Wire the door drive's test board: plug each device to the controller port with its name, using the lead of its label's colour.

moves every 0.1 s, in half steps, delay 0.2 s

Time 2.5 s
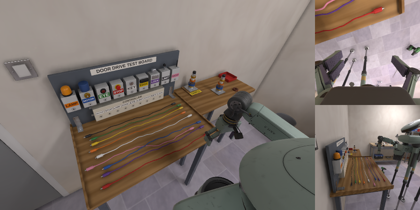C541 R580645355500600500598500522120e634609287

hold
B502498505
B508492518
B517485535
B524480549
B529476560
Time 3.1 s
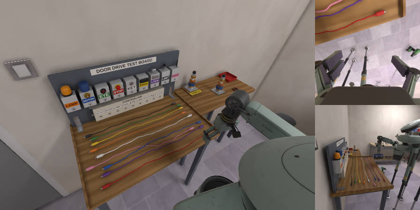C541 R576645360500600500596500527120e633609294

B531474563
B530475561
B526478553
B520483543
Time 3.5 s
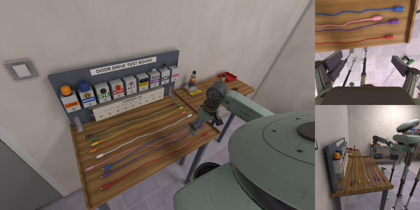C541 R559645375500600500590500544120e627609321

B512489527
hold
hold
hold
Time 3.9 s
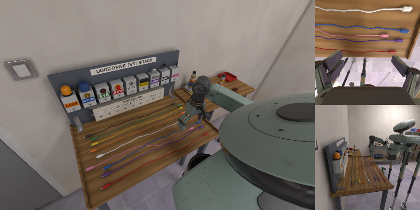C541 R549645381500600500585500552120e622609334

hold
hold
hold
hold
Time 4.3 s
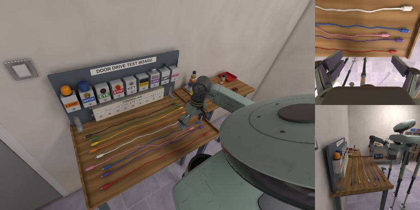C541 R550645381500600500586500552120e622609333

R498500500
R492502497499502504500
R483502494497502508500
R473502492494504511500e499500504
R463504489494508515500e498498502
R452504484491510519500e499502504
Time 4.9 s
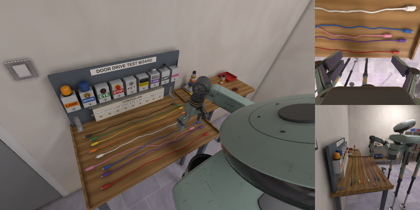C541 R546646380495600498586505550120e622609334

R442500478489512525500e499506506
R433496473484514528500e499506508
R424492468482518532500e499508508
R416486465477522533500e501510510
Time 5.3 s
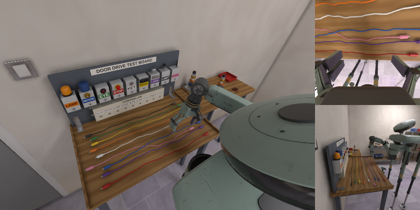C541 R534646375478597491588524541120e622609335

R409478460471524536500e500512512
R405468457462528539500e500514514
R405456455456532541500e498514512
R403442455448534540500e500516514
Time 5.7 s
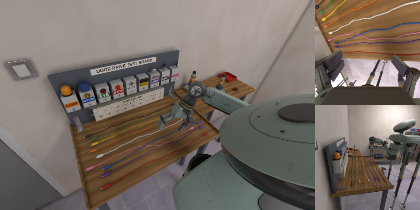C541 R515641367452585478584552517120e621611338

R407430459442536539500e498516516
R409420468432538537500e500518516
R416410479423540536500e500518516
R422404492415542533500e498520518
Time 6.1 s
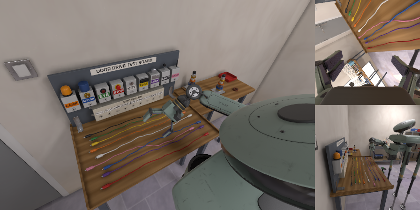C541 R492625358421550464562569462120e620613341

R430400507405542530500e497522520
R442406525400540527500e497522520
R452414544390540524500
R459428563383540519500
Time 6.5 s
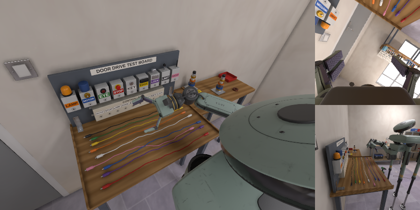C541 R479607359406514468535539415120e619615345

R467450578377538516500
R474476587375536514500
R480502586384534511500
R486520577397532504500
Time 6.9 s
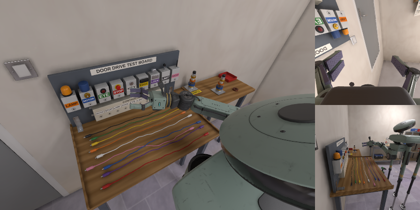C541 R471596377401486502506448415120e618619350

R488532559413530499500e490500515
R491540537431526491500e488500517
R491554521440522482500e488498517
R491570507438518478500e483492518
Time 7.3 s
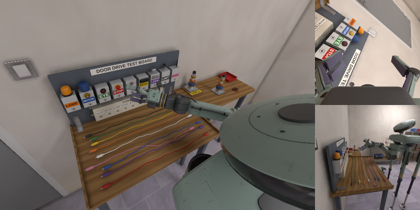C541 R469603388404498528490409460120e615620353

R489586492421520475500e475484525
R489586489408526480500e468482532
R491576491411532486500e464478531
R494560497422536492500e464478529
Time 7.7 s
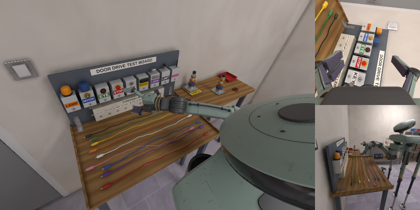C541 R467618387410528533475404512120e611618359

R498548498430538493500e466480528
R501542496436540496500e466482526
R503540496442542496500e467484524
R505538495446544495500e467484524
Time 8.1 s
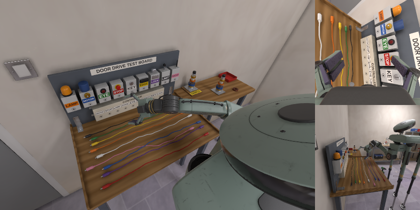C541 R466630386422551535482427566120e603614365

R509536491448546495500e467486522
R511532491454546496500e469484518
R511528489458546496500e467484518
R513526490462546495500e468484516
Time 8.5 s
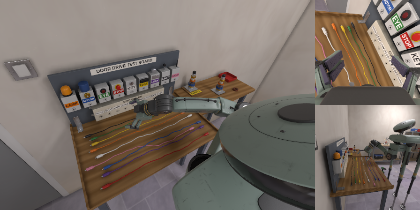C541 R468638384436567536507458591120e597611369

R513524490466546496500e470488516
R513520490470544496500e470488514
R513516490474542497500e472488512
R513514490478542497500e472488512
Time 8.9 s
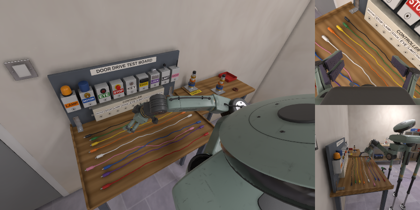C541 R471643382450578537538482591120e590609373

R513512492482540498500e474490511
R511512493484536498500e477490509
R511510493486534498500e479492509
R509508493488532498500e479492509
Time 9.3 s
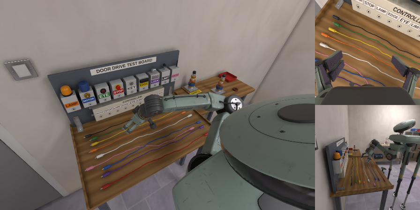C541 R474646380462585538563493577120e585607375

R509508493490528499500e481492506
R509506495492524499500e485494504
R507504495494522499500e487494504
R504502497494518499500
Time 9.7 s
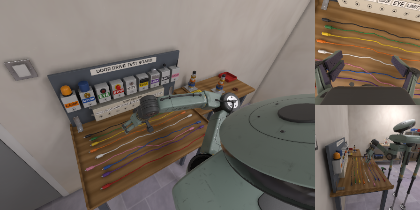C541 R476647379472588539579499561120e581605376

R504502497496514499500e490498503
R504502499498510500500
R502502498498508500500
hold
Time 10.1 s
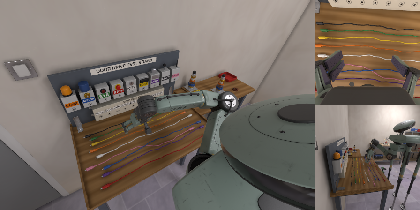C541 R477648378476589539585500553120e579604377

R500500498500502500500
hold
hold
R498500502500498500460
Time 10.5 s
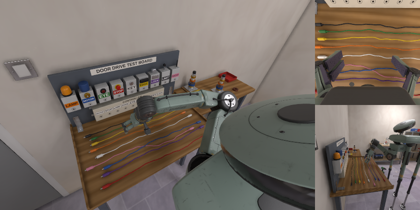C541 R477648378477589539586500551120e578604377

R492502501500496500460e492516513
R484504500498490500460e479528521
R469508502498482498460e470540530
R457512502496476497460e464538529
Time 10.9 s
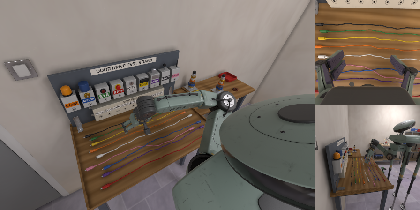C541 R474648378475589537583500556103e576607379

R449514503496470497460
R445514503496466497460
R447512503497464496460
R447512503497464496460
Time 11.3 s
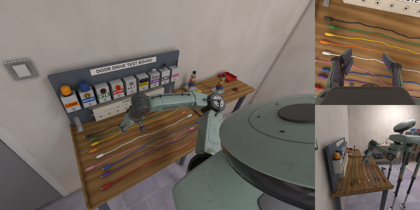C541 R463651379470591528568500573067e568614385

R449512503497464496462
R449512503497464496500
R451512506497464496500e460516511
R449512505499464496500
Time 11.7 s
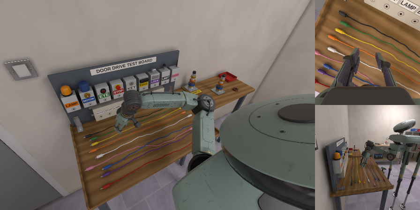C541 R454654380468593518549500587035e559619388

R451512504499464496500
R449512503499464496500
R451512506499464496500
R451512504499464496500
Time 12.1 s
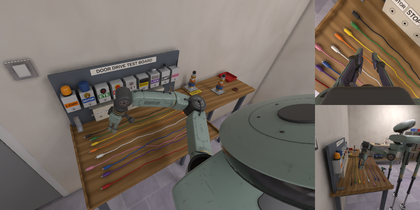C541 R443656381468594508523500597024e548623390

R449512503501464494500e443508501
R449510503501464494500e444500497
R447512503501464494500
R445512505503466496500
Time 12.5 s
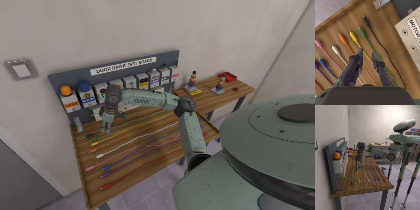C541 R432659381472596498496501600024e536625391

R443512505503466496500
R443514503503464494500e434494483
R443514503503466494500e434488479
R449510503503472496500
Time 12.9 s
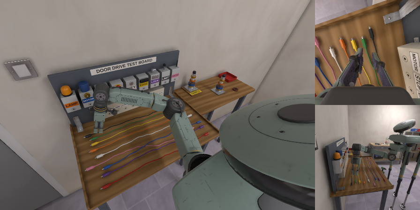C541 R420662382477597492469501595024e521626388

R455508502502476498500
R462510501502480498500
R471506502502486498500
R482504502502492500500
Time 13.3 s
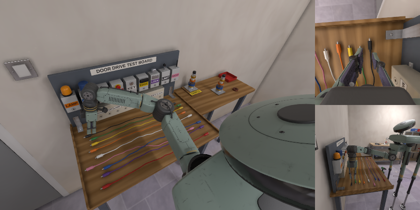C541 R410664383482598489452501588024e509626384

R492502501
hold
R500500500500500500500
hold
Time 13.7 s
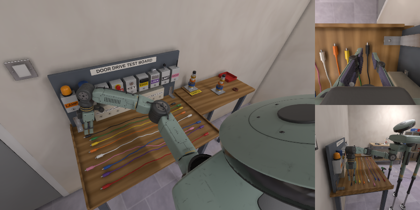C541 R407664383482598489449500586024e506626382

hold
R500510500
R500520500
R500532500
R500538500
R500536500e505512505
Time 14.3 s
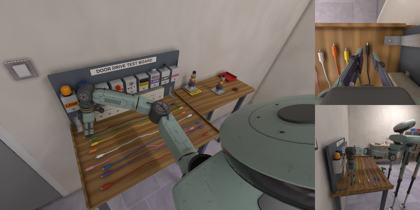C541 R407667383482598489449500586024e506629383

R500530500
R500518500
R500512502
hold
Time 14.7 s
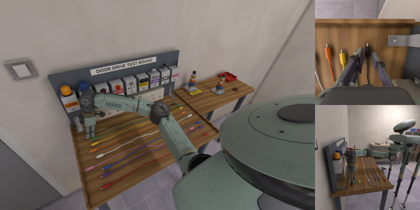C541 R407674383482598489449500586024e507631384

hold
R500506500
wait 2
R500506502500500500476
hold
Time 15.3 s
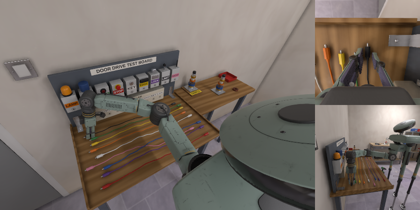C541 R407675383482598489449500586024e507631384

hold
hold
hold
hold
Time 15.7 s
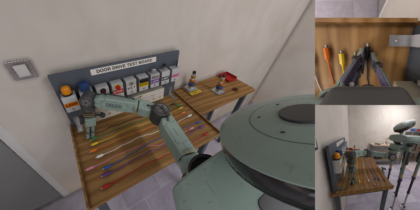C541 R407675383482598489449501586014e507631384

hold
hold
hold
hold
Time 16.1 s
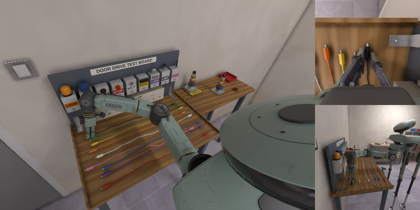C541 R407675383482598489449501586014e507631384

R502490502
R504474501500502500500
R516448488500508500500
R529430476500516500500e527462506
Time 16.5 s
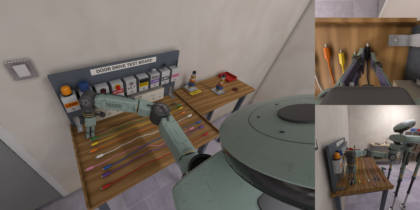C541 R408673383482598489449500586013e507630384

R549426464500522500500e547454510
R563430454500526500500e557456512
R572436447500528500500e563458510
R576440444498528498500e562458506
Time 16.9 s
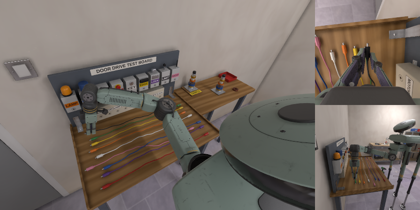C541 R419656374480598494466499594013e516622386

R578444446498528498500e560460502
R580448448498530498500e563462500
R588454457498532498500e571462497
R597462470498534498500
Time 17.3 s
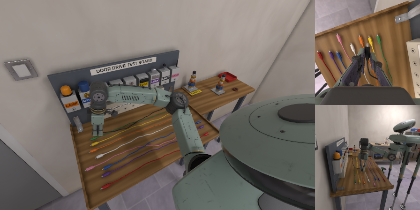C541 R434645364479598498484499599013e530613387

R604476492498534500500
R607488512498534500500e603494496
R605504532496536497500e606504492
R599516543498536498500e605512488
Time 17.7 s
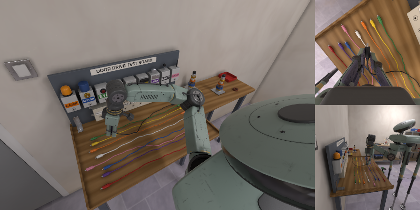C541 R456640362478598503509499600013e551609386

R596522551498536498500e603518483
R593522557498536498500e600520479
R584526566500536498500e588524477
R573528574500536498500e576524478
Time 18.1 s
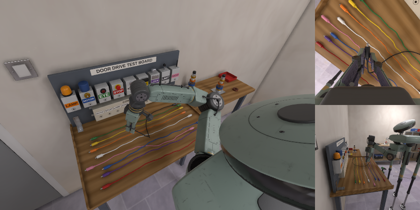C541 R477644372480598507536501593013e573612382

R557530586500536498500e555524483
R539532598500534500500e534518488
R516534605500534500500e508512499
R498532607502534500500e487506508
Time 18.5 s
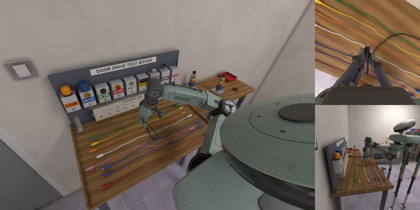C541 R489650390483598511559501581013e586618379

R484530603502530498500e470502516
R478528602502528498500e461502519
R477524598502528500500e457504521
R476520590504524501500e459506519
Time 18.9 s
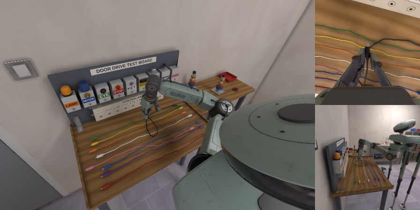C541 R487657413487598514576501565013e580619382

R478516576504518501500e459504517
R480512562502514500500e464504513
R484508542502508500500
R488504527
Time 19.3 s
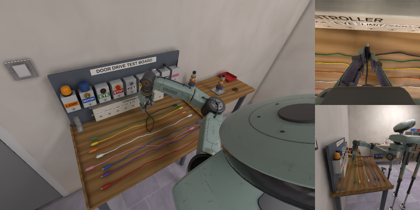C541 R483661430490598517585500553013e571620385

R492500513
R497500504
hold
hold
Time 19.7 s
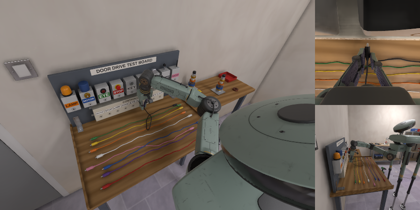C541 R482662433490598518586500552013e569621386

hold
R497500506
R495500509
R495500509
R495500507
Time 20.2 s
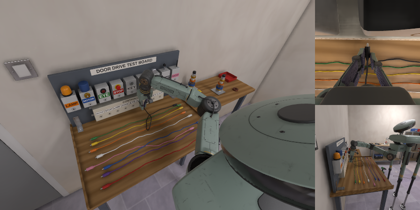C541 R481662434490598518586500552013e568621387

R493500509
R492500511502500502500
R492500513
R490500517504500503500
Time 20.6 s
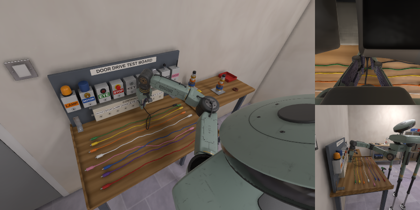C541 R480662436490598517586500552013e566621387

R487500519
R487500519
R490500517
hold
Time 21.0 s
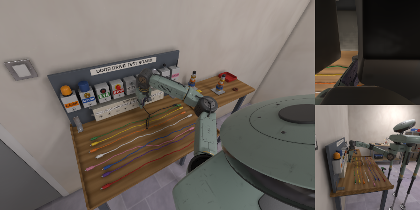C541 R480662437490598517586500552013e565621388

hold
R495500509
R497500504504502503510
R500498502502502502500e506492497
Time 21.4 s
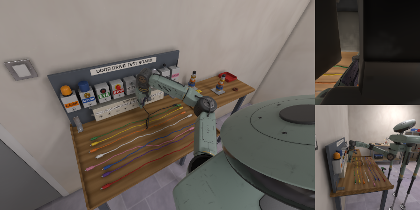C541 R480662437490598517585500552013e565621388

hold
R500500500
hold
hold
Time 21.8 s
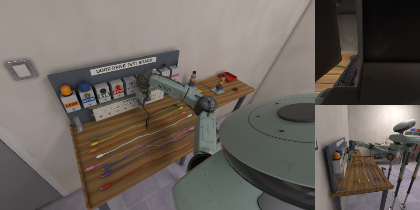C541 R479661438489598517586500551024e565620388

hold
R503490492
R504478482500498500500
R495470465500488500500
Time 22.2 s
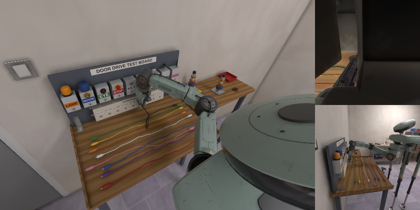C541 R480661437489598518586500551024e566620387

R480468453500480500500
R467476445498472502500
R455484442498464502500e486496502
R451492447498462502500e477498505
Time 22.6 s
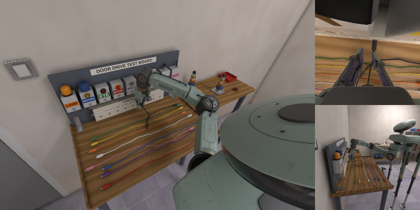C541 R476655427486598516578501563024e566618387

R446494448498462502500e469502508
R450498453498462502500e471508508
R451500455498462502500e469508508
R451500457498464502500
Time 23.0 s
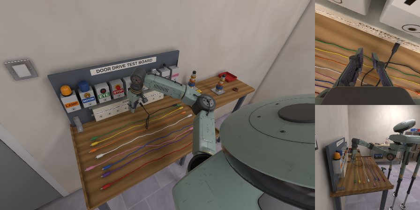C541 R464653415481598509554502584024e560619388

R451502457498464502500
R451504459498462500500
R453506459498462500500
R451506459498462502500e457506504
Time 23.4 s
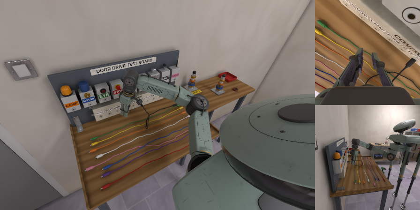C541 R453654406479598502529504596024e552621390

R453508461498464502500e457504502
R451508459498464500500e451508502
R449510459498462500500e447512501
R449512461498464502500e450510499
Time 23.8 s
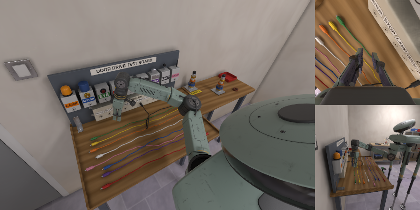C541 R444655398479598496505505600024e542623390

R447516459498464502500
R445516458498464500500
R443518458498462500500
R445518460498466500500
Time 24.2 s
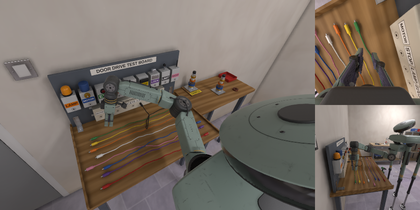C541 R432658389482598488477507597024e530625390

R446520463498470500500e443504486
R452520467498474500500e445506487
R461516475500478500500e455510488
R474514482500486500500e473506490
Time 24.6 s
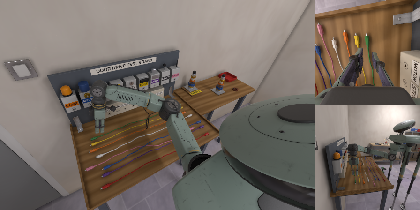C541 R421662381486597483455509589024e517628387

R483512490500492500500
R490506497500496500500
hold
R500500500
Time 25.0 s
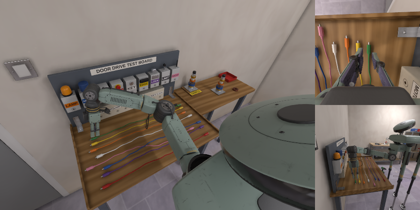C541 R417665379487598482448509585024e512629385

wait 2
R500508500
R502520500
R502530502500502502500
R502536502
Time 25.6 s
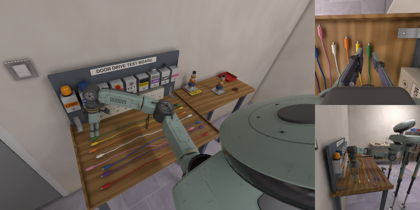C541 R417666379487598482448509585024e512630386

R500534502
R500528500
R500518500
R500510500
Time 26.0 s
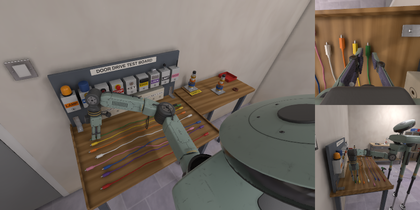C541 R417674379486597482449509585024e513634387

hold
hold
hold
R500502500500502500476
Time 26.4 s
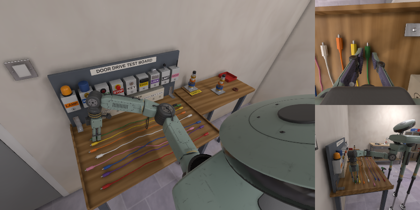C541 R417675379486597482449509585024e514635387

hold
hold
hold
hold
hold
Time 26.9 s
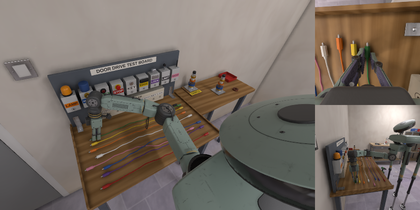C541 R417675379486597482450509586014e514635387

hold
hold
hold
hold
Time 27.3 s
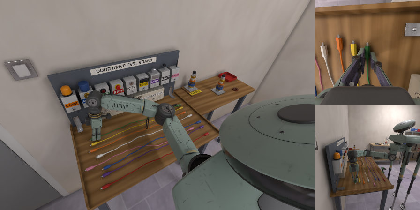C541 R417675379486597482450509586014e514635387

R500488500
R502472498e502478498
R511452489500508500500
R527436479500518500500
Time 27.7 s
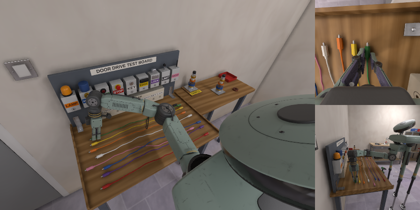C541 R417672379486597482450509586013e514633387

R545430468502524500500
R560430458502528500500e557460510
R567438450500530500500e563460508
R574444447500534500500e566460505
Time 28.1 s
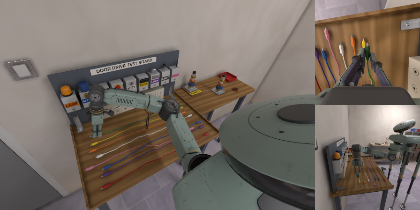C541 R428657371482597487467507594013e523625388

R581452454500534498500e570464501
R588456463500536498500e577464498
R593466480498536498500e585472497
R597476497500536498500e594480494
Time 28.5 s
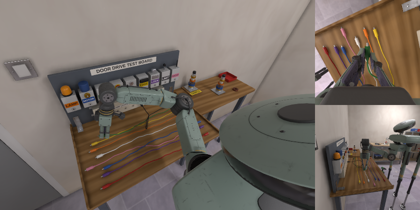C541 R443647363479598493489505599013e538617389

R595490515500536498500e596494493
R589500528500538498500e594500488
R583508541500538498500e593502484
R578512551500536498500e587506481
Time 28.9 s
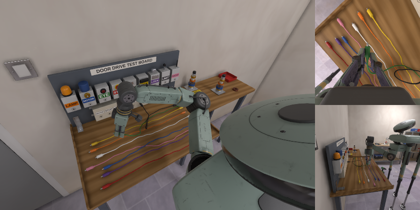C541 R463645365478598499517505598013e559615387

R569516560502536498500
R558518568502536498500
R540522580502536498500
R521522587502536498500e521500491
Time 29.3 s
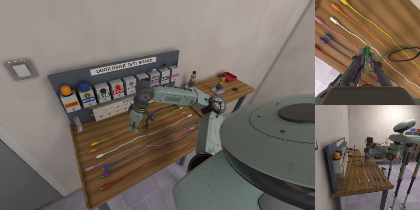C541 R478648377479598506543504590013e576617383

R501524595502538498500e500494498
R485522597502538498500e479494507
R475524598504536499500e464498513
R471526599504534499500e456496514
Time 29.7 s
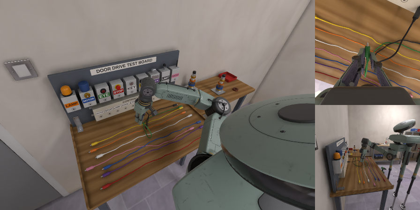C541 R479653397483598511566503575013e576617383

R472524591504530501500e458496513
R473524583504528501500
R477522568504522501500
R481518552502514500500
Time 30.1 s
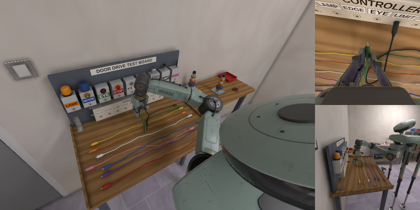C541 R474658417488598516582501557013e567617386

R485512536502508500500
R489510523
R494504511
hold
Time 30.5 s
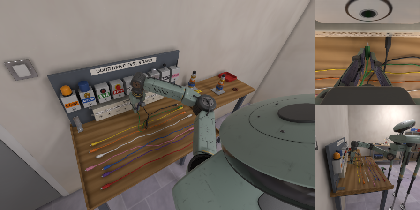C541 R471662426489598518586500551013e562619388

R500500500
hold
hold
R497500504
R493498507
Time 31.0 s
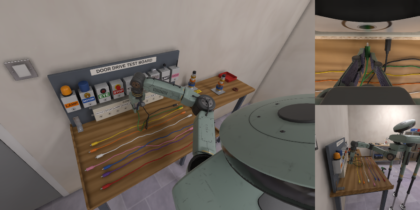C541 R471662426489598518586500551013e562620388

R493500509502500500500
R495500509
R495500509
R494500511
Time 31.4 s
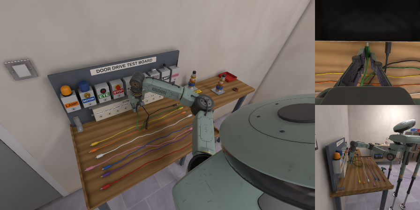C541 R469662428489598519586500551013e560620388

R492500513502500502500
R490500517504500503500e494494499
R489500519
R487500520
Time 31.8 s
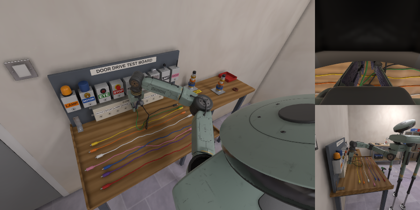C541 R469662429489598518586500552013e559620388

hold
R490500515
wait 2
R495500509
R500500502502502502510
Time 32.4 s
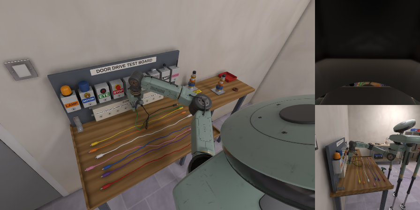C541 R468662430490598518585500552013e558619389

hold
hold
hold
R500498498
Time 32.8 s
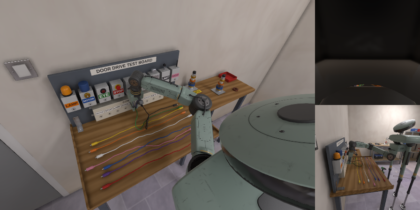C541 R468662430489598518586500551022e558619389

hold
hold
hold
R503490492
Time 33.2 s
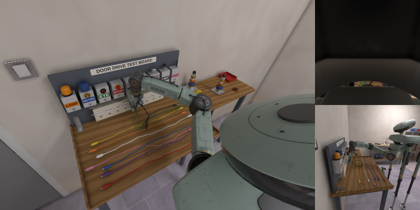C541 R468662430489598519586500551024e558619389

R504480484500498500500
R498470469500488500500
R486470456500478502500
R473474446500470502500e496488497
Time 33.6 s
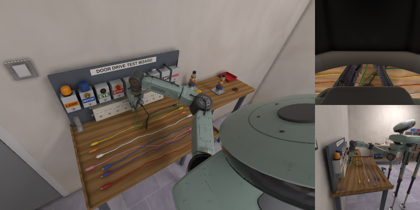C541 R469659428489598519585500552024e559618388

R463484447498466500500
R456490448498462500500
R456496454498462502500
R457498456496464501500
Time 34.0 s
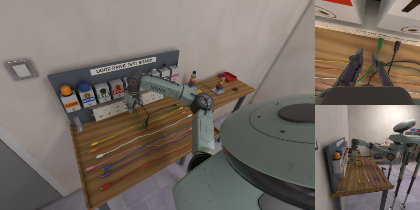C541 R462654417484598515571501571024e557617388

R457500456496462501500e473506505
R459502458498462502500
R461502459498462502500
R463502459498464500500
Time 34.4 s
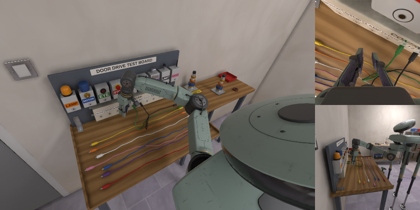C541 R453653407480598508548503588024e551619389

R463504459498464500500
R463506457498462500500
R463508457498462502500e467510502
R463510457498464502500e470506500
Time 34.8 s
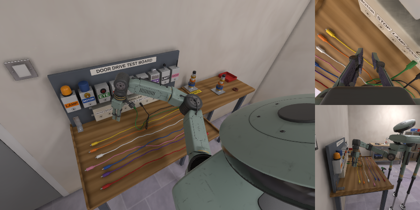C541 R445654398479598501522504597024e543622390

R464512455498462500500
R466512453498464500500
R464514451498462500500
R464516453498464500500
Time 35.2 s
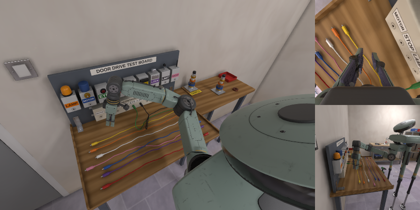C541 R437656388479598493494506600024e535624390

R462518453498464500500
R462520455498466500500e452512494
R461520457498468500500e453508492
R464518465498474500500e457506490
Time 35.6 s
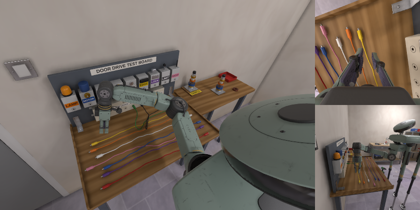C541 R428661377483598486464507593024e525627389

R469518474498480500500
R476514483500486500500
R483510490500490500500
hold
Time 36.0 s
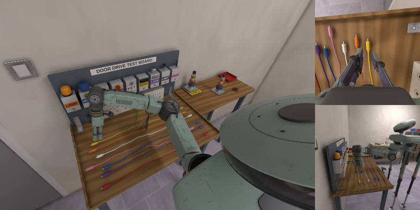C541 R422664371486597482451509587024e517629387

hold
R500500500
hold
hold
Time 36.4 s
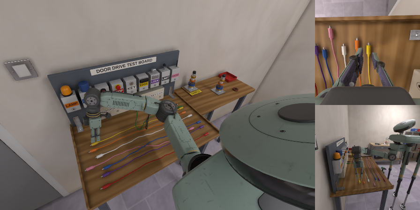C541 R420665370487597482448509585024e516629387

R500508500
R500520500
R500532502
R500536502
R500534500
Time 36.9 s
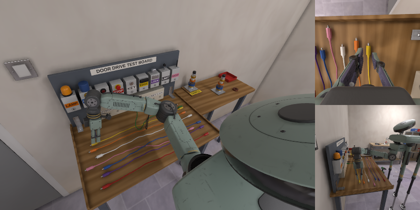C541 R420669370487597482448509585024e516632387

R500526500
R500518500
R500510500e502496500
R500504500e502494500
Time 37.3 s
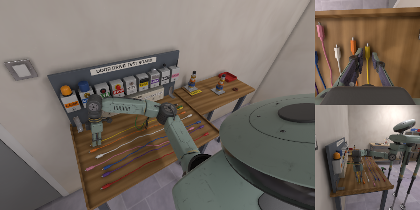C541 R420675370487597482448509585024e516635388

hold
hold
hold
R500504500500502500476
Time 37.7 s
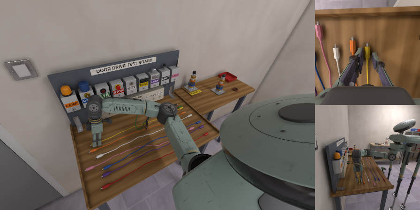C541 R420675370486597482448508585024e517634388

hold
hold
hold
hold
hold
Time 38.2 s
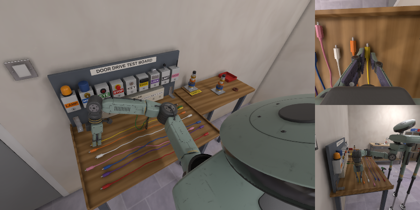C541 R420675370486597482449509586014e517634388

hold
hold
hold
hold
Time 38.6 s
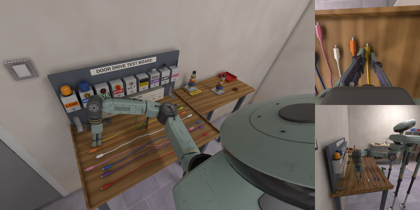C541 R420675370487597482449509586014e517634388

R500488502
R502472500
R513448492500510500500
R529432482502522500500
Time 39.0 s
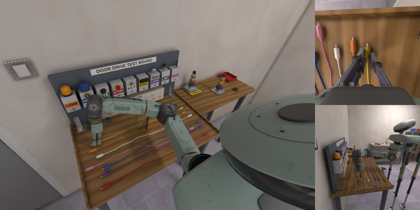C541 R420672370486597482449509586013e517633388

R546424470502530500500e544448504
R562426460500536500500
R572438457500538500500
R578448462500536500500
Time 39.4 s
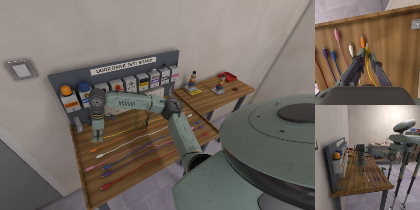C541 R432655363481597488471507596013e526624389

R584460477500536498500
R585472495500538498500e581470497
R585486511500538498500e589478496
R584494523500538498500e590490494
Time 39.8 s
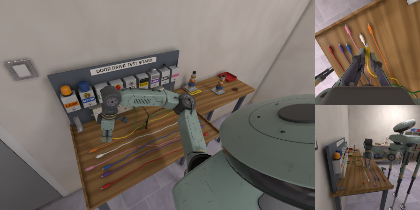C541 R447648359479598494496505600014e542617389

R578504535500538498500e586498491
R569510545502538498500e580502488
R559514558502538498500e570502487
R546514567502538498500e556502487
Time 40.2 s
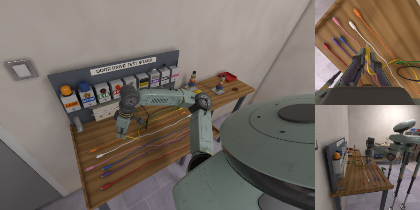C541 R464648366478598501524504597014e561616387

R528516576502538498500e538500491
R509518582502538498500e517496494
R491518582502538498500
R480518586502538498500
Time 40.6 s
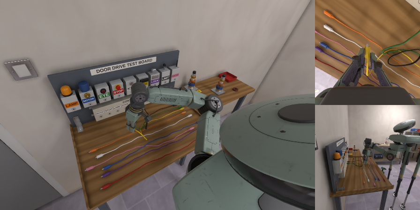C541 R471652382481598508550503586014e569616385

R472518587504538499500
R468520591504538501500e461492507
R466520586504534501500e459494507
R469520583504532501500e457500508
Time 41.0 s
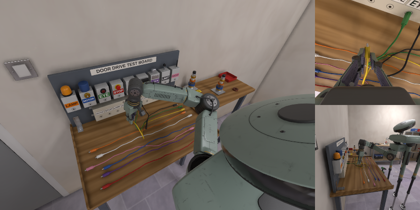C541 R465657403486598514575501566014e563615386

R474522571502526498500e459504509
R480520556502518500500e467508508
R485514538502510500500e479504503
R491508525502504500500e486504502
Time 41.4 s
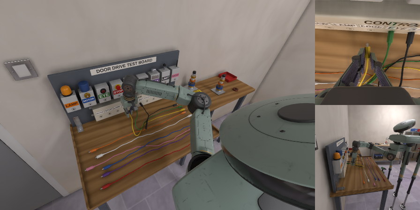C541 R460661416489598517585500553014e554616388

R494504511
hold
hold
hold
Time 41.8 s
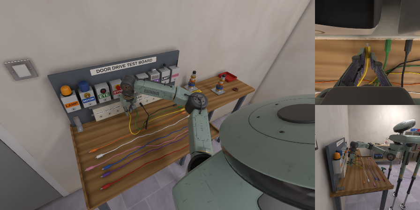C541 R459662419489598518586500551014e552617389

hold
R497500506
R493500509500502500500
R492500511
R495500509502500500500
R495500509
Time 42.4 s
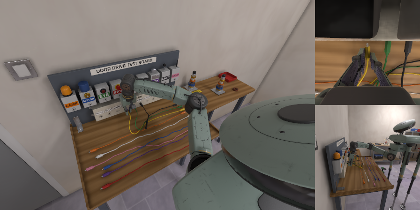C541 R458662421489598518586500551014e551617389

R492500511502500502500
R492500515
R490500517504500503500
R487500520
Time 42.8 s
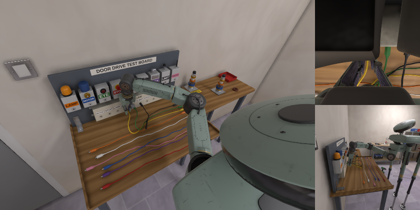C541 R457662422489598518586500551014e550618389

R487500522
R490500517
hold
hold
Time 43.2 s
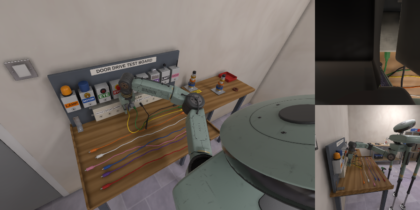C541 R456662423490598518586500551013e548618389

R495500509504500503500
R499500504502500502510
R500500502
hold
hold
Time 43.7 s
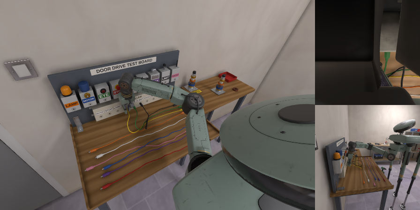C541 R456662424490598518586500550016e549618389

hold
hold
R503490492
R506478483500498500500e509482495
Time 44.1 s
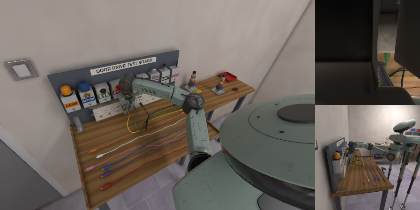C541 R456662424489598518586500551024e549618389

R502470468500490500500e511480493
R494470457500480500500e507486495
R483476445498470502500e500494498
R475482444498466502500e492500501
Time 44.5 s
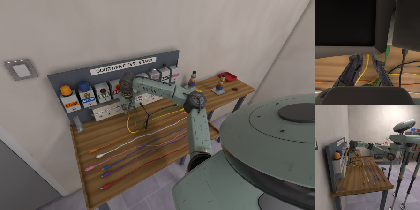C541 R456656417487598518582500557024e551615388

R469488445498464502500e486504502
R469496447498462502500e481506504
R468498451498462502500e481508504
R468500451498464502500e477512505
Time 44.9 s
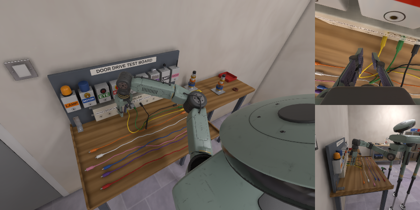C541 R451654407483598513567502574024e549615388

R470500454498464500500e477510503
R472502454498464500500e477510503
R472502454498462502500e477512503
R474504456496464501500e477512503
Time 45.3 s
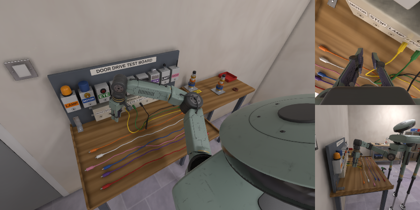C541 R445654396480598507543503590024e544617389

R474508454496462499500
R476508454498464500500
R476510452498464502500
R476512450498464502500
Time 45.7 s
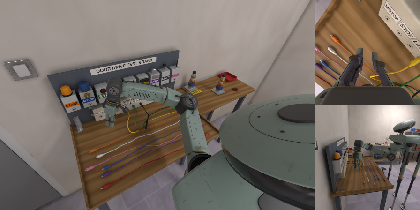C541 R439655387479598499517505598024e538620390

R476512450498464500500
R477514448498462500500e468508498
R475516448498462500500
R474518450498464500500
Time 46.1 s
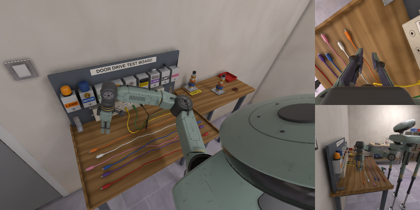C541 R433658374480598491486507599024e532623390

R470520452498466500500
R472518456498470498500
R472518464498476498500
R473518472498480500500
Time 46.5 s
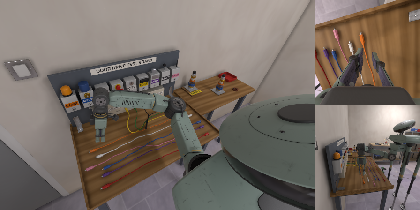C541 R428661365483598486464508593024e522627389

R478514483498486500500
R485510490500490500500
R492504497e494494497
hold
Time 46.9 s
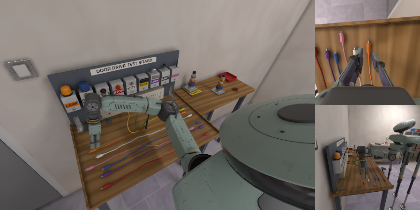C541 R422665360487598482451509587024e516629387

hold
hold
hold
R500510500
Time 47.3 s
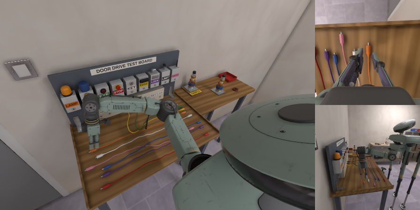C541 R422665360487598482451509587024e516628387

R500522500
R500532500
R500536500500498500500
R500532502
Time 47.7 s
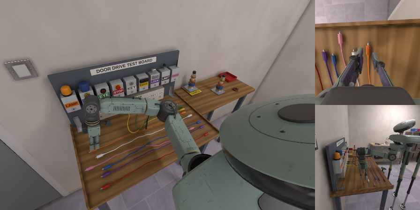C541 R422669360487598482451509587024e516630387

R500526502
R500518500
R500510500
R500506500
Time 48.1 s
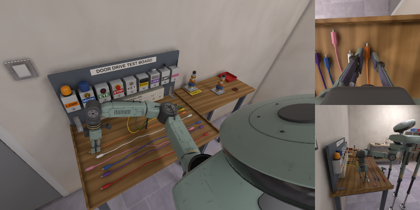C541 R422675360487597482450509586024e517634388

hold
hold
R500504500500500500476
hold
hold
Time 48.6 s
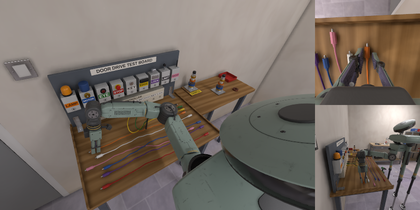C541 R422675360486597482450508586024e517634388

hold
hold
hold
hold
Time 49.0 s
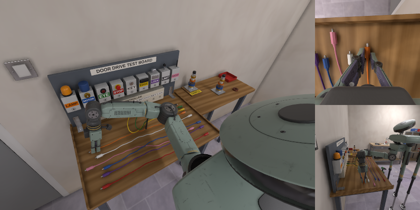C541 R422675360486597482450509586014e517634388

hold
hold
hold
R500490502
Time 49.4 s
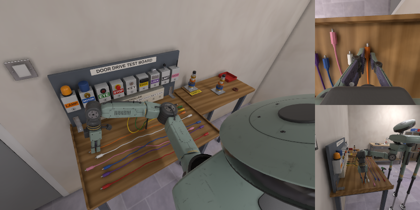C541 R422675360486597482450509586014e517634388

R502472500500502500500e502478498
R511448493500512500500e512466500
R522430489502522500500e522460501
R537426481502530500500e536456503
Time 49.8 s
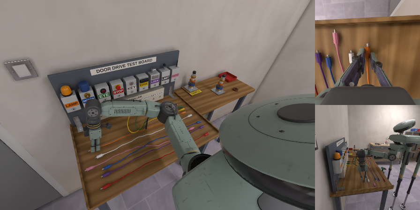C541 R423669359486597483453509588014e518630388

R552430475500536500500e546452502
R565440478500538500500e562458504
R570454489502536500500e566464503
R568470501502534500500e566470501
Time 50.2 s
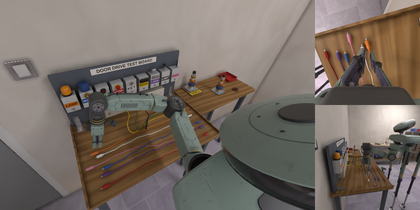C541 R434654355481597489477507597006e528621388

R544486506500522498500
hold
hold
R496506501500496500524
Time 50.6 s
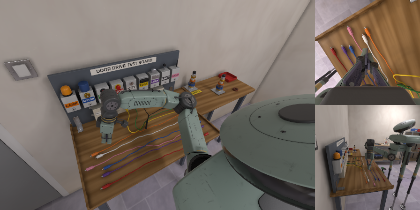C541 R443650355479598493493506600000e537617389

R494510503500492500500
R485520504498484500500
R479528505498476500500
R477532507498470500500
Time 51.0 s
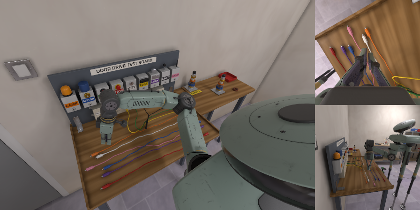C541 R441653356480598491487506599011e535619389

R477534507498468500500
R475534507498468500500
R477532507500470500500e472518498
R481526506500476500500
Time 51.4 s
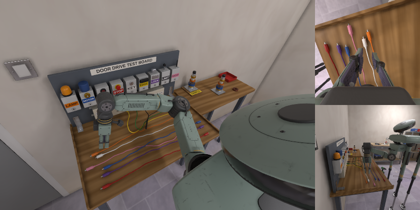C541 R436660357483597485465508593024e530626390

R485520504500482500500
R488514502500488500500
R492510501500492500500
R496504501
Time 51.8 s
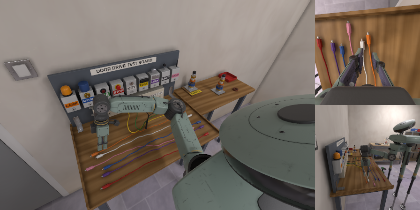C541 R433664358486597483451509587024e526629390

hold
hold
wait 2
R491504495
R478508485500498500500
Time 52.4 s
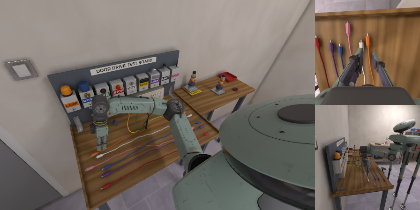C541 R432665358486597482450509586024e525629390

R461512475500494500500
R450516469500492500500e448500485
R448518467500494500500e446498483
R454520470500494500500
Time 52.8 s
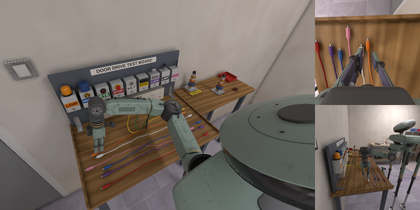C541 R426667354487597482447509585024e517630387

R465526477
R480528487500498500500
R491522495
R498516500
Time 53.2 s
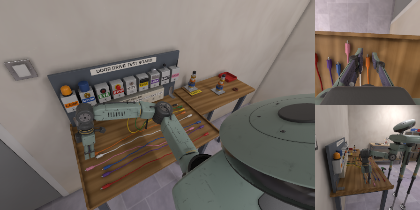C541 R417672349488598481445509583024e509632385

R507508505
R515502510
R520500513
R524500515
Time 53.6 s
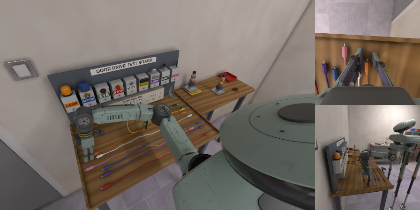C541 R417675349488598481444509583024e510634385

R526500518e529496510
R526500518
R522500515
R517500512
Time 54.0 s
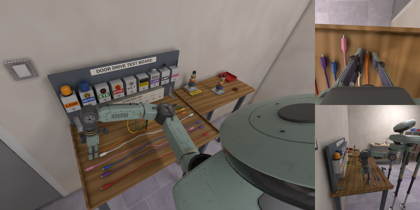C541 R422675352488598481444509583024e516633388

R509500507
hold
hold
hold
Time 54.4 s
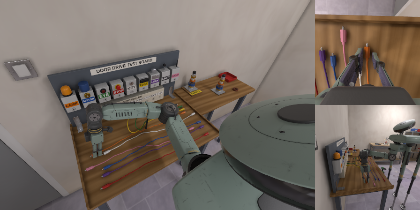C541 R425675355488597481444509583024e518634388

R504502501
R506504503
R504504503
hold
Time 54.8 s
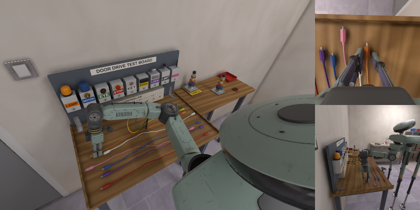C541 R426675355488598481444509583024e519634389

R500504502500500500500
hold
hold
R502504500500500500476
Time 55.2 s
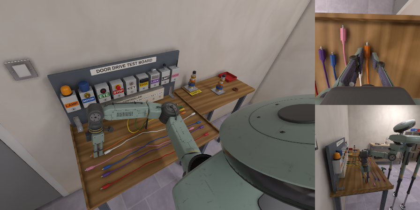C541 R426675355488597481444509582024e519634389

hold
hold
hold
hold
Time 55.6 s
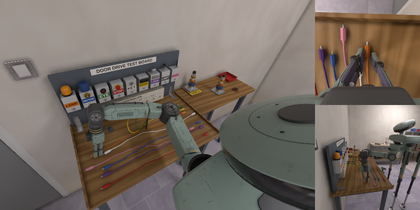C541 R426675355487597481444509582015e519634389

hold
hold
hold
hold
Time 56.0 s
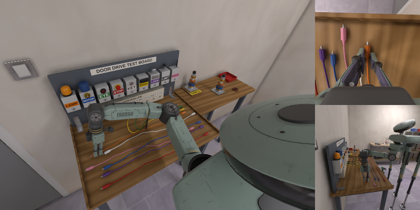C541 R426675355488597481444509582014e519634389

hold
R498490502
R499474504500502500500
R503456506500512500500
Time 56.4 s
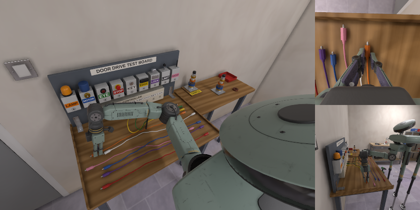C541 R426674355488597481444509582013e519634389

R506446513502524500500e516464500
R511444526502534500500e526460501
R515448536502538500500e530464502
R517456541502538500500e530466500
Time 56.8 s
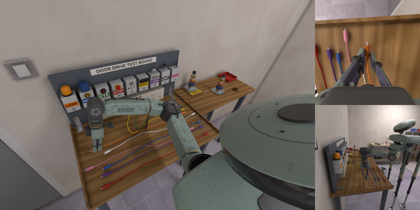C541 R427664358485598484458508590013e522627389

R517462543502538500500
R517466543502540500500
R519474543502538500500
R520480545502538500500
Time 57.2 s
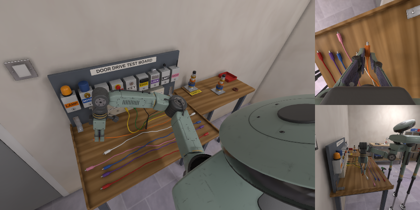C541 R431655367481598491485506599013e528621389

R522486545502538500500e532482500
R524490546502540500500e534478499
R524496544504538501500
R524500544504538501500
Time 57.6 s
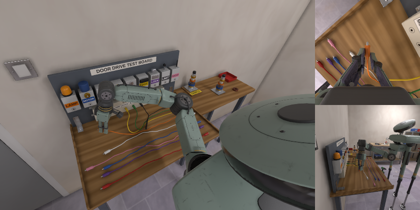C541 R436652377479598498515505599013e535617389

R526504544502538498500
R527508542502538498500
R527510542502538498500e529490498
R527514542502538500500e527490497
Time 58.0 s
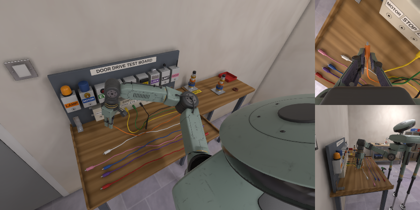C541 R442653386480598506542503590013e541615389

R526516546502538500500e523492497
R524516550502538498500
R519518551502538498500
R512518550502536498500
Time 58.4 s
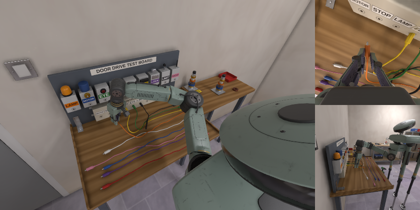C541 R447656396483598513567502575013e546614388

R507520551502534498500
R500518546502528500500
R495516538502520500500e488500500
R494512529500512500500e488500500
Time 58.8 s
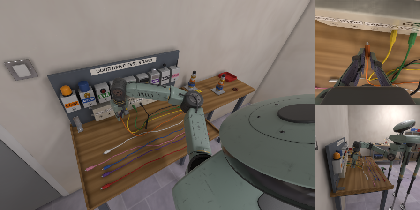C541 R449660407488598518583500556013e545615388

R495508522e490502501
R496504512
R499502504502500500500
hold
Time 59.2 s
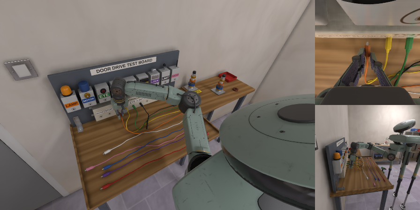C541 R448662412489598518586500551013e543615388

hold
hold
hold
hold
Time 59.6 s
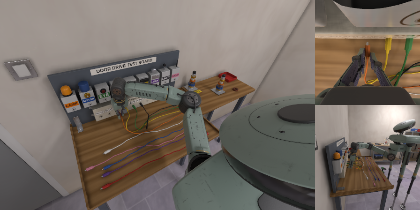C541 R448662412489598519586500551013e543615388

hold
hold
hold
R496500503
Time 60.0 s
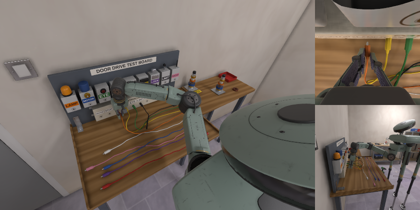C541 R448662412489598519586500551013e543615388

R493500509
R494500511
R495500509
R495500509
R494500511
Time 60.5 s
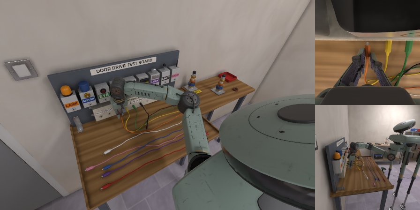C541 R447662413489598519586500551013e542615388

R492500515502500502500
R490500517504500503500
R487502519
R490500517
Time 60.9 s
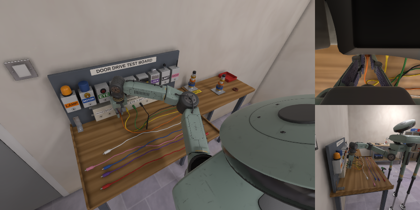C541 R446662415489598518586500551013e540616389

R490502517
hold
hold
R495502509503500504500
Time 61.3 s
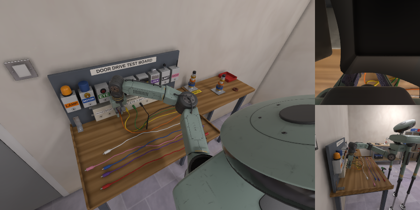C541 R445662416490598518586499551013e539616389

R498500502502500502510
R500500502
hold
hold
R500500498
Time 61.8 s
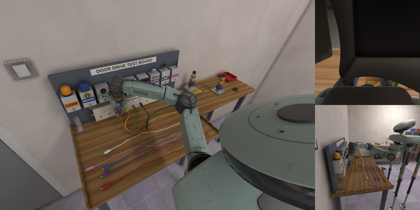C541 R445662416489598518586500551024e540616389

hold
hold
hold
R505490495
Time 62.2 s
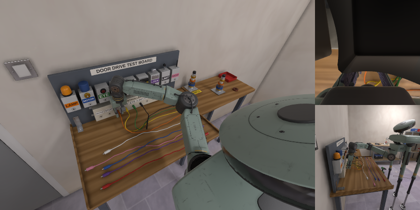C541 R445662416489598519586500551024e540616389

R514478488500502500500e515484496
R536470487500508500500e535474493
R562468490500516502500
R587474499498526502500
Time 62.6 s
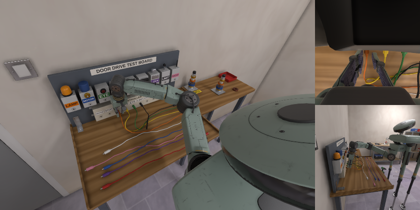C541 R449658414489598519587500549024e543613388

R602482509498532500500e585486485
R607490516498534500500e587488481
R605496518498536502500e586492479
R604498520498538502500e582494477
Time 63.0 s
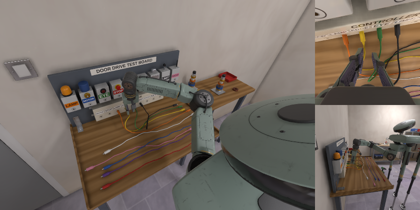C541 R469654415492598521596501530024e561610385

R602498522498538502500e574496474
R596498519498536502500e570498471
R596500519500536500500e567498469
R595502517500536500500e561498468
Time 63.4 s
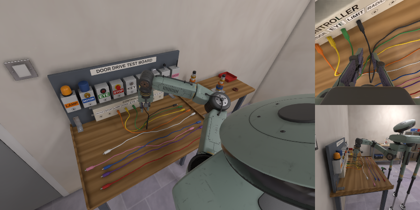C541 R494653420496598521600504499024e578609379

R593504514500538502500e559498465
R591506512500538502500e557500465
R595508513500538500500e555502463
R595510513500536500500e554504461
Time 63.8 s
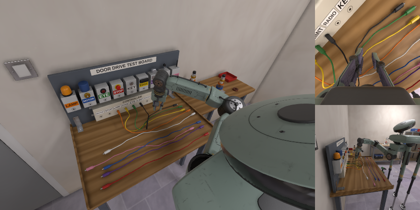C541 R511654423500598522596505474024e592609372

R597512511500536502500e552506458
R598514509500536502500e550506456
R600516509500536502500e548508456
R599516511500536500500e544508457
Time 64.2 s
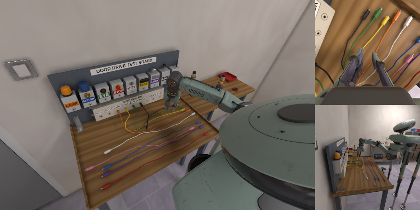C541 R535657425505598521584507446024e604611362

R601516511500536500500e540506457
R599518513502534500500
R587518514502528500500
R573520516500522500500
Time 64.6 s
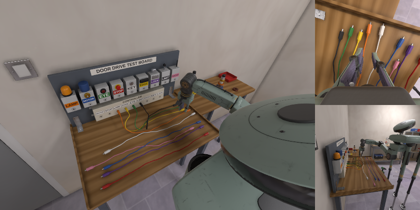C541 R554660428509598520569508429024e613613353

R554518515500516500500
R537514513500512500500
R521510509e503498494
R509506505500502498500
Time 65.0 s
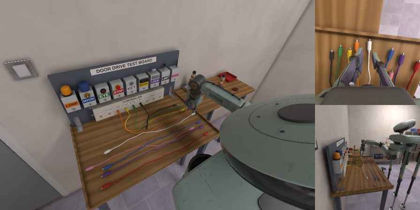C541 R566664431511598519559509420024e616616350

hold
hold
hold
hold
R500510500
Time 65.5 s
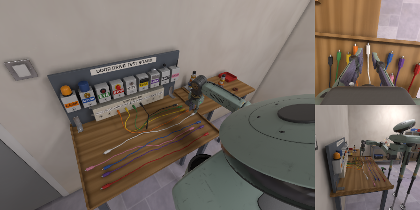C541 R568665431512598519558508419024e616615350

R500520502
R500532502502502502500
R498538500
R500534500500500500500
R500526502
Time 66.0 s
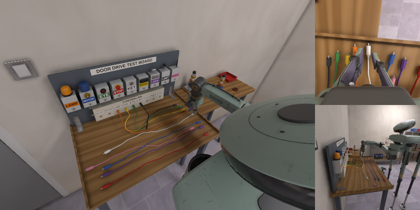C541 R568670432511597519558509419024e617619350

R500518500
R500512500
hold
R500504500
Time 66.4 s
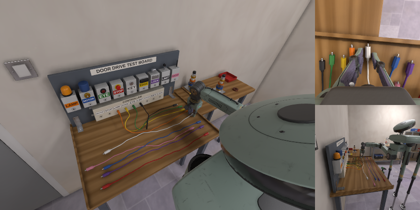C541 R568675432512597519558509419024e618621350

hold
hold
R500504500500500500476
hold
hold
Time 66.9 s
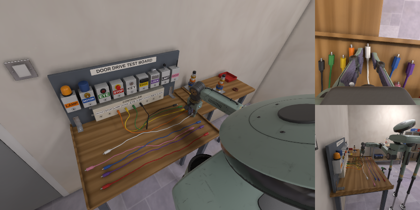C541 R568675432512597519558509419022e618621350

hold
hold
hold
hold
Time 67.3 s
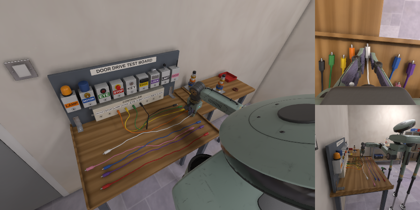C541 R567675432512597519558509419014e618621350

hold
hold
hold
R500488498
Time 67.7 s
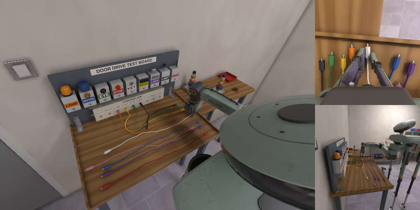C541 R567675432512597519558509419013e618621350

R498472500e496484499
R490454503500488500500e492474501
R481444506498474500500e487474506
R467442508498466498500
R456448510498464498500
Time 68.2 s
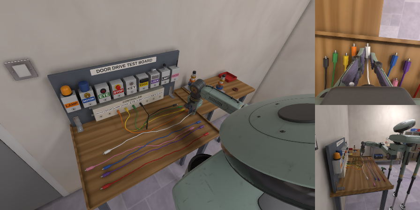C541 R566668432510598520563509423013e616617351

R452456514498462498500
R448462513498462498500
R446470513500462498500e474490527
R446476513500462500500e475492525
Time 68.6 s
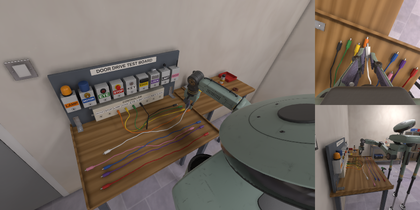C541 R557657435506598520582506443013e611614356

R444482511498462500500e474496527
R442490508498462498500
R441496506500460498500
R443500505500462498500
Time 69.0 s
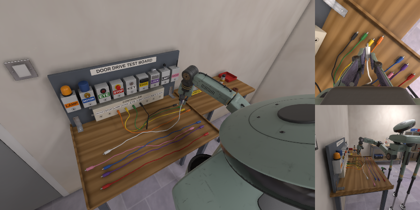C541 R545652437502598521595505468013e605613363

R443504503500462498500
R441508502500460498500e475506525
R441512502502462498500
R441514504502462498500
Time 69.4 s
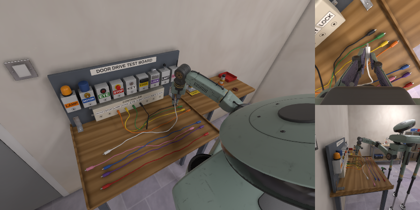C541 R532653438497598520600503497013e599615369

R438518508500462498500
R440520512500462498500
R441522516500464498500e462514529
R445522523500466500500e460514529
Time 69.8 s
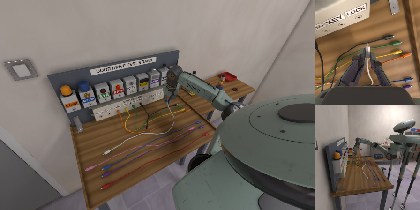C541 R517656439493598519596501529013e592618375

R454518526502472500500e462512525
R464516526502478500500e469512520
R475512523502488500500
R484510516502496500500
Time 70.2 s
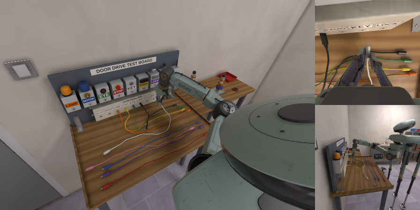C541 R508660444490598518588501547013e584621380

R491506509
R497500504500500500500
hold
hold
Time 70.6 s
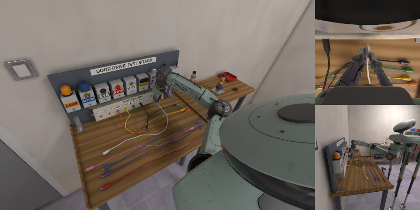C541 R505662447489598518586500551013e581622382

hold
R497500504
R497498508
R495498509
R495498509
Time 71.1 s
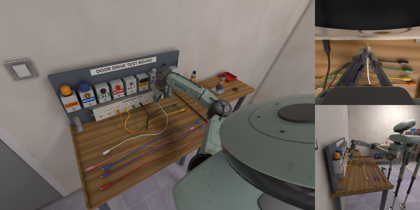C541 R505662448489598518586500551013e581622382

R494500511
R494502511502500500500
R492502513
R490500517504500503500
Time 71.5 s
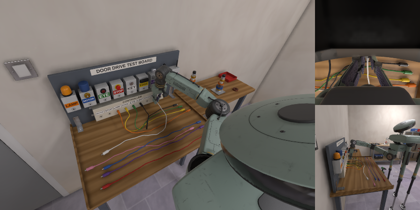C541 R504662449489598517586501551013e579622383

R489500519
R487500522506500503500
hold
hold
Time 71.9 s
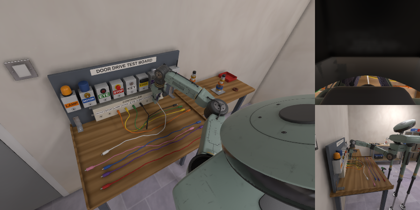C541 R503662451489598517586501551013e577622384

hold
R495498509504500503500
R500498502502500500510
hold
hold
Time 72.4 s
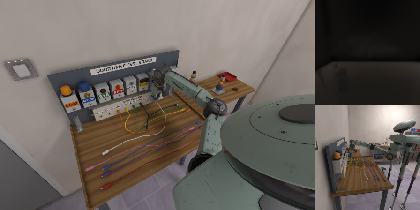C541 R503662451490598517586500551015e577622384

hold
R500500498
hold
hold
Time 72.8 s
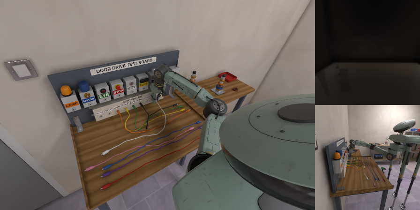C541 R503662451490598518586500551024e577622384

hold
R502502498502500502500
R502504498
R502504498502502502500e511494493
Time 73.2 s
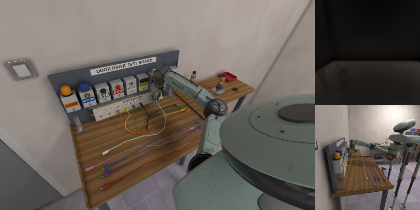C541 R503662451489598518586500551024e578622384

R500504498504502503500e511498495
Re506498497
R500502498
hold
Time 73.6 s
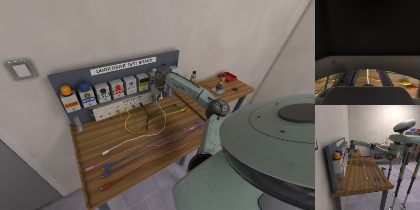C541 R503663451488597520586500551024e580622383

hold
R500500500500500500476
hold
hold
hold
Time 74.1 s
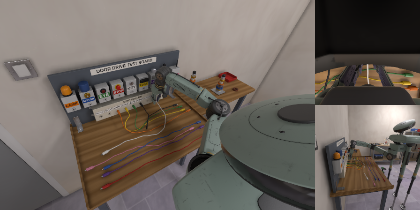C541 R503663450488597520586500550020e580622383

hold
hold
hold
hold
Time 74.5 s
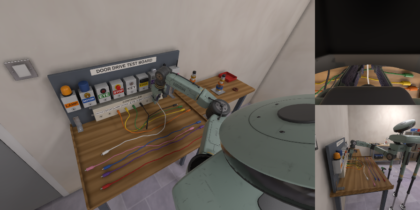C541 R503663450488597520586500551014e580622383

hold
hold
hold
R500500500502500500500
R502500500502500502500
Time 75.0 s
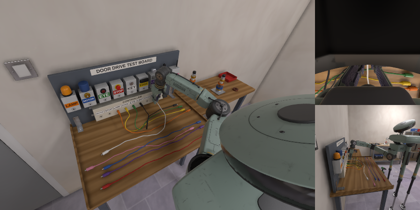C541 R503663450488597520586500551013e580622383

R502500500502500502500
R500500502
R497500504
R495500507502500500500
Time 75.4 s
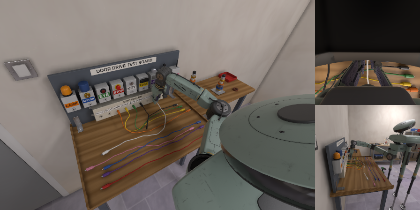C541 R503663450487597521586501551013e581622383

R494500513
R491500519
R489502523
hold
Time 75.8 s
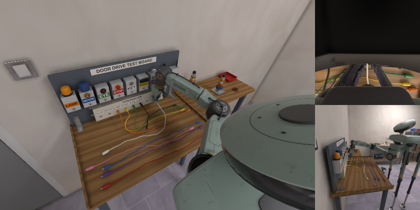C541 R503663450487597519585501552013e579622383

R489502521508504503500
R489502521
hold
hold
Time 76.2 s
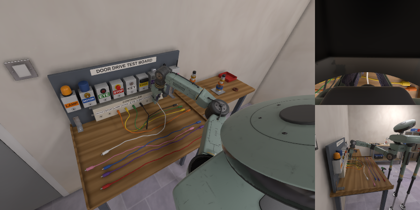C541 R503663451488597519586500552013e579622383

R494500511506502503500
R500500502504502503511
hold
R500500502
hold
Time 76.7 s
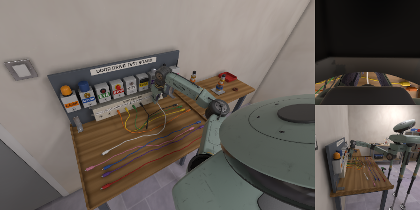C541 R503663451488597520586500552013e579623383

hold
hold
hold
hold
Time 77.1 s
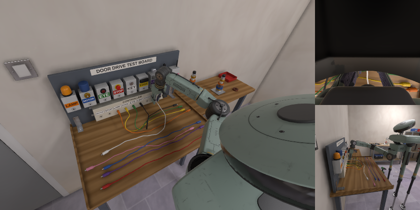C541 R503663451487597521586500551024e580623383

R503488490
R505476478
R498468455500490500500
R483468433498480500500e520480485
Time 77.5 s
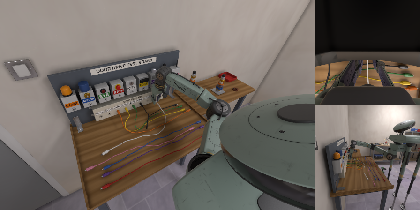C541 R504660449487597521586500551024e581622382

R467474413498472500500
R456482405498466502500
R448492402496462501500
R446496404496462499500e494500503
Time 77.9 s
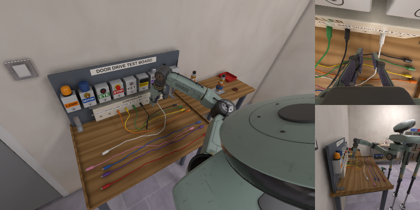C541 R497655432483597518575501567024e585619380

R448496408496462499500e487498506
R447496410496460501500e483502510
R449498413496460501500e476506513
R451500413496460499500e474504513
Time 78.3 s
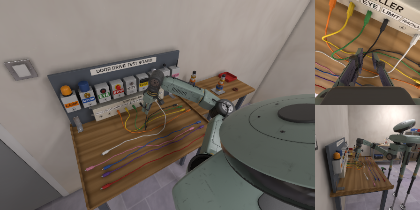C541 R485653409478597510550502587024e583619381

R453502413496462499500
R455502415496462499500
R455506415496462499500
R455508413496460499500e459506517
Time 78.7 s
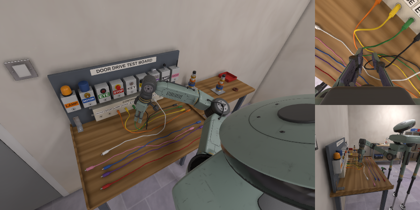C541 R476654393478597502527504596024e576621384

R457510414496462499500e458502515
R459512414496462499500e453508516
R459512412498462500500e448508515
R460514410498462500500e440506514
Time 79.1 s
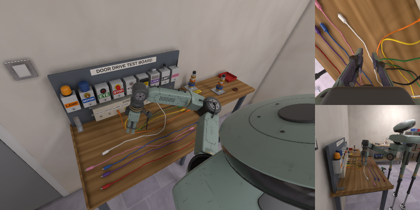C541 R467656374479598494498506600024e566622387

R456514405498462500500e432504513
R454516403496462499500e422502510
R454518407496466499500e421502506
R454518417498470500500
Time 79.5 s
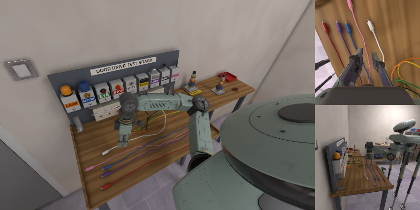C541 R458659354482598487470507595024e551622390

R458520434498476500500
R464518451498482500500
R471516472498488500500
R480512485500492500500
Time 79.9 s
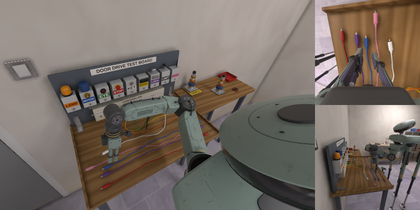C541 R449663339486598483452509588024e535623390

R491506495
hold
R500500500
hold
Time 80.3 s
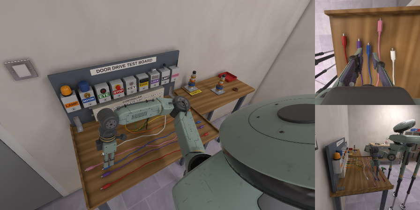C541 R446665337487598482449509586024e532624390

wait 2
R500510502
R500520502e506506503
R500530500e504508503
R500534500e505516505
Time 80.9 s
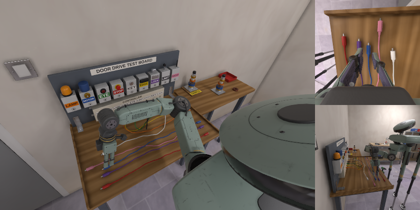C541 R446666337487598482449509586024e532625390

R500534500e503518504
R500528500e502512502
R500518500
R500512500
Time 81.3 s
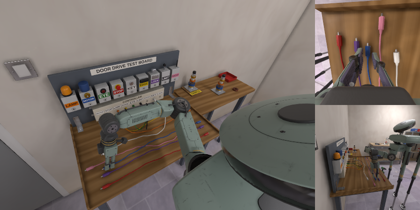C541 R446673337487597482449509586024e532628391

hold
hold
hold
R500504500500500500476
hold
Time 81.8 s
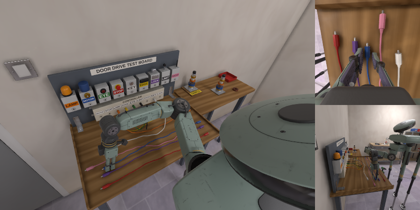C541 R446675337487598482449508586024e533628391

hold
hold
hold
hold
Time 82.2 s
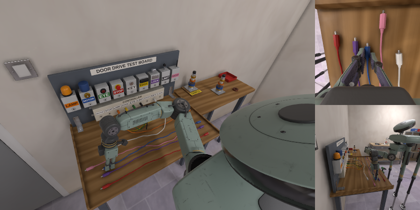C541 R446675337487598482449509586014e533628391

hold
hold
hold
hold
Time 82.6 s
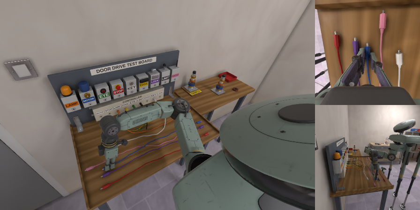C541 R446675337487598482449509586013e532628391

R500490502
R499474504500502500500
R497458510500512500500
R494450517502522500500
R490450531502530502500e513462494
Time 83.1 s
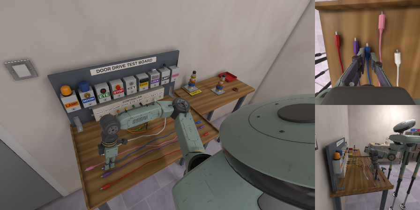C541 R446670338486598483453509588013e533626390

R487458541502536502500e515460492
R484466548502538500500
R482474548502538500500
R482480548502538500500
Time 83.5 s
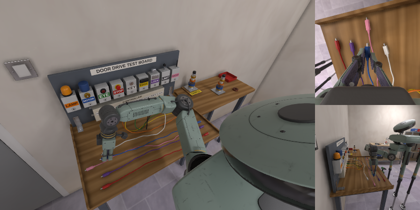C541 R443662345482598487472507596013e535619389

R484482546502536500500
R484484548502538500500e503474492
R484488546504538501500e501474492
R484492548504538501500e499478492
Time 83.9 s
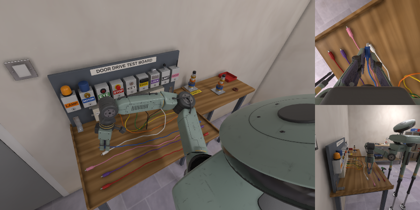C541 R440657355480598494500506600013e536614388

R484494548502536500500e495484493
R484496548502536500500e488506500
R485498549502536498500e483514504
R485502549502538498500e484504500
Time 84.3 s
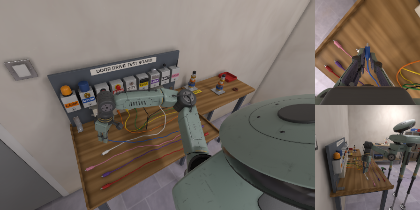C541 R436655366479598501528505596013e535612387

R485504550504538499500
R485506550504536499500
R483506552502538500500
R483508554502538500500
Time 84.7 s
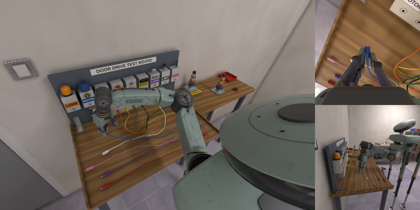C541 R433656376482598509554502584013e531612386

R480510556502536498500e477492493
R479514552502534498500
R479514550502532500500
R482516542502526500500
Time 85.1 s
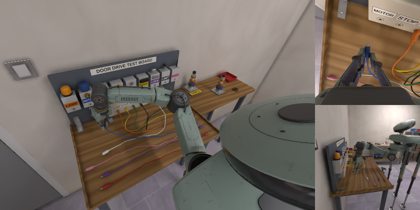C541 R429658388486598514575501566013e526611385

R483514536502520500500
R488512527502512500500
R491508519
R494504511
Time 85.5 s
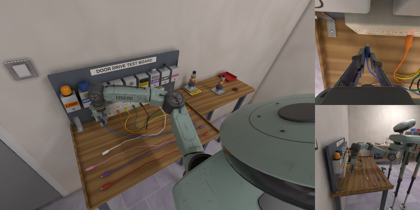C541 R425661397489598517585500552013e521613385

R497502504500500500500
hold
hold
hold
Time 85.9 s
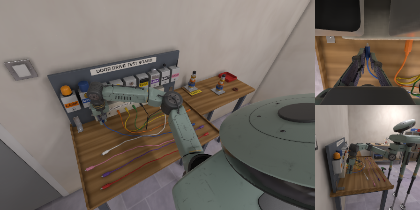C541 R424662399489598518586500551013e520614385

R497500504
R495500507
R495500507
R495500507
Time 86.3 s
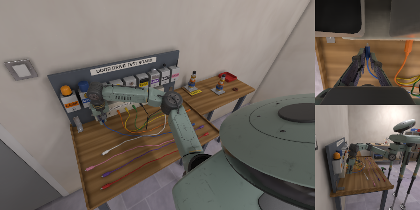C541 R423662400489598517586500551013e520614385

R495500509e495494495
R492500511502500500500
R492498513
R489500519504500503500
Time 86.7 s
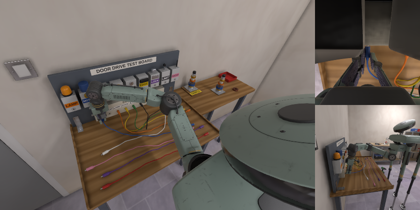C541 R422662401490598518586500551013e518613384

R489502519
R489502519
hold
hold
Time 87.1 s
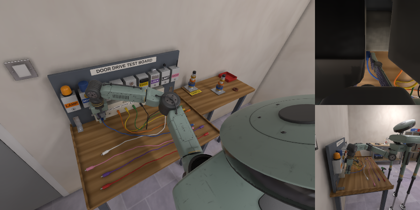C541 R422662402490598517586500552013e517614383

hold
R495502507
R500502502502500502510
R500500502
hold
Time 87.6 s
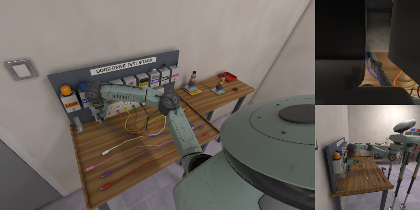C541 R422662403490598518586500552014e517614384

hold
hold
hold
R503490492
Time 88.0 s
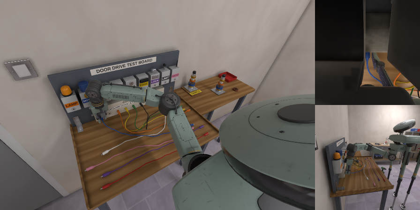C541 R422662403489598518586500552024e517614384

R508480483
R512472469498492500500
R512470457498480500500
R509474447500470502500e522484501
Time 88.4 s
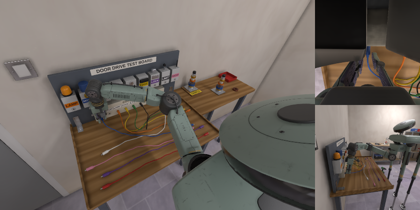C541 R423658399489598517584500554024e519612384

R508482441500466502500e520490503
R506490440498464502500e516498504
R502494440496462499500e510502503
R501496444498462500500
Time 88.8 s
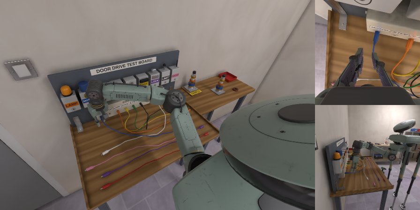C541 R425654387484598514569501572024e524610384

R501500446498464502500
R503502448496464501500
R503502448496462499500
R505504448498464500500e502508502
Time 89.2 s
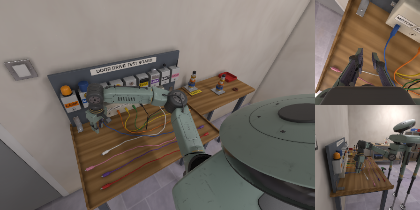C541 R425654375480598507547503588024e525612385

R505506450498464502500e502508502
R506506452498464502500
R509508451498464500500
R509510451498464500500
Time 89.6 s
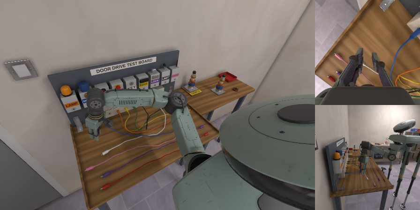C541 R427655363478598499518505598024e525615386

R509510451496462499500
R509512451496462499500
R509516449498464500500e492516503
R507516446498464500500e488512500
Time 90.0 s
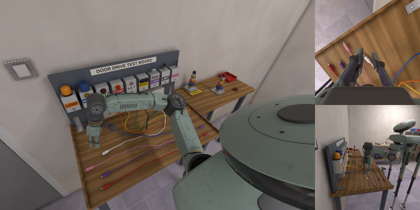C541 R428657354480598493493506600024e524619387

R505516446498464498500e482514500
R501518448498466498500e476520499
R496520453498470500500e474518497
R491520462498474500500e473514494
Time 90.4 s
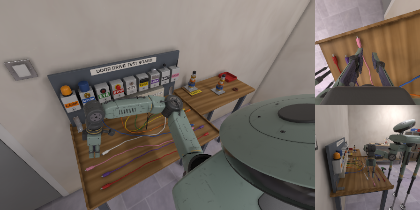C541 R429661341483598486465507593024e520622387

R486518470498480500500
R484514482498486500500
R487510490498492500500
R492504497500496500500
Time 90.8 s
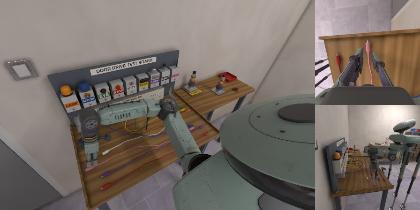C541 R426665335486597483452509587024e514625386

hold
R500500500
hold
hold
R500510500
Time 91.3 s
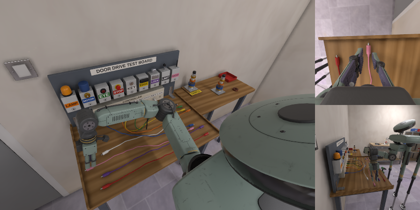C541 R426665335486597483451508587024e513626385

R500520500500498500500
R500530502
R500536502
R500534500
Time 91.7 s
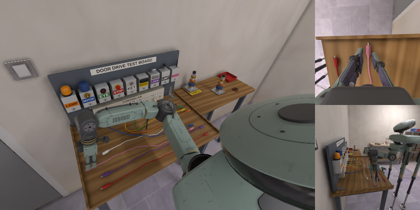C541 R426670335486597483451508587024e513628386

R500526500e502512502
R500518500e500502500
R500512500
hold
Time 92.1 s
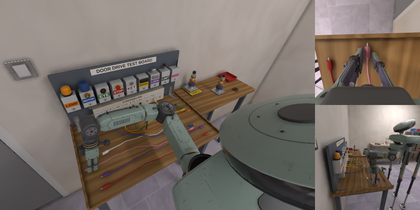C541 R426675335486597483451509587024e514631386

hold
hold
R500504500498500500476
hold
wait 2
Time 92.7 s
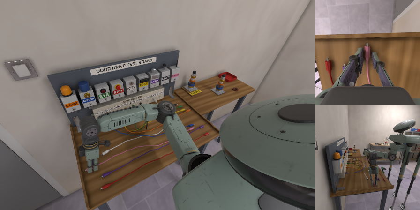C541 R426675335486597482451509587019e514631387

hold
hold
hold
hold
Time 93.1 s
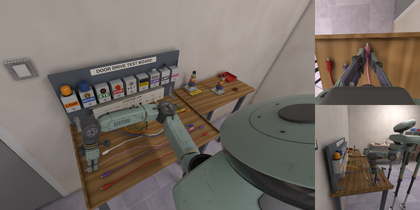C541 R426675335486597482451509586014e514631387

hold
hold
R498488502
R499472506
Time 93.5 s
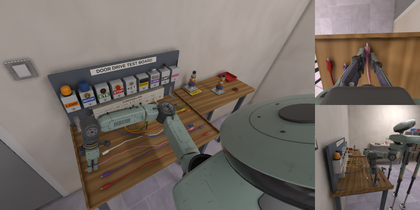C541 R426675335486597482451509587013e514631387

R508450515502508500500
R518434529502516500500e526460501
R530424546500524500500e546456506
R538426562500528500500e556462507
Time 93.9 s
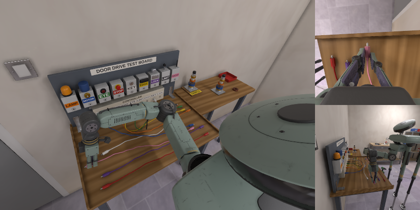C541 R428663340484597484458508590013e516626387

R541434572502530500500e560464506
R544438578502534498500e564466504
R546440577502534498500e562470502
R548444579502534500500e563470498
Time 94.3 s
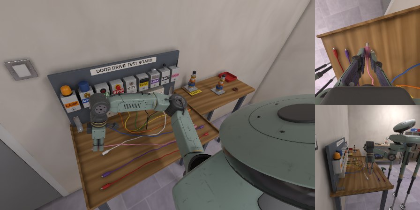C541 R436650353481597488477507597013e530618388

R552452582502536500500
R555462584502538498500
R560478583502538498500
R562492583504536499500e569494495
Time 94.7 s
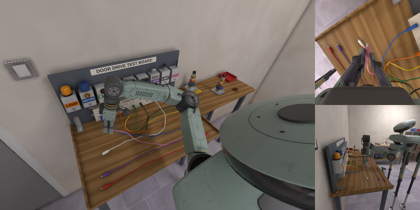C541 R448640371479598495504506600013e543613388

R564504581504536501500e574496492
R566516577502538500500e572502491
R567526573502538498500e566510493
R569530576502538498500e562512490
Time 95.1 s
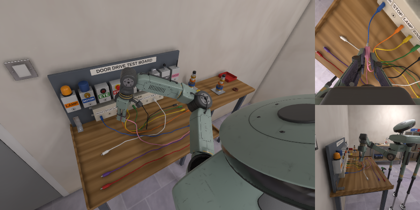C541 R461640388478598503531505595013e559613386

R567532573502536498500e560514488
R570532578502536498500e556514487
R570534578502536498500e552514487
R567534575502536498500e544514488
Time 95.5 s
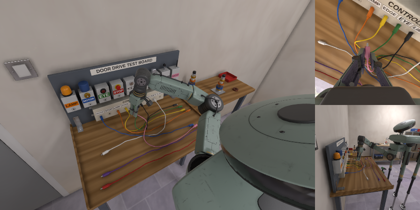C541 R476647405481598510556503583013e572616384

R566534581502536498500e538514489
R562534583502534498500e527512492
R548534581502530498500e512512498
R532532577502524498500e497510504
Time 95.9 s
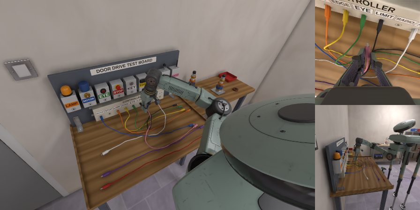C541 R492655424486598515578502563013e581620382

R515528567502520498500
R501524555502514498500
R493516539502508500500
R493510525502504500500
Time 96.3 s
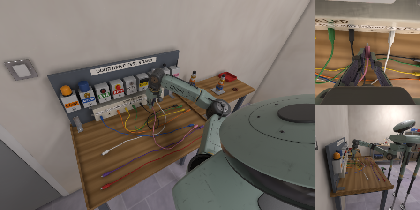C541 R495661437489598517585500553013e578622383

hold
R497500504
hold
hold
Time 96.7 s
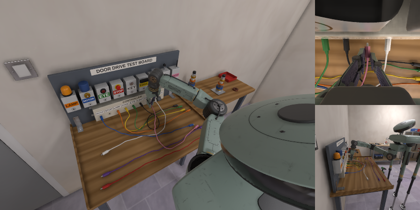C541 R494662440489598518586500551013e577623384

hold
hold
hold
R496500503
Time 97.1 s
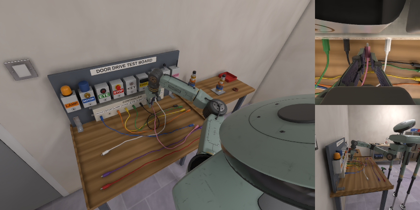C541 R494662440489598518586500551013e576623384

R493500507
R493500507
R495500507
R495500509
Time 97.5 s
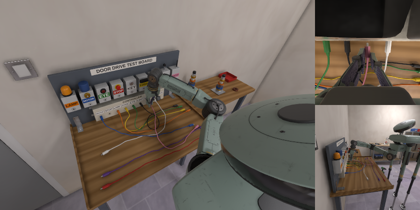C541 R493662441489598518586500551013e575623385

R494500513
R492500515502500502500
R490502517504500503500
R487502519
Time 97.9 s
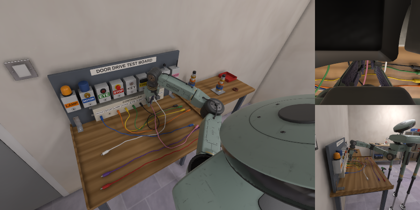C541 R492662443489598517586500551013e573623386

R487502520506500503500
R489502519
hold
hold
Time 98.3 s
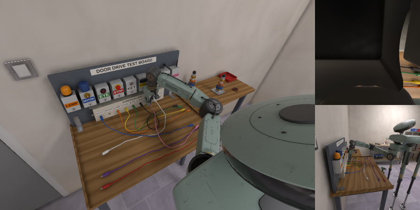C541 R491662444490598518586500551013e572623386

R495500507504500503500e502494498
R498500502502500502510e504490497
R498500500e504496499
hold
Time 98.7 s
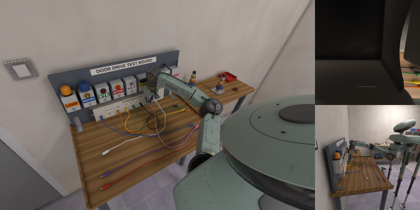C541 R491662444489598517586500551014e572622386

hold
hold
R502500500500500500500
hold
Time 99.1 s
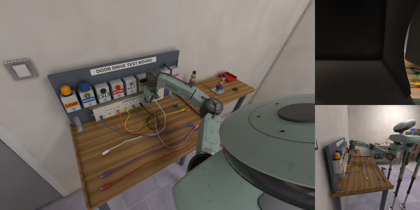C541 R491662444489598518586500551024e572622386

hold
hold
R505490493
R512478483500502500500
R530470474500510500500
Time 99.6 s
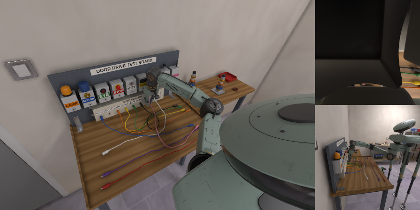C541 R491662444489598518586500551024e573622386

R549470464500520500500
R564476460498530502500e561484468
R574482461498536502500e564480462
R575488464498538502500
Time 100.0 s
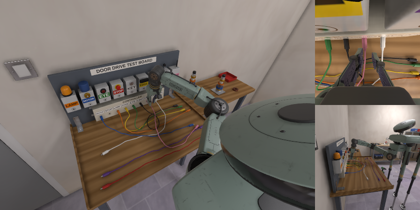C541 R499656438490598519591500542024e582619381

R573494465498538502500
R569498469498536502500
R569500469498538502500e552492458
R565502468498538502500e548490458
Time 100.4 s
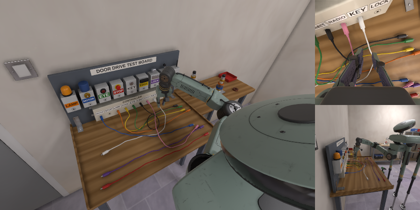C541 R517653429495598521599503512024e596617372

R565502468500538502500e546494458
R562502470500536502500e542496457
R561504470500536502500e540496457
R559506467500538502500e538498457
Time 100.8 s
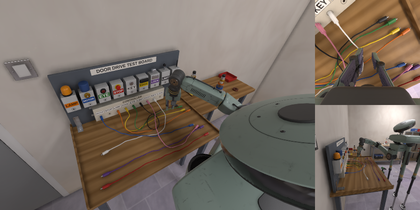C541 R531654422499598522599505484024e606616363

R559508465498538502500e536496454
R561510466498536500500
R561510464500536500500
R559512463500536502500
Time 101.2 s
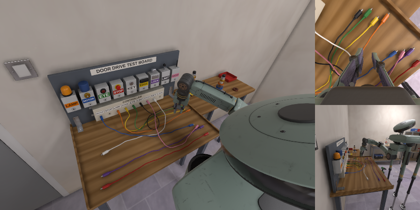C541 R542655416503598521592506460024e615615352

R562514462500538502500
R564514462500538502500e532500440
R565516464500536500500e531500437
R567518467500536500500e528506439
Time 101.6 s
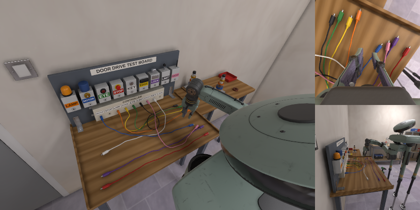C541 R557658407508598520575508435024e622617340

R562520472500532500500e523510447
R555520483500526500500e518508456
R547518492500520500500
R534514502500514500500
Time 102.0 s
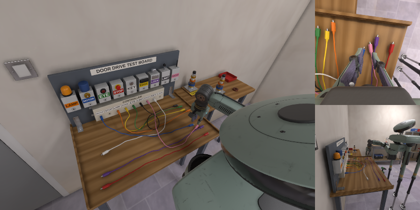C541 R569662401512597519559508420024e627618328

R521512507500510500500
R509508505
hold
hold
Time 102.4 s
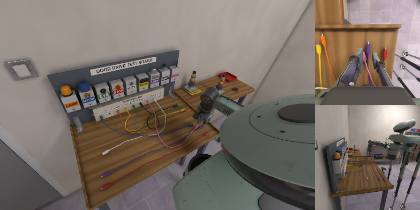C541 R575665402513598518551508414024e629620326

hold
hold
R509504507
R519512513
R528522518500502500500
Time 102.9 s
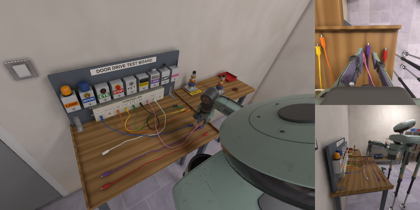C541 R577666403514597518551508415024e629620326

R532530520
R526532518
R515530510e505512495
R508522503
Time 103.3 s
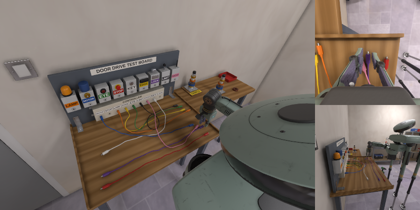C541 R582671406514598517550508414024e630625326

R500514500
R491506495502500500500
R483502490
R476500485
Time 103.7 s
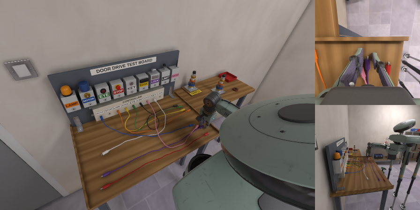C541 R582675406514597518550509414024e630626325

R470500484
R472500484
R480500487
R489500492
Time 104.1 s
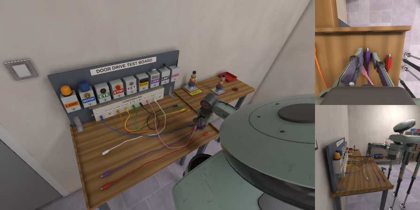C541 R577675403514597518550509414024e630625326

hold
hold
R494502497
R491506495
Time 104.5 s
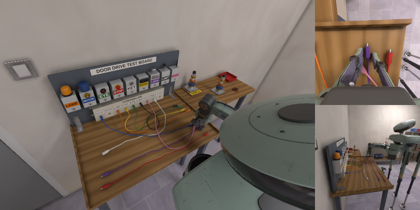C541 R575675402514597518550509414024e630625326

R492504497
Re500494498
hold
hold
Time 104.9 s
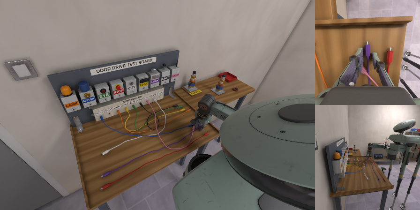C541 R574675401514597518550509414024e629625327

R498504500500500500476
hold
hold
hold
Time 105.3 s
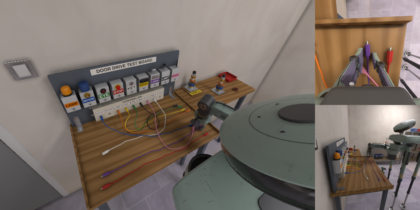C541 R574675401514597518550509414019e629624327

hold
hold
hold
hold
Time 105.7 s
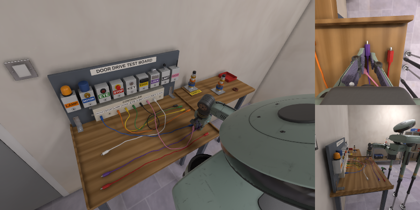C541 R574675402514597519550509414014e629624327

hold
hold
Re501514504
Re505542511
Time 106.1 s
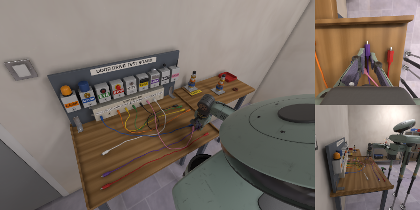C541 R574675402514597519550509414013e629624327

Re504562519
Re501564520
Re497562522
R500500500e497558520
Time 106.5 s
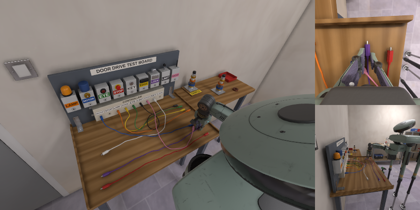C541 R574675401514597519550509414013e630635330

R503490496
R505476491498498500500e503486492
R516462468498492500500e510476467
R525456445500484500500e516486442
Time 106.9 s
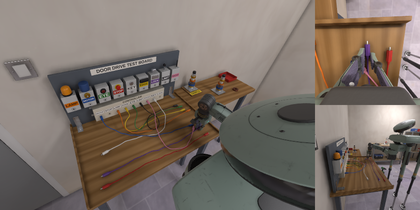C541 R574673400514597518551509414013e630640331

R534458424500476500500e521502416
R534460412498470500500e515514415
R513448419496468499500
R488432436496468497500
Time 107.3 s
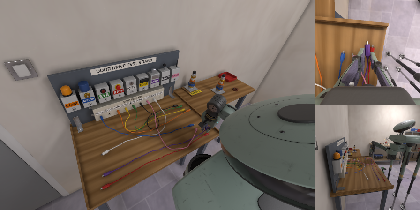C541 R581663385511597521564509424013e634640315

R462420465496466497500e495440509
R442420494496464497500e487400519
R430438527496462497500e477378523
R426462553498462500500e466382528
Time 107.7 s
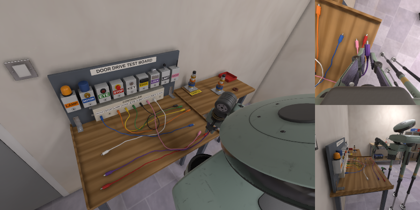C541 R572646378507598521584506445013e633628314

R430482573500462500500e465414548
R435496582502462500500e468458574
R438504587502460500500e470490591
R440508587502460500500e468502593
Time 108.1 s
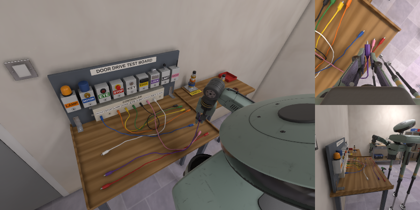C541 R559642391503598521594504467013e626610325

R442510587500462498500e464506592
R442512589502462498500e458508589
R438512591502462498500e452510588
R440514589502464498500e451512580
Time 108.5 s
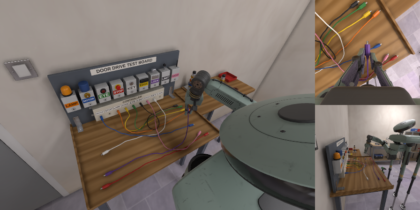C541 R545645411497598520600503499013e618610345

R437518593502462498500e445516581
R439526593502462498500e443522577
R440536591502464498500e442526571
R444544585504466499500e443526563
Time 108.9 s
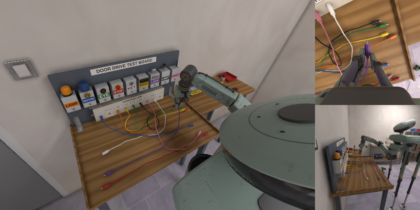C541 R534648428494598519597502523013e606613362

R447546580504468499500
R452544570504474501500
R460538559502480500500
R465532550502484498500
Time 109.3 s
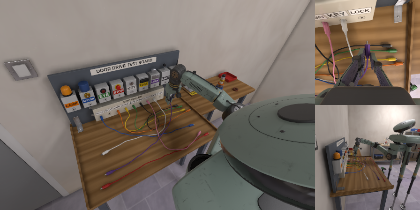C541 R522658446489598518589501546013e594620374

R475522535502490498500
R483514522e480502512
R492506511
hold
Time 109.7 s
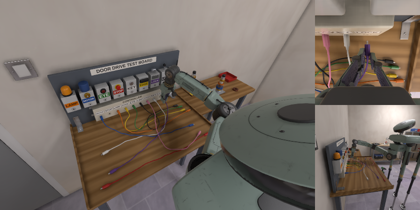C541 R518662452489598518586500551013e587622379

hold
hold
hold
R497498506
R495496509502500502500
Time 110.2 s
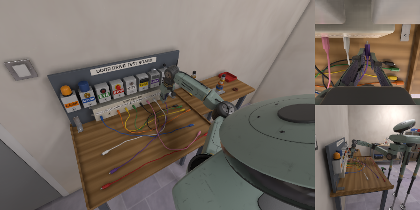C541 R517662453489598518586500551013e587622379

R495498509
R495500509
R495500509
R492500511
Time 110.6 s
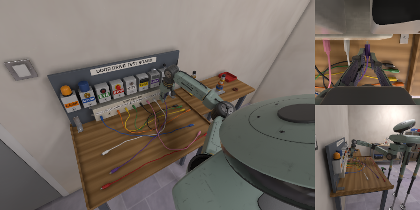C541 R516662455488597519586500551013e585623380

R492500515504500501500
R492500517
R490500517504500503500
R490500517
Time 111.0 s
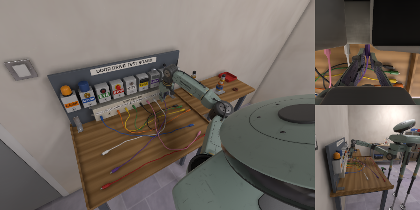C541 R515662456489598519586500551013e583623381

R490500517
hold
hold
R497498510506500503500
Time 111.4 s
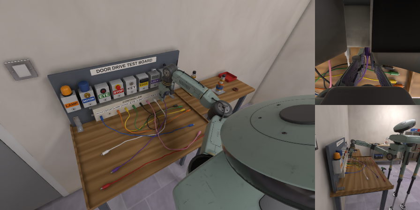C541 R515662457489598517586501551013e582623382

R500498502504500501510
R500498502
hold
hold
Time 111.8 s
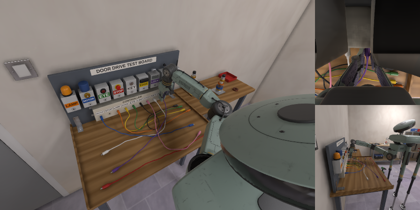C541 R515662457489598519586500551024e582623382

hold
hold
hold
Re500508502
Re499526506
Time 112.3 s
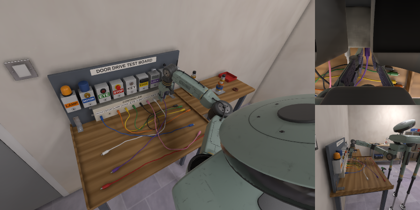C541 R515662457489598519586500551024e583623382

R500500498e497534510
R503494492e502510502
R510482487e511488491
R524472471500510500500e526482483
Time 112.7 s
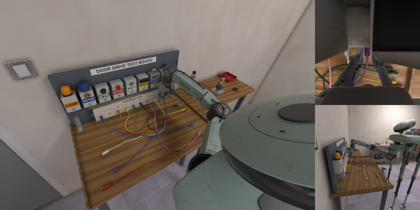C541 R515661457489598519586500551023e583627383

R536468454498520502500e544482472
R548474442498528502500e558482461
R555482439498534502500
R555490439498536502500
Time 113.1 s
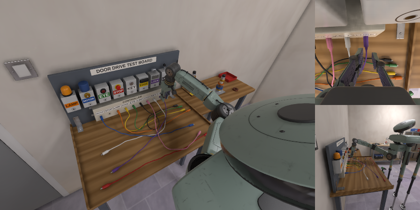C541 R521656449490597520591501542023e592623377

R554494441498538502500
R554498443498538502500e553492453
R552500442498538502500
R550500444498538502500
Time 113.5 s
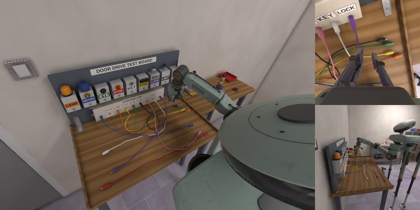C541 R534653435495597522599502513024e604622367

R548502446498538502500
R545504448497538504500
R543506447497538504500e537496450
R544506445500538502500e535492448
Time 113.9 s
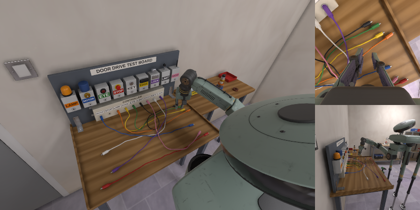C541 R544654424499597523599504488024e613622357

R544506445500536500500e533494448
R544508445500536502500e531476435
R542510445498538502500e528464429
R542510443498538502500e525474433
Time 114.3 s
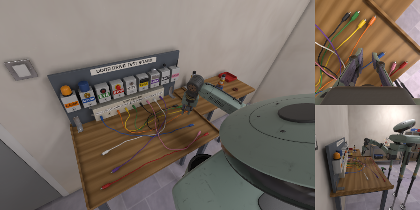C541 R553655412504597523592506461024e621620344

R542514443500536502500e525492435
R544516441500538502500
R546516440500538502500
R550514446500534502500
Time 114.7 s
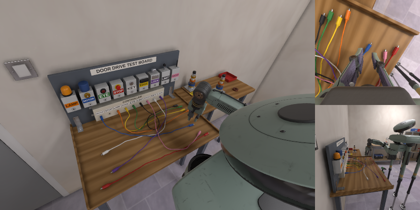C541 R562658400508597521578507437023e627617329

R549518452500532500500e519508434
R547520464500528500500e514508441
R543520478500522500500e513524459
R533518492500516500500e511530481
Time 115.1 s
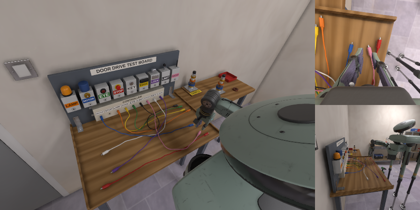C541 R573661389512597519559509420023e631619315

R522514503500510500500e505518495
R511508506500506500500
hold
hold
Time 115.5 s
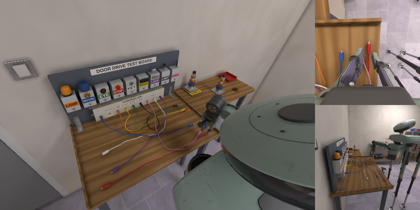C541 R579665387514597518550509414023e632623312

hold
hold
R500510498e501514504
R500520498e505530505
R500530498
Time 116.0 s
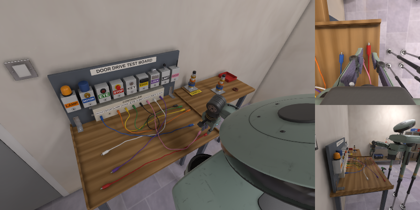C541 R579666387514597518550509414024e632624313

R502536498498500500500
R502532498e504526503
R500526500e503528504
R498518500e504524503
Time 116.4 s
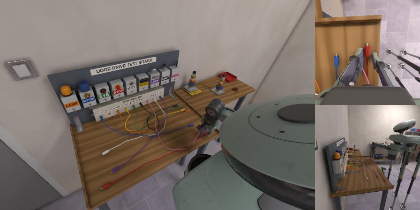C541 R580673387514597518550508414023e633631313

R500512500e502510498
Re500502500
hold
hold
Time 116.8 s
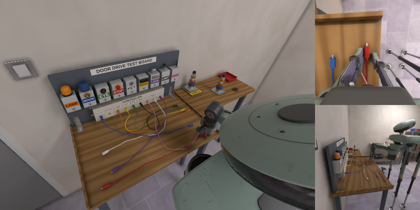C541 R580675387514597518550508414023e633633313

R500502500500500500476
hold
hold
hold
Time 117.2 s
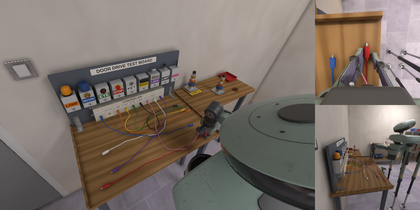C541 R579675387514597518550508414017e633633314

hold
hold
hold
hold
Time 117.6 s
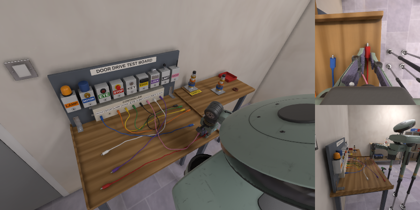C541 R579675387514597518550509414014e634633313

hold
hold
R502488498
R503470492500498500500
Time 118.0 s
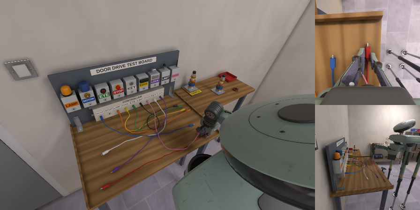C541 R579675387514597518550509414013e634633313

R505450476500492500500e503524496
R509434461500486500500e502546500
R501424448498482500500e501536504
R488416440498478498500e499502506
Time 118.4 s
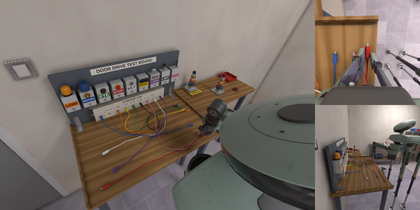C541 R581665382513597519554509417013e634638312

R466414449498476498500e495450505
R446416465496476497500e490400501
R426428480496474499500e478372495
R411438490498472500500e466366498
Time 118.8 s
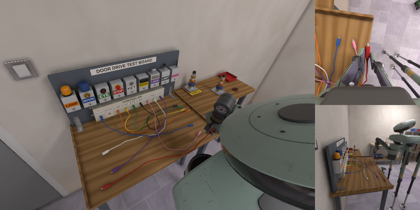C541 R574647372511597520568508427013e633629313

R399454499498470500500e462392527
R392472506498470502500e462440576
R387482513498470502500e459468614
R391490516500470500500e451484625
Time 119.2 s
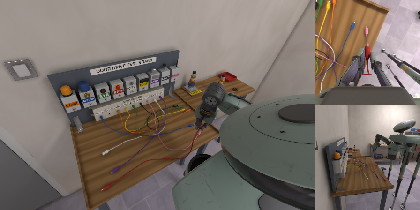C541 R553637371508598521582506443013e625606320

R387494515500468500500e440488629
R387498515500468500500e428500630
R387498517500468500500e419502622
R391498518500468500500
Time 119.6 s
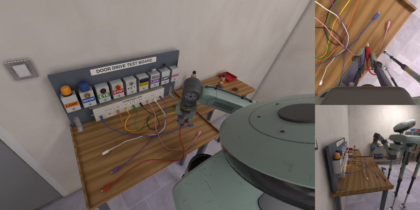C541 R530635374504598521593504463013e612603347

R389498517500466500500
R388502519500468500500e407492576
R392508522500468500500
R394514524502468500500
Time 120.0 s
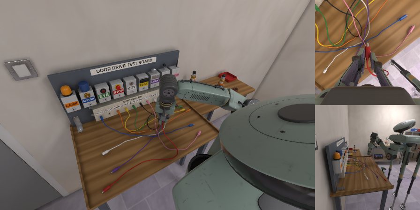C541 R506635378500598521599503486013e593601366

R394522526502468500500
R395528528502470500500
R399536531500470500500
R401542533500470500500e421518534
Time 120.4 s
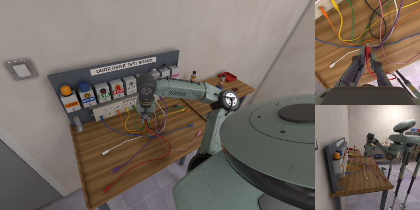C541 R483639383497598520600502509013e573601377

R404544536502472500500e424520528
R406544536502472500500e424526526
R406546538502474502500e424530522
R406546540502474502500e423532518
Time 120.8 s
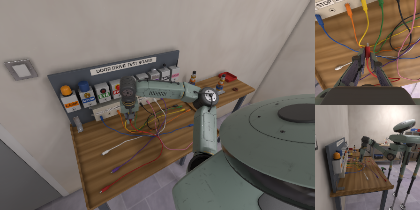C541 R462648390494598519596500530013e555606384

R414544543502476500500e428528513
R425538545502480500500
R438532542502484502500
R455526538502486502500
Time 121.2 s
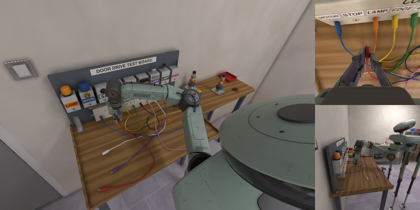C541 R444658399491598517589500546013e538612387

R470518530
R481510522
R492504513502500500500
hold
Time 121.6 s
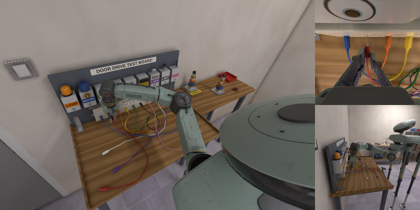C541 R436662405489598517586500551013e531616388

hold
hold
R500500500
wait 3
R497500504500498500500
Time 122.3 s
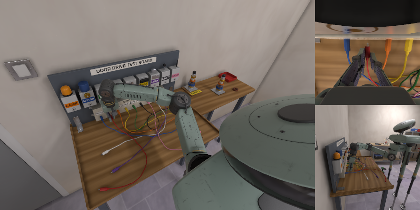C541 R436662405489598518586500551013e531616388

R495500507
R495502509
R495502509
R493500509
R492498511
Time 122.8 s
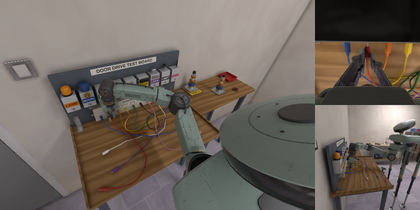C541 R435662407489598518585500552013e530617388

R492500513502500502500
R492500515504500503500
R490500517504500503500e496494497
R489500519
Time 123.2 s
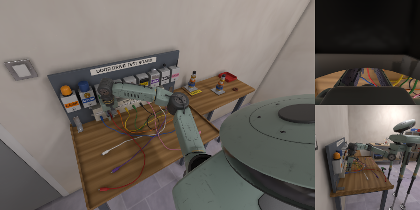C541 R434662409489598518585500552013e528617388

hold
hold
hold
R495500507
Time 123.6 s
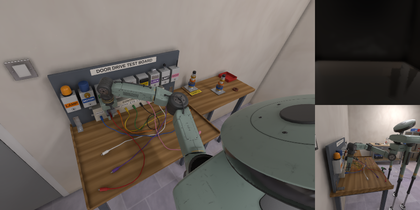C541 R433662409490598517585499552013e527616387

R498500502502500502510
R500500502
hold
hold
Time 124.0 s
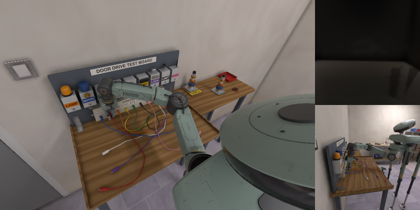C541 R433662409490598517585500552013e528616387

hold
hold
hold
R500500498
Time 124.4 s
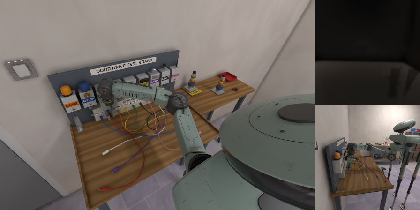C541 R433662410490598517585500552023e528616387

hold
hold
hold
R503490494
R508480483
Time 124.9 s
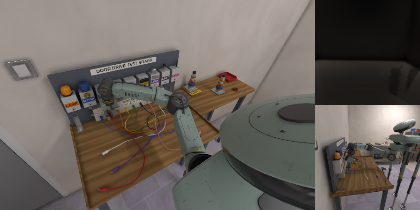C541 R433662409489598518585500552024e528616387

R513472461500494500500
R516470442500486502500e525480497
R516472421500478502500e529480498
R519480406498474502500e526488499
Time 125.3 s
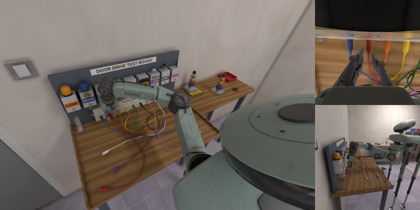C541 R436657402488598517582500557024e532614387

R516488397496470501500e520496501
R514494395496466501500e514498500
R514498397498466502500
R515500399498466502500
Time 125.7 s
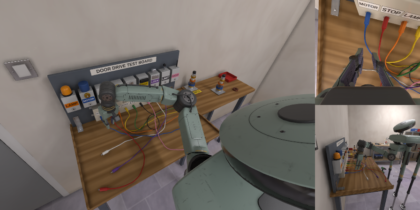C541 R439654381483598513568502573024e537612387

R517502401496464499500
R517506399496462499500e496508503
R519510400496462499500e494504501
R523510402496464499500
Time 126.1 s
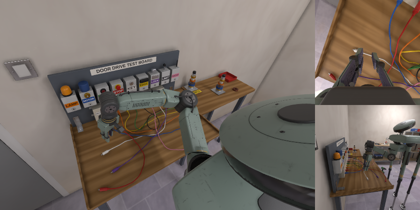C541 R443654356479598506543504590024e537613388

R523514402496466501500
R526516398494464501500
R525518402494466499500e476512501
R523520402496466499500e468506498
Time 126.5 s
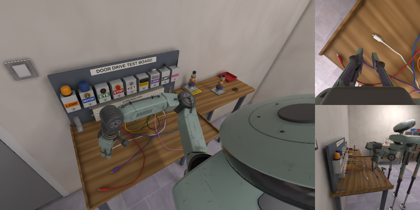C541 R449657335478598498519506598024e535616388

R518522408496470499500e457504492
R509520418496474499500
R499520433498480500500
R491520448498484500500
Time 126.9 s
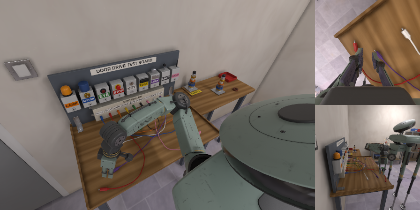C541 R452661318479598492500508600024e526617387

R488516470498490500500
R488512486498494500500
R491506495
R496502497
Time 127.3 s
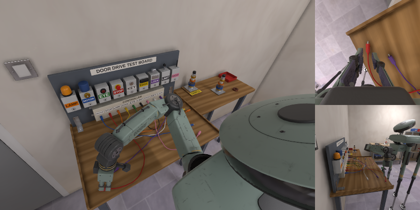C541 R450665311480598490491508599024e519618386

hold
hold
hold
R500508502
R500520502
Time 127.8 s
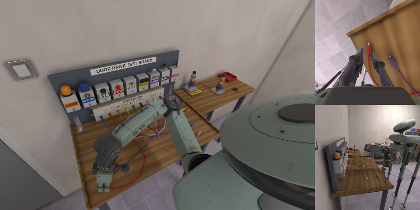C541 R449665310480597490491509599024e519618386

R500532502
R500536500e501512504
R500532500e502508502
R500526500
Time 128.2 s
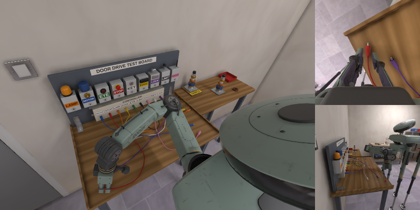C541 R449671311480597490491509599024e519621386

R500518500
R500512500
hold
hold
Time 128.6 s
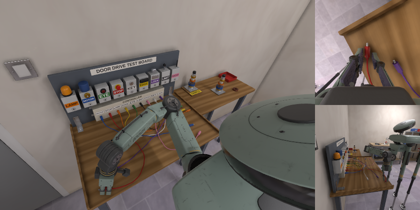C541 R449675311480597490491509599023e519622387

hold
R500502500500500500476
hold
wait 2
R500502502
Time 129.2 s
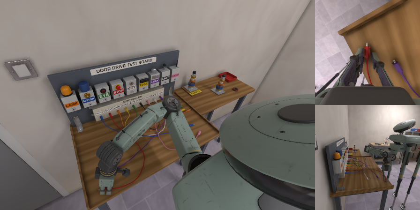C541 R449675310480597490491509599016e519622387

hold
hold
hold
hold
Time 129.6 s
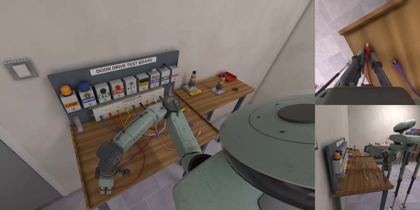C541 R449675310480597490491509599014e519622387

hold
R500488502
R499472504
R497450510500506500500
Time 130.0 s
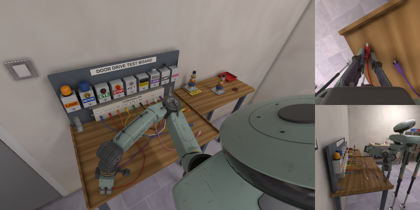C541 R449674311480597490491509599013e519622387

R495434524500514500500
R490424545502522500500e527458495
R485424565502526500500e535460497
R484430579502528498500e535466497
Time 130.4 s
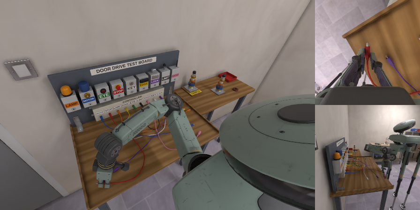C541 R448661316479597492500508600013e522616386

R487440585502528498500e534474499
R494448592504530501500e540478499
R499456599504532501500e544482500
R505466600504532499500e544486500
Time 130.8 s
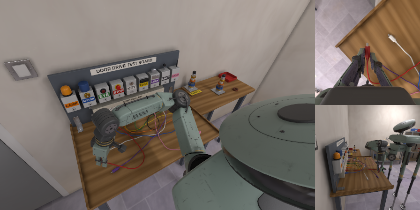C541 R446646337478598499525506597013e530610386

R509470600504534499500e540486499
R513474603504534499500e540488499
R515478603504534499500e537488497
R512478605502534498500e531488496
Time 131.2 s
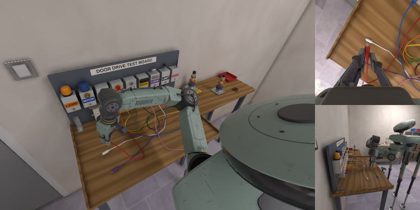C541 R447640356480598505545505589013e539608386

R513478603502532498500e523488495
R513478603504532499500e519488494
R513480603504530499500e509490495
R512480607502530498500e505488495
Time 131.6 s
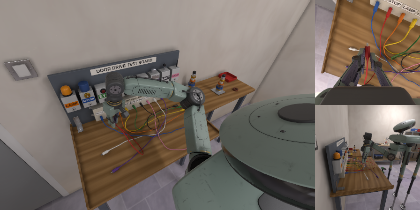C541 R450636378483598511565503576013e545605385

R510486604502528498500
R507490596504526499500
R502496589504522499500
R500500573502516498500
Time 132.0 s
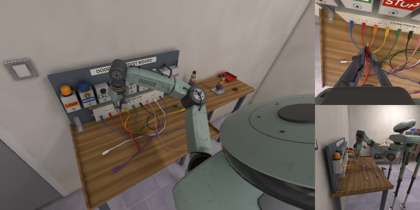C541 R452632401487598515580501560013e545604384

R499504556502512500500e488496498
R497504538502508500500e492498499
R499502526
hold
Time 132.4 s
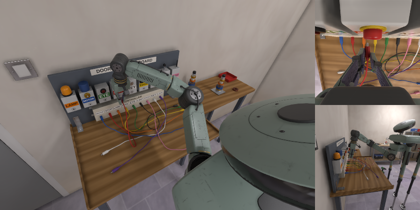C541 R452632414489598517586500551013e542604384

R499502504
hold
hold
hold
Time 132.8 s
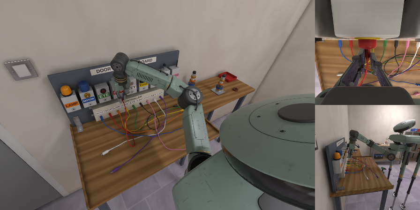C541 R452633416489598518586500551013e541605384

R497500504
R495500507
R493500509
R493500507
R495500509502500500500
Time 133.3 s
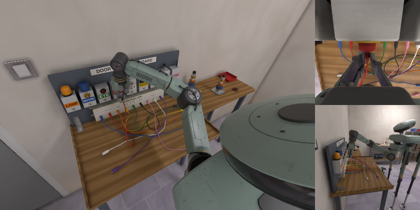C541 R451633417489598517586500551013e540605384

R494500511
R492500513502500502500
R490500515504500503500
R487500519
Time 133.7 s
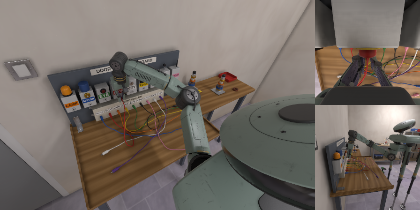C541 R451633418490598517586500551013e538605384

R487500519
R490500517
hold
hold
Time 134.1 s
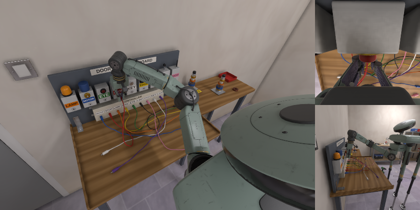C541 R450633419490598517586499551013e536605384

R490502515
R495500509503500504500
R498500502502500502510
R500500502
hold
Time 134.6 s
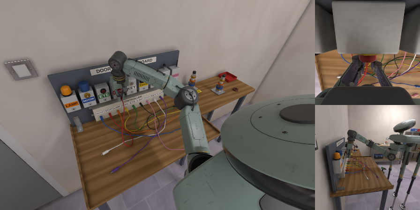C541 R450633419490598517586500551014e537605385

hold
hold
hold
R503488492
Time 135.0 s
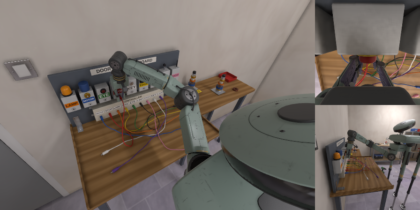C541 R450633420490598518586500551024e537606385

R509478481500498500500e509484493
R513468461500490500500e521480491
R516466442500478502500e529484494
R516474427498470502500e537492497
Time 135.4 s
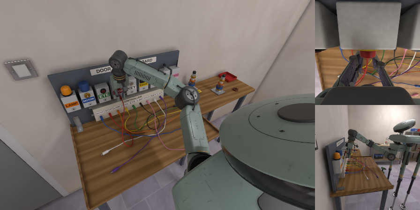C541 R452629415489598518584500554024e539603383

R513488417498464502500
R511502417498462500500
R511510421498462500500
R512512425496462499500e524514505
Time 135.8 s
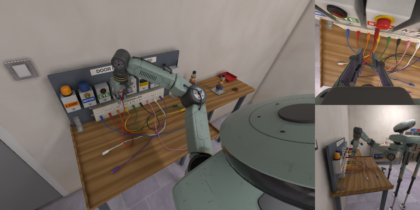C541 R455625399484598514568501573024e547603384

R516514427496462501500
R515516429496462501500
R517520434496462499500
R517520436496462499500
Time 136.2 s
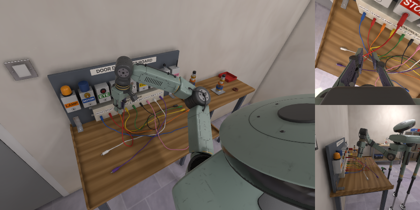C541 R457628385480598509548502588024e552607385

R515518435496462499500e507524509
R515518435498462500500e505520507
R516520438498462500500e501524508
R516520438496462499500e495528509
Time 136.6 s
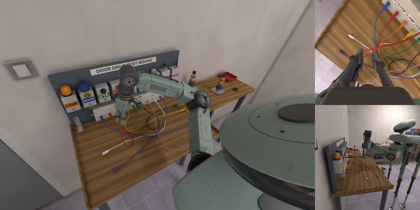C541 R461632371479598501522504598024e553612387

R514520437496462499500e502508502
R510524437496464499500e506494497
R508528437496462499500e498500500
R504534440498462500500e483520508
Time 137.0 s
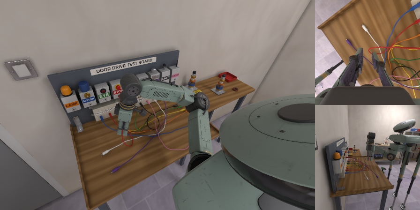C541 R464636357479598494493505600024e554614388

R500542441498462500500
R491552444496462499500
R485560450496464497500
R477564461498466498500
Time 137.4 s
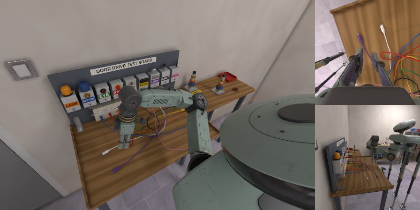C541 R465644344482598487466506594024e549620390

R475562473498468500500e461538507
R476556481498474500500e467530504
R478548485500480500500
R483534492500486500500
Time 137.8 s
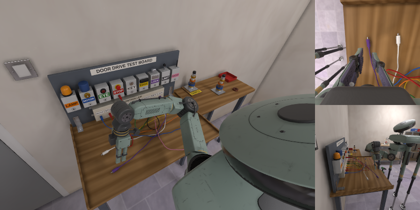C541 R460658336488597481444508582024e540628391

R489522494500490502500
R494510497
R498502500500498500500
hold
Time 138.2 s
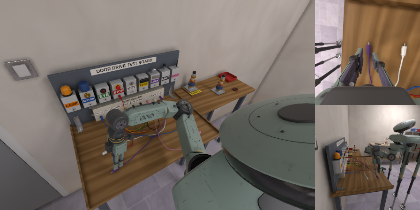C541 R457665334489597480436508576024e536632392

hold
hold
R500510500
R502520500
R502530500
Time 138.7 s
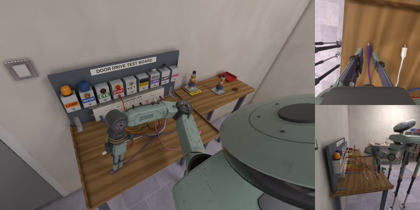C541 R456665334490597480435509576024e536632392

R500536500
R500534502
R500526502
R500518500
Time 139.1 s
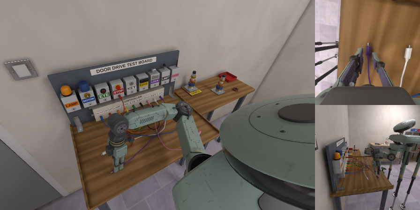C541 R457672334490597480435509576024e537637392

R500510498
R500506500500502500500
hold
hold
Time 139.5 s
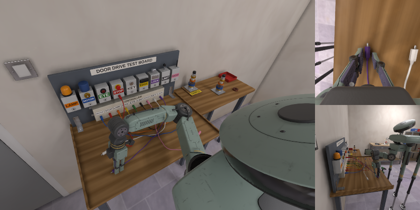C541 R457675334490597480435509576024e537638392

R500504500500500500476
hold
hold
hold
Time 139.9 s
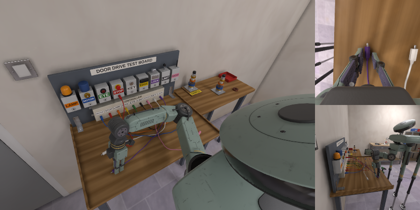C541 R456675334489597480436508576022e538638392

hold
hold
hold
hold
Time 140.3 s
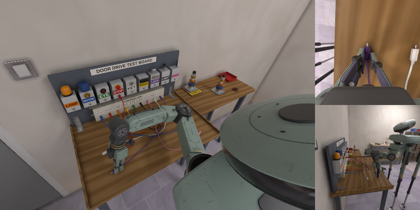C541 R457675334490597480436509576014e538638392

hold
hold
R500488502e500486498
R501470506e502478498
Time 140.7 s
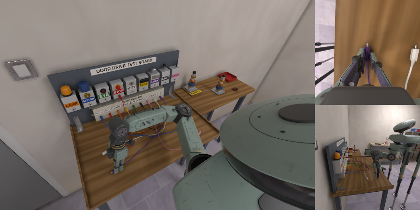C541 R457675334490597480436509576013e538638392

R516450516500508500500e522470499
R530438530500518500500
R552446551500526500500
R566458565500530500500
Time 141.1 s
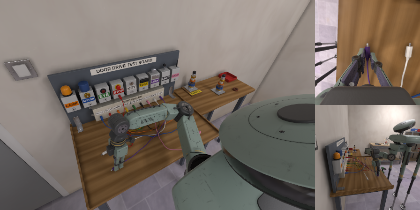C541 R459667337488597481439508579015e542632392

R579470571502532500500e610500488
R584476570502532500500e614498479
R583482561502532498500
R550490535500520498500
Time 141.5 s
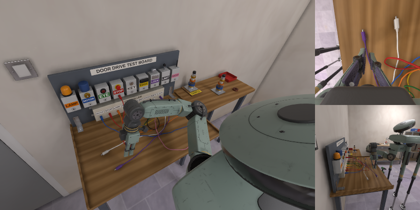C541 R474659350483597485458507591002e565632390

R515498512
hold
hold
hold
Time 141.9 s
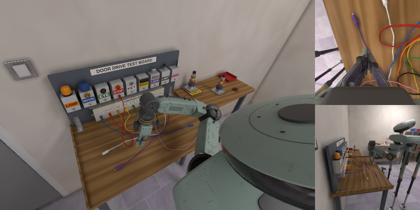C541 R482657357482597487470507595000e573633387

R491504491500496500524
R478508481500492500500
R462514467500484500500
R448520455498476500500
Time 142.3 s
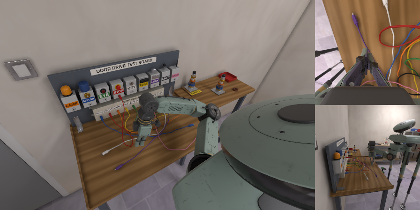C541 R481657356482598487468507594000e570633388

R439522445498470500500e417500517
R437522445498468500500e412496512
R446520452500474500500
R457516460500480500500
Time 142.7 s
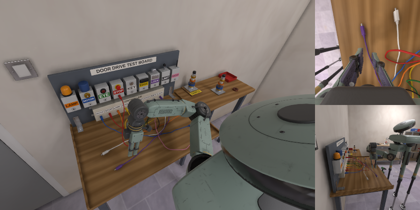C541 R469662346486598483451508587024e553633392

R471510472500486500500
R482506483
R491504493500498502500
hold
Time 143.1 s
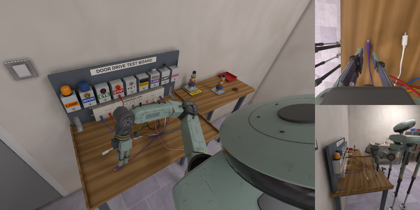C541 R461665338489598481439509579024e542633392

hold
hold
hold
R500508500
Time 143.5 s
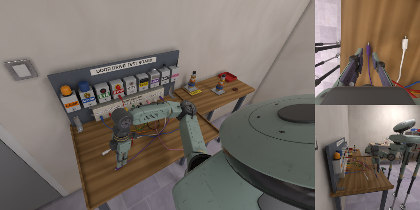C541 R460665337489598481439508579024e542633392

R500520500500498500500
R500530500
R500536500498498500500
R500532502e508514501
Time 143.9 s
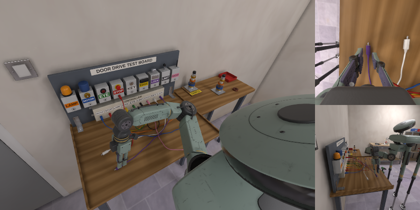C541 R460669337489597481438508578024e542636392

R500526500
R500518500
R500512500
hold
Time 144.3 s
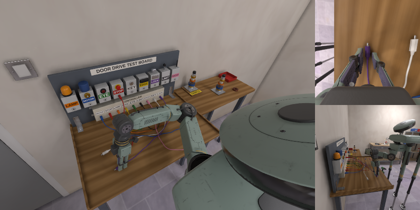C541 R460675337489597480438509578024e543638393

hold
hold
R500504500500500500476
hold
hold
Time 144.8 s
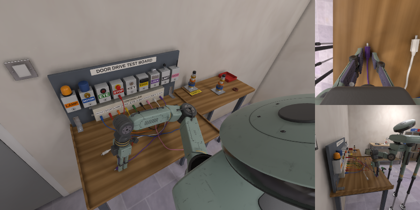C541 R460675338488597480438509578024e544639393

hold
hold
hold
hold
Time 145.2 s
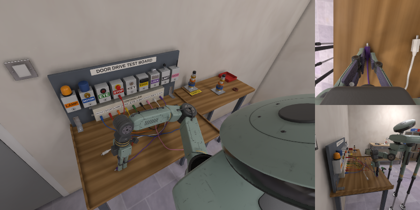C541 R461675337489597480438509578014e543639393

hold
hold
hold
R500488502
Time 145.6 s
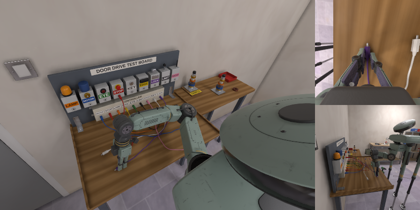C541 R461675337489597480438509578013e543639393

R501472504502502500500
R514450514502508500500
R529440528500516500500
R548444547500524500500e568474493
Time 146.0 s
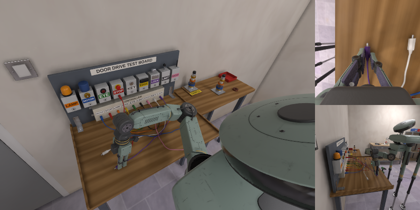C541 R463667340488597481441508581013e545636392

R564458563500530500500e594484488
R576470567500532500500e605496482
R582476565502532500500
R587480560502532498500e607502468
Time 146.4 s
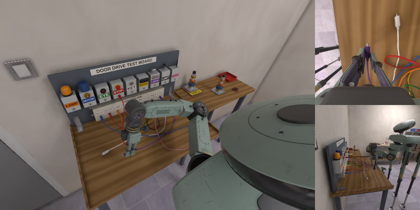C541 R475659351483597484458508590013e564633390

R589480558502536498500e617476451
R592482555502536498500e617474441
R594482555502538498500e609486436
R592484553502536500500e603478423
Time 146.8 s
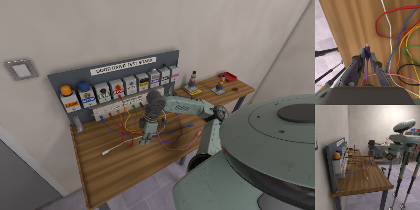C541 R494655364480598491483506598013e589630380

R588484552502536498500e593476422
R583478557502538498500e569484433
R574474564502538498500e555474437
R559470574502538498500e538454444
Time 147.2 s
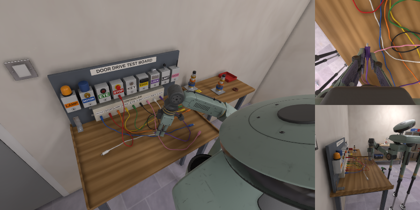C541 R515650377478598498514505599013e608627365

R542466582502538498500e514454468
R524462590502538498500e493458493
R506460592504536499500e476460511
R491458596504538499500e463454521
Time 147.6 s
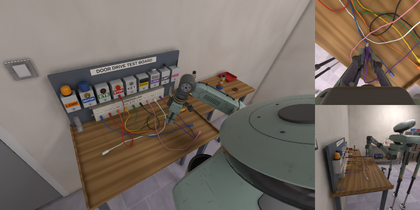C541 R523644393479598504538504593013e612619357

R481456596504538499500e452452528
R477458598504536499500e444466539
R475460600504536499500
R470466601502534498500
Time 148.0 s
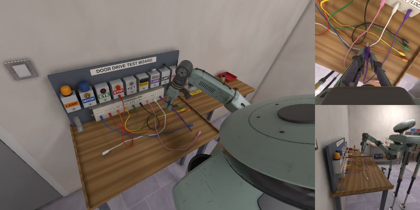C541 R519633416483598511564502577013e602610363

R467476598504532499500
R463490594504530499500e429480535
R462504586504526501500e431484533
R462512570504520501500
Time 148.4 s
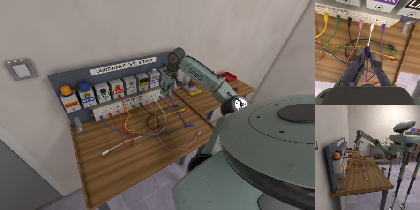C541 R514629434487598515579501562013e587604372

R469518550504514499500
R475518535502510498500
R483514522
R490506511
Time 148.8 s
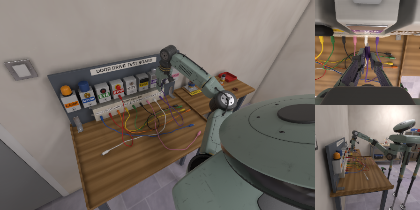C541 R508632446490598518586500551013e576604378

hold
hold
R498502500
hold
hold
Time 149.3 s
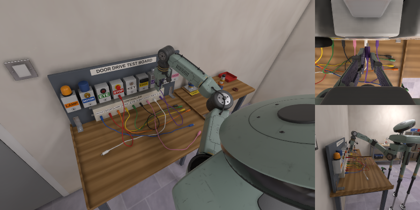C541 R507633448490598518586500551013e575605379

hold
R497500504
R495500507
R493500509
R493500509
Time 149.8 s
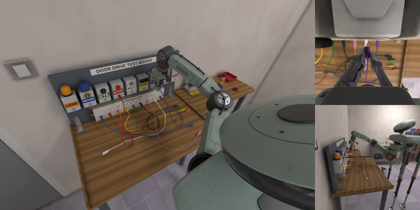C541 R506633448489598518586500551013e574605379

R493500509
R494500511502500502500
R492500513
R490502515504500503500
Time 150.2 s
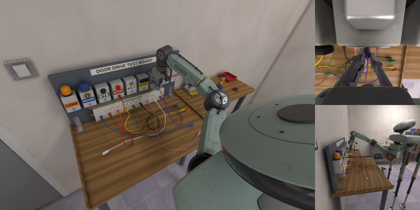C541 R505633450490598518586500551013e572605380

R487502519
R487502519
hold
hold
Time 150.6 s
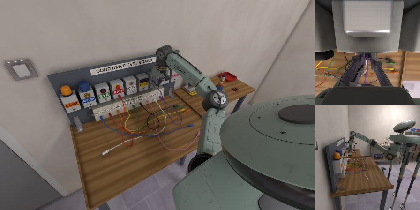C541 R504633452489598518586500551013e569606381

hold
R495502507504500503500e504494497
R500500502502500500510
R500500500
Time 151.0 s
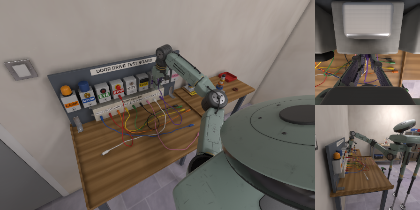C541 R504633452489598518586500551013e570605381

hold
hold
hold
hold
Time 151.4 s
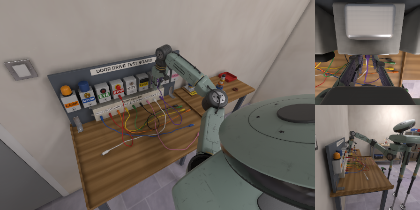C541 R504633452490598518586500551024e570605380

R503490492
R505476480500498502500
R496466457500490502500
R478466435498480500500
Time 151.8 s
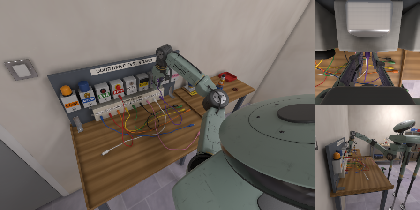C541 R505631450489598518586500552024e571604379

R456476420498470500500e512484485
R439488411498464502500
R437496411498462502500
R439500413498462502500e493504505
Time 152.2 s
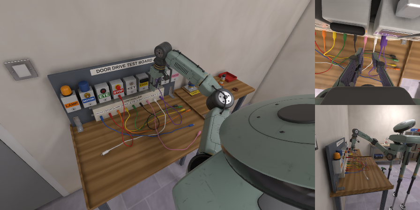C541 R495625431484598515571501570024e574601377

R441502413498460502500e489502507
R443502416496460501500e485504508
R446502420496462501500e480506512
R448504418496462501500e478508511
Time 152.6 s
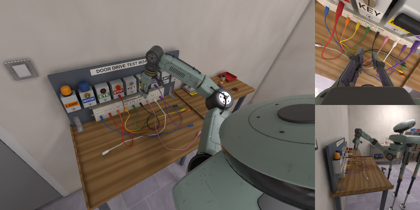C541 R484625415481598509551502586024e572602378

R450504421498462502500e474508513
R450504421498460500500e468508514
R448504420496460499500e462506513
R450504421496462499500e460506513
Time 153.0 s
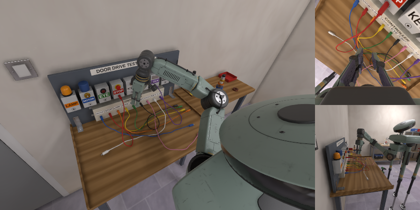C541 R473626398479598502525503597024e567603381

R450502423498462502500e456506512
R450504423498462502500e450504512
R448512422498462500500e446506511
R446522424496462499500e442512512
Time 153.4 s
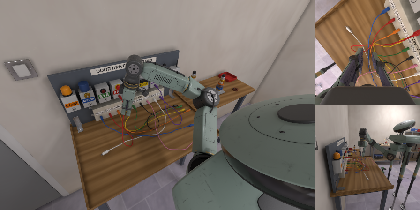C541 R462627381479598494496505600024e557604383

R445538430496460499500e440522514
R448556439498462500500e442530514
R450576449498462500500e445542517
R455588460498462500500e451552518
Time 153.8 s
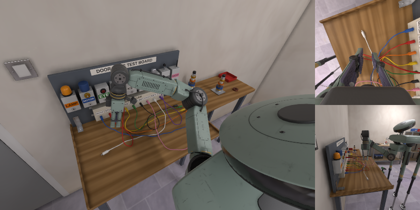C541 R449637364484598486464507593024e544608386

R463592475498466500500e460554515
R470588484498470500500e468552512
R477574489498476502500e475544509
R481562491500480502500
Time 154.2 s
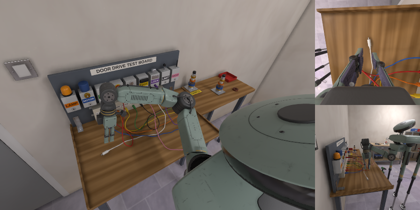C541 R442654359488598482445509583024e534619389

R487542494500488500500
R493526495500492500500
R496514499
hold
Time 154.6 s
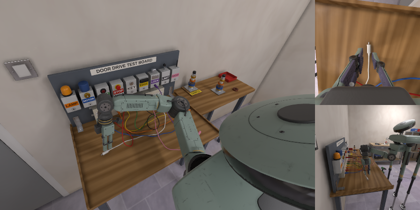C541 R439664357490597480436509576024e531625390

hold
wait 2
R500508500
R500520500
R500532502
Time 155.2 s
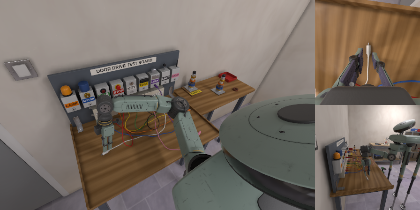C541 R439666357490597480435509576024e531626390

R500536502e504512503
R500532500
R500526500500502500500
R500518500
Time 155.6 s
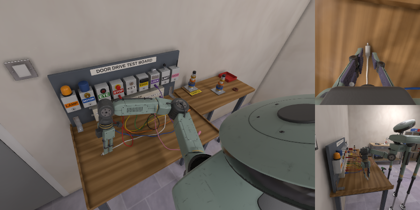C541 R438672357490597480435509576024e531629391

R500510502
R500504500
hold
hold
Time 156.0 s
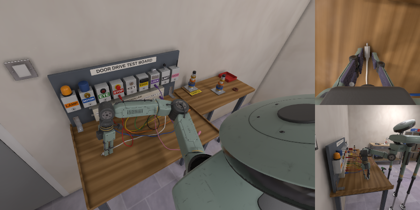C541 R438675358489597480436509576024e532631391

R500502500500500498476
hold
hold
hold
hold
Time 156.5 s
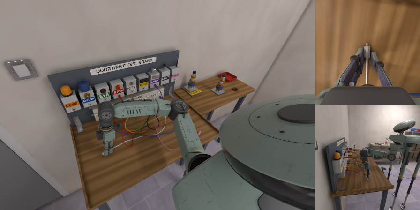C541 R438675358490598480436509576014e531630391

hold
hold
hold
hold
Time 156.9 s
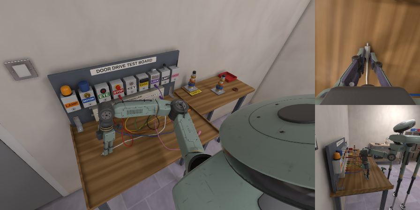C541 R438675358490598480436509576014e531630391

hold
R505490495
R512474485
R526456473500510502500
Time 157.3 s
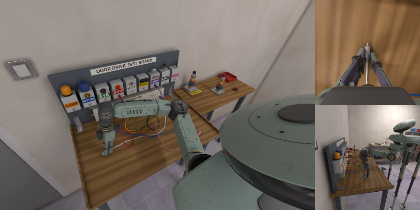C541 R439674357490598480436509576013e531630391

R543444465500522502500e541460497
R567444467500530500500
R588452473500534500500
R598462489500536500500
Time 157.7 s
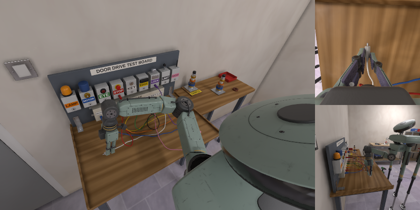C541 R448664351486598483447508585013e540623390

R598468505500536498500e607480486
R596472519500538498500e610480476
R593474529500540498500e611486470
R588476538500540498500e603492465
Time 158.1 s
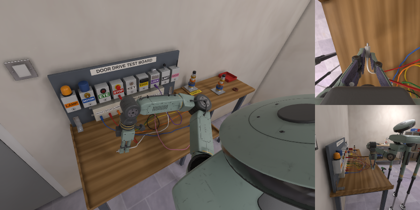C541 R469656351481598488472506596013e563618387

R581476545502538498500e596494462
R566474553502538498500e577494464
R556470564502540498500e563490464
R537466571502538498500e540482471
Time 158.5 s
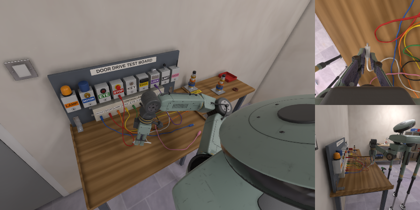C541 R486651360479598495501505600013e584617380

R520462575502538498500e521474479
R502460577502540498500e500464486
R489460579502540498500e487460492
R481462580502538498500e474458497
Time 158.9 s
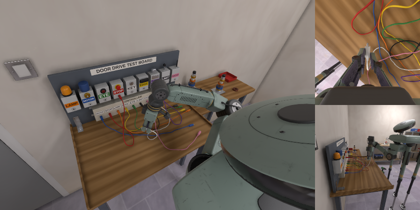C541 R490642378480598503534504594013e589612375

R475462579504538499500e466458499
R471462581504538501500e459464505
R471462583504538501500e449488519
R466468588504538499500e438492524
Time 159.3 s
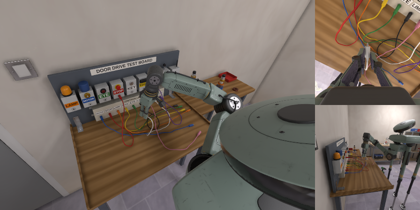C541 R485633396482598509559503581013e582604375

R461478594502538498500e433484517
R458488591502536498500e432480513
R456500585504534499500e434488513
R461512569504526501500e444498513
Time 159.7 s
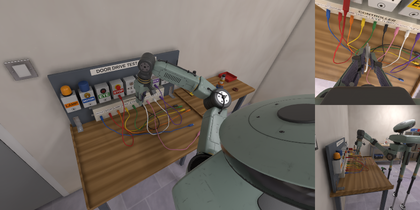C541 R478629413487598513577502564013e567601379

R467518554504518501500e456504510
R477518537502512500500
R485514522502504500500
R492508511
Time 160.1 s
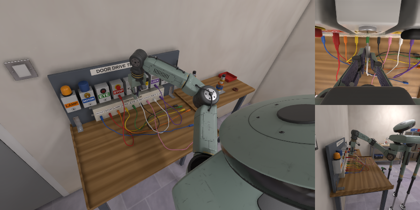C541 R471632425489598517586501551013e557601382

hold
hold
hold
hold
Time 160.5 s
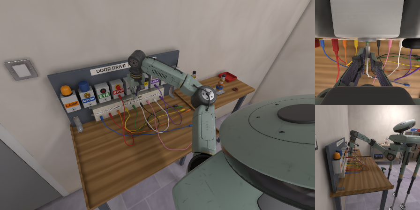C541 R471633426489598518586500551013e556602382

R496500503
R493500507
R493502509
R495502509
R495500509
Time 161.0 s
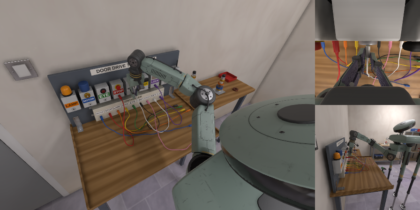C541 R469633427489598517586500551013e554602382

R492500511502500500500
R492500513
R490500515504500503500
R487502519
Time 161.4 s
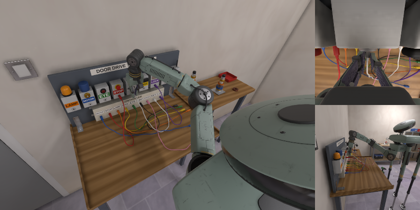C541 R469633429490598517586500551013e552602383

R487502520
hold
hold
hold
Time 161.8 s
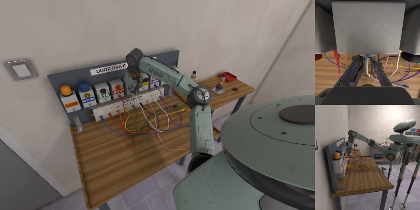C541 R468633430490598517586500552013e551603383

R495500507504502503500
R498500502502502502510
R498500500
hold
hold
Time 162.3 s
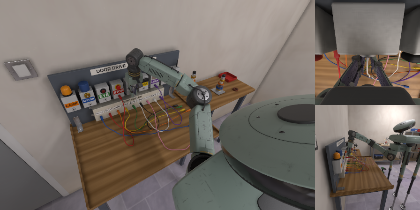C541 R468633430490598517586500551023e551603383

R502500500
hold
hold
hold
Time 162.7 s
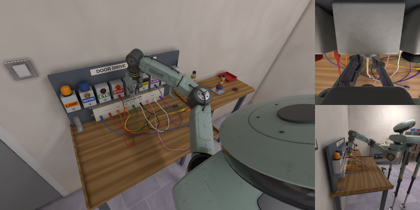C541 R468633430489598518586500551024e552603383

R505490493e505488495
R512478485e511482489
R531466482500510500500e526486489
R551464483500520502500e537500495
R572476491498528502500e553504493
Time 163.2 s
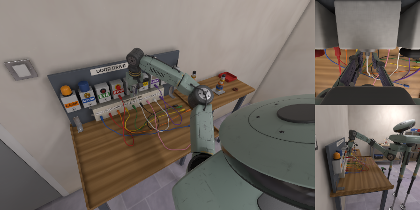C541 R470630428490598518587500550024e554600382

R585488501498534502500
R584494509498536500500
R583498513500538500500
R574500518500536502500e549494480
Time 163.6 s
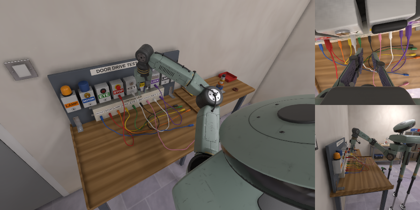C541 R486625427492598519595502530024e567601379

R572500520500536502500e543492479
R572500520500538502500e537494483
R570500521500538502500e533496482
R570500523500536502500e530496484
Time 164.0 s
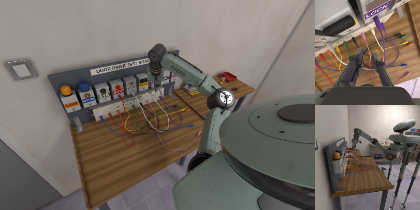C541 R502625431496598521600503503024e577600375

R568500523500536500500e526496483
R568504523500538500500e524496485
R565508525500538502500e524500485
R563514525500536502500e526504487
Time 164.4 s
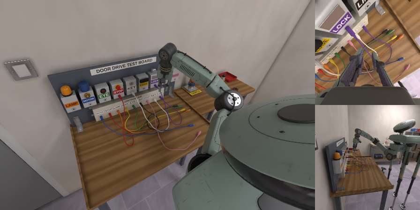C541 R518625436502598521596505471024e583599371

R563522525502536500500e524506489
R559534524502536500500e525512491
R553544523502536500500e523516495
R545556522500536500500e521518497
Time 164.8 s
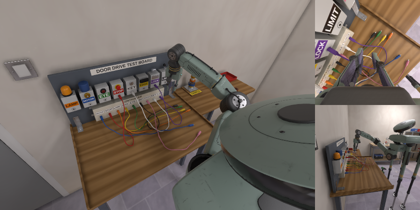C541 R530629441505598521586506450024e589601369

R538562519500536502500
R532572518502538502500
R526576518502536500500
R520576517502534500500e509526507
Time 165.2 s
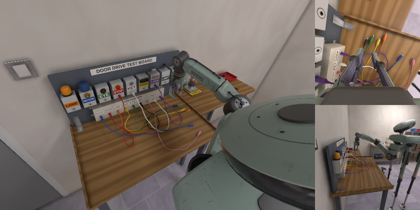C541 R540641446510598519569507428024e593606369

R516572514502530500500e507524505
R517562512502524500500e507524505
R513552510502520500500e505522505
R509536507502514500500e503514504
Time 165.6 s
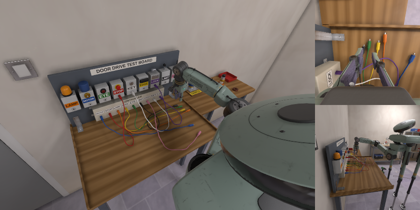C541 R544658449514597517550508414024e594612371

R505524505500508500500
R504512503500504500500
hold
R500500500
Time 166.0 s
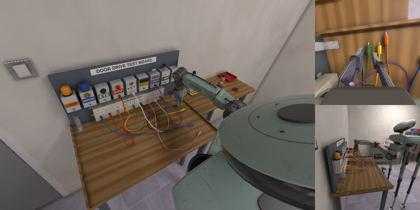C541 R546665450516597516541509409024e595614372

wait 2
R510504503
R521512509
R532522514
R536528517
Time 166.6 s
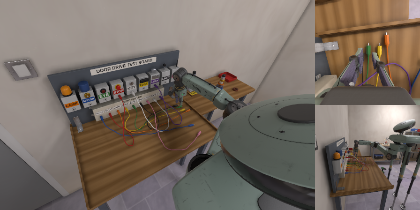C541 R548666451516597517541509409024e596615371

R528532514
R517530508
R507524505e504506499
R502516500
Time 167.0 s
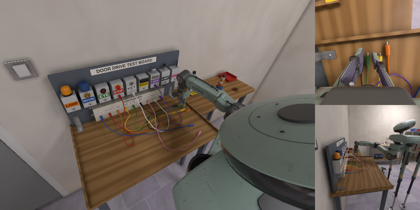C541 R554672454516597516541509409024e598619371

R491508495
R481502491
R471500488
R468498486
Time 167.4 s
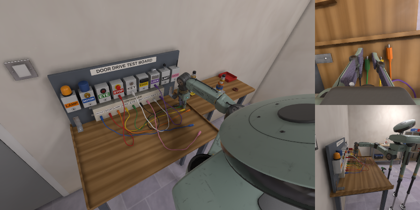C541 R553675453516597516541509409024e598619371

R470500486
R475500489
R487500494
hold
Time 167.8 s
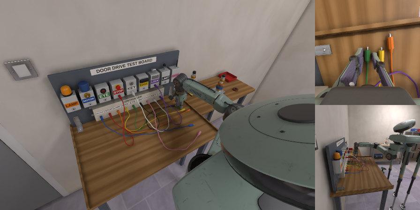C541 R547675451516597517541509409024e596619372

hold
hold
hold
R500504500
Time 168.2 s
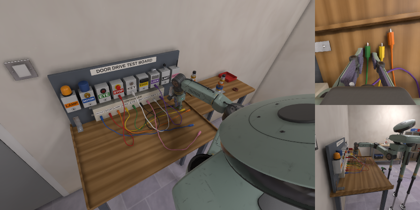C541 R546675450516597517541509409024e596619373

R500506500
hold
hold
hold
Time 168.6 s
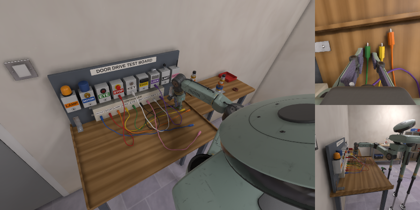C541 R546675450516597517541509409023e596620373

R500504500500500502476
Re500494498
hold
hold
hold
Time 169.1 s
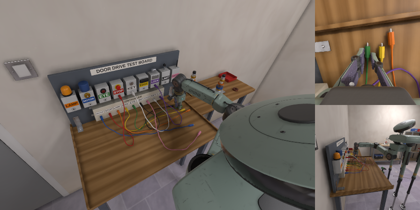C541 R546675450515598516541509409014e596619372

hold
hold
hold
hold
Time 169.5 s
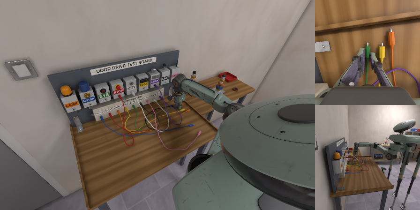C541 R546675450515598517541509409014e596619372

hold
R503490492
R511476481500498498500
R521458464500494498500
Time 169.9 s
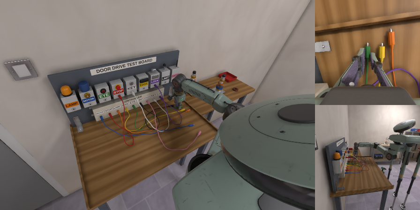C541 R546675450515598516541509409013e597618372

R531452448498488500500
R541456431498482500500e557478437
R552466416498480500500e565480422
R553476404498478500500e568490412
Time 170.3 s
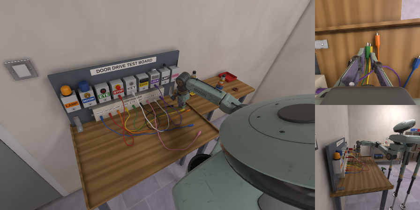C541 R554665437514597518550509414013e605614363

R543486403496478499500e562498415
R524490396496476499500e551500420
R495488399496476499500e537498434
R464488404496474497500e517492460
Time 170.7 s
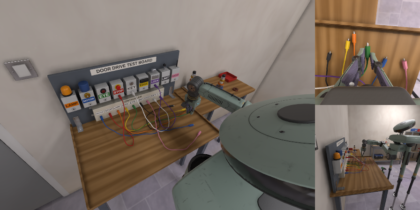C541 R561661418511597520563508423013e619613344

R441488413496474497500e504490484
R423488423498472500500e494488503
R415486428498472500500
R410486432498472500500
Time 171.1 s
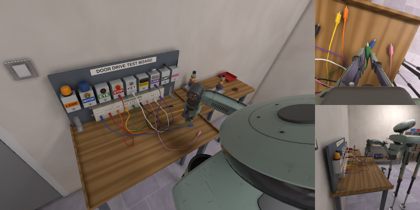C541 R550659399509597521576507436013e621611338

R410486434496470499500
R405486437496470499500e462472545
R405486439498470500500e451486562
R405486441498470500500e445502577
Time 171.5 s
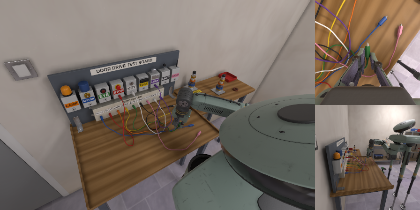C541 R531656385506597522588505454013e614606346

R405486441498470500500
R407486443498470500500
R404484445500470500500e414492573
R401482453500470500500e401496574
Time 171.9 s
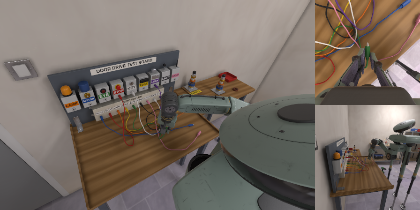C541 R509652371502597522597504477013e600602361

R398478462498470500500e390498570
R398470480498470500500e387502562
R397466500500470500500e395498547
R402464521500472500500e408490526
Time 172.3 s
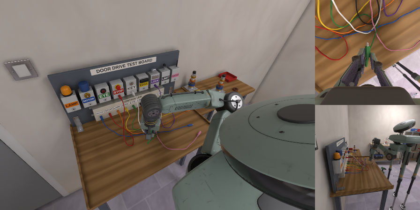C541 R487647365498598521600502499013e577602376

R408460536500472500500
R411456549502472500500
R416458557502474500500
R417458562502474500500e433494505
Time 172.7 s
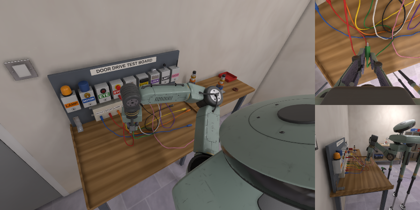C541 R469639371495598520599501517013e557600381

R419460562502474500500e433494501
R419466566504476503500e431500501
R420474572504476503500e431504501
R428490573502478500500e437510500
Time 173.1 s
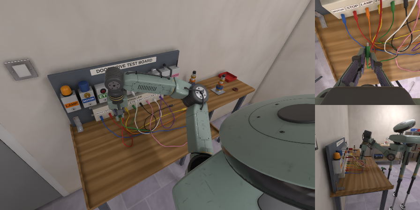C541 R451631384492598519593501535013e541599382

R438502572502482500500e443516501
R453512564504486503500e459518503
R466518556504488503500e473516503
R479516540
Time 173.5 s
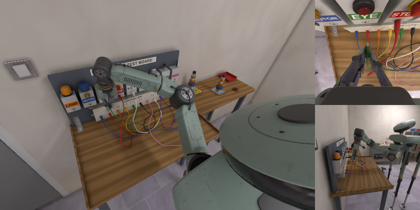C541 R438630398490598518588500548013e528602382

R489512525
R496506514
R499502506500500500500
hold
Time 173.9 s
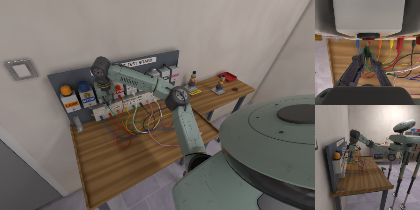C541 R434633404489598519586500551013e526604382

hold
hold
hold
hold
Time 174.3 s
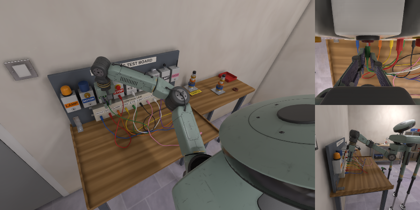C541 R434633405489598519586500551013e525604382

R497500504
R495498507
R495500509
R495500509
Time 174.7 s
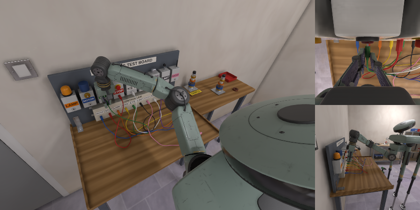C541 R434633406489598519586500551013e525605382

R494500511
R492500511502498502500
R492500513504500503500
R490500517504500503500
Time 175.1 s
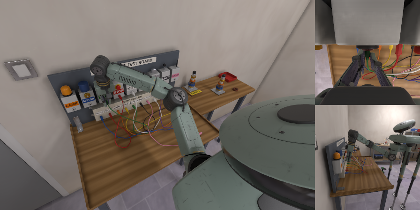C541 R433633407489598519586500551013e523605382

R489500519
R487500520
R490500517
hold
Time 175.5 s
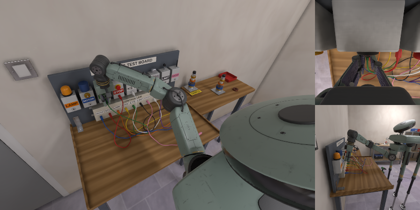C541 R432633408489598518586500552013e521605381

hold
R495500509
R500500502504502503510
R500500502502502502500
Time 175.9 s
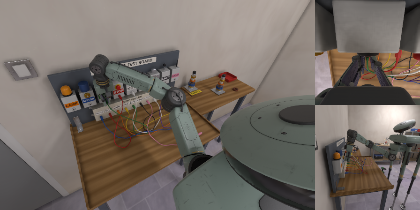C541 R432633408489598518586500552013e521605381

hold
hold
hold
hold
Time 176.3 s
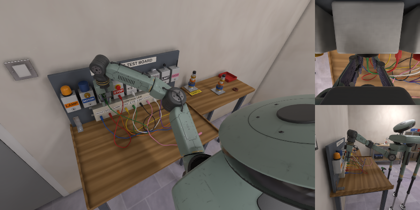C541 R432633409489598519586500551024e522605382

R505490493
R514478486e513482496
R536468487500506500500
R560466490500514500500
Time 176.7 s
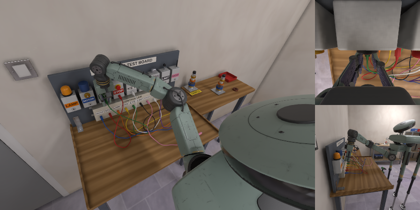C541 R433631407488597519586500551024e523604381

R582476503498524502500
R597486515498530502500e586488505
R606494524498532500500e591490502
R605498526498532500500e587496497
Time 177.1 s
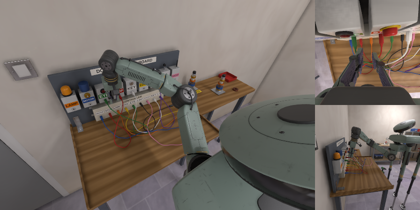C541 R450625408490597521593502537024e538601382

R605500528498534502500e585500495
R603500530498536502500e580500490
R601500530498536500500e574498488
R601500532498538500500e571500485
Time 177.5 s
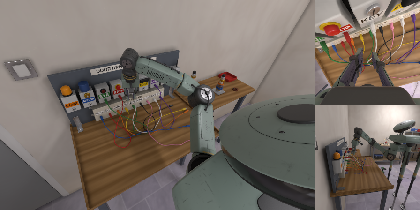C541 R475625414495597522600503509024e557600381

R599500531500538500500e567500483
R599500531500538500500e565502478
R595500531500536502500e559502478
R595500531500536502500e555502477
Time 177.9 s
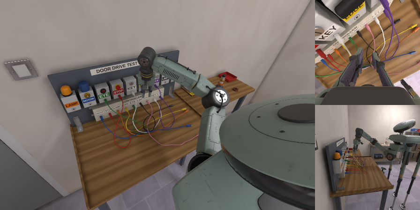C541 R496625421500598522598504481024e572600377

R595500533500536500500e552502477
R595500533500536500500e548500476
R595502533500536500500e546502476
R596506533500536502500e544506476
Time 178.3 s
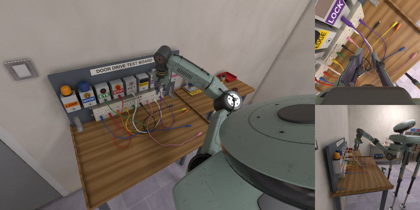C541 R514625427504598522591506458024e584601372

R598516533500538502500e543510478
R592530534502536500500e541516481
R582550533502536500500e538524485
R571570530502534500500e536532491
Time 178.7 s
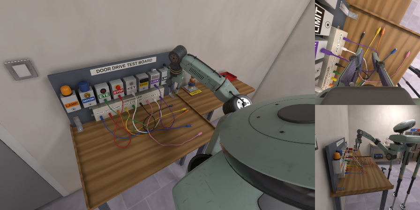C541 R535628434508598520576507436024e593603368

R553584527502532500500e531536494
R539590523502530500500e522538501
R530590518500528500500e518538502
R522584515500526500500
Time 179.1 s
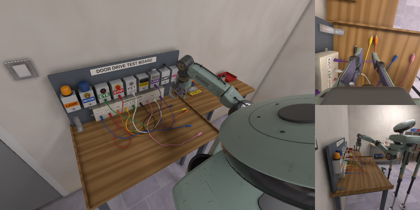C541 R547646440513597519558508419024e600611366

R519570513502520500500
R513554510502514500500
R509538507502510500500
R507526505500506500500
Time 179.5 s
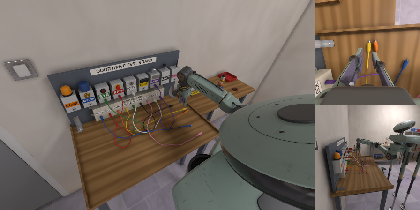C541 R551661443515597517545509411024e602618367

R504514503
R502504500500502500500
hold
R500498500
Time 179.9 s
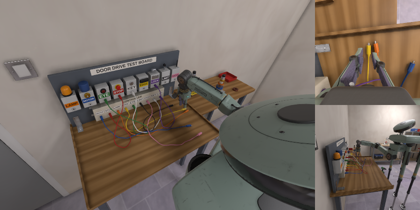C541 R552665444515597516542509410024e602620368

hold
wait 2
R500510500
R500520502498500500500e497502504
R500530502496500499500
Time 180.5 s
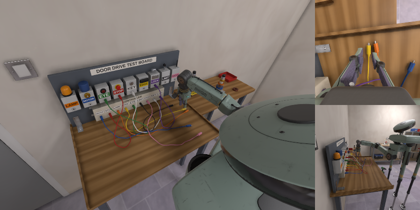C541 R552666444516597516542509409024e603621368

R498534502496500497500
R498534502
R498528502498500500500
R500518500
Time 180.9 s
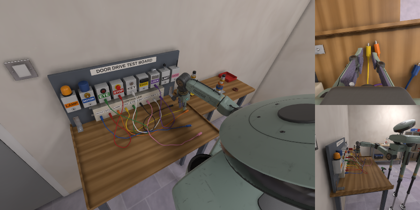C541 R552673444517598514542506409024e602623369

R500510500
hold
hold
hold
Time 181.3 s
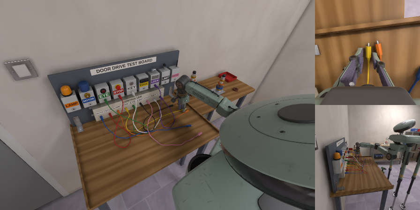C541 R552675444517598514541506409024e602624369

R500502500500500500476
hold
hold
hold
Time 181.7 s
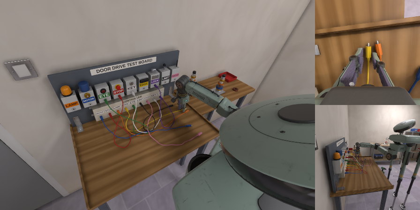C541 R552675445516598514541506409020e602624369

hold
hold
hold
hold
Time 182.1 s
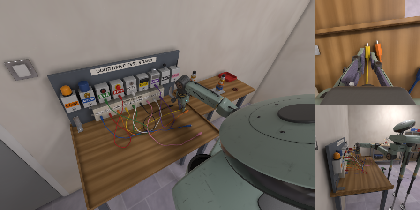C541 R552675444517598514541506409014e602624369

hold
hold
R505492493
R510478483500498500500
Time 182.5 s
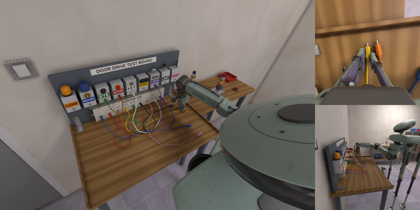C541 R552675444517598514542506409013e602624369

R518460468500490500500e524476471
R528450453498484500500e534472458
R539454435498478500500e548478440
R547464419498472500500e561490423
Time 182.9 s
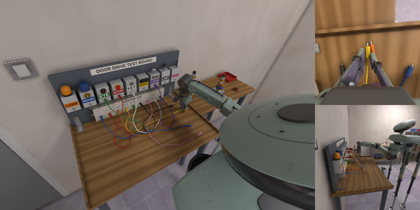C541 R556667438516598515547506412013e607620363

R546474409498470500500e561500417
R537480402498468500500e558506415
R507482404496466499500e541504431
R476480408496466499500e524498453
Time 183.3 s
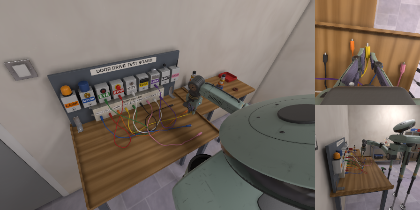C541 R565661416512598519568505427013e620620346

R449478416496464497500e509492479
R431476428498464500500e496490501
R420476435498462500500e487490519
R419474443496462499500e480484530
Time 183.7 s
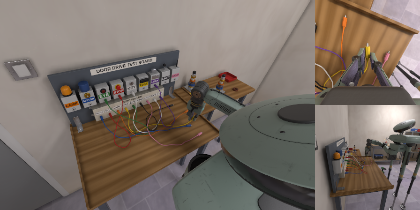C541 R556656401509598520583504444013e623618339

R415472454496462499500e470478540
R409468468498462500500
R411464490500464500500
R412458510500462500500
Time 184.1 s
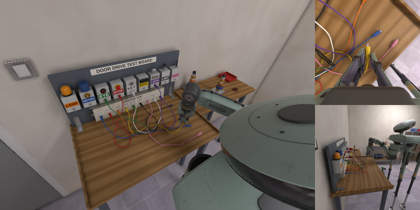C541 R538650391505598521595502469013e617614347

R419456534498462500500
R427458549500464500500e440482559
R431458561500464500500e438484554
R432456568502462500500e435486552
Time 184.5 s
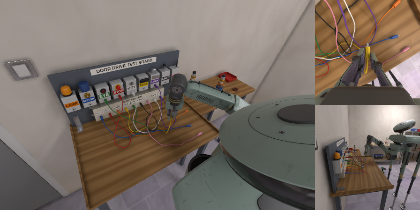C541 R521641397500598520600501496013e604609361

R434456574502462500500e431490549
R436460574502464500500e429492545
R435466578502466500500e425496545
R435476582502468500500e424498540
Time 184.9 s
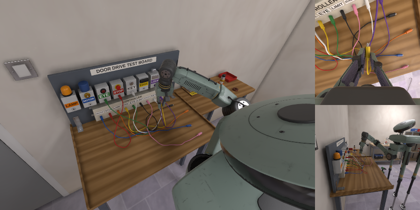C541 R506632412494598519597501524013e589606372

R443492579502472500500e429502535
R450504576504474501500e438508530
R459514563504480501500e453510522
R471518549502484500500
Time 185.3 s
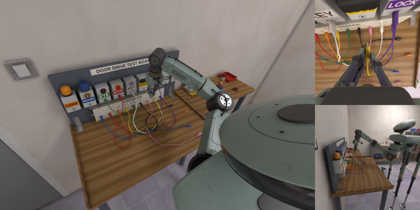C541 R493629429490598517589501545013e572607380

R481516536
R489512523502498500500
R494506511
hold
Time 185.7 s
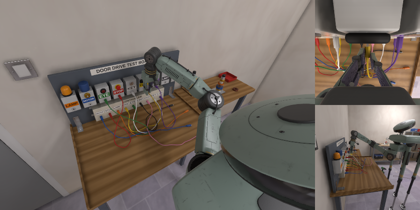C541 R489632436489598517586500551013e566609383

hold
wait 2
R499500506
R497500510
R495500509
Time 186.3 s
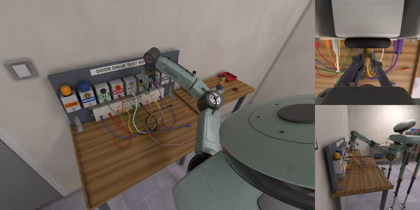C541 R488633437489598517586500551013e566609383

R495500507
R495500509502498500500
R492500511
R492500513504500503500
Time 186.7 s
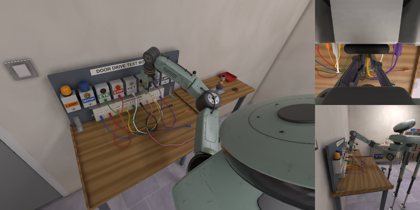C541 R488633439489598517586500551013e564609384

R492500517
R489500519
R489500521
hold
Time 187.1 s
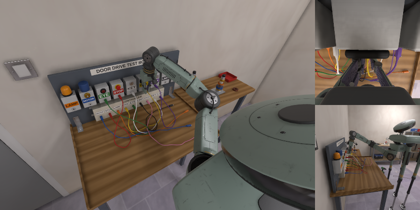C541 R486633441489598518585500552013e562609385

hold
hold
R497500510504500503500
R499500504502500502510
R502500502
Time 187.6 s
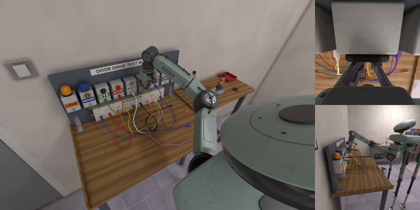C541 R486633441490598517586500552013e561609385

hold
R500498500502500500500
hold
hold
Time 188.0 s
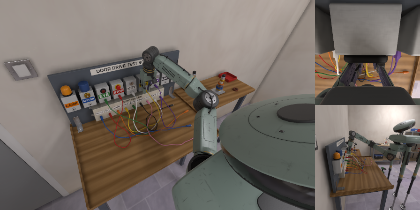C541 R486633441489598517586501552024e562610385

hold
R503490492
R510478485500502500500
R519470478500512500500e518478486
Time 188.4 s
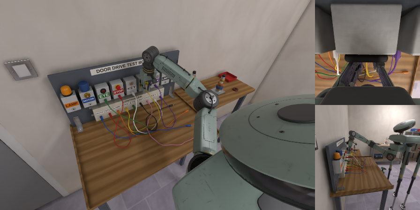C541 R486633441489598518586500552024e562609384

R527470475500522502500e526476483
R539476479500530502500e533480482
R545486484498534502500e535486482
R548492490498538502500
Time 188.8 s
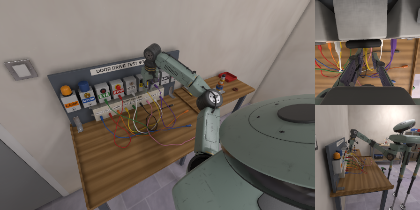C541 R491626437490598519591501542024e567605381

R547498494498538502500
R545500498500538502500
R544500504500538502500
R544500506500538500500
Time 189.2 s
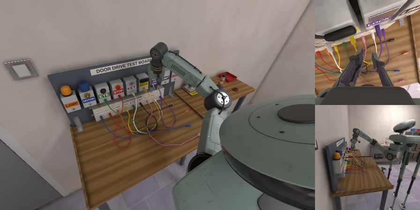C541 R501625435494598520599503515024e575603378

R541500508500536500500e518490486
R539500507500536502500e518488486
R539500509500538502500e516492488
R539504511500538502500e513494490
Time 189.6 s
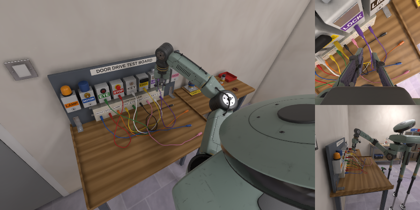C541 R511625436499598521599504487024e579602375

R539508513500538502500
R539514513500538502500
R537520513502538500500
R530528514502538500500
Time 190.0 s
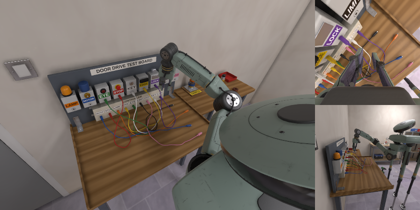C541 R519626438503598521591505459024e582601373

R526532516502538502500
R522536515502536502500e508506499
R520540513502536500500e506506501
R517544512500536500500e503510504
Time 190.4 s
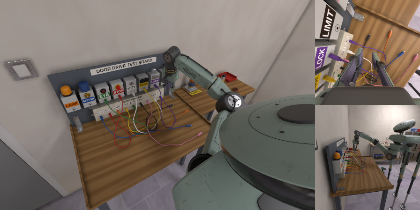C541 R525632442508598520576507435024e585603373

R512550514502538502500e501514508
R510554515502538502500e501518508
R510558517502534500500e498522512
R509570521502524500500e500528514
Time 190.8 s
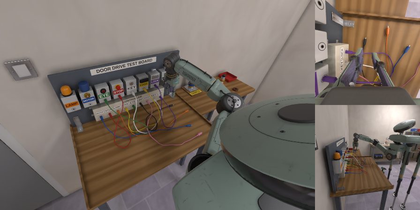C541 R529643445513597518555508417024e585606374

R507576525e502534514
R503570525500502500500e498534516
R495554524
R491536519
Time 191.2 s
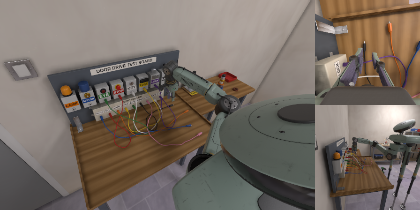C541 R530658449515597517543509410024e585613377

R492522513
R497510506
hold
hold
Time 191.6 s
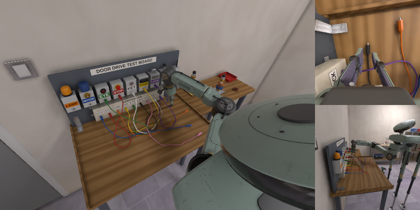C541 R529665453515597517543509410024e583616379

hold
hold
R500510502
R500522502
R500532500
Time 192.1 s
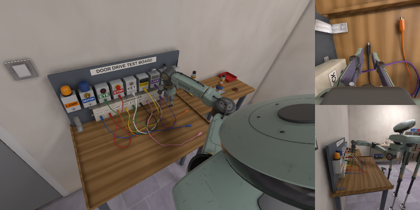C541 R529665453515597517543509410024e583617379

R500536500
R500534500e502510502
R500528500
R500518500
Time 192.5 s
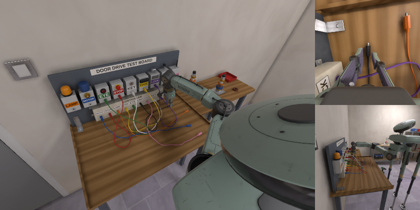C541 R529672453515597517543509410024e584620380

R502512500
hold
hold
hold
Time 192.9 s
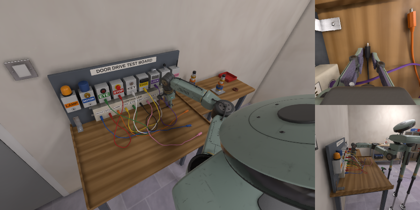C541 R529675453515597517543509410024e585621380

R500504500500502500476
hold
hold
hold
hold
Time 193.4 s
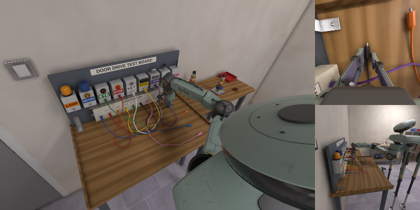C541 R529675453515597517542509410014e585621380

hold
hold
hold
hold
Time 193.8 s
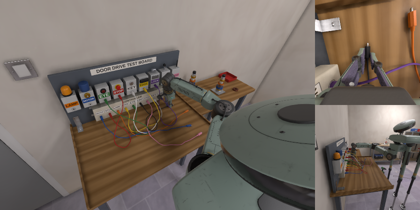C541 R529675453515597517542510410014e585621380

hold
R503490496
R505476495498498498500
R505462493498488498500
R505456491498478500500
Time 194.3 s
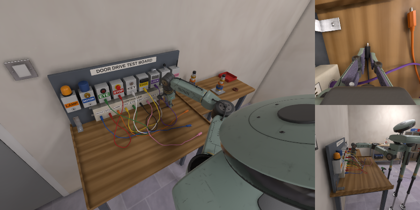C541 R529674453515597517542509410013e585620380

R506450489498470500500e514476484
R508450489498466500500e514474484
R507450491498464500500
R505452491498464500500
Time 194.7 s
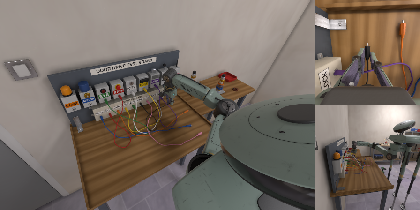C541 R530664451513597519558508419013e588615377

R505454493498464498500
R505454493498462498500
R505454493498462498500
R507454495498464498500e506484489
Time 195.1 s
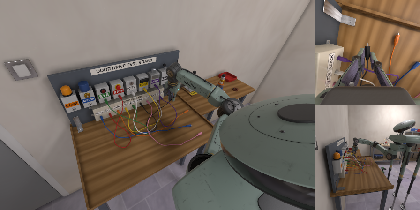C541 R532654449508598520577506437013e590613374

R507458495498464498500e503484490
R505458495498464500500e503488492
R504458497500464500500e503488492
R504458497500464498500
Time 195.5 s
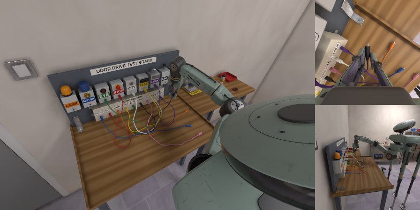C541 R533644447504598521592505461013e591610372

R504458497500462498500
R503458496498464498500
R502456498498464498500
R498458500500464498500
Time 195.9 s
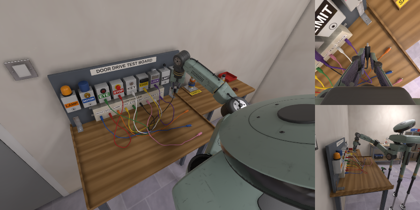C541 R534635447499598521599504488013e591608371

R492466503500464498500
R485476510500464498500e479490509
R479496521501464496500e474498515
R476512529502464498500e475510521
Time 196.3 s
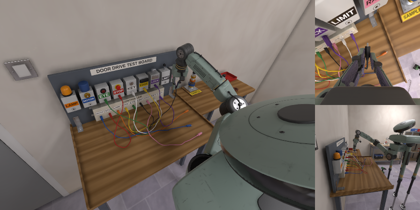C541 R532626447494598520598502518013e588606372

R477522533502466498500e475516523
R479524534500468498500e473516521
R482520528500474498500
R485516524502480500500
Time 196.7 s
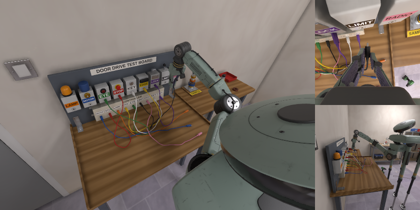C541 R528629453491598518591501540013e582608377

R487512519502490500500
R490510515
hold
R500502502
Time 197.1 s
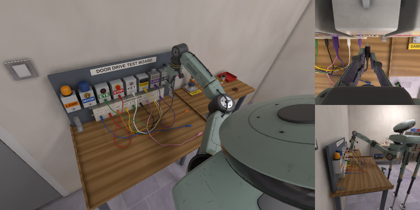C541 R525632458489598518586500551013e578610380

hold
hold
hold
R497498504500498500500
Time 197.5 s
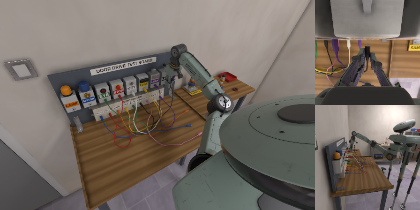C541 R525633459489598518586500551013e578611380

R495498505
R495498507
R495500507
R495500509
R494500513502500500500
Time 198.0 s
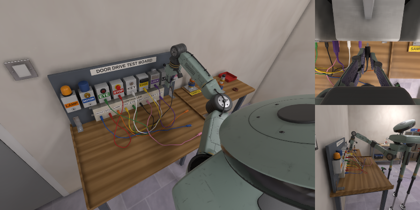C541 R524633460489598518586500552013e576610381

R492500513
R490500517504500503500
R489500519
R489500521
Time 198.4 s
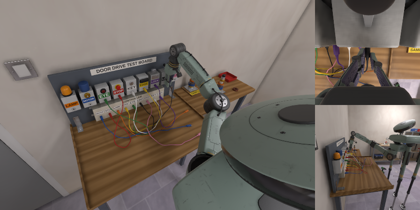C541 R523633461490598517585500552013e573611382

R489500519
hold
hold
R495500507
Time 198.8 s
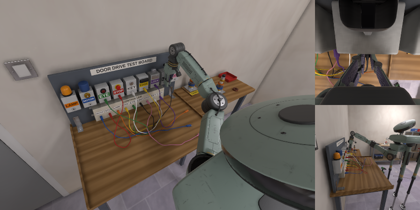C541 R522633462489598516585500552013e571611382

R500498502504502501510
R500498502
hold
hold
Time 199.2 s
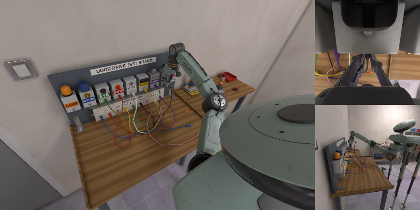C541 R522633463490598518586500552022e572610382

hold
hold
R505490493
R510478483
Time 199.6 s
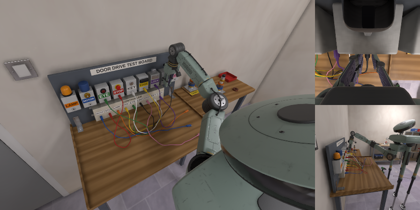C541 R522633463489598518586500552024e572611382

R521468466500508500500e531478478
R531468448498518502500e551476468
R543476431498528502500
R549488422498534502500
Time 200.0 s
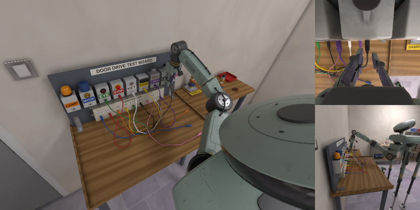C541 R526627456490598519589500546024e579607378

R551502420498536502500e580498448
R549510420497538504500e576500446
R546514425497536504500e568502446
R546516429498536502500e559502447
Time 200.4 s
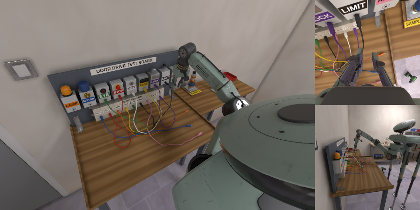C541 R537626439494598521598502521024e596606367

R543518431498538502500e555504447
R541520433497538504500e550504446
R541522435497536504500e546504446
R541522435498536502500e544504443
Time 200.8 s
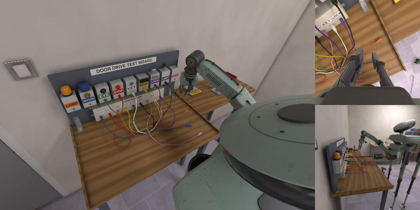C541 R547631422498598522599504491024e609607355

R541520435498536502500e540502443
R541522437500538502500e538504441
R541522437500538502500e536506438
R543524435500536502500e533506434
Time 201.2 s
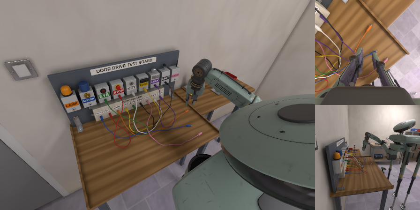C541 R555635410502597522594505468024e618608342

R543528435500536502500e531508432
R540534439500536502500e527512435
R538548442500538502500e527516435
R533560450500536502500e522520442
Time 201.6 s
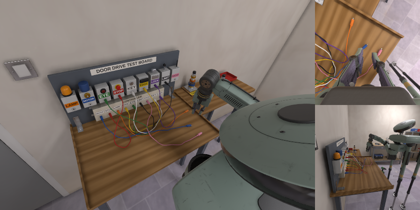C541 R564641396507597522582507443023e625610327

R525570463500534502500e518522454
R515574476500530502500e512520471
R508568487500524502500
R503556494500518502500
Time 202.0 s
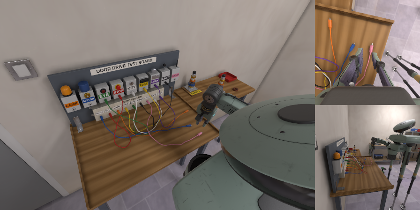C541 R569657388511597520564509423024e629615317

R500538500500514500500
R498524502500508500500
R498512500500504500500
hold
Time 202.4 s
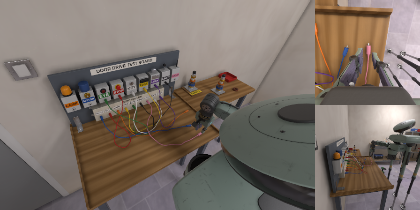C541 R569665388512597519557509418024e630617317

hold
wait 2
R500510500
R500520500
R500532500
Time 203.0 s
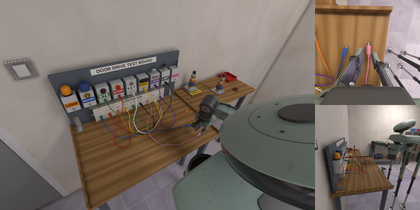C541 R569665387512597519556509418024e630617317

R500536500e500508500
R498534500
R500526500
R500516500500500500500
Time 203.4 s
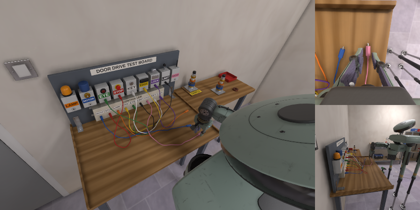C541 R569673387512597519556509418024e630620317

R500510500
R500506500
hold
hold
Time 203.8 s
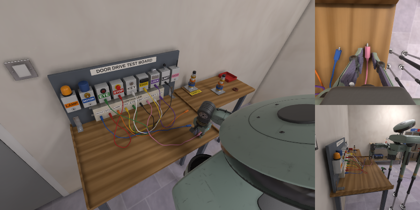C541 R569675387513597519556509418023e631621318

R500504500500500500476
hold
hold
hold
hold
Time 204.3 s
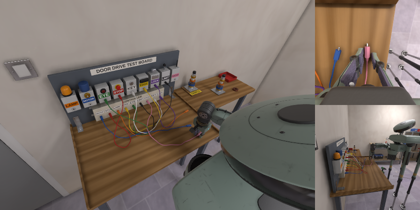C541 R569675388512597519556509418014e631621318

hold
hold
hold
hold
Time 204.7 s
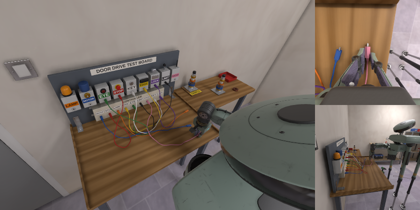C541 R569675388512597519556509418014e631621318

hold
R500490498
R500474500498498500500
R497450508498490500500
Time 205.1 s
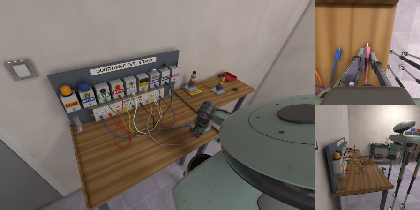C541 R569674387513597519556509418013e631621318

R494432517498480500500
R488422529498470498500e487470524
R483422540498464498500e483470536
R478428547500464498500e482478546
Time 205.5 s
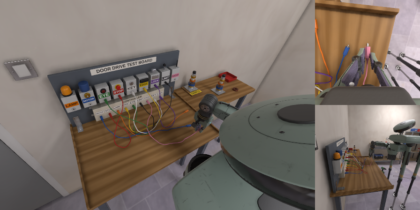C541 R568661391510598519567508426013e629616321

R477434553500464498500e479482552
R478444556500464498500e477484551
R478450560500464498500e475486553
R477456564500464498500
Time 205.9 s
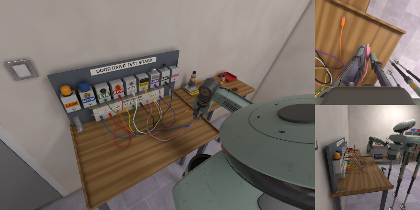C541 R563647402506598521584506447013e624612331

R477462564500464498500
R479468564500464498500
R479470566500464498500
R479474570500462498500e465494552
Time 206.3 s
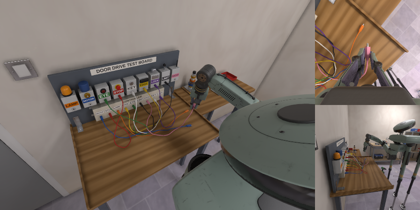C541 R558638416501598521596505472013e618611344

R479478570500464498500e463492548
R481478570502464498500
R478478574503464496500
R478480578503464496500
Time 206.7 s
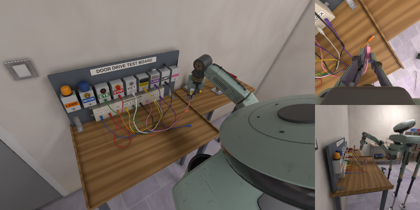C541 R554632431497598520600504499013e609610356

R477482580502462498500e445494551
R477486582502462498500e439494550
R477492586503464496500e431496551
R475500583504468497500
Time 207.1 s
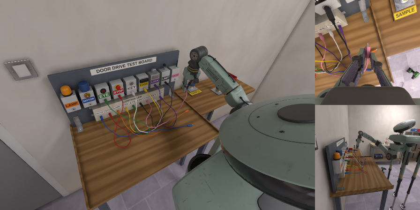C541 R549629447492598519596502526013e597609368

R478508576504472499500
R483516566502476498500
R487522553502480498500
R491518537
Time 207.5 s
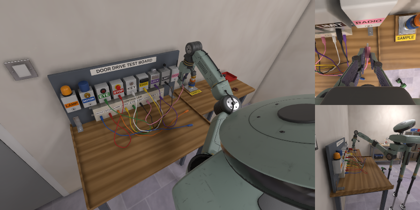C541 R544630464490598517588501547013e581610378

R495512524
R496506512502500500500
hold
hold
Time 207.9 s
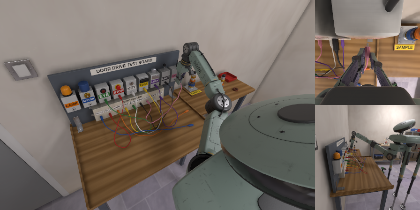C541 R542633469489598518586500551013e576611381

hold
hold
R497500504
R495498507500498500500
R495498509
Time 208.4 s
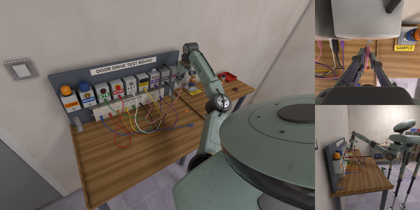C541 R542633470489598518586500551013e576611381

R495500509
R495500509502500500500
R494500511
R492500513504500501500
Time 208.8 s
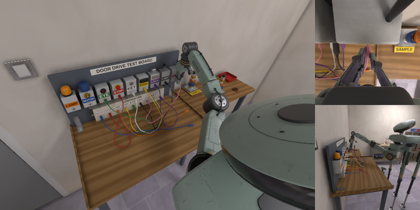C541 R541633472489598518586500552013e573611382

R489500519
R489500519
R489500521
hold
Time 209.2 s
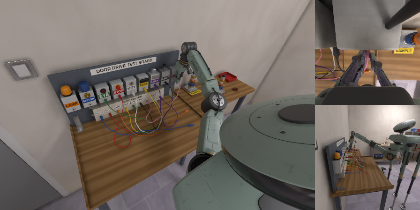C541 R540633473489598518585500552013e569611383

hold
R492500515506502503500
hold
hold
R495500509504502501500
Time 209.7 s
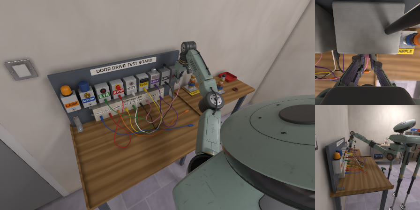C541 R540633473489598517585500552013e568611384

R500500502502502500510
hold
R500500502
hold
hold
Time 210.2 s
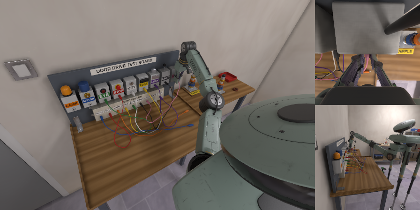C541 R540633474489598518586500552022e568611383

hold
hold
R503488492
R508476483e516484488
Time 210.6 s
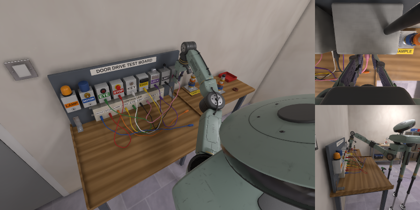C541 R540633474489598518586500551024e569611383

R514468468500510500500e535480478
R518468454500522502500e554484473
R520476440500532502500e569488465
R519488432498536502500e572494461
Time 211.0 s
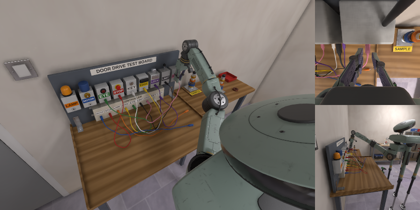C541 R542628468490598519588500547024e577607379

R517500432498538502500e568498461
R517504434497538504500e562498462
R515508435497538504500
R514510439498538502500
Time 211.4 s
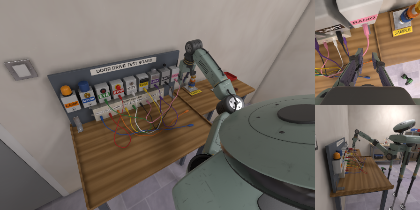C541 R546626455494597522598501522024e592606370

R514512441498540502500
R514512443497538504500e537496465
R514512443497538504500e535494462
R513512445498538502500e531494466
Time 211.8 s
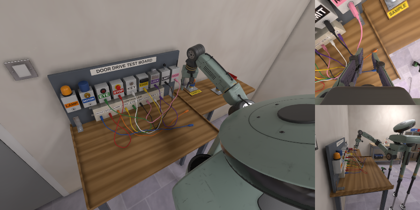C541 R550628440499597522599503490024e601606362

R513514445498538502500e529494465
R513514449500536502500e525494467
R513514447500538502500e524502471
R513512447500538502500e524506475
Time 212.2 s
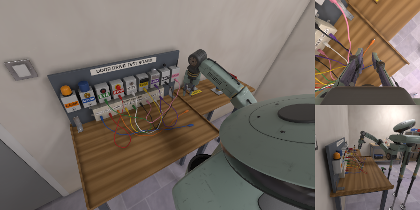C541 R552631430504598522594504466024e608605354

R513518449500538502500e522504473
R513522451500538502500e520500470
R512528453500538502500e520498468
R512534455500538502500e518498470
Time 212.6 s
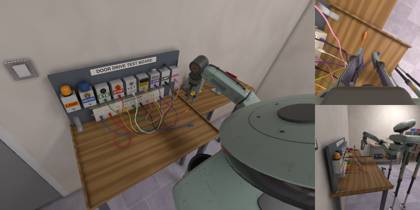C541 R555634419508597521580506441024e613606348

R511544461500538502500e516502474
R508550467500538502500e513504480
R505554474500538502500e510506485
R504560482500538502500e509512495
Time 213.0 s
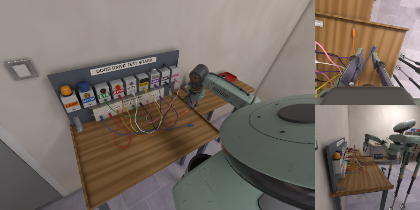C541 R557642409513597519560507421024e617606342

R503562490500534502500e507524507
R501562494500532500500e506526513
R498552500502526500500e501516510
R498544502502522500500
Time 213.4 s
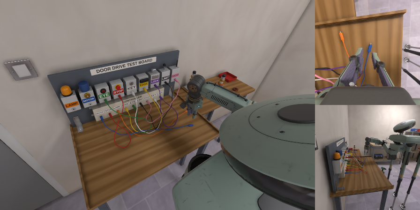C541 R558656406516598515537508407024e619610342

R500532500500516500500
R500520500500510500500
hold
hold
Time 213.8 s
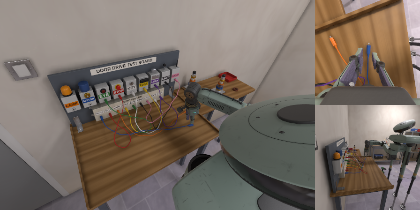C541 R558664406519597512522508403024e618612344

R500500500
hold
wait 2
R500510502
R498520502
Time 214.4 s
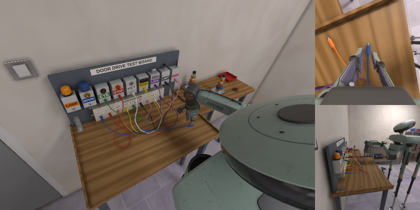C541 R558665406519597513521509403024e618612344

R498530500500502500500
R498536500
R500534500
R500526500
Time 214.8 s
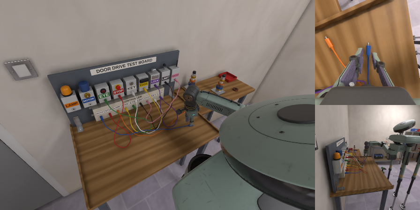C541 R558670406519597512520509402024e619615345

R500518500
R500512500500500502500
hold
hold
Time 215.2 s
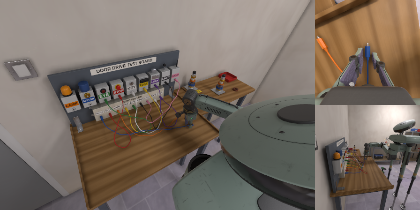C541 R558675406519597512520509402024e619617345

hold
R500502500500500500476
hold
hold
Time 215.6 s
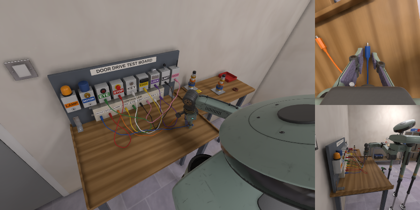C541 R558675406518598512520508402022e620617345

hold
hold
hold
hold
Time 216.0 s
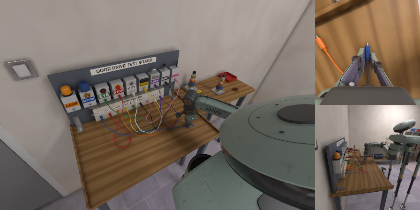C541 R558675406518598512520509402014e620617345

hold
hold
hold
R500488500
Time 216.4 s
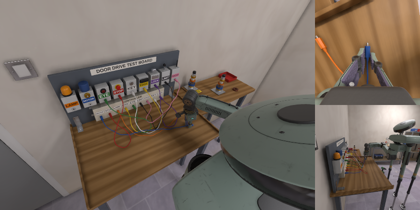C541 R558675406518598512520509402013e620617345

R498470498e494478497
R483452488500492500500
R463442475500482500500
R439450458500476500500
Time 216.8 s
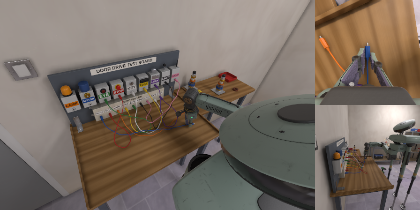C541 R556669405518598513523509403013e619614345

R425462446498474500500e475472519
R415472440498472500500e468472528
R411478440498470500500e465476536
R411484440498468500500e460480541
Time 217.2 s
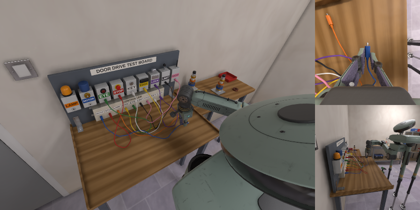C541 R541660394516597516541508409013e614608348

R409484438496466499500e452478544
R411486440496468499500e445478547
R407486441498466500500e439476550
R407486441498464502500e429494561
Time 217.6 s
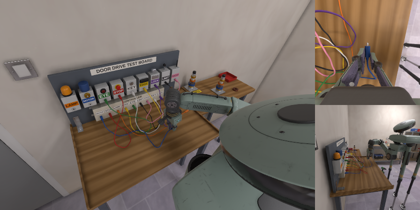C541 R522656381513598518562506421013e604603358

R409488441498464500500e420508570
R409488441498464500500
R407486441498462500500
R409486443498462500500e399494547
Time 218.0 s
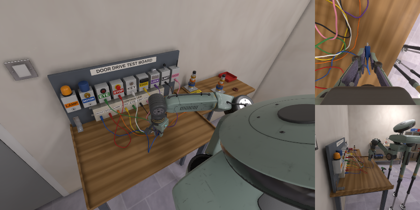C541 R502654368508598520580505441013e586601371

R408486445498462500500e388510552
R405484457498464500500
R402478467498464500500
R399472483498462500500
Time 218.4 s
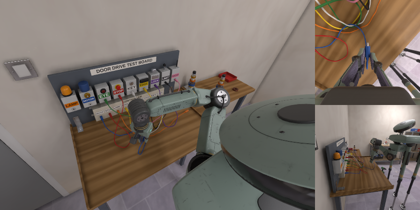C541 R482650357504598521594504465013e563600380

R399466501500462500500
R402462523500462500500
R406460538500462500500
R413458551500464500500e440504498
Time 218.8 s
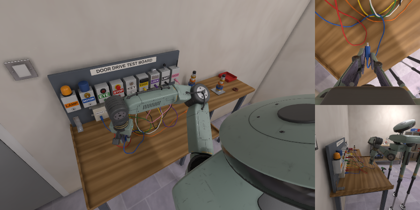C541 R458642357499598520600502496013e542599381

R416456557502464500500e443500492
R417458560502466500500e443500490
R417462562502468500500e439504490
R416466568502468500500e437506488
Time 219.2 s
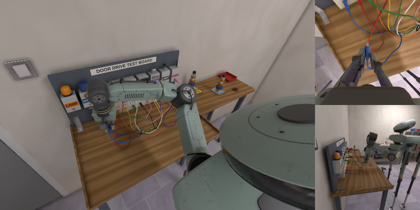C541 R442634367495598519598501519013e528599380

R422476570502470500500e439508486
R430490573502472502500e445512487
R438502572504476503500e453514488
R455512565504480501500e465516493
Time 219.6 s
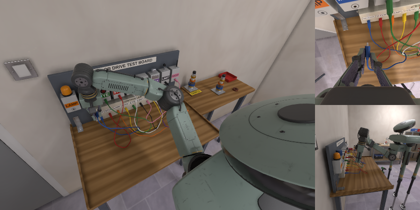C541 R425629381492598517591500541013e514601377

R469518554502486500500e478516497
R480518542502492502500
R488512529
R494504513
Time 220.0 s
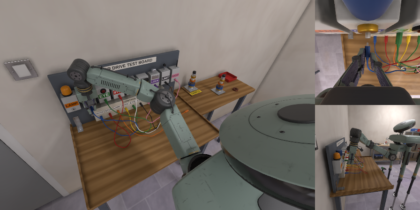C541 R417632392490598517586500551013e507605376

R499502504500500500500
hold
hold
hold
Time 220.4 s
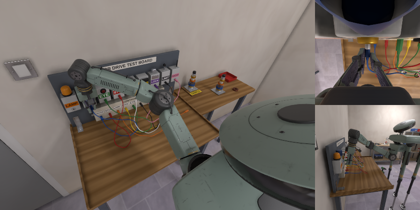C541 R416633394490598517586500551013e507605376

R497500504
R495500509
R495502509
R495502507
R495500509502500500500
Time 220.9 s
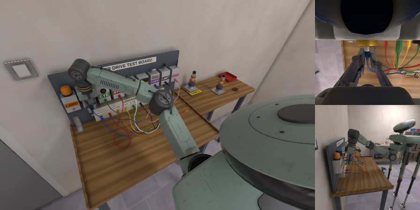C541 R416633395490598517586500551013e506605375

R492500511
R492500515504500503500
R491502519
R489502521
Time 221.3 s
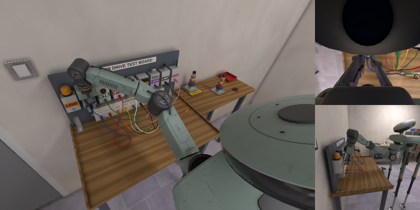C541 R415633397490598517586500552013e504606374

R489502521
hold
R492502517
hold
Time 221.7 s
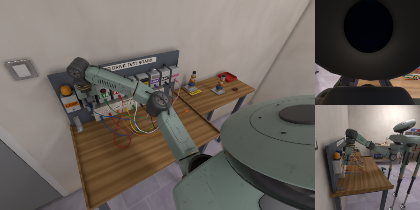C541 R414633398490598517585500552013e503606374

hold
R497502510
R499502504502502502510
R500500502
hold
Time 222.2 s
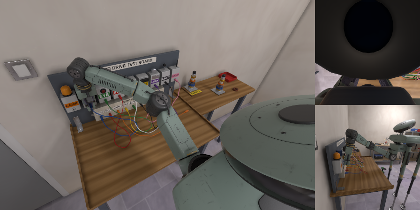C541 R414633398490598517586500552015e503606374

hold
hold
hold
R507490495
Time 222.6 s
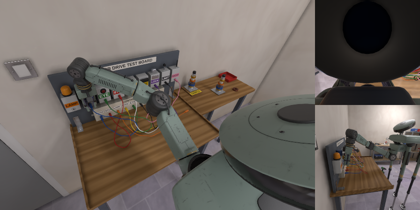C541 R414633398490598517586500551024e503606374

R516478488
R540468489500506500500e535478507
R565468497500514500500e560476516
R587474510498520502500e579482525
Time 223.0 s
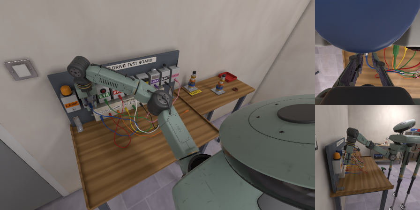C541 R420628396490598518587500548024e507604375

R598486521498522502500e591490528
R605494530498526500500e596494525
R605496532498528500500e592498518
R605500532498528500500e591500514
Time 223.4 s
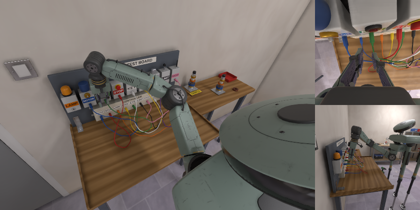C541 R438625400491598519594501535024e526601380

R604500534498530500500e594500506
R602500534498530502500
R602500534500530502500
R604500536500532500500
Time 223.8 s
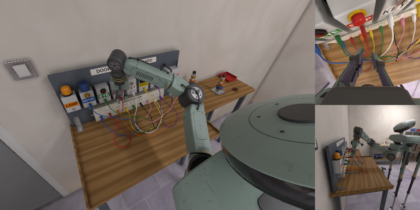C541 R460625407494598520599503514024e546601382

R602500536500532500500e578500488
R602500536500532500500e577498484
R600498534500532500500e573502481
R600500534500532502500e569504481
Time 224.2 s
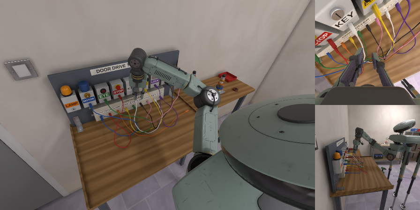C541 R483625415498598521599504490024e564602380

R600500536500530502500e565506478
R600500536500530500500e559506478
R604500536500532500500e558504475
R602500536500532500500e554504475
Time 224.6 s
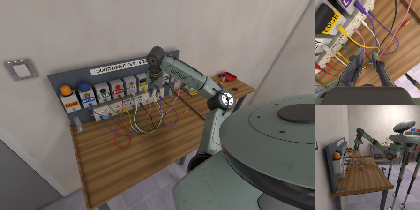C541 R505625422501598521594506467024e579603376

R604500538500532500500e550506474
R602500538502530500500e546506474
R598500535502528500500e542504473
R602500536502530500500e538504475
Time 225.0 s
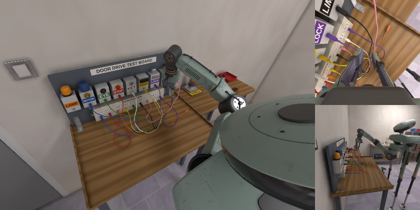C541 R527625430505598521584507447024e590604370

R602500536502528500500e533506478
R600506537502526500500e529508480
R600514537500526500500e527510481
R594530535500524500500e528518484
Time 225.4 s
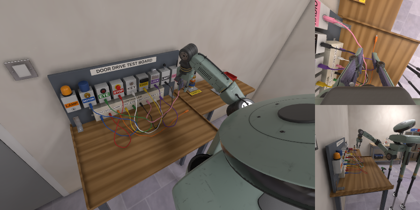C541 R552626439509598520569508429024e598606365

R583550529502520500500e532528486
R564576523502512498500e534540490
R538592515e534548490
R515604506e531554492
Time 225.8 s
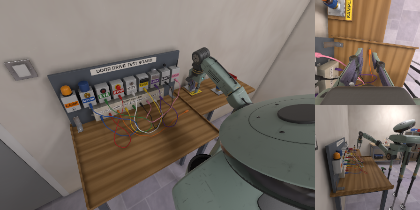C541 R568638445512597519560508421024e604612363

R498602498500500500500e527552492
R480592487
R464576479
R455548474
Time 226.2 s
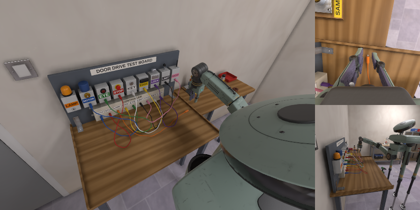C541 R567657444512597519560508421024e610623361

R455526472
R465510477
R476504485e498496502
R487500494
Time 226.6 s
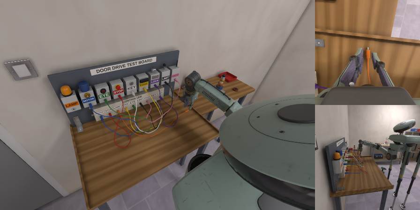C541 R558665439512597520560509421024e610627362

hold
R500500500
hold
hold
R500510500
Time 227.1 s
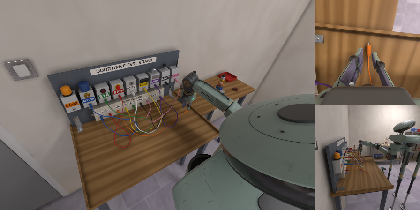C541 R557665438512597519560509421024e610626362

R500520500
R500532500
R500536500
R500534500
R498526500
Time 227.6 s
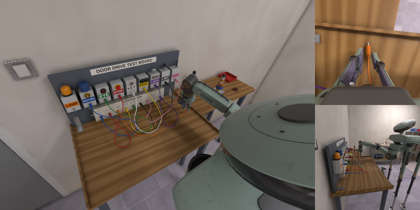C541 R557671438512597519560508421024e611630362

R500518500
R500510500
R500506500
hold
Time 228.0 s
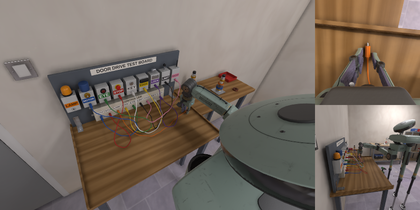C541 R557675438512597519560508421024e611632362

hold
R500502500500500500476
hold
hold
hold
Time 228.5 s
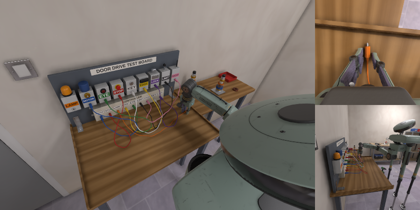C541 R557675438512597519560509421016e611632362

hold
hold
hold
hold
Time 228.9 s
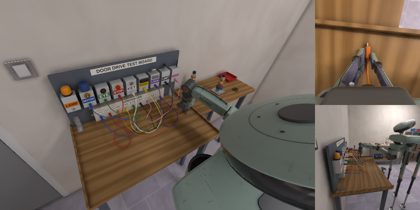C541 R557675438512597519560509421014e611632362

R500502500
Re500492498
hold
hold
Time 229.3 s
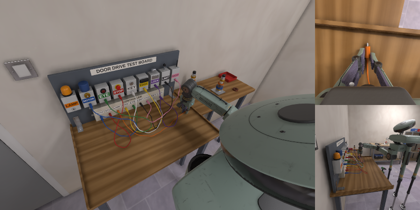C541 R557675438512597519560509421013e611632362

hold
R503490492
R510474483
R521456466500496500500
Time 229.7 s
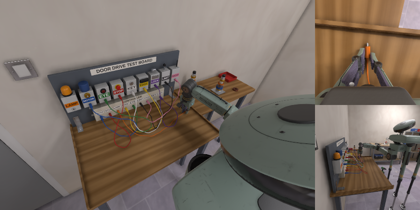C541 R557674437512597519560508421013e612631361

R529446449500490500500e530474456
R538452430500486500500e539454431
R536464414498484500500e543460419
R507476404498482500500e536478430
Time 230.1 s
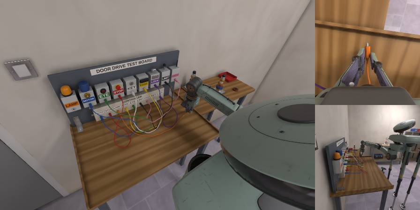C541 R563665427511597521565509425013e618625352

R468484405496482499500e520488458
R439488413496482499500e504488486
R424488419496482499500e493484505
R419490427498480500500e485484518
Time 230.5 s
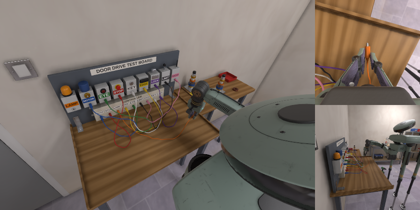C541 R558660407508597521575508434013e623621341

R414492432498480500500e478480529
R410490434498478500500e471476538
R408490433498478500500e464472544
R410490436498478500500e457470549
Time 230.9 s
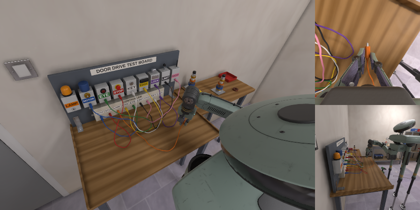C541 R540658392506597522584507446013e619616346

R405490437498478500500e446466555
R405490441498478500500e438468560
R405490443498478500500e426478569
R405490443498478500500e419472564
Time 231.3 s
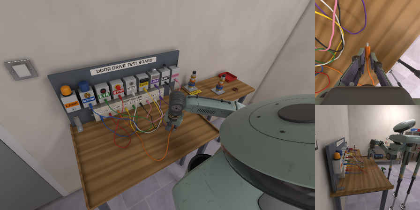C541 R520656378504598522592505460013e607609358

R403490441498476502500
R405488441498476500500e406474556
R403488441500476500500e386494566
R404490445500478500500e381502561
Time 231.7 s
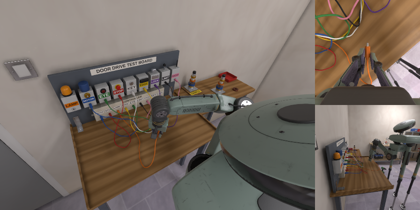C541 R500653366501598521597504476013e588602371

R406490445498478500500e381492543
R405488443498476500500e372502539
R404488447500478500500e374502526
R400484461500478500500
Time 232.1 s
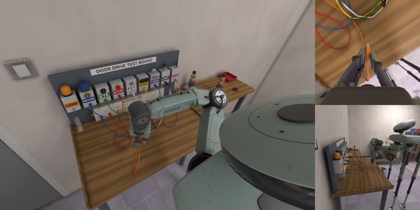C541 R480651353499598521600503493013e560602381

R397478472500478500500
R395472488500478502500
R396468506500478502500
R398464525500478500500
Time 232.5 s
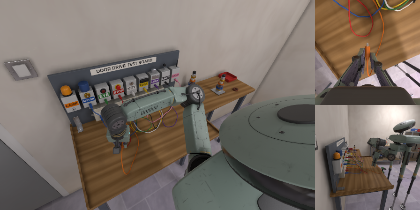C541 R458647347496598520600502509013e537599381

R404462538502478500500e436494483
R405458544502478502500e440494482
R407458548502478502500e440498480
R411462551502480500500e438502478
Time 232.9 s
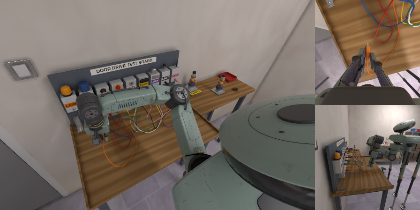C541 R436638353494598519597501525013e520599378

R410462555502482500500e433500471
R411468559502482500500e434502469
R413474563502482502500e432506467
R418488570502482502500e436512467
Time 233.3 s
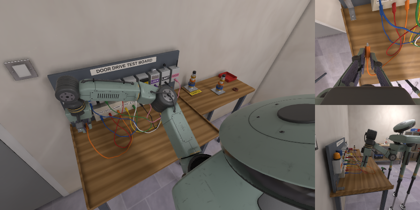C541 R417631364492598518592500539013e505599371

R430502571504484503500
R447514566504488503500
R465518554502492502500
R478516542502496500500
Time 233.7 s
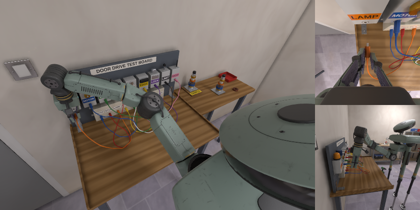C541 R401631378490598517587500550013e492603365

R488512529502498500500
R494506515
hold
hold
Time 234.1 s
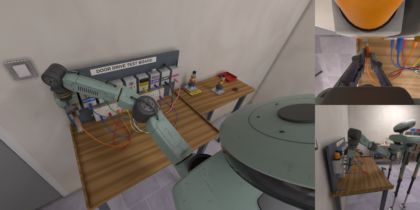C541 R398633383490598518586500551013e489605363

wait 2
R499498504
R497496508
R495498509
R495500509
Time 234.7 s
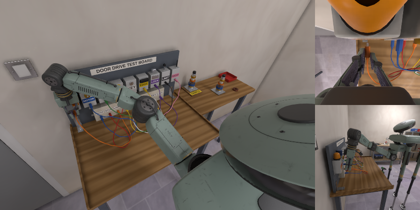C541 R398633384489598518586500551013e488605363

R494500511502500500500
R492500513
R492500515504500503500
R489500519
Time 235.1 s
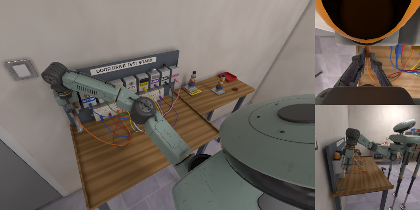C541 R397633385490598518586500551013e486606361

R489500521
R489500523
R491502519
hold
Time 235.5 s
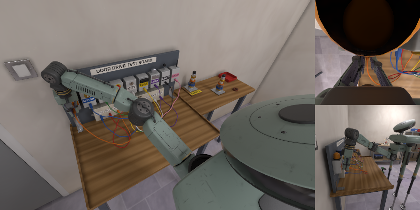C541 R396632387490598517586500551013e484606359

hold
R497500510
R499500504502500502510
R502500502
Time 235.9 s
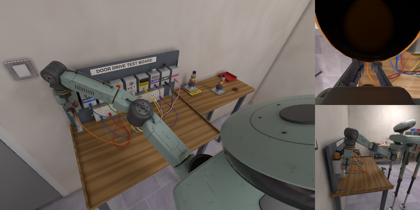C541 R396632387490598518586500551013e484606359

hold
hold
hold
hold
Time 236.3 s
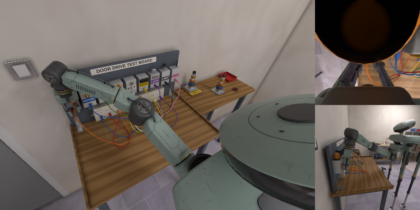C541 R396632387489598518586500551024e485606360

hold
R503488494
R510476487
R527464477e529472510
R550458474
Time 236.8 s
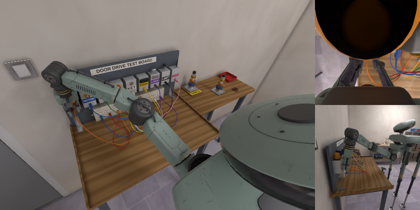C541 R397631387489598518586500551024e486605360

R574458472
R592468474
R604480477e602478550
R608484480
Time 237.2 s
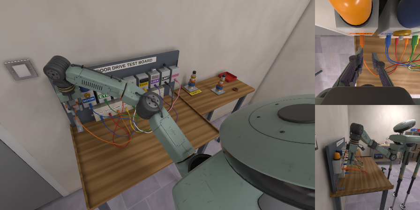C541 R409623381489598519586500551024e501599369

R606486480
R606486480
R604486479e592492520
R606486480e593492514
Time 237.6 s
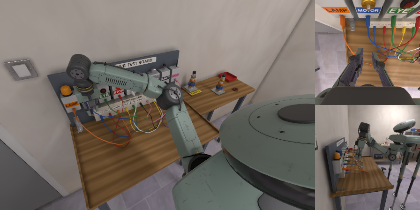C541 R431619376488598519586500552024e523596377

R599488481e586496509
R589490484
R572490487
R558492490
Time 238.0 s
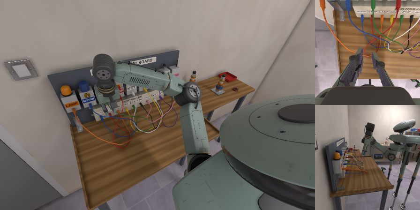C541 R453617372488598519586500551024e542595379

R539496493
R527496495
R512498498
hold
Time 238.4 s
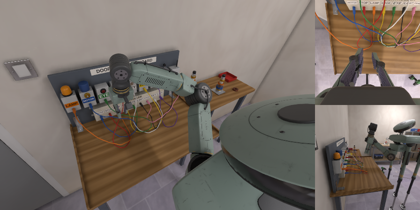C541 R464615370489598518586500551024e549596380

hold
hold
hold
hold
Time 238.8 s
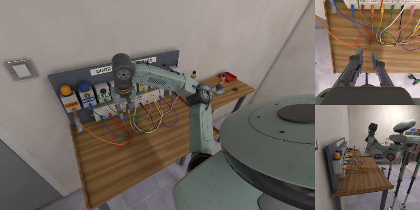C541 R465615370489598518586500551024e550596380

hold
hold
hold
hold
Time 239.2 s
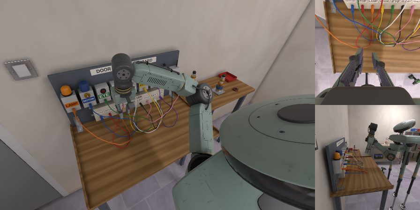C541 R465615370489598518586500551024e549596380

hold
hold
hold
hold
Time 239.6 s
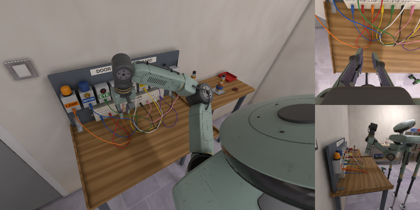C541 R465615370489598518586500551024e549596380

done
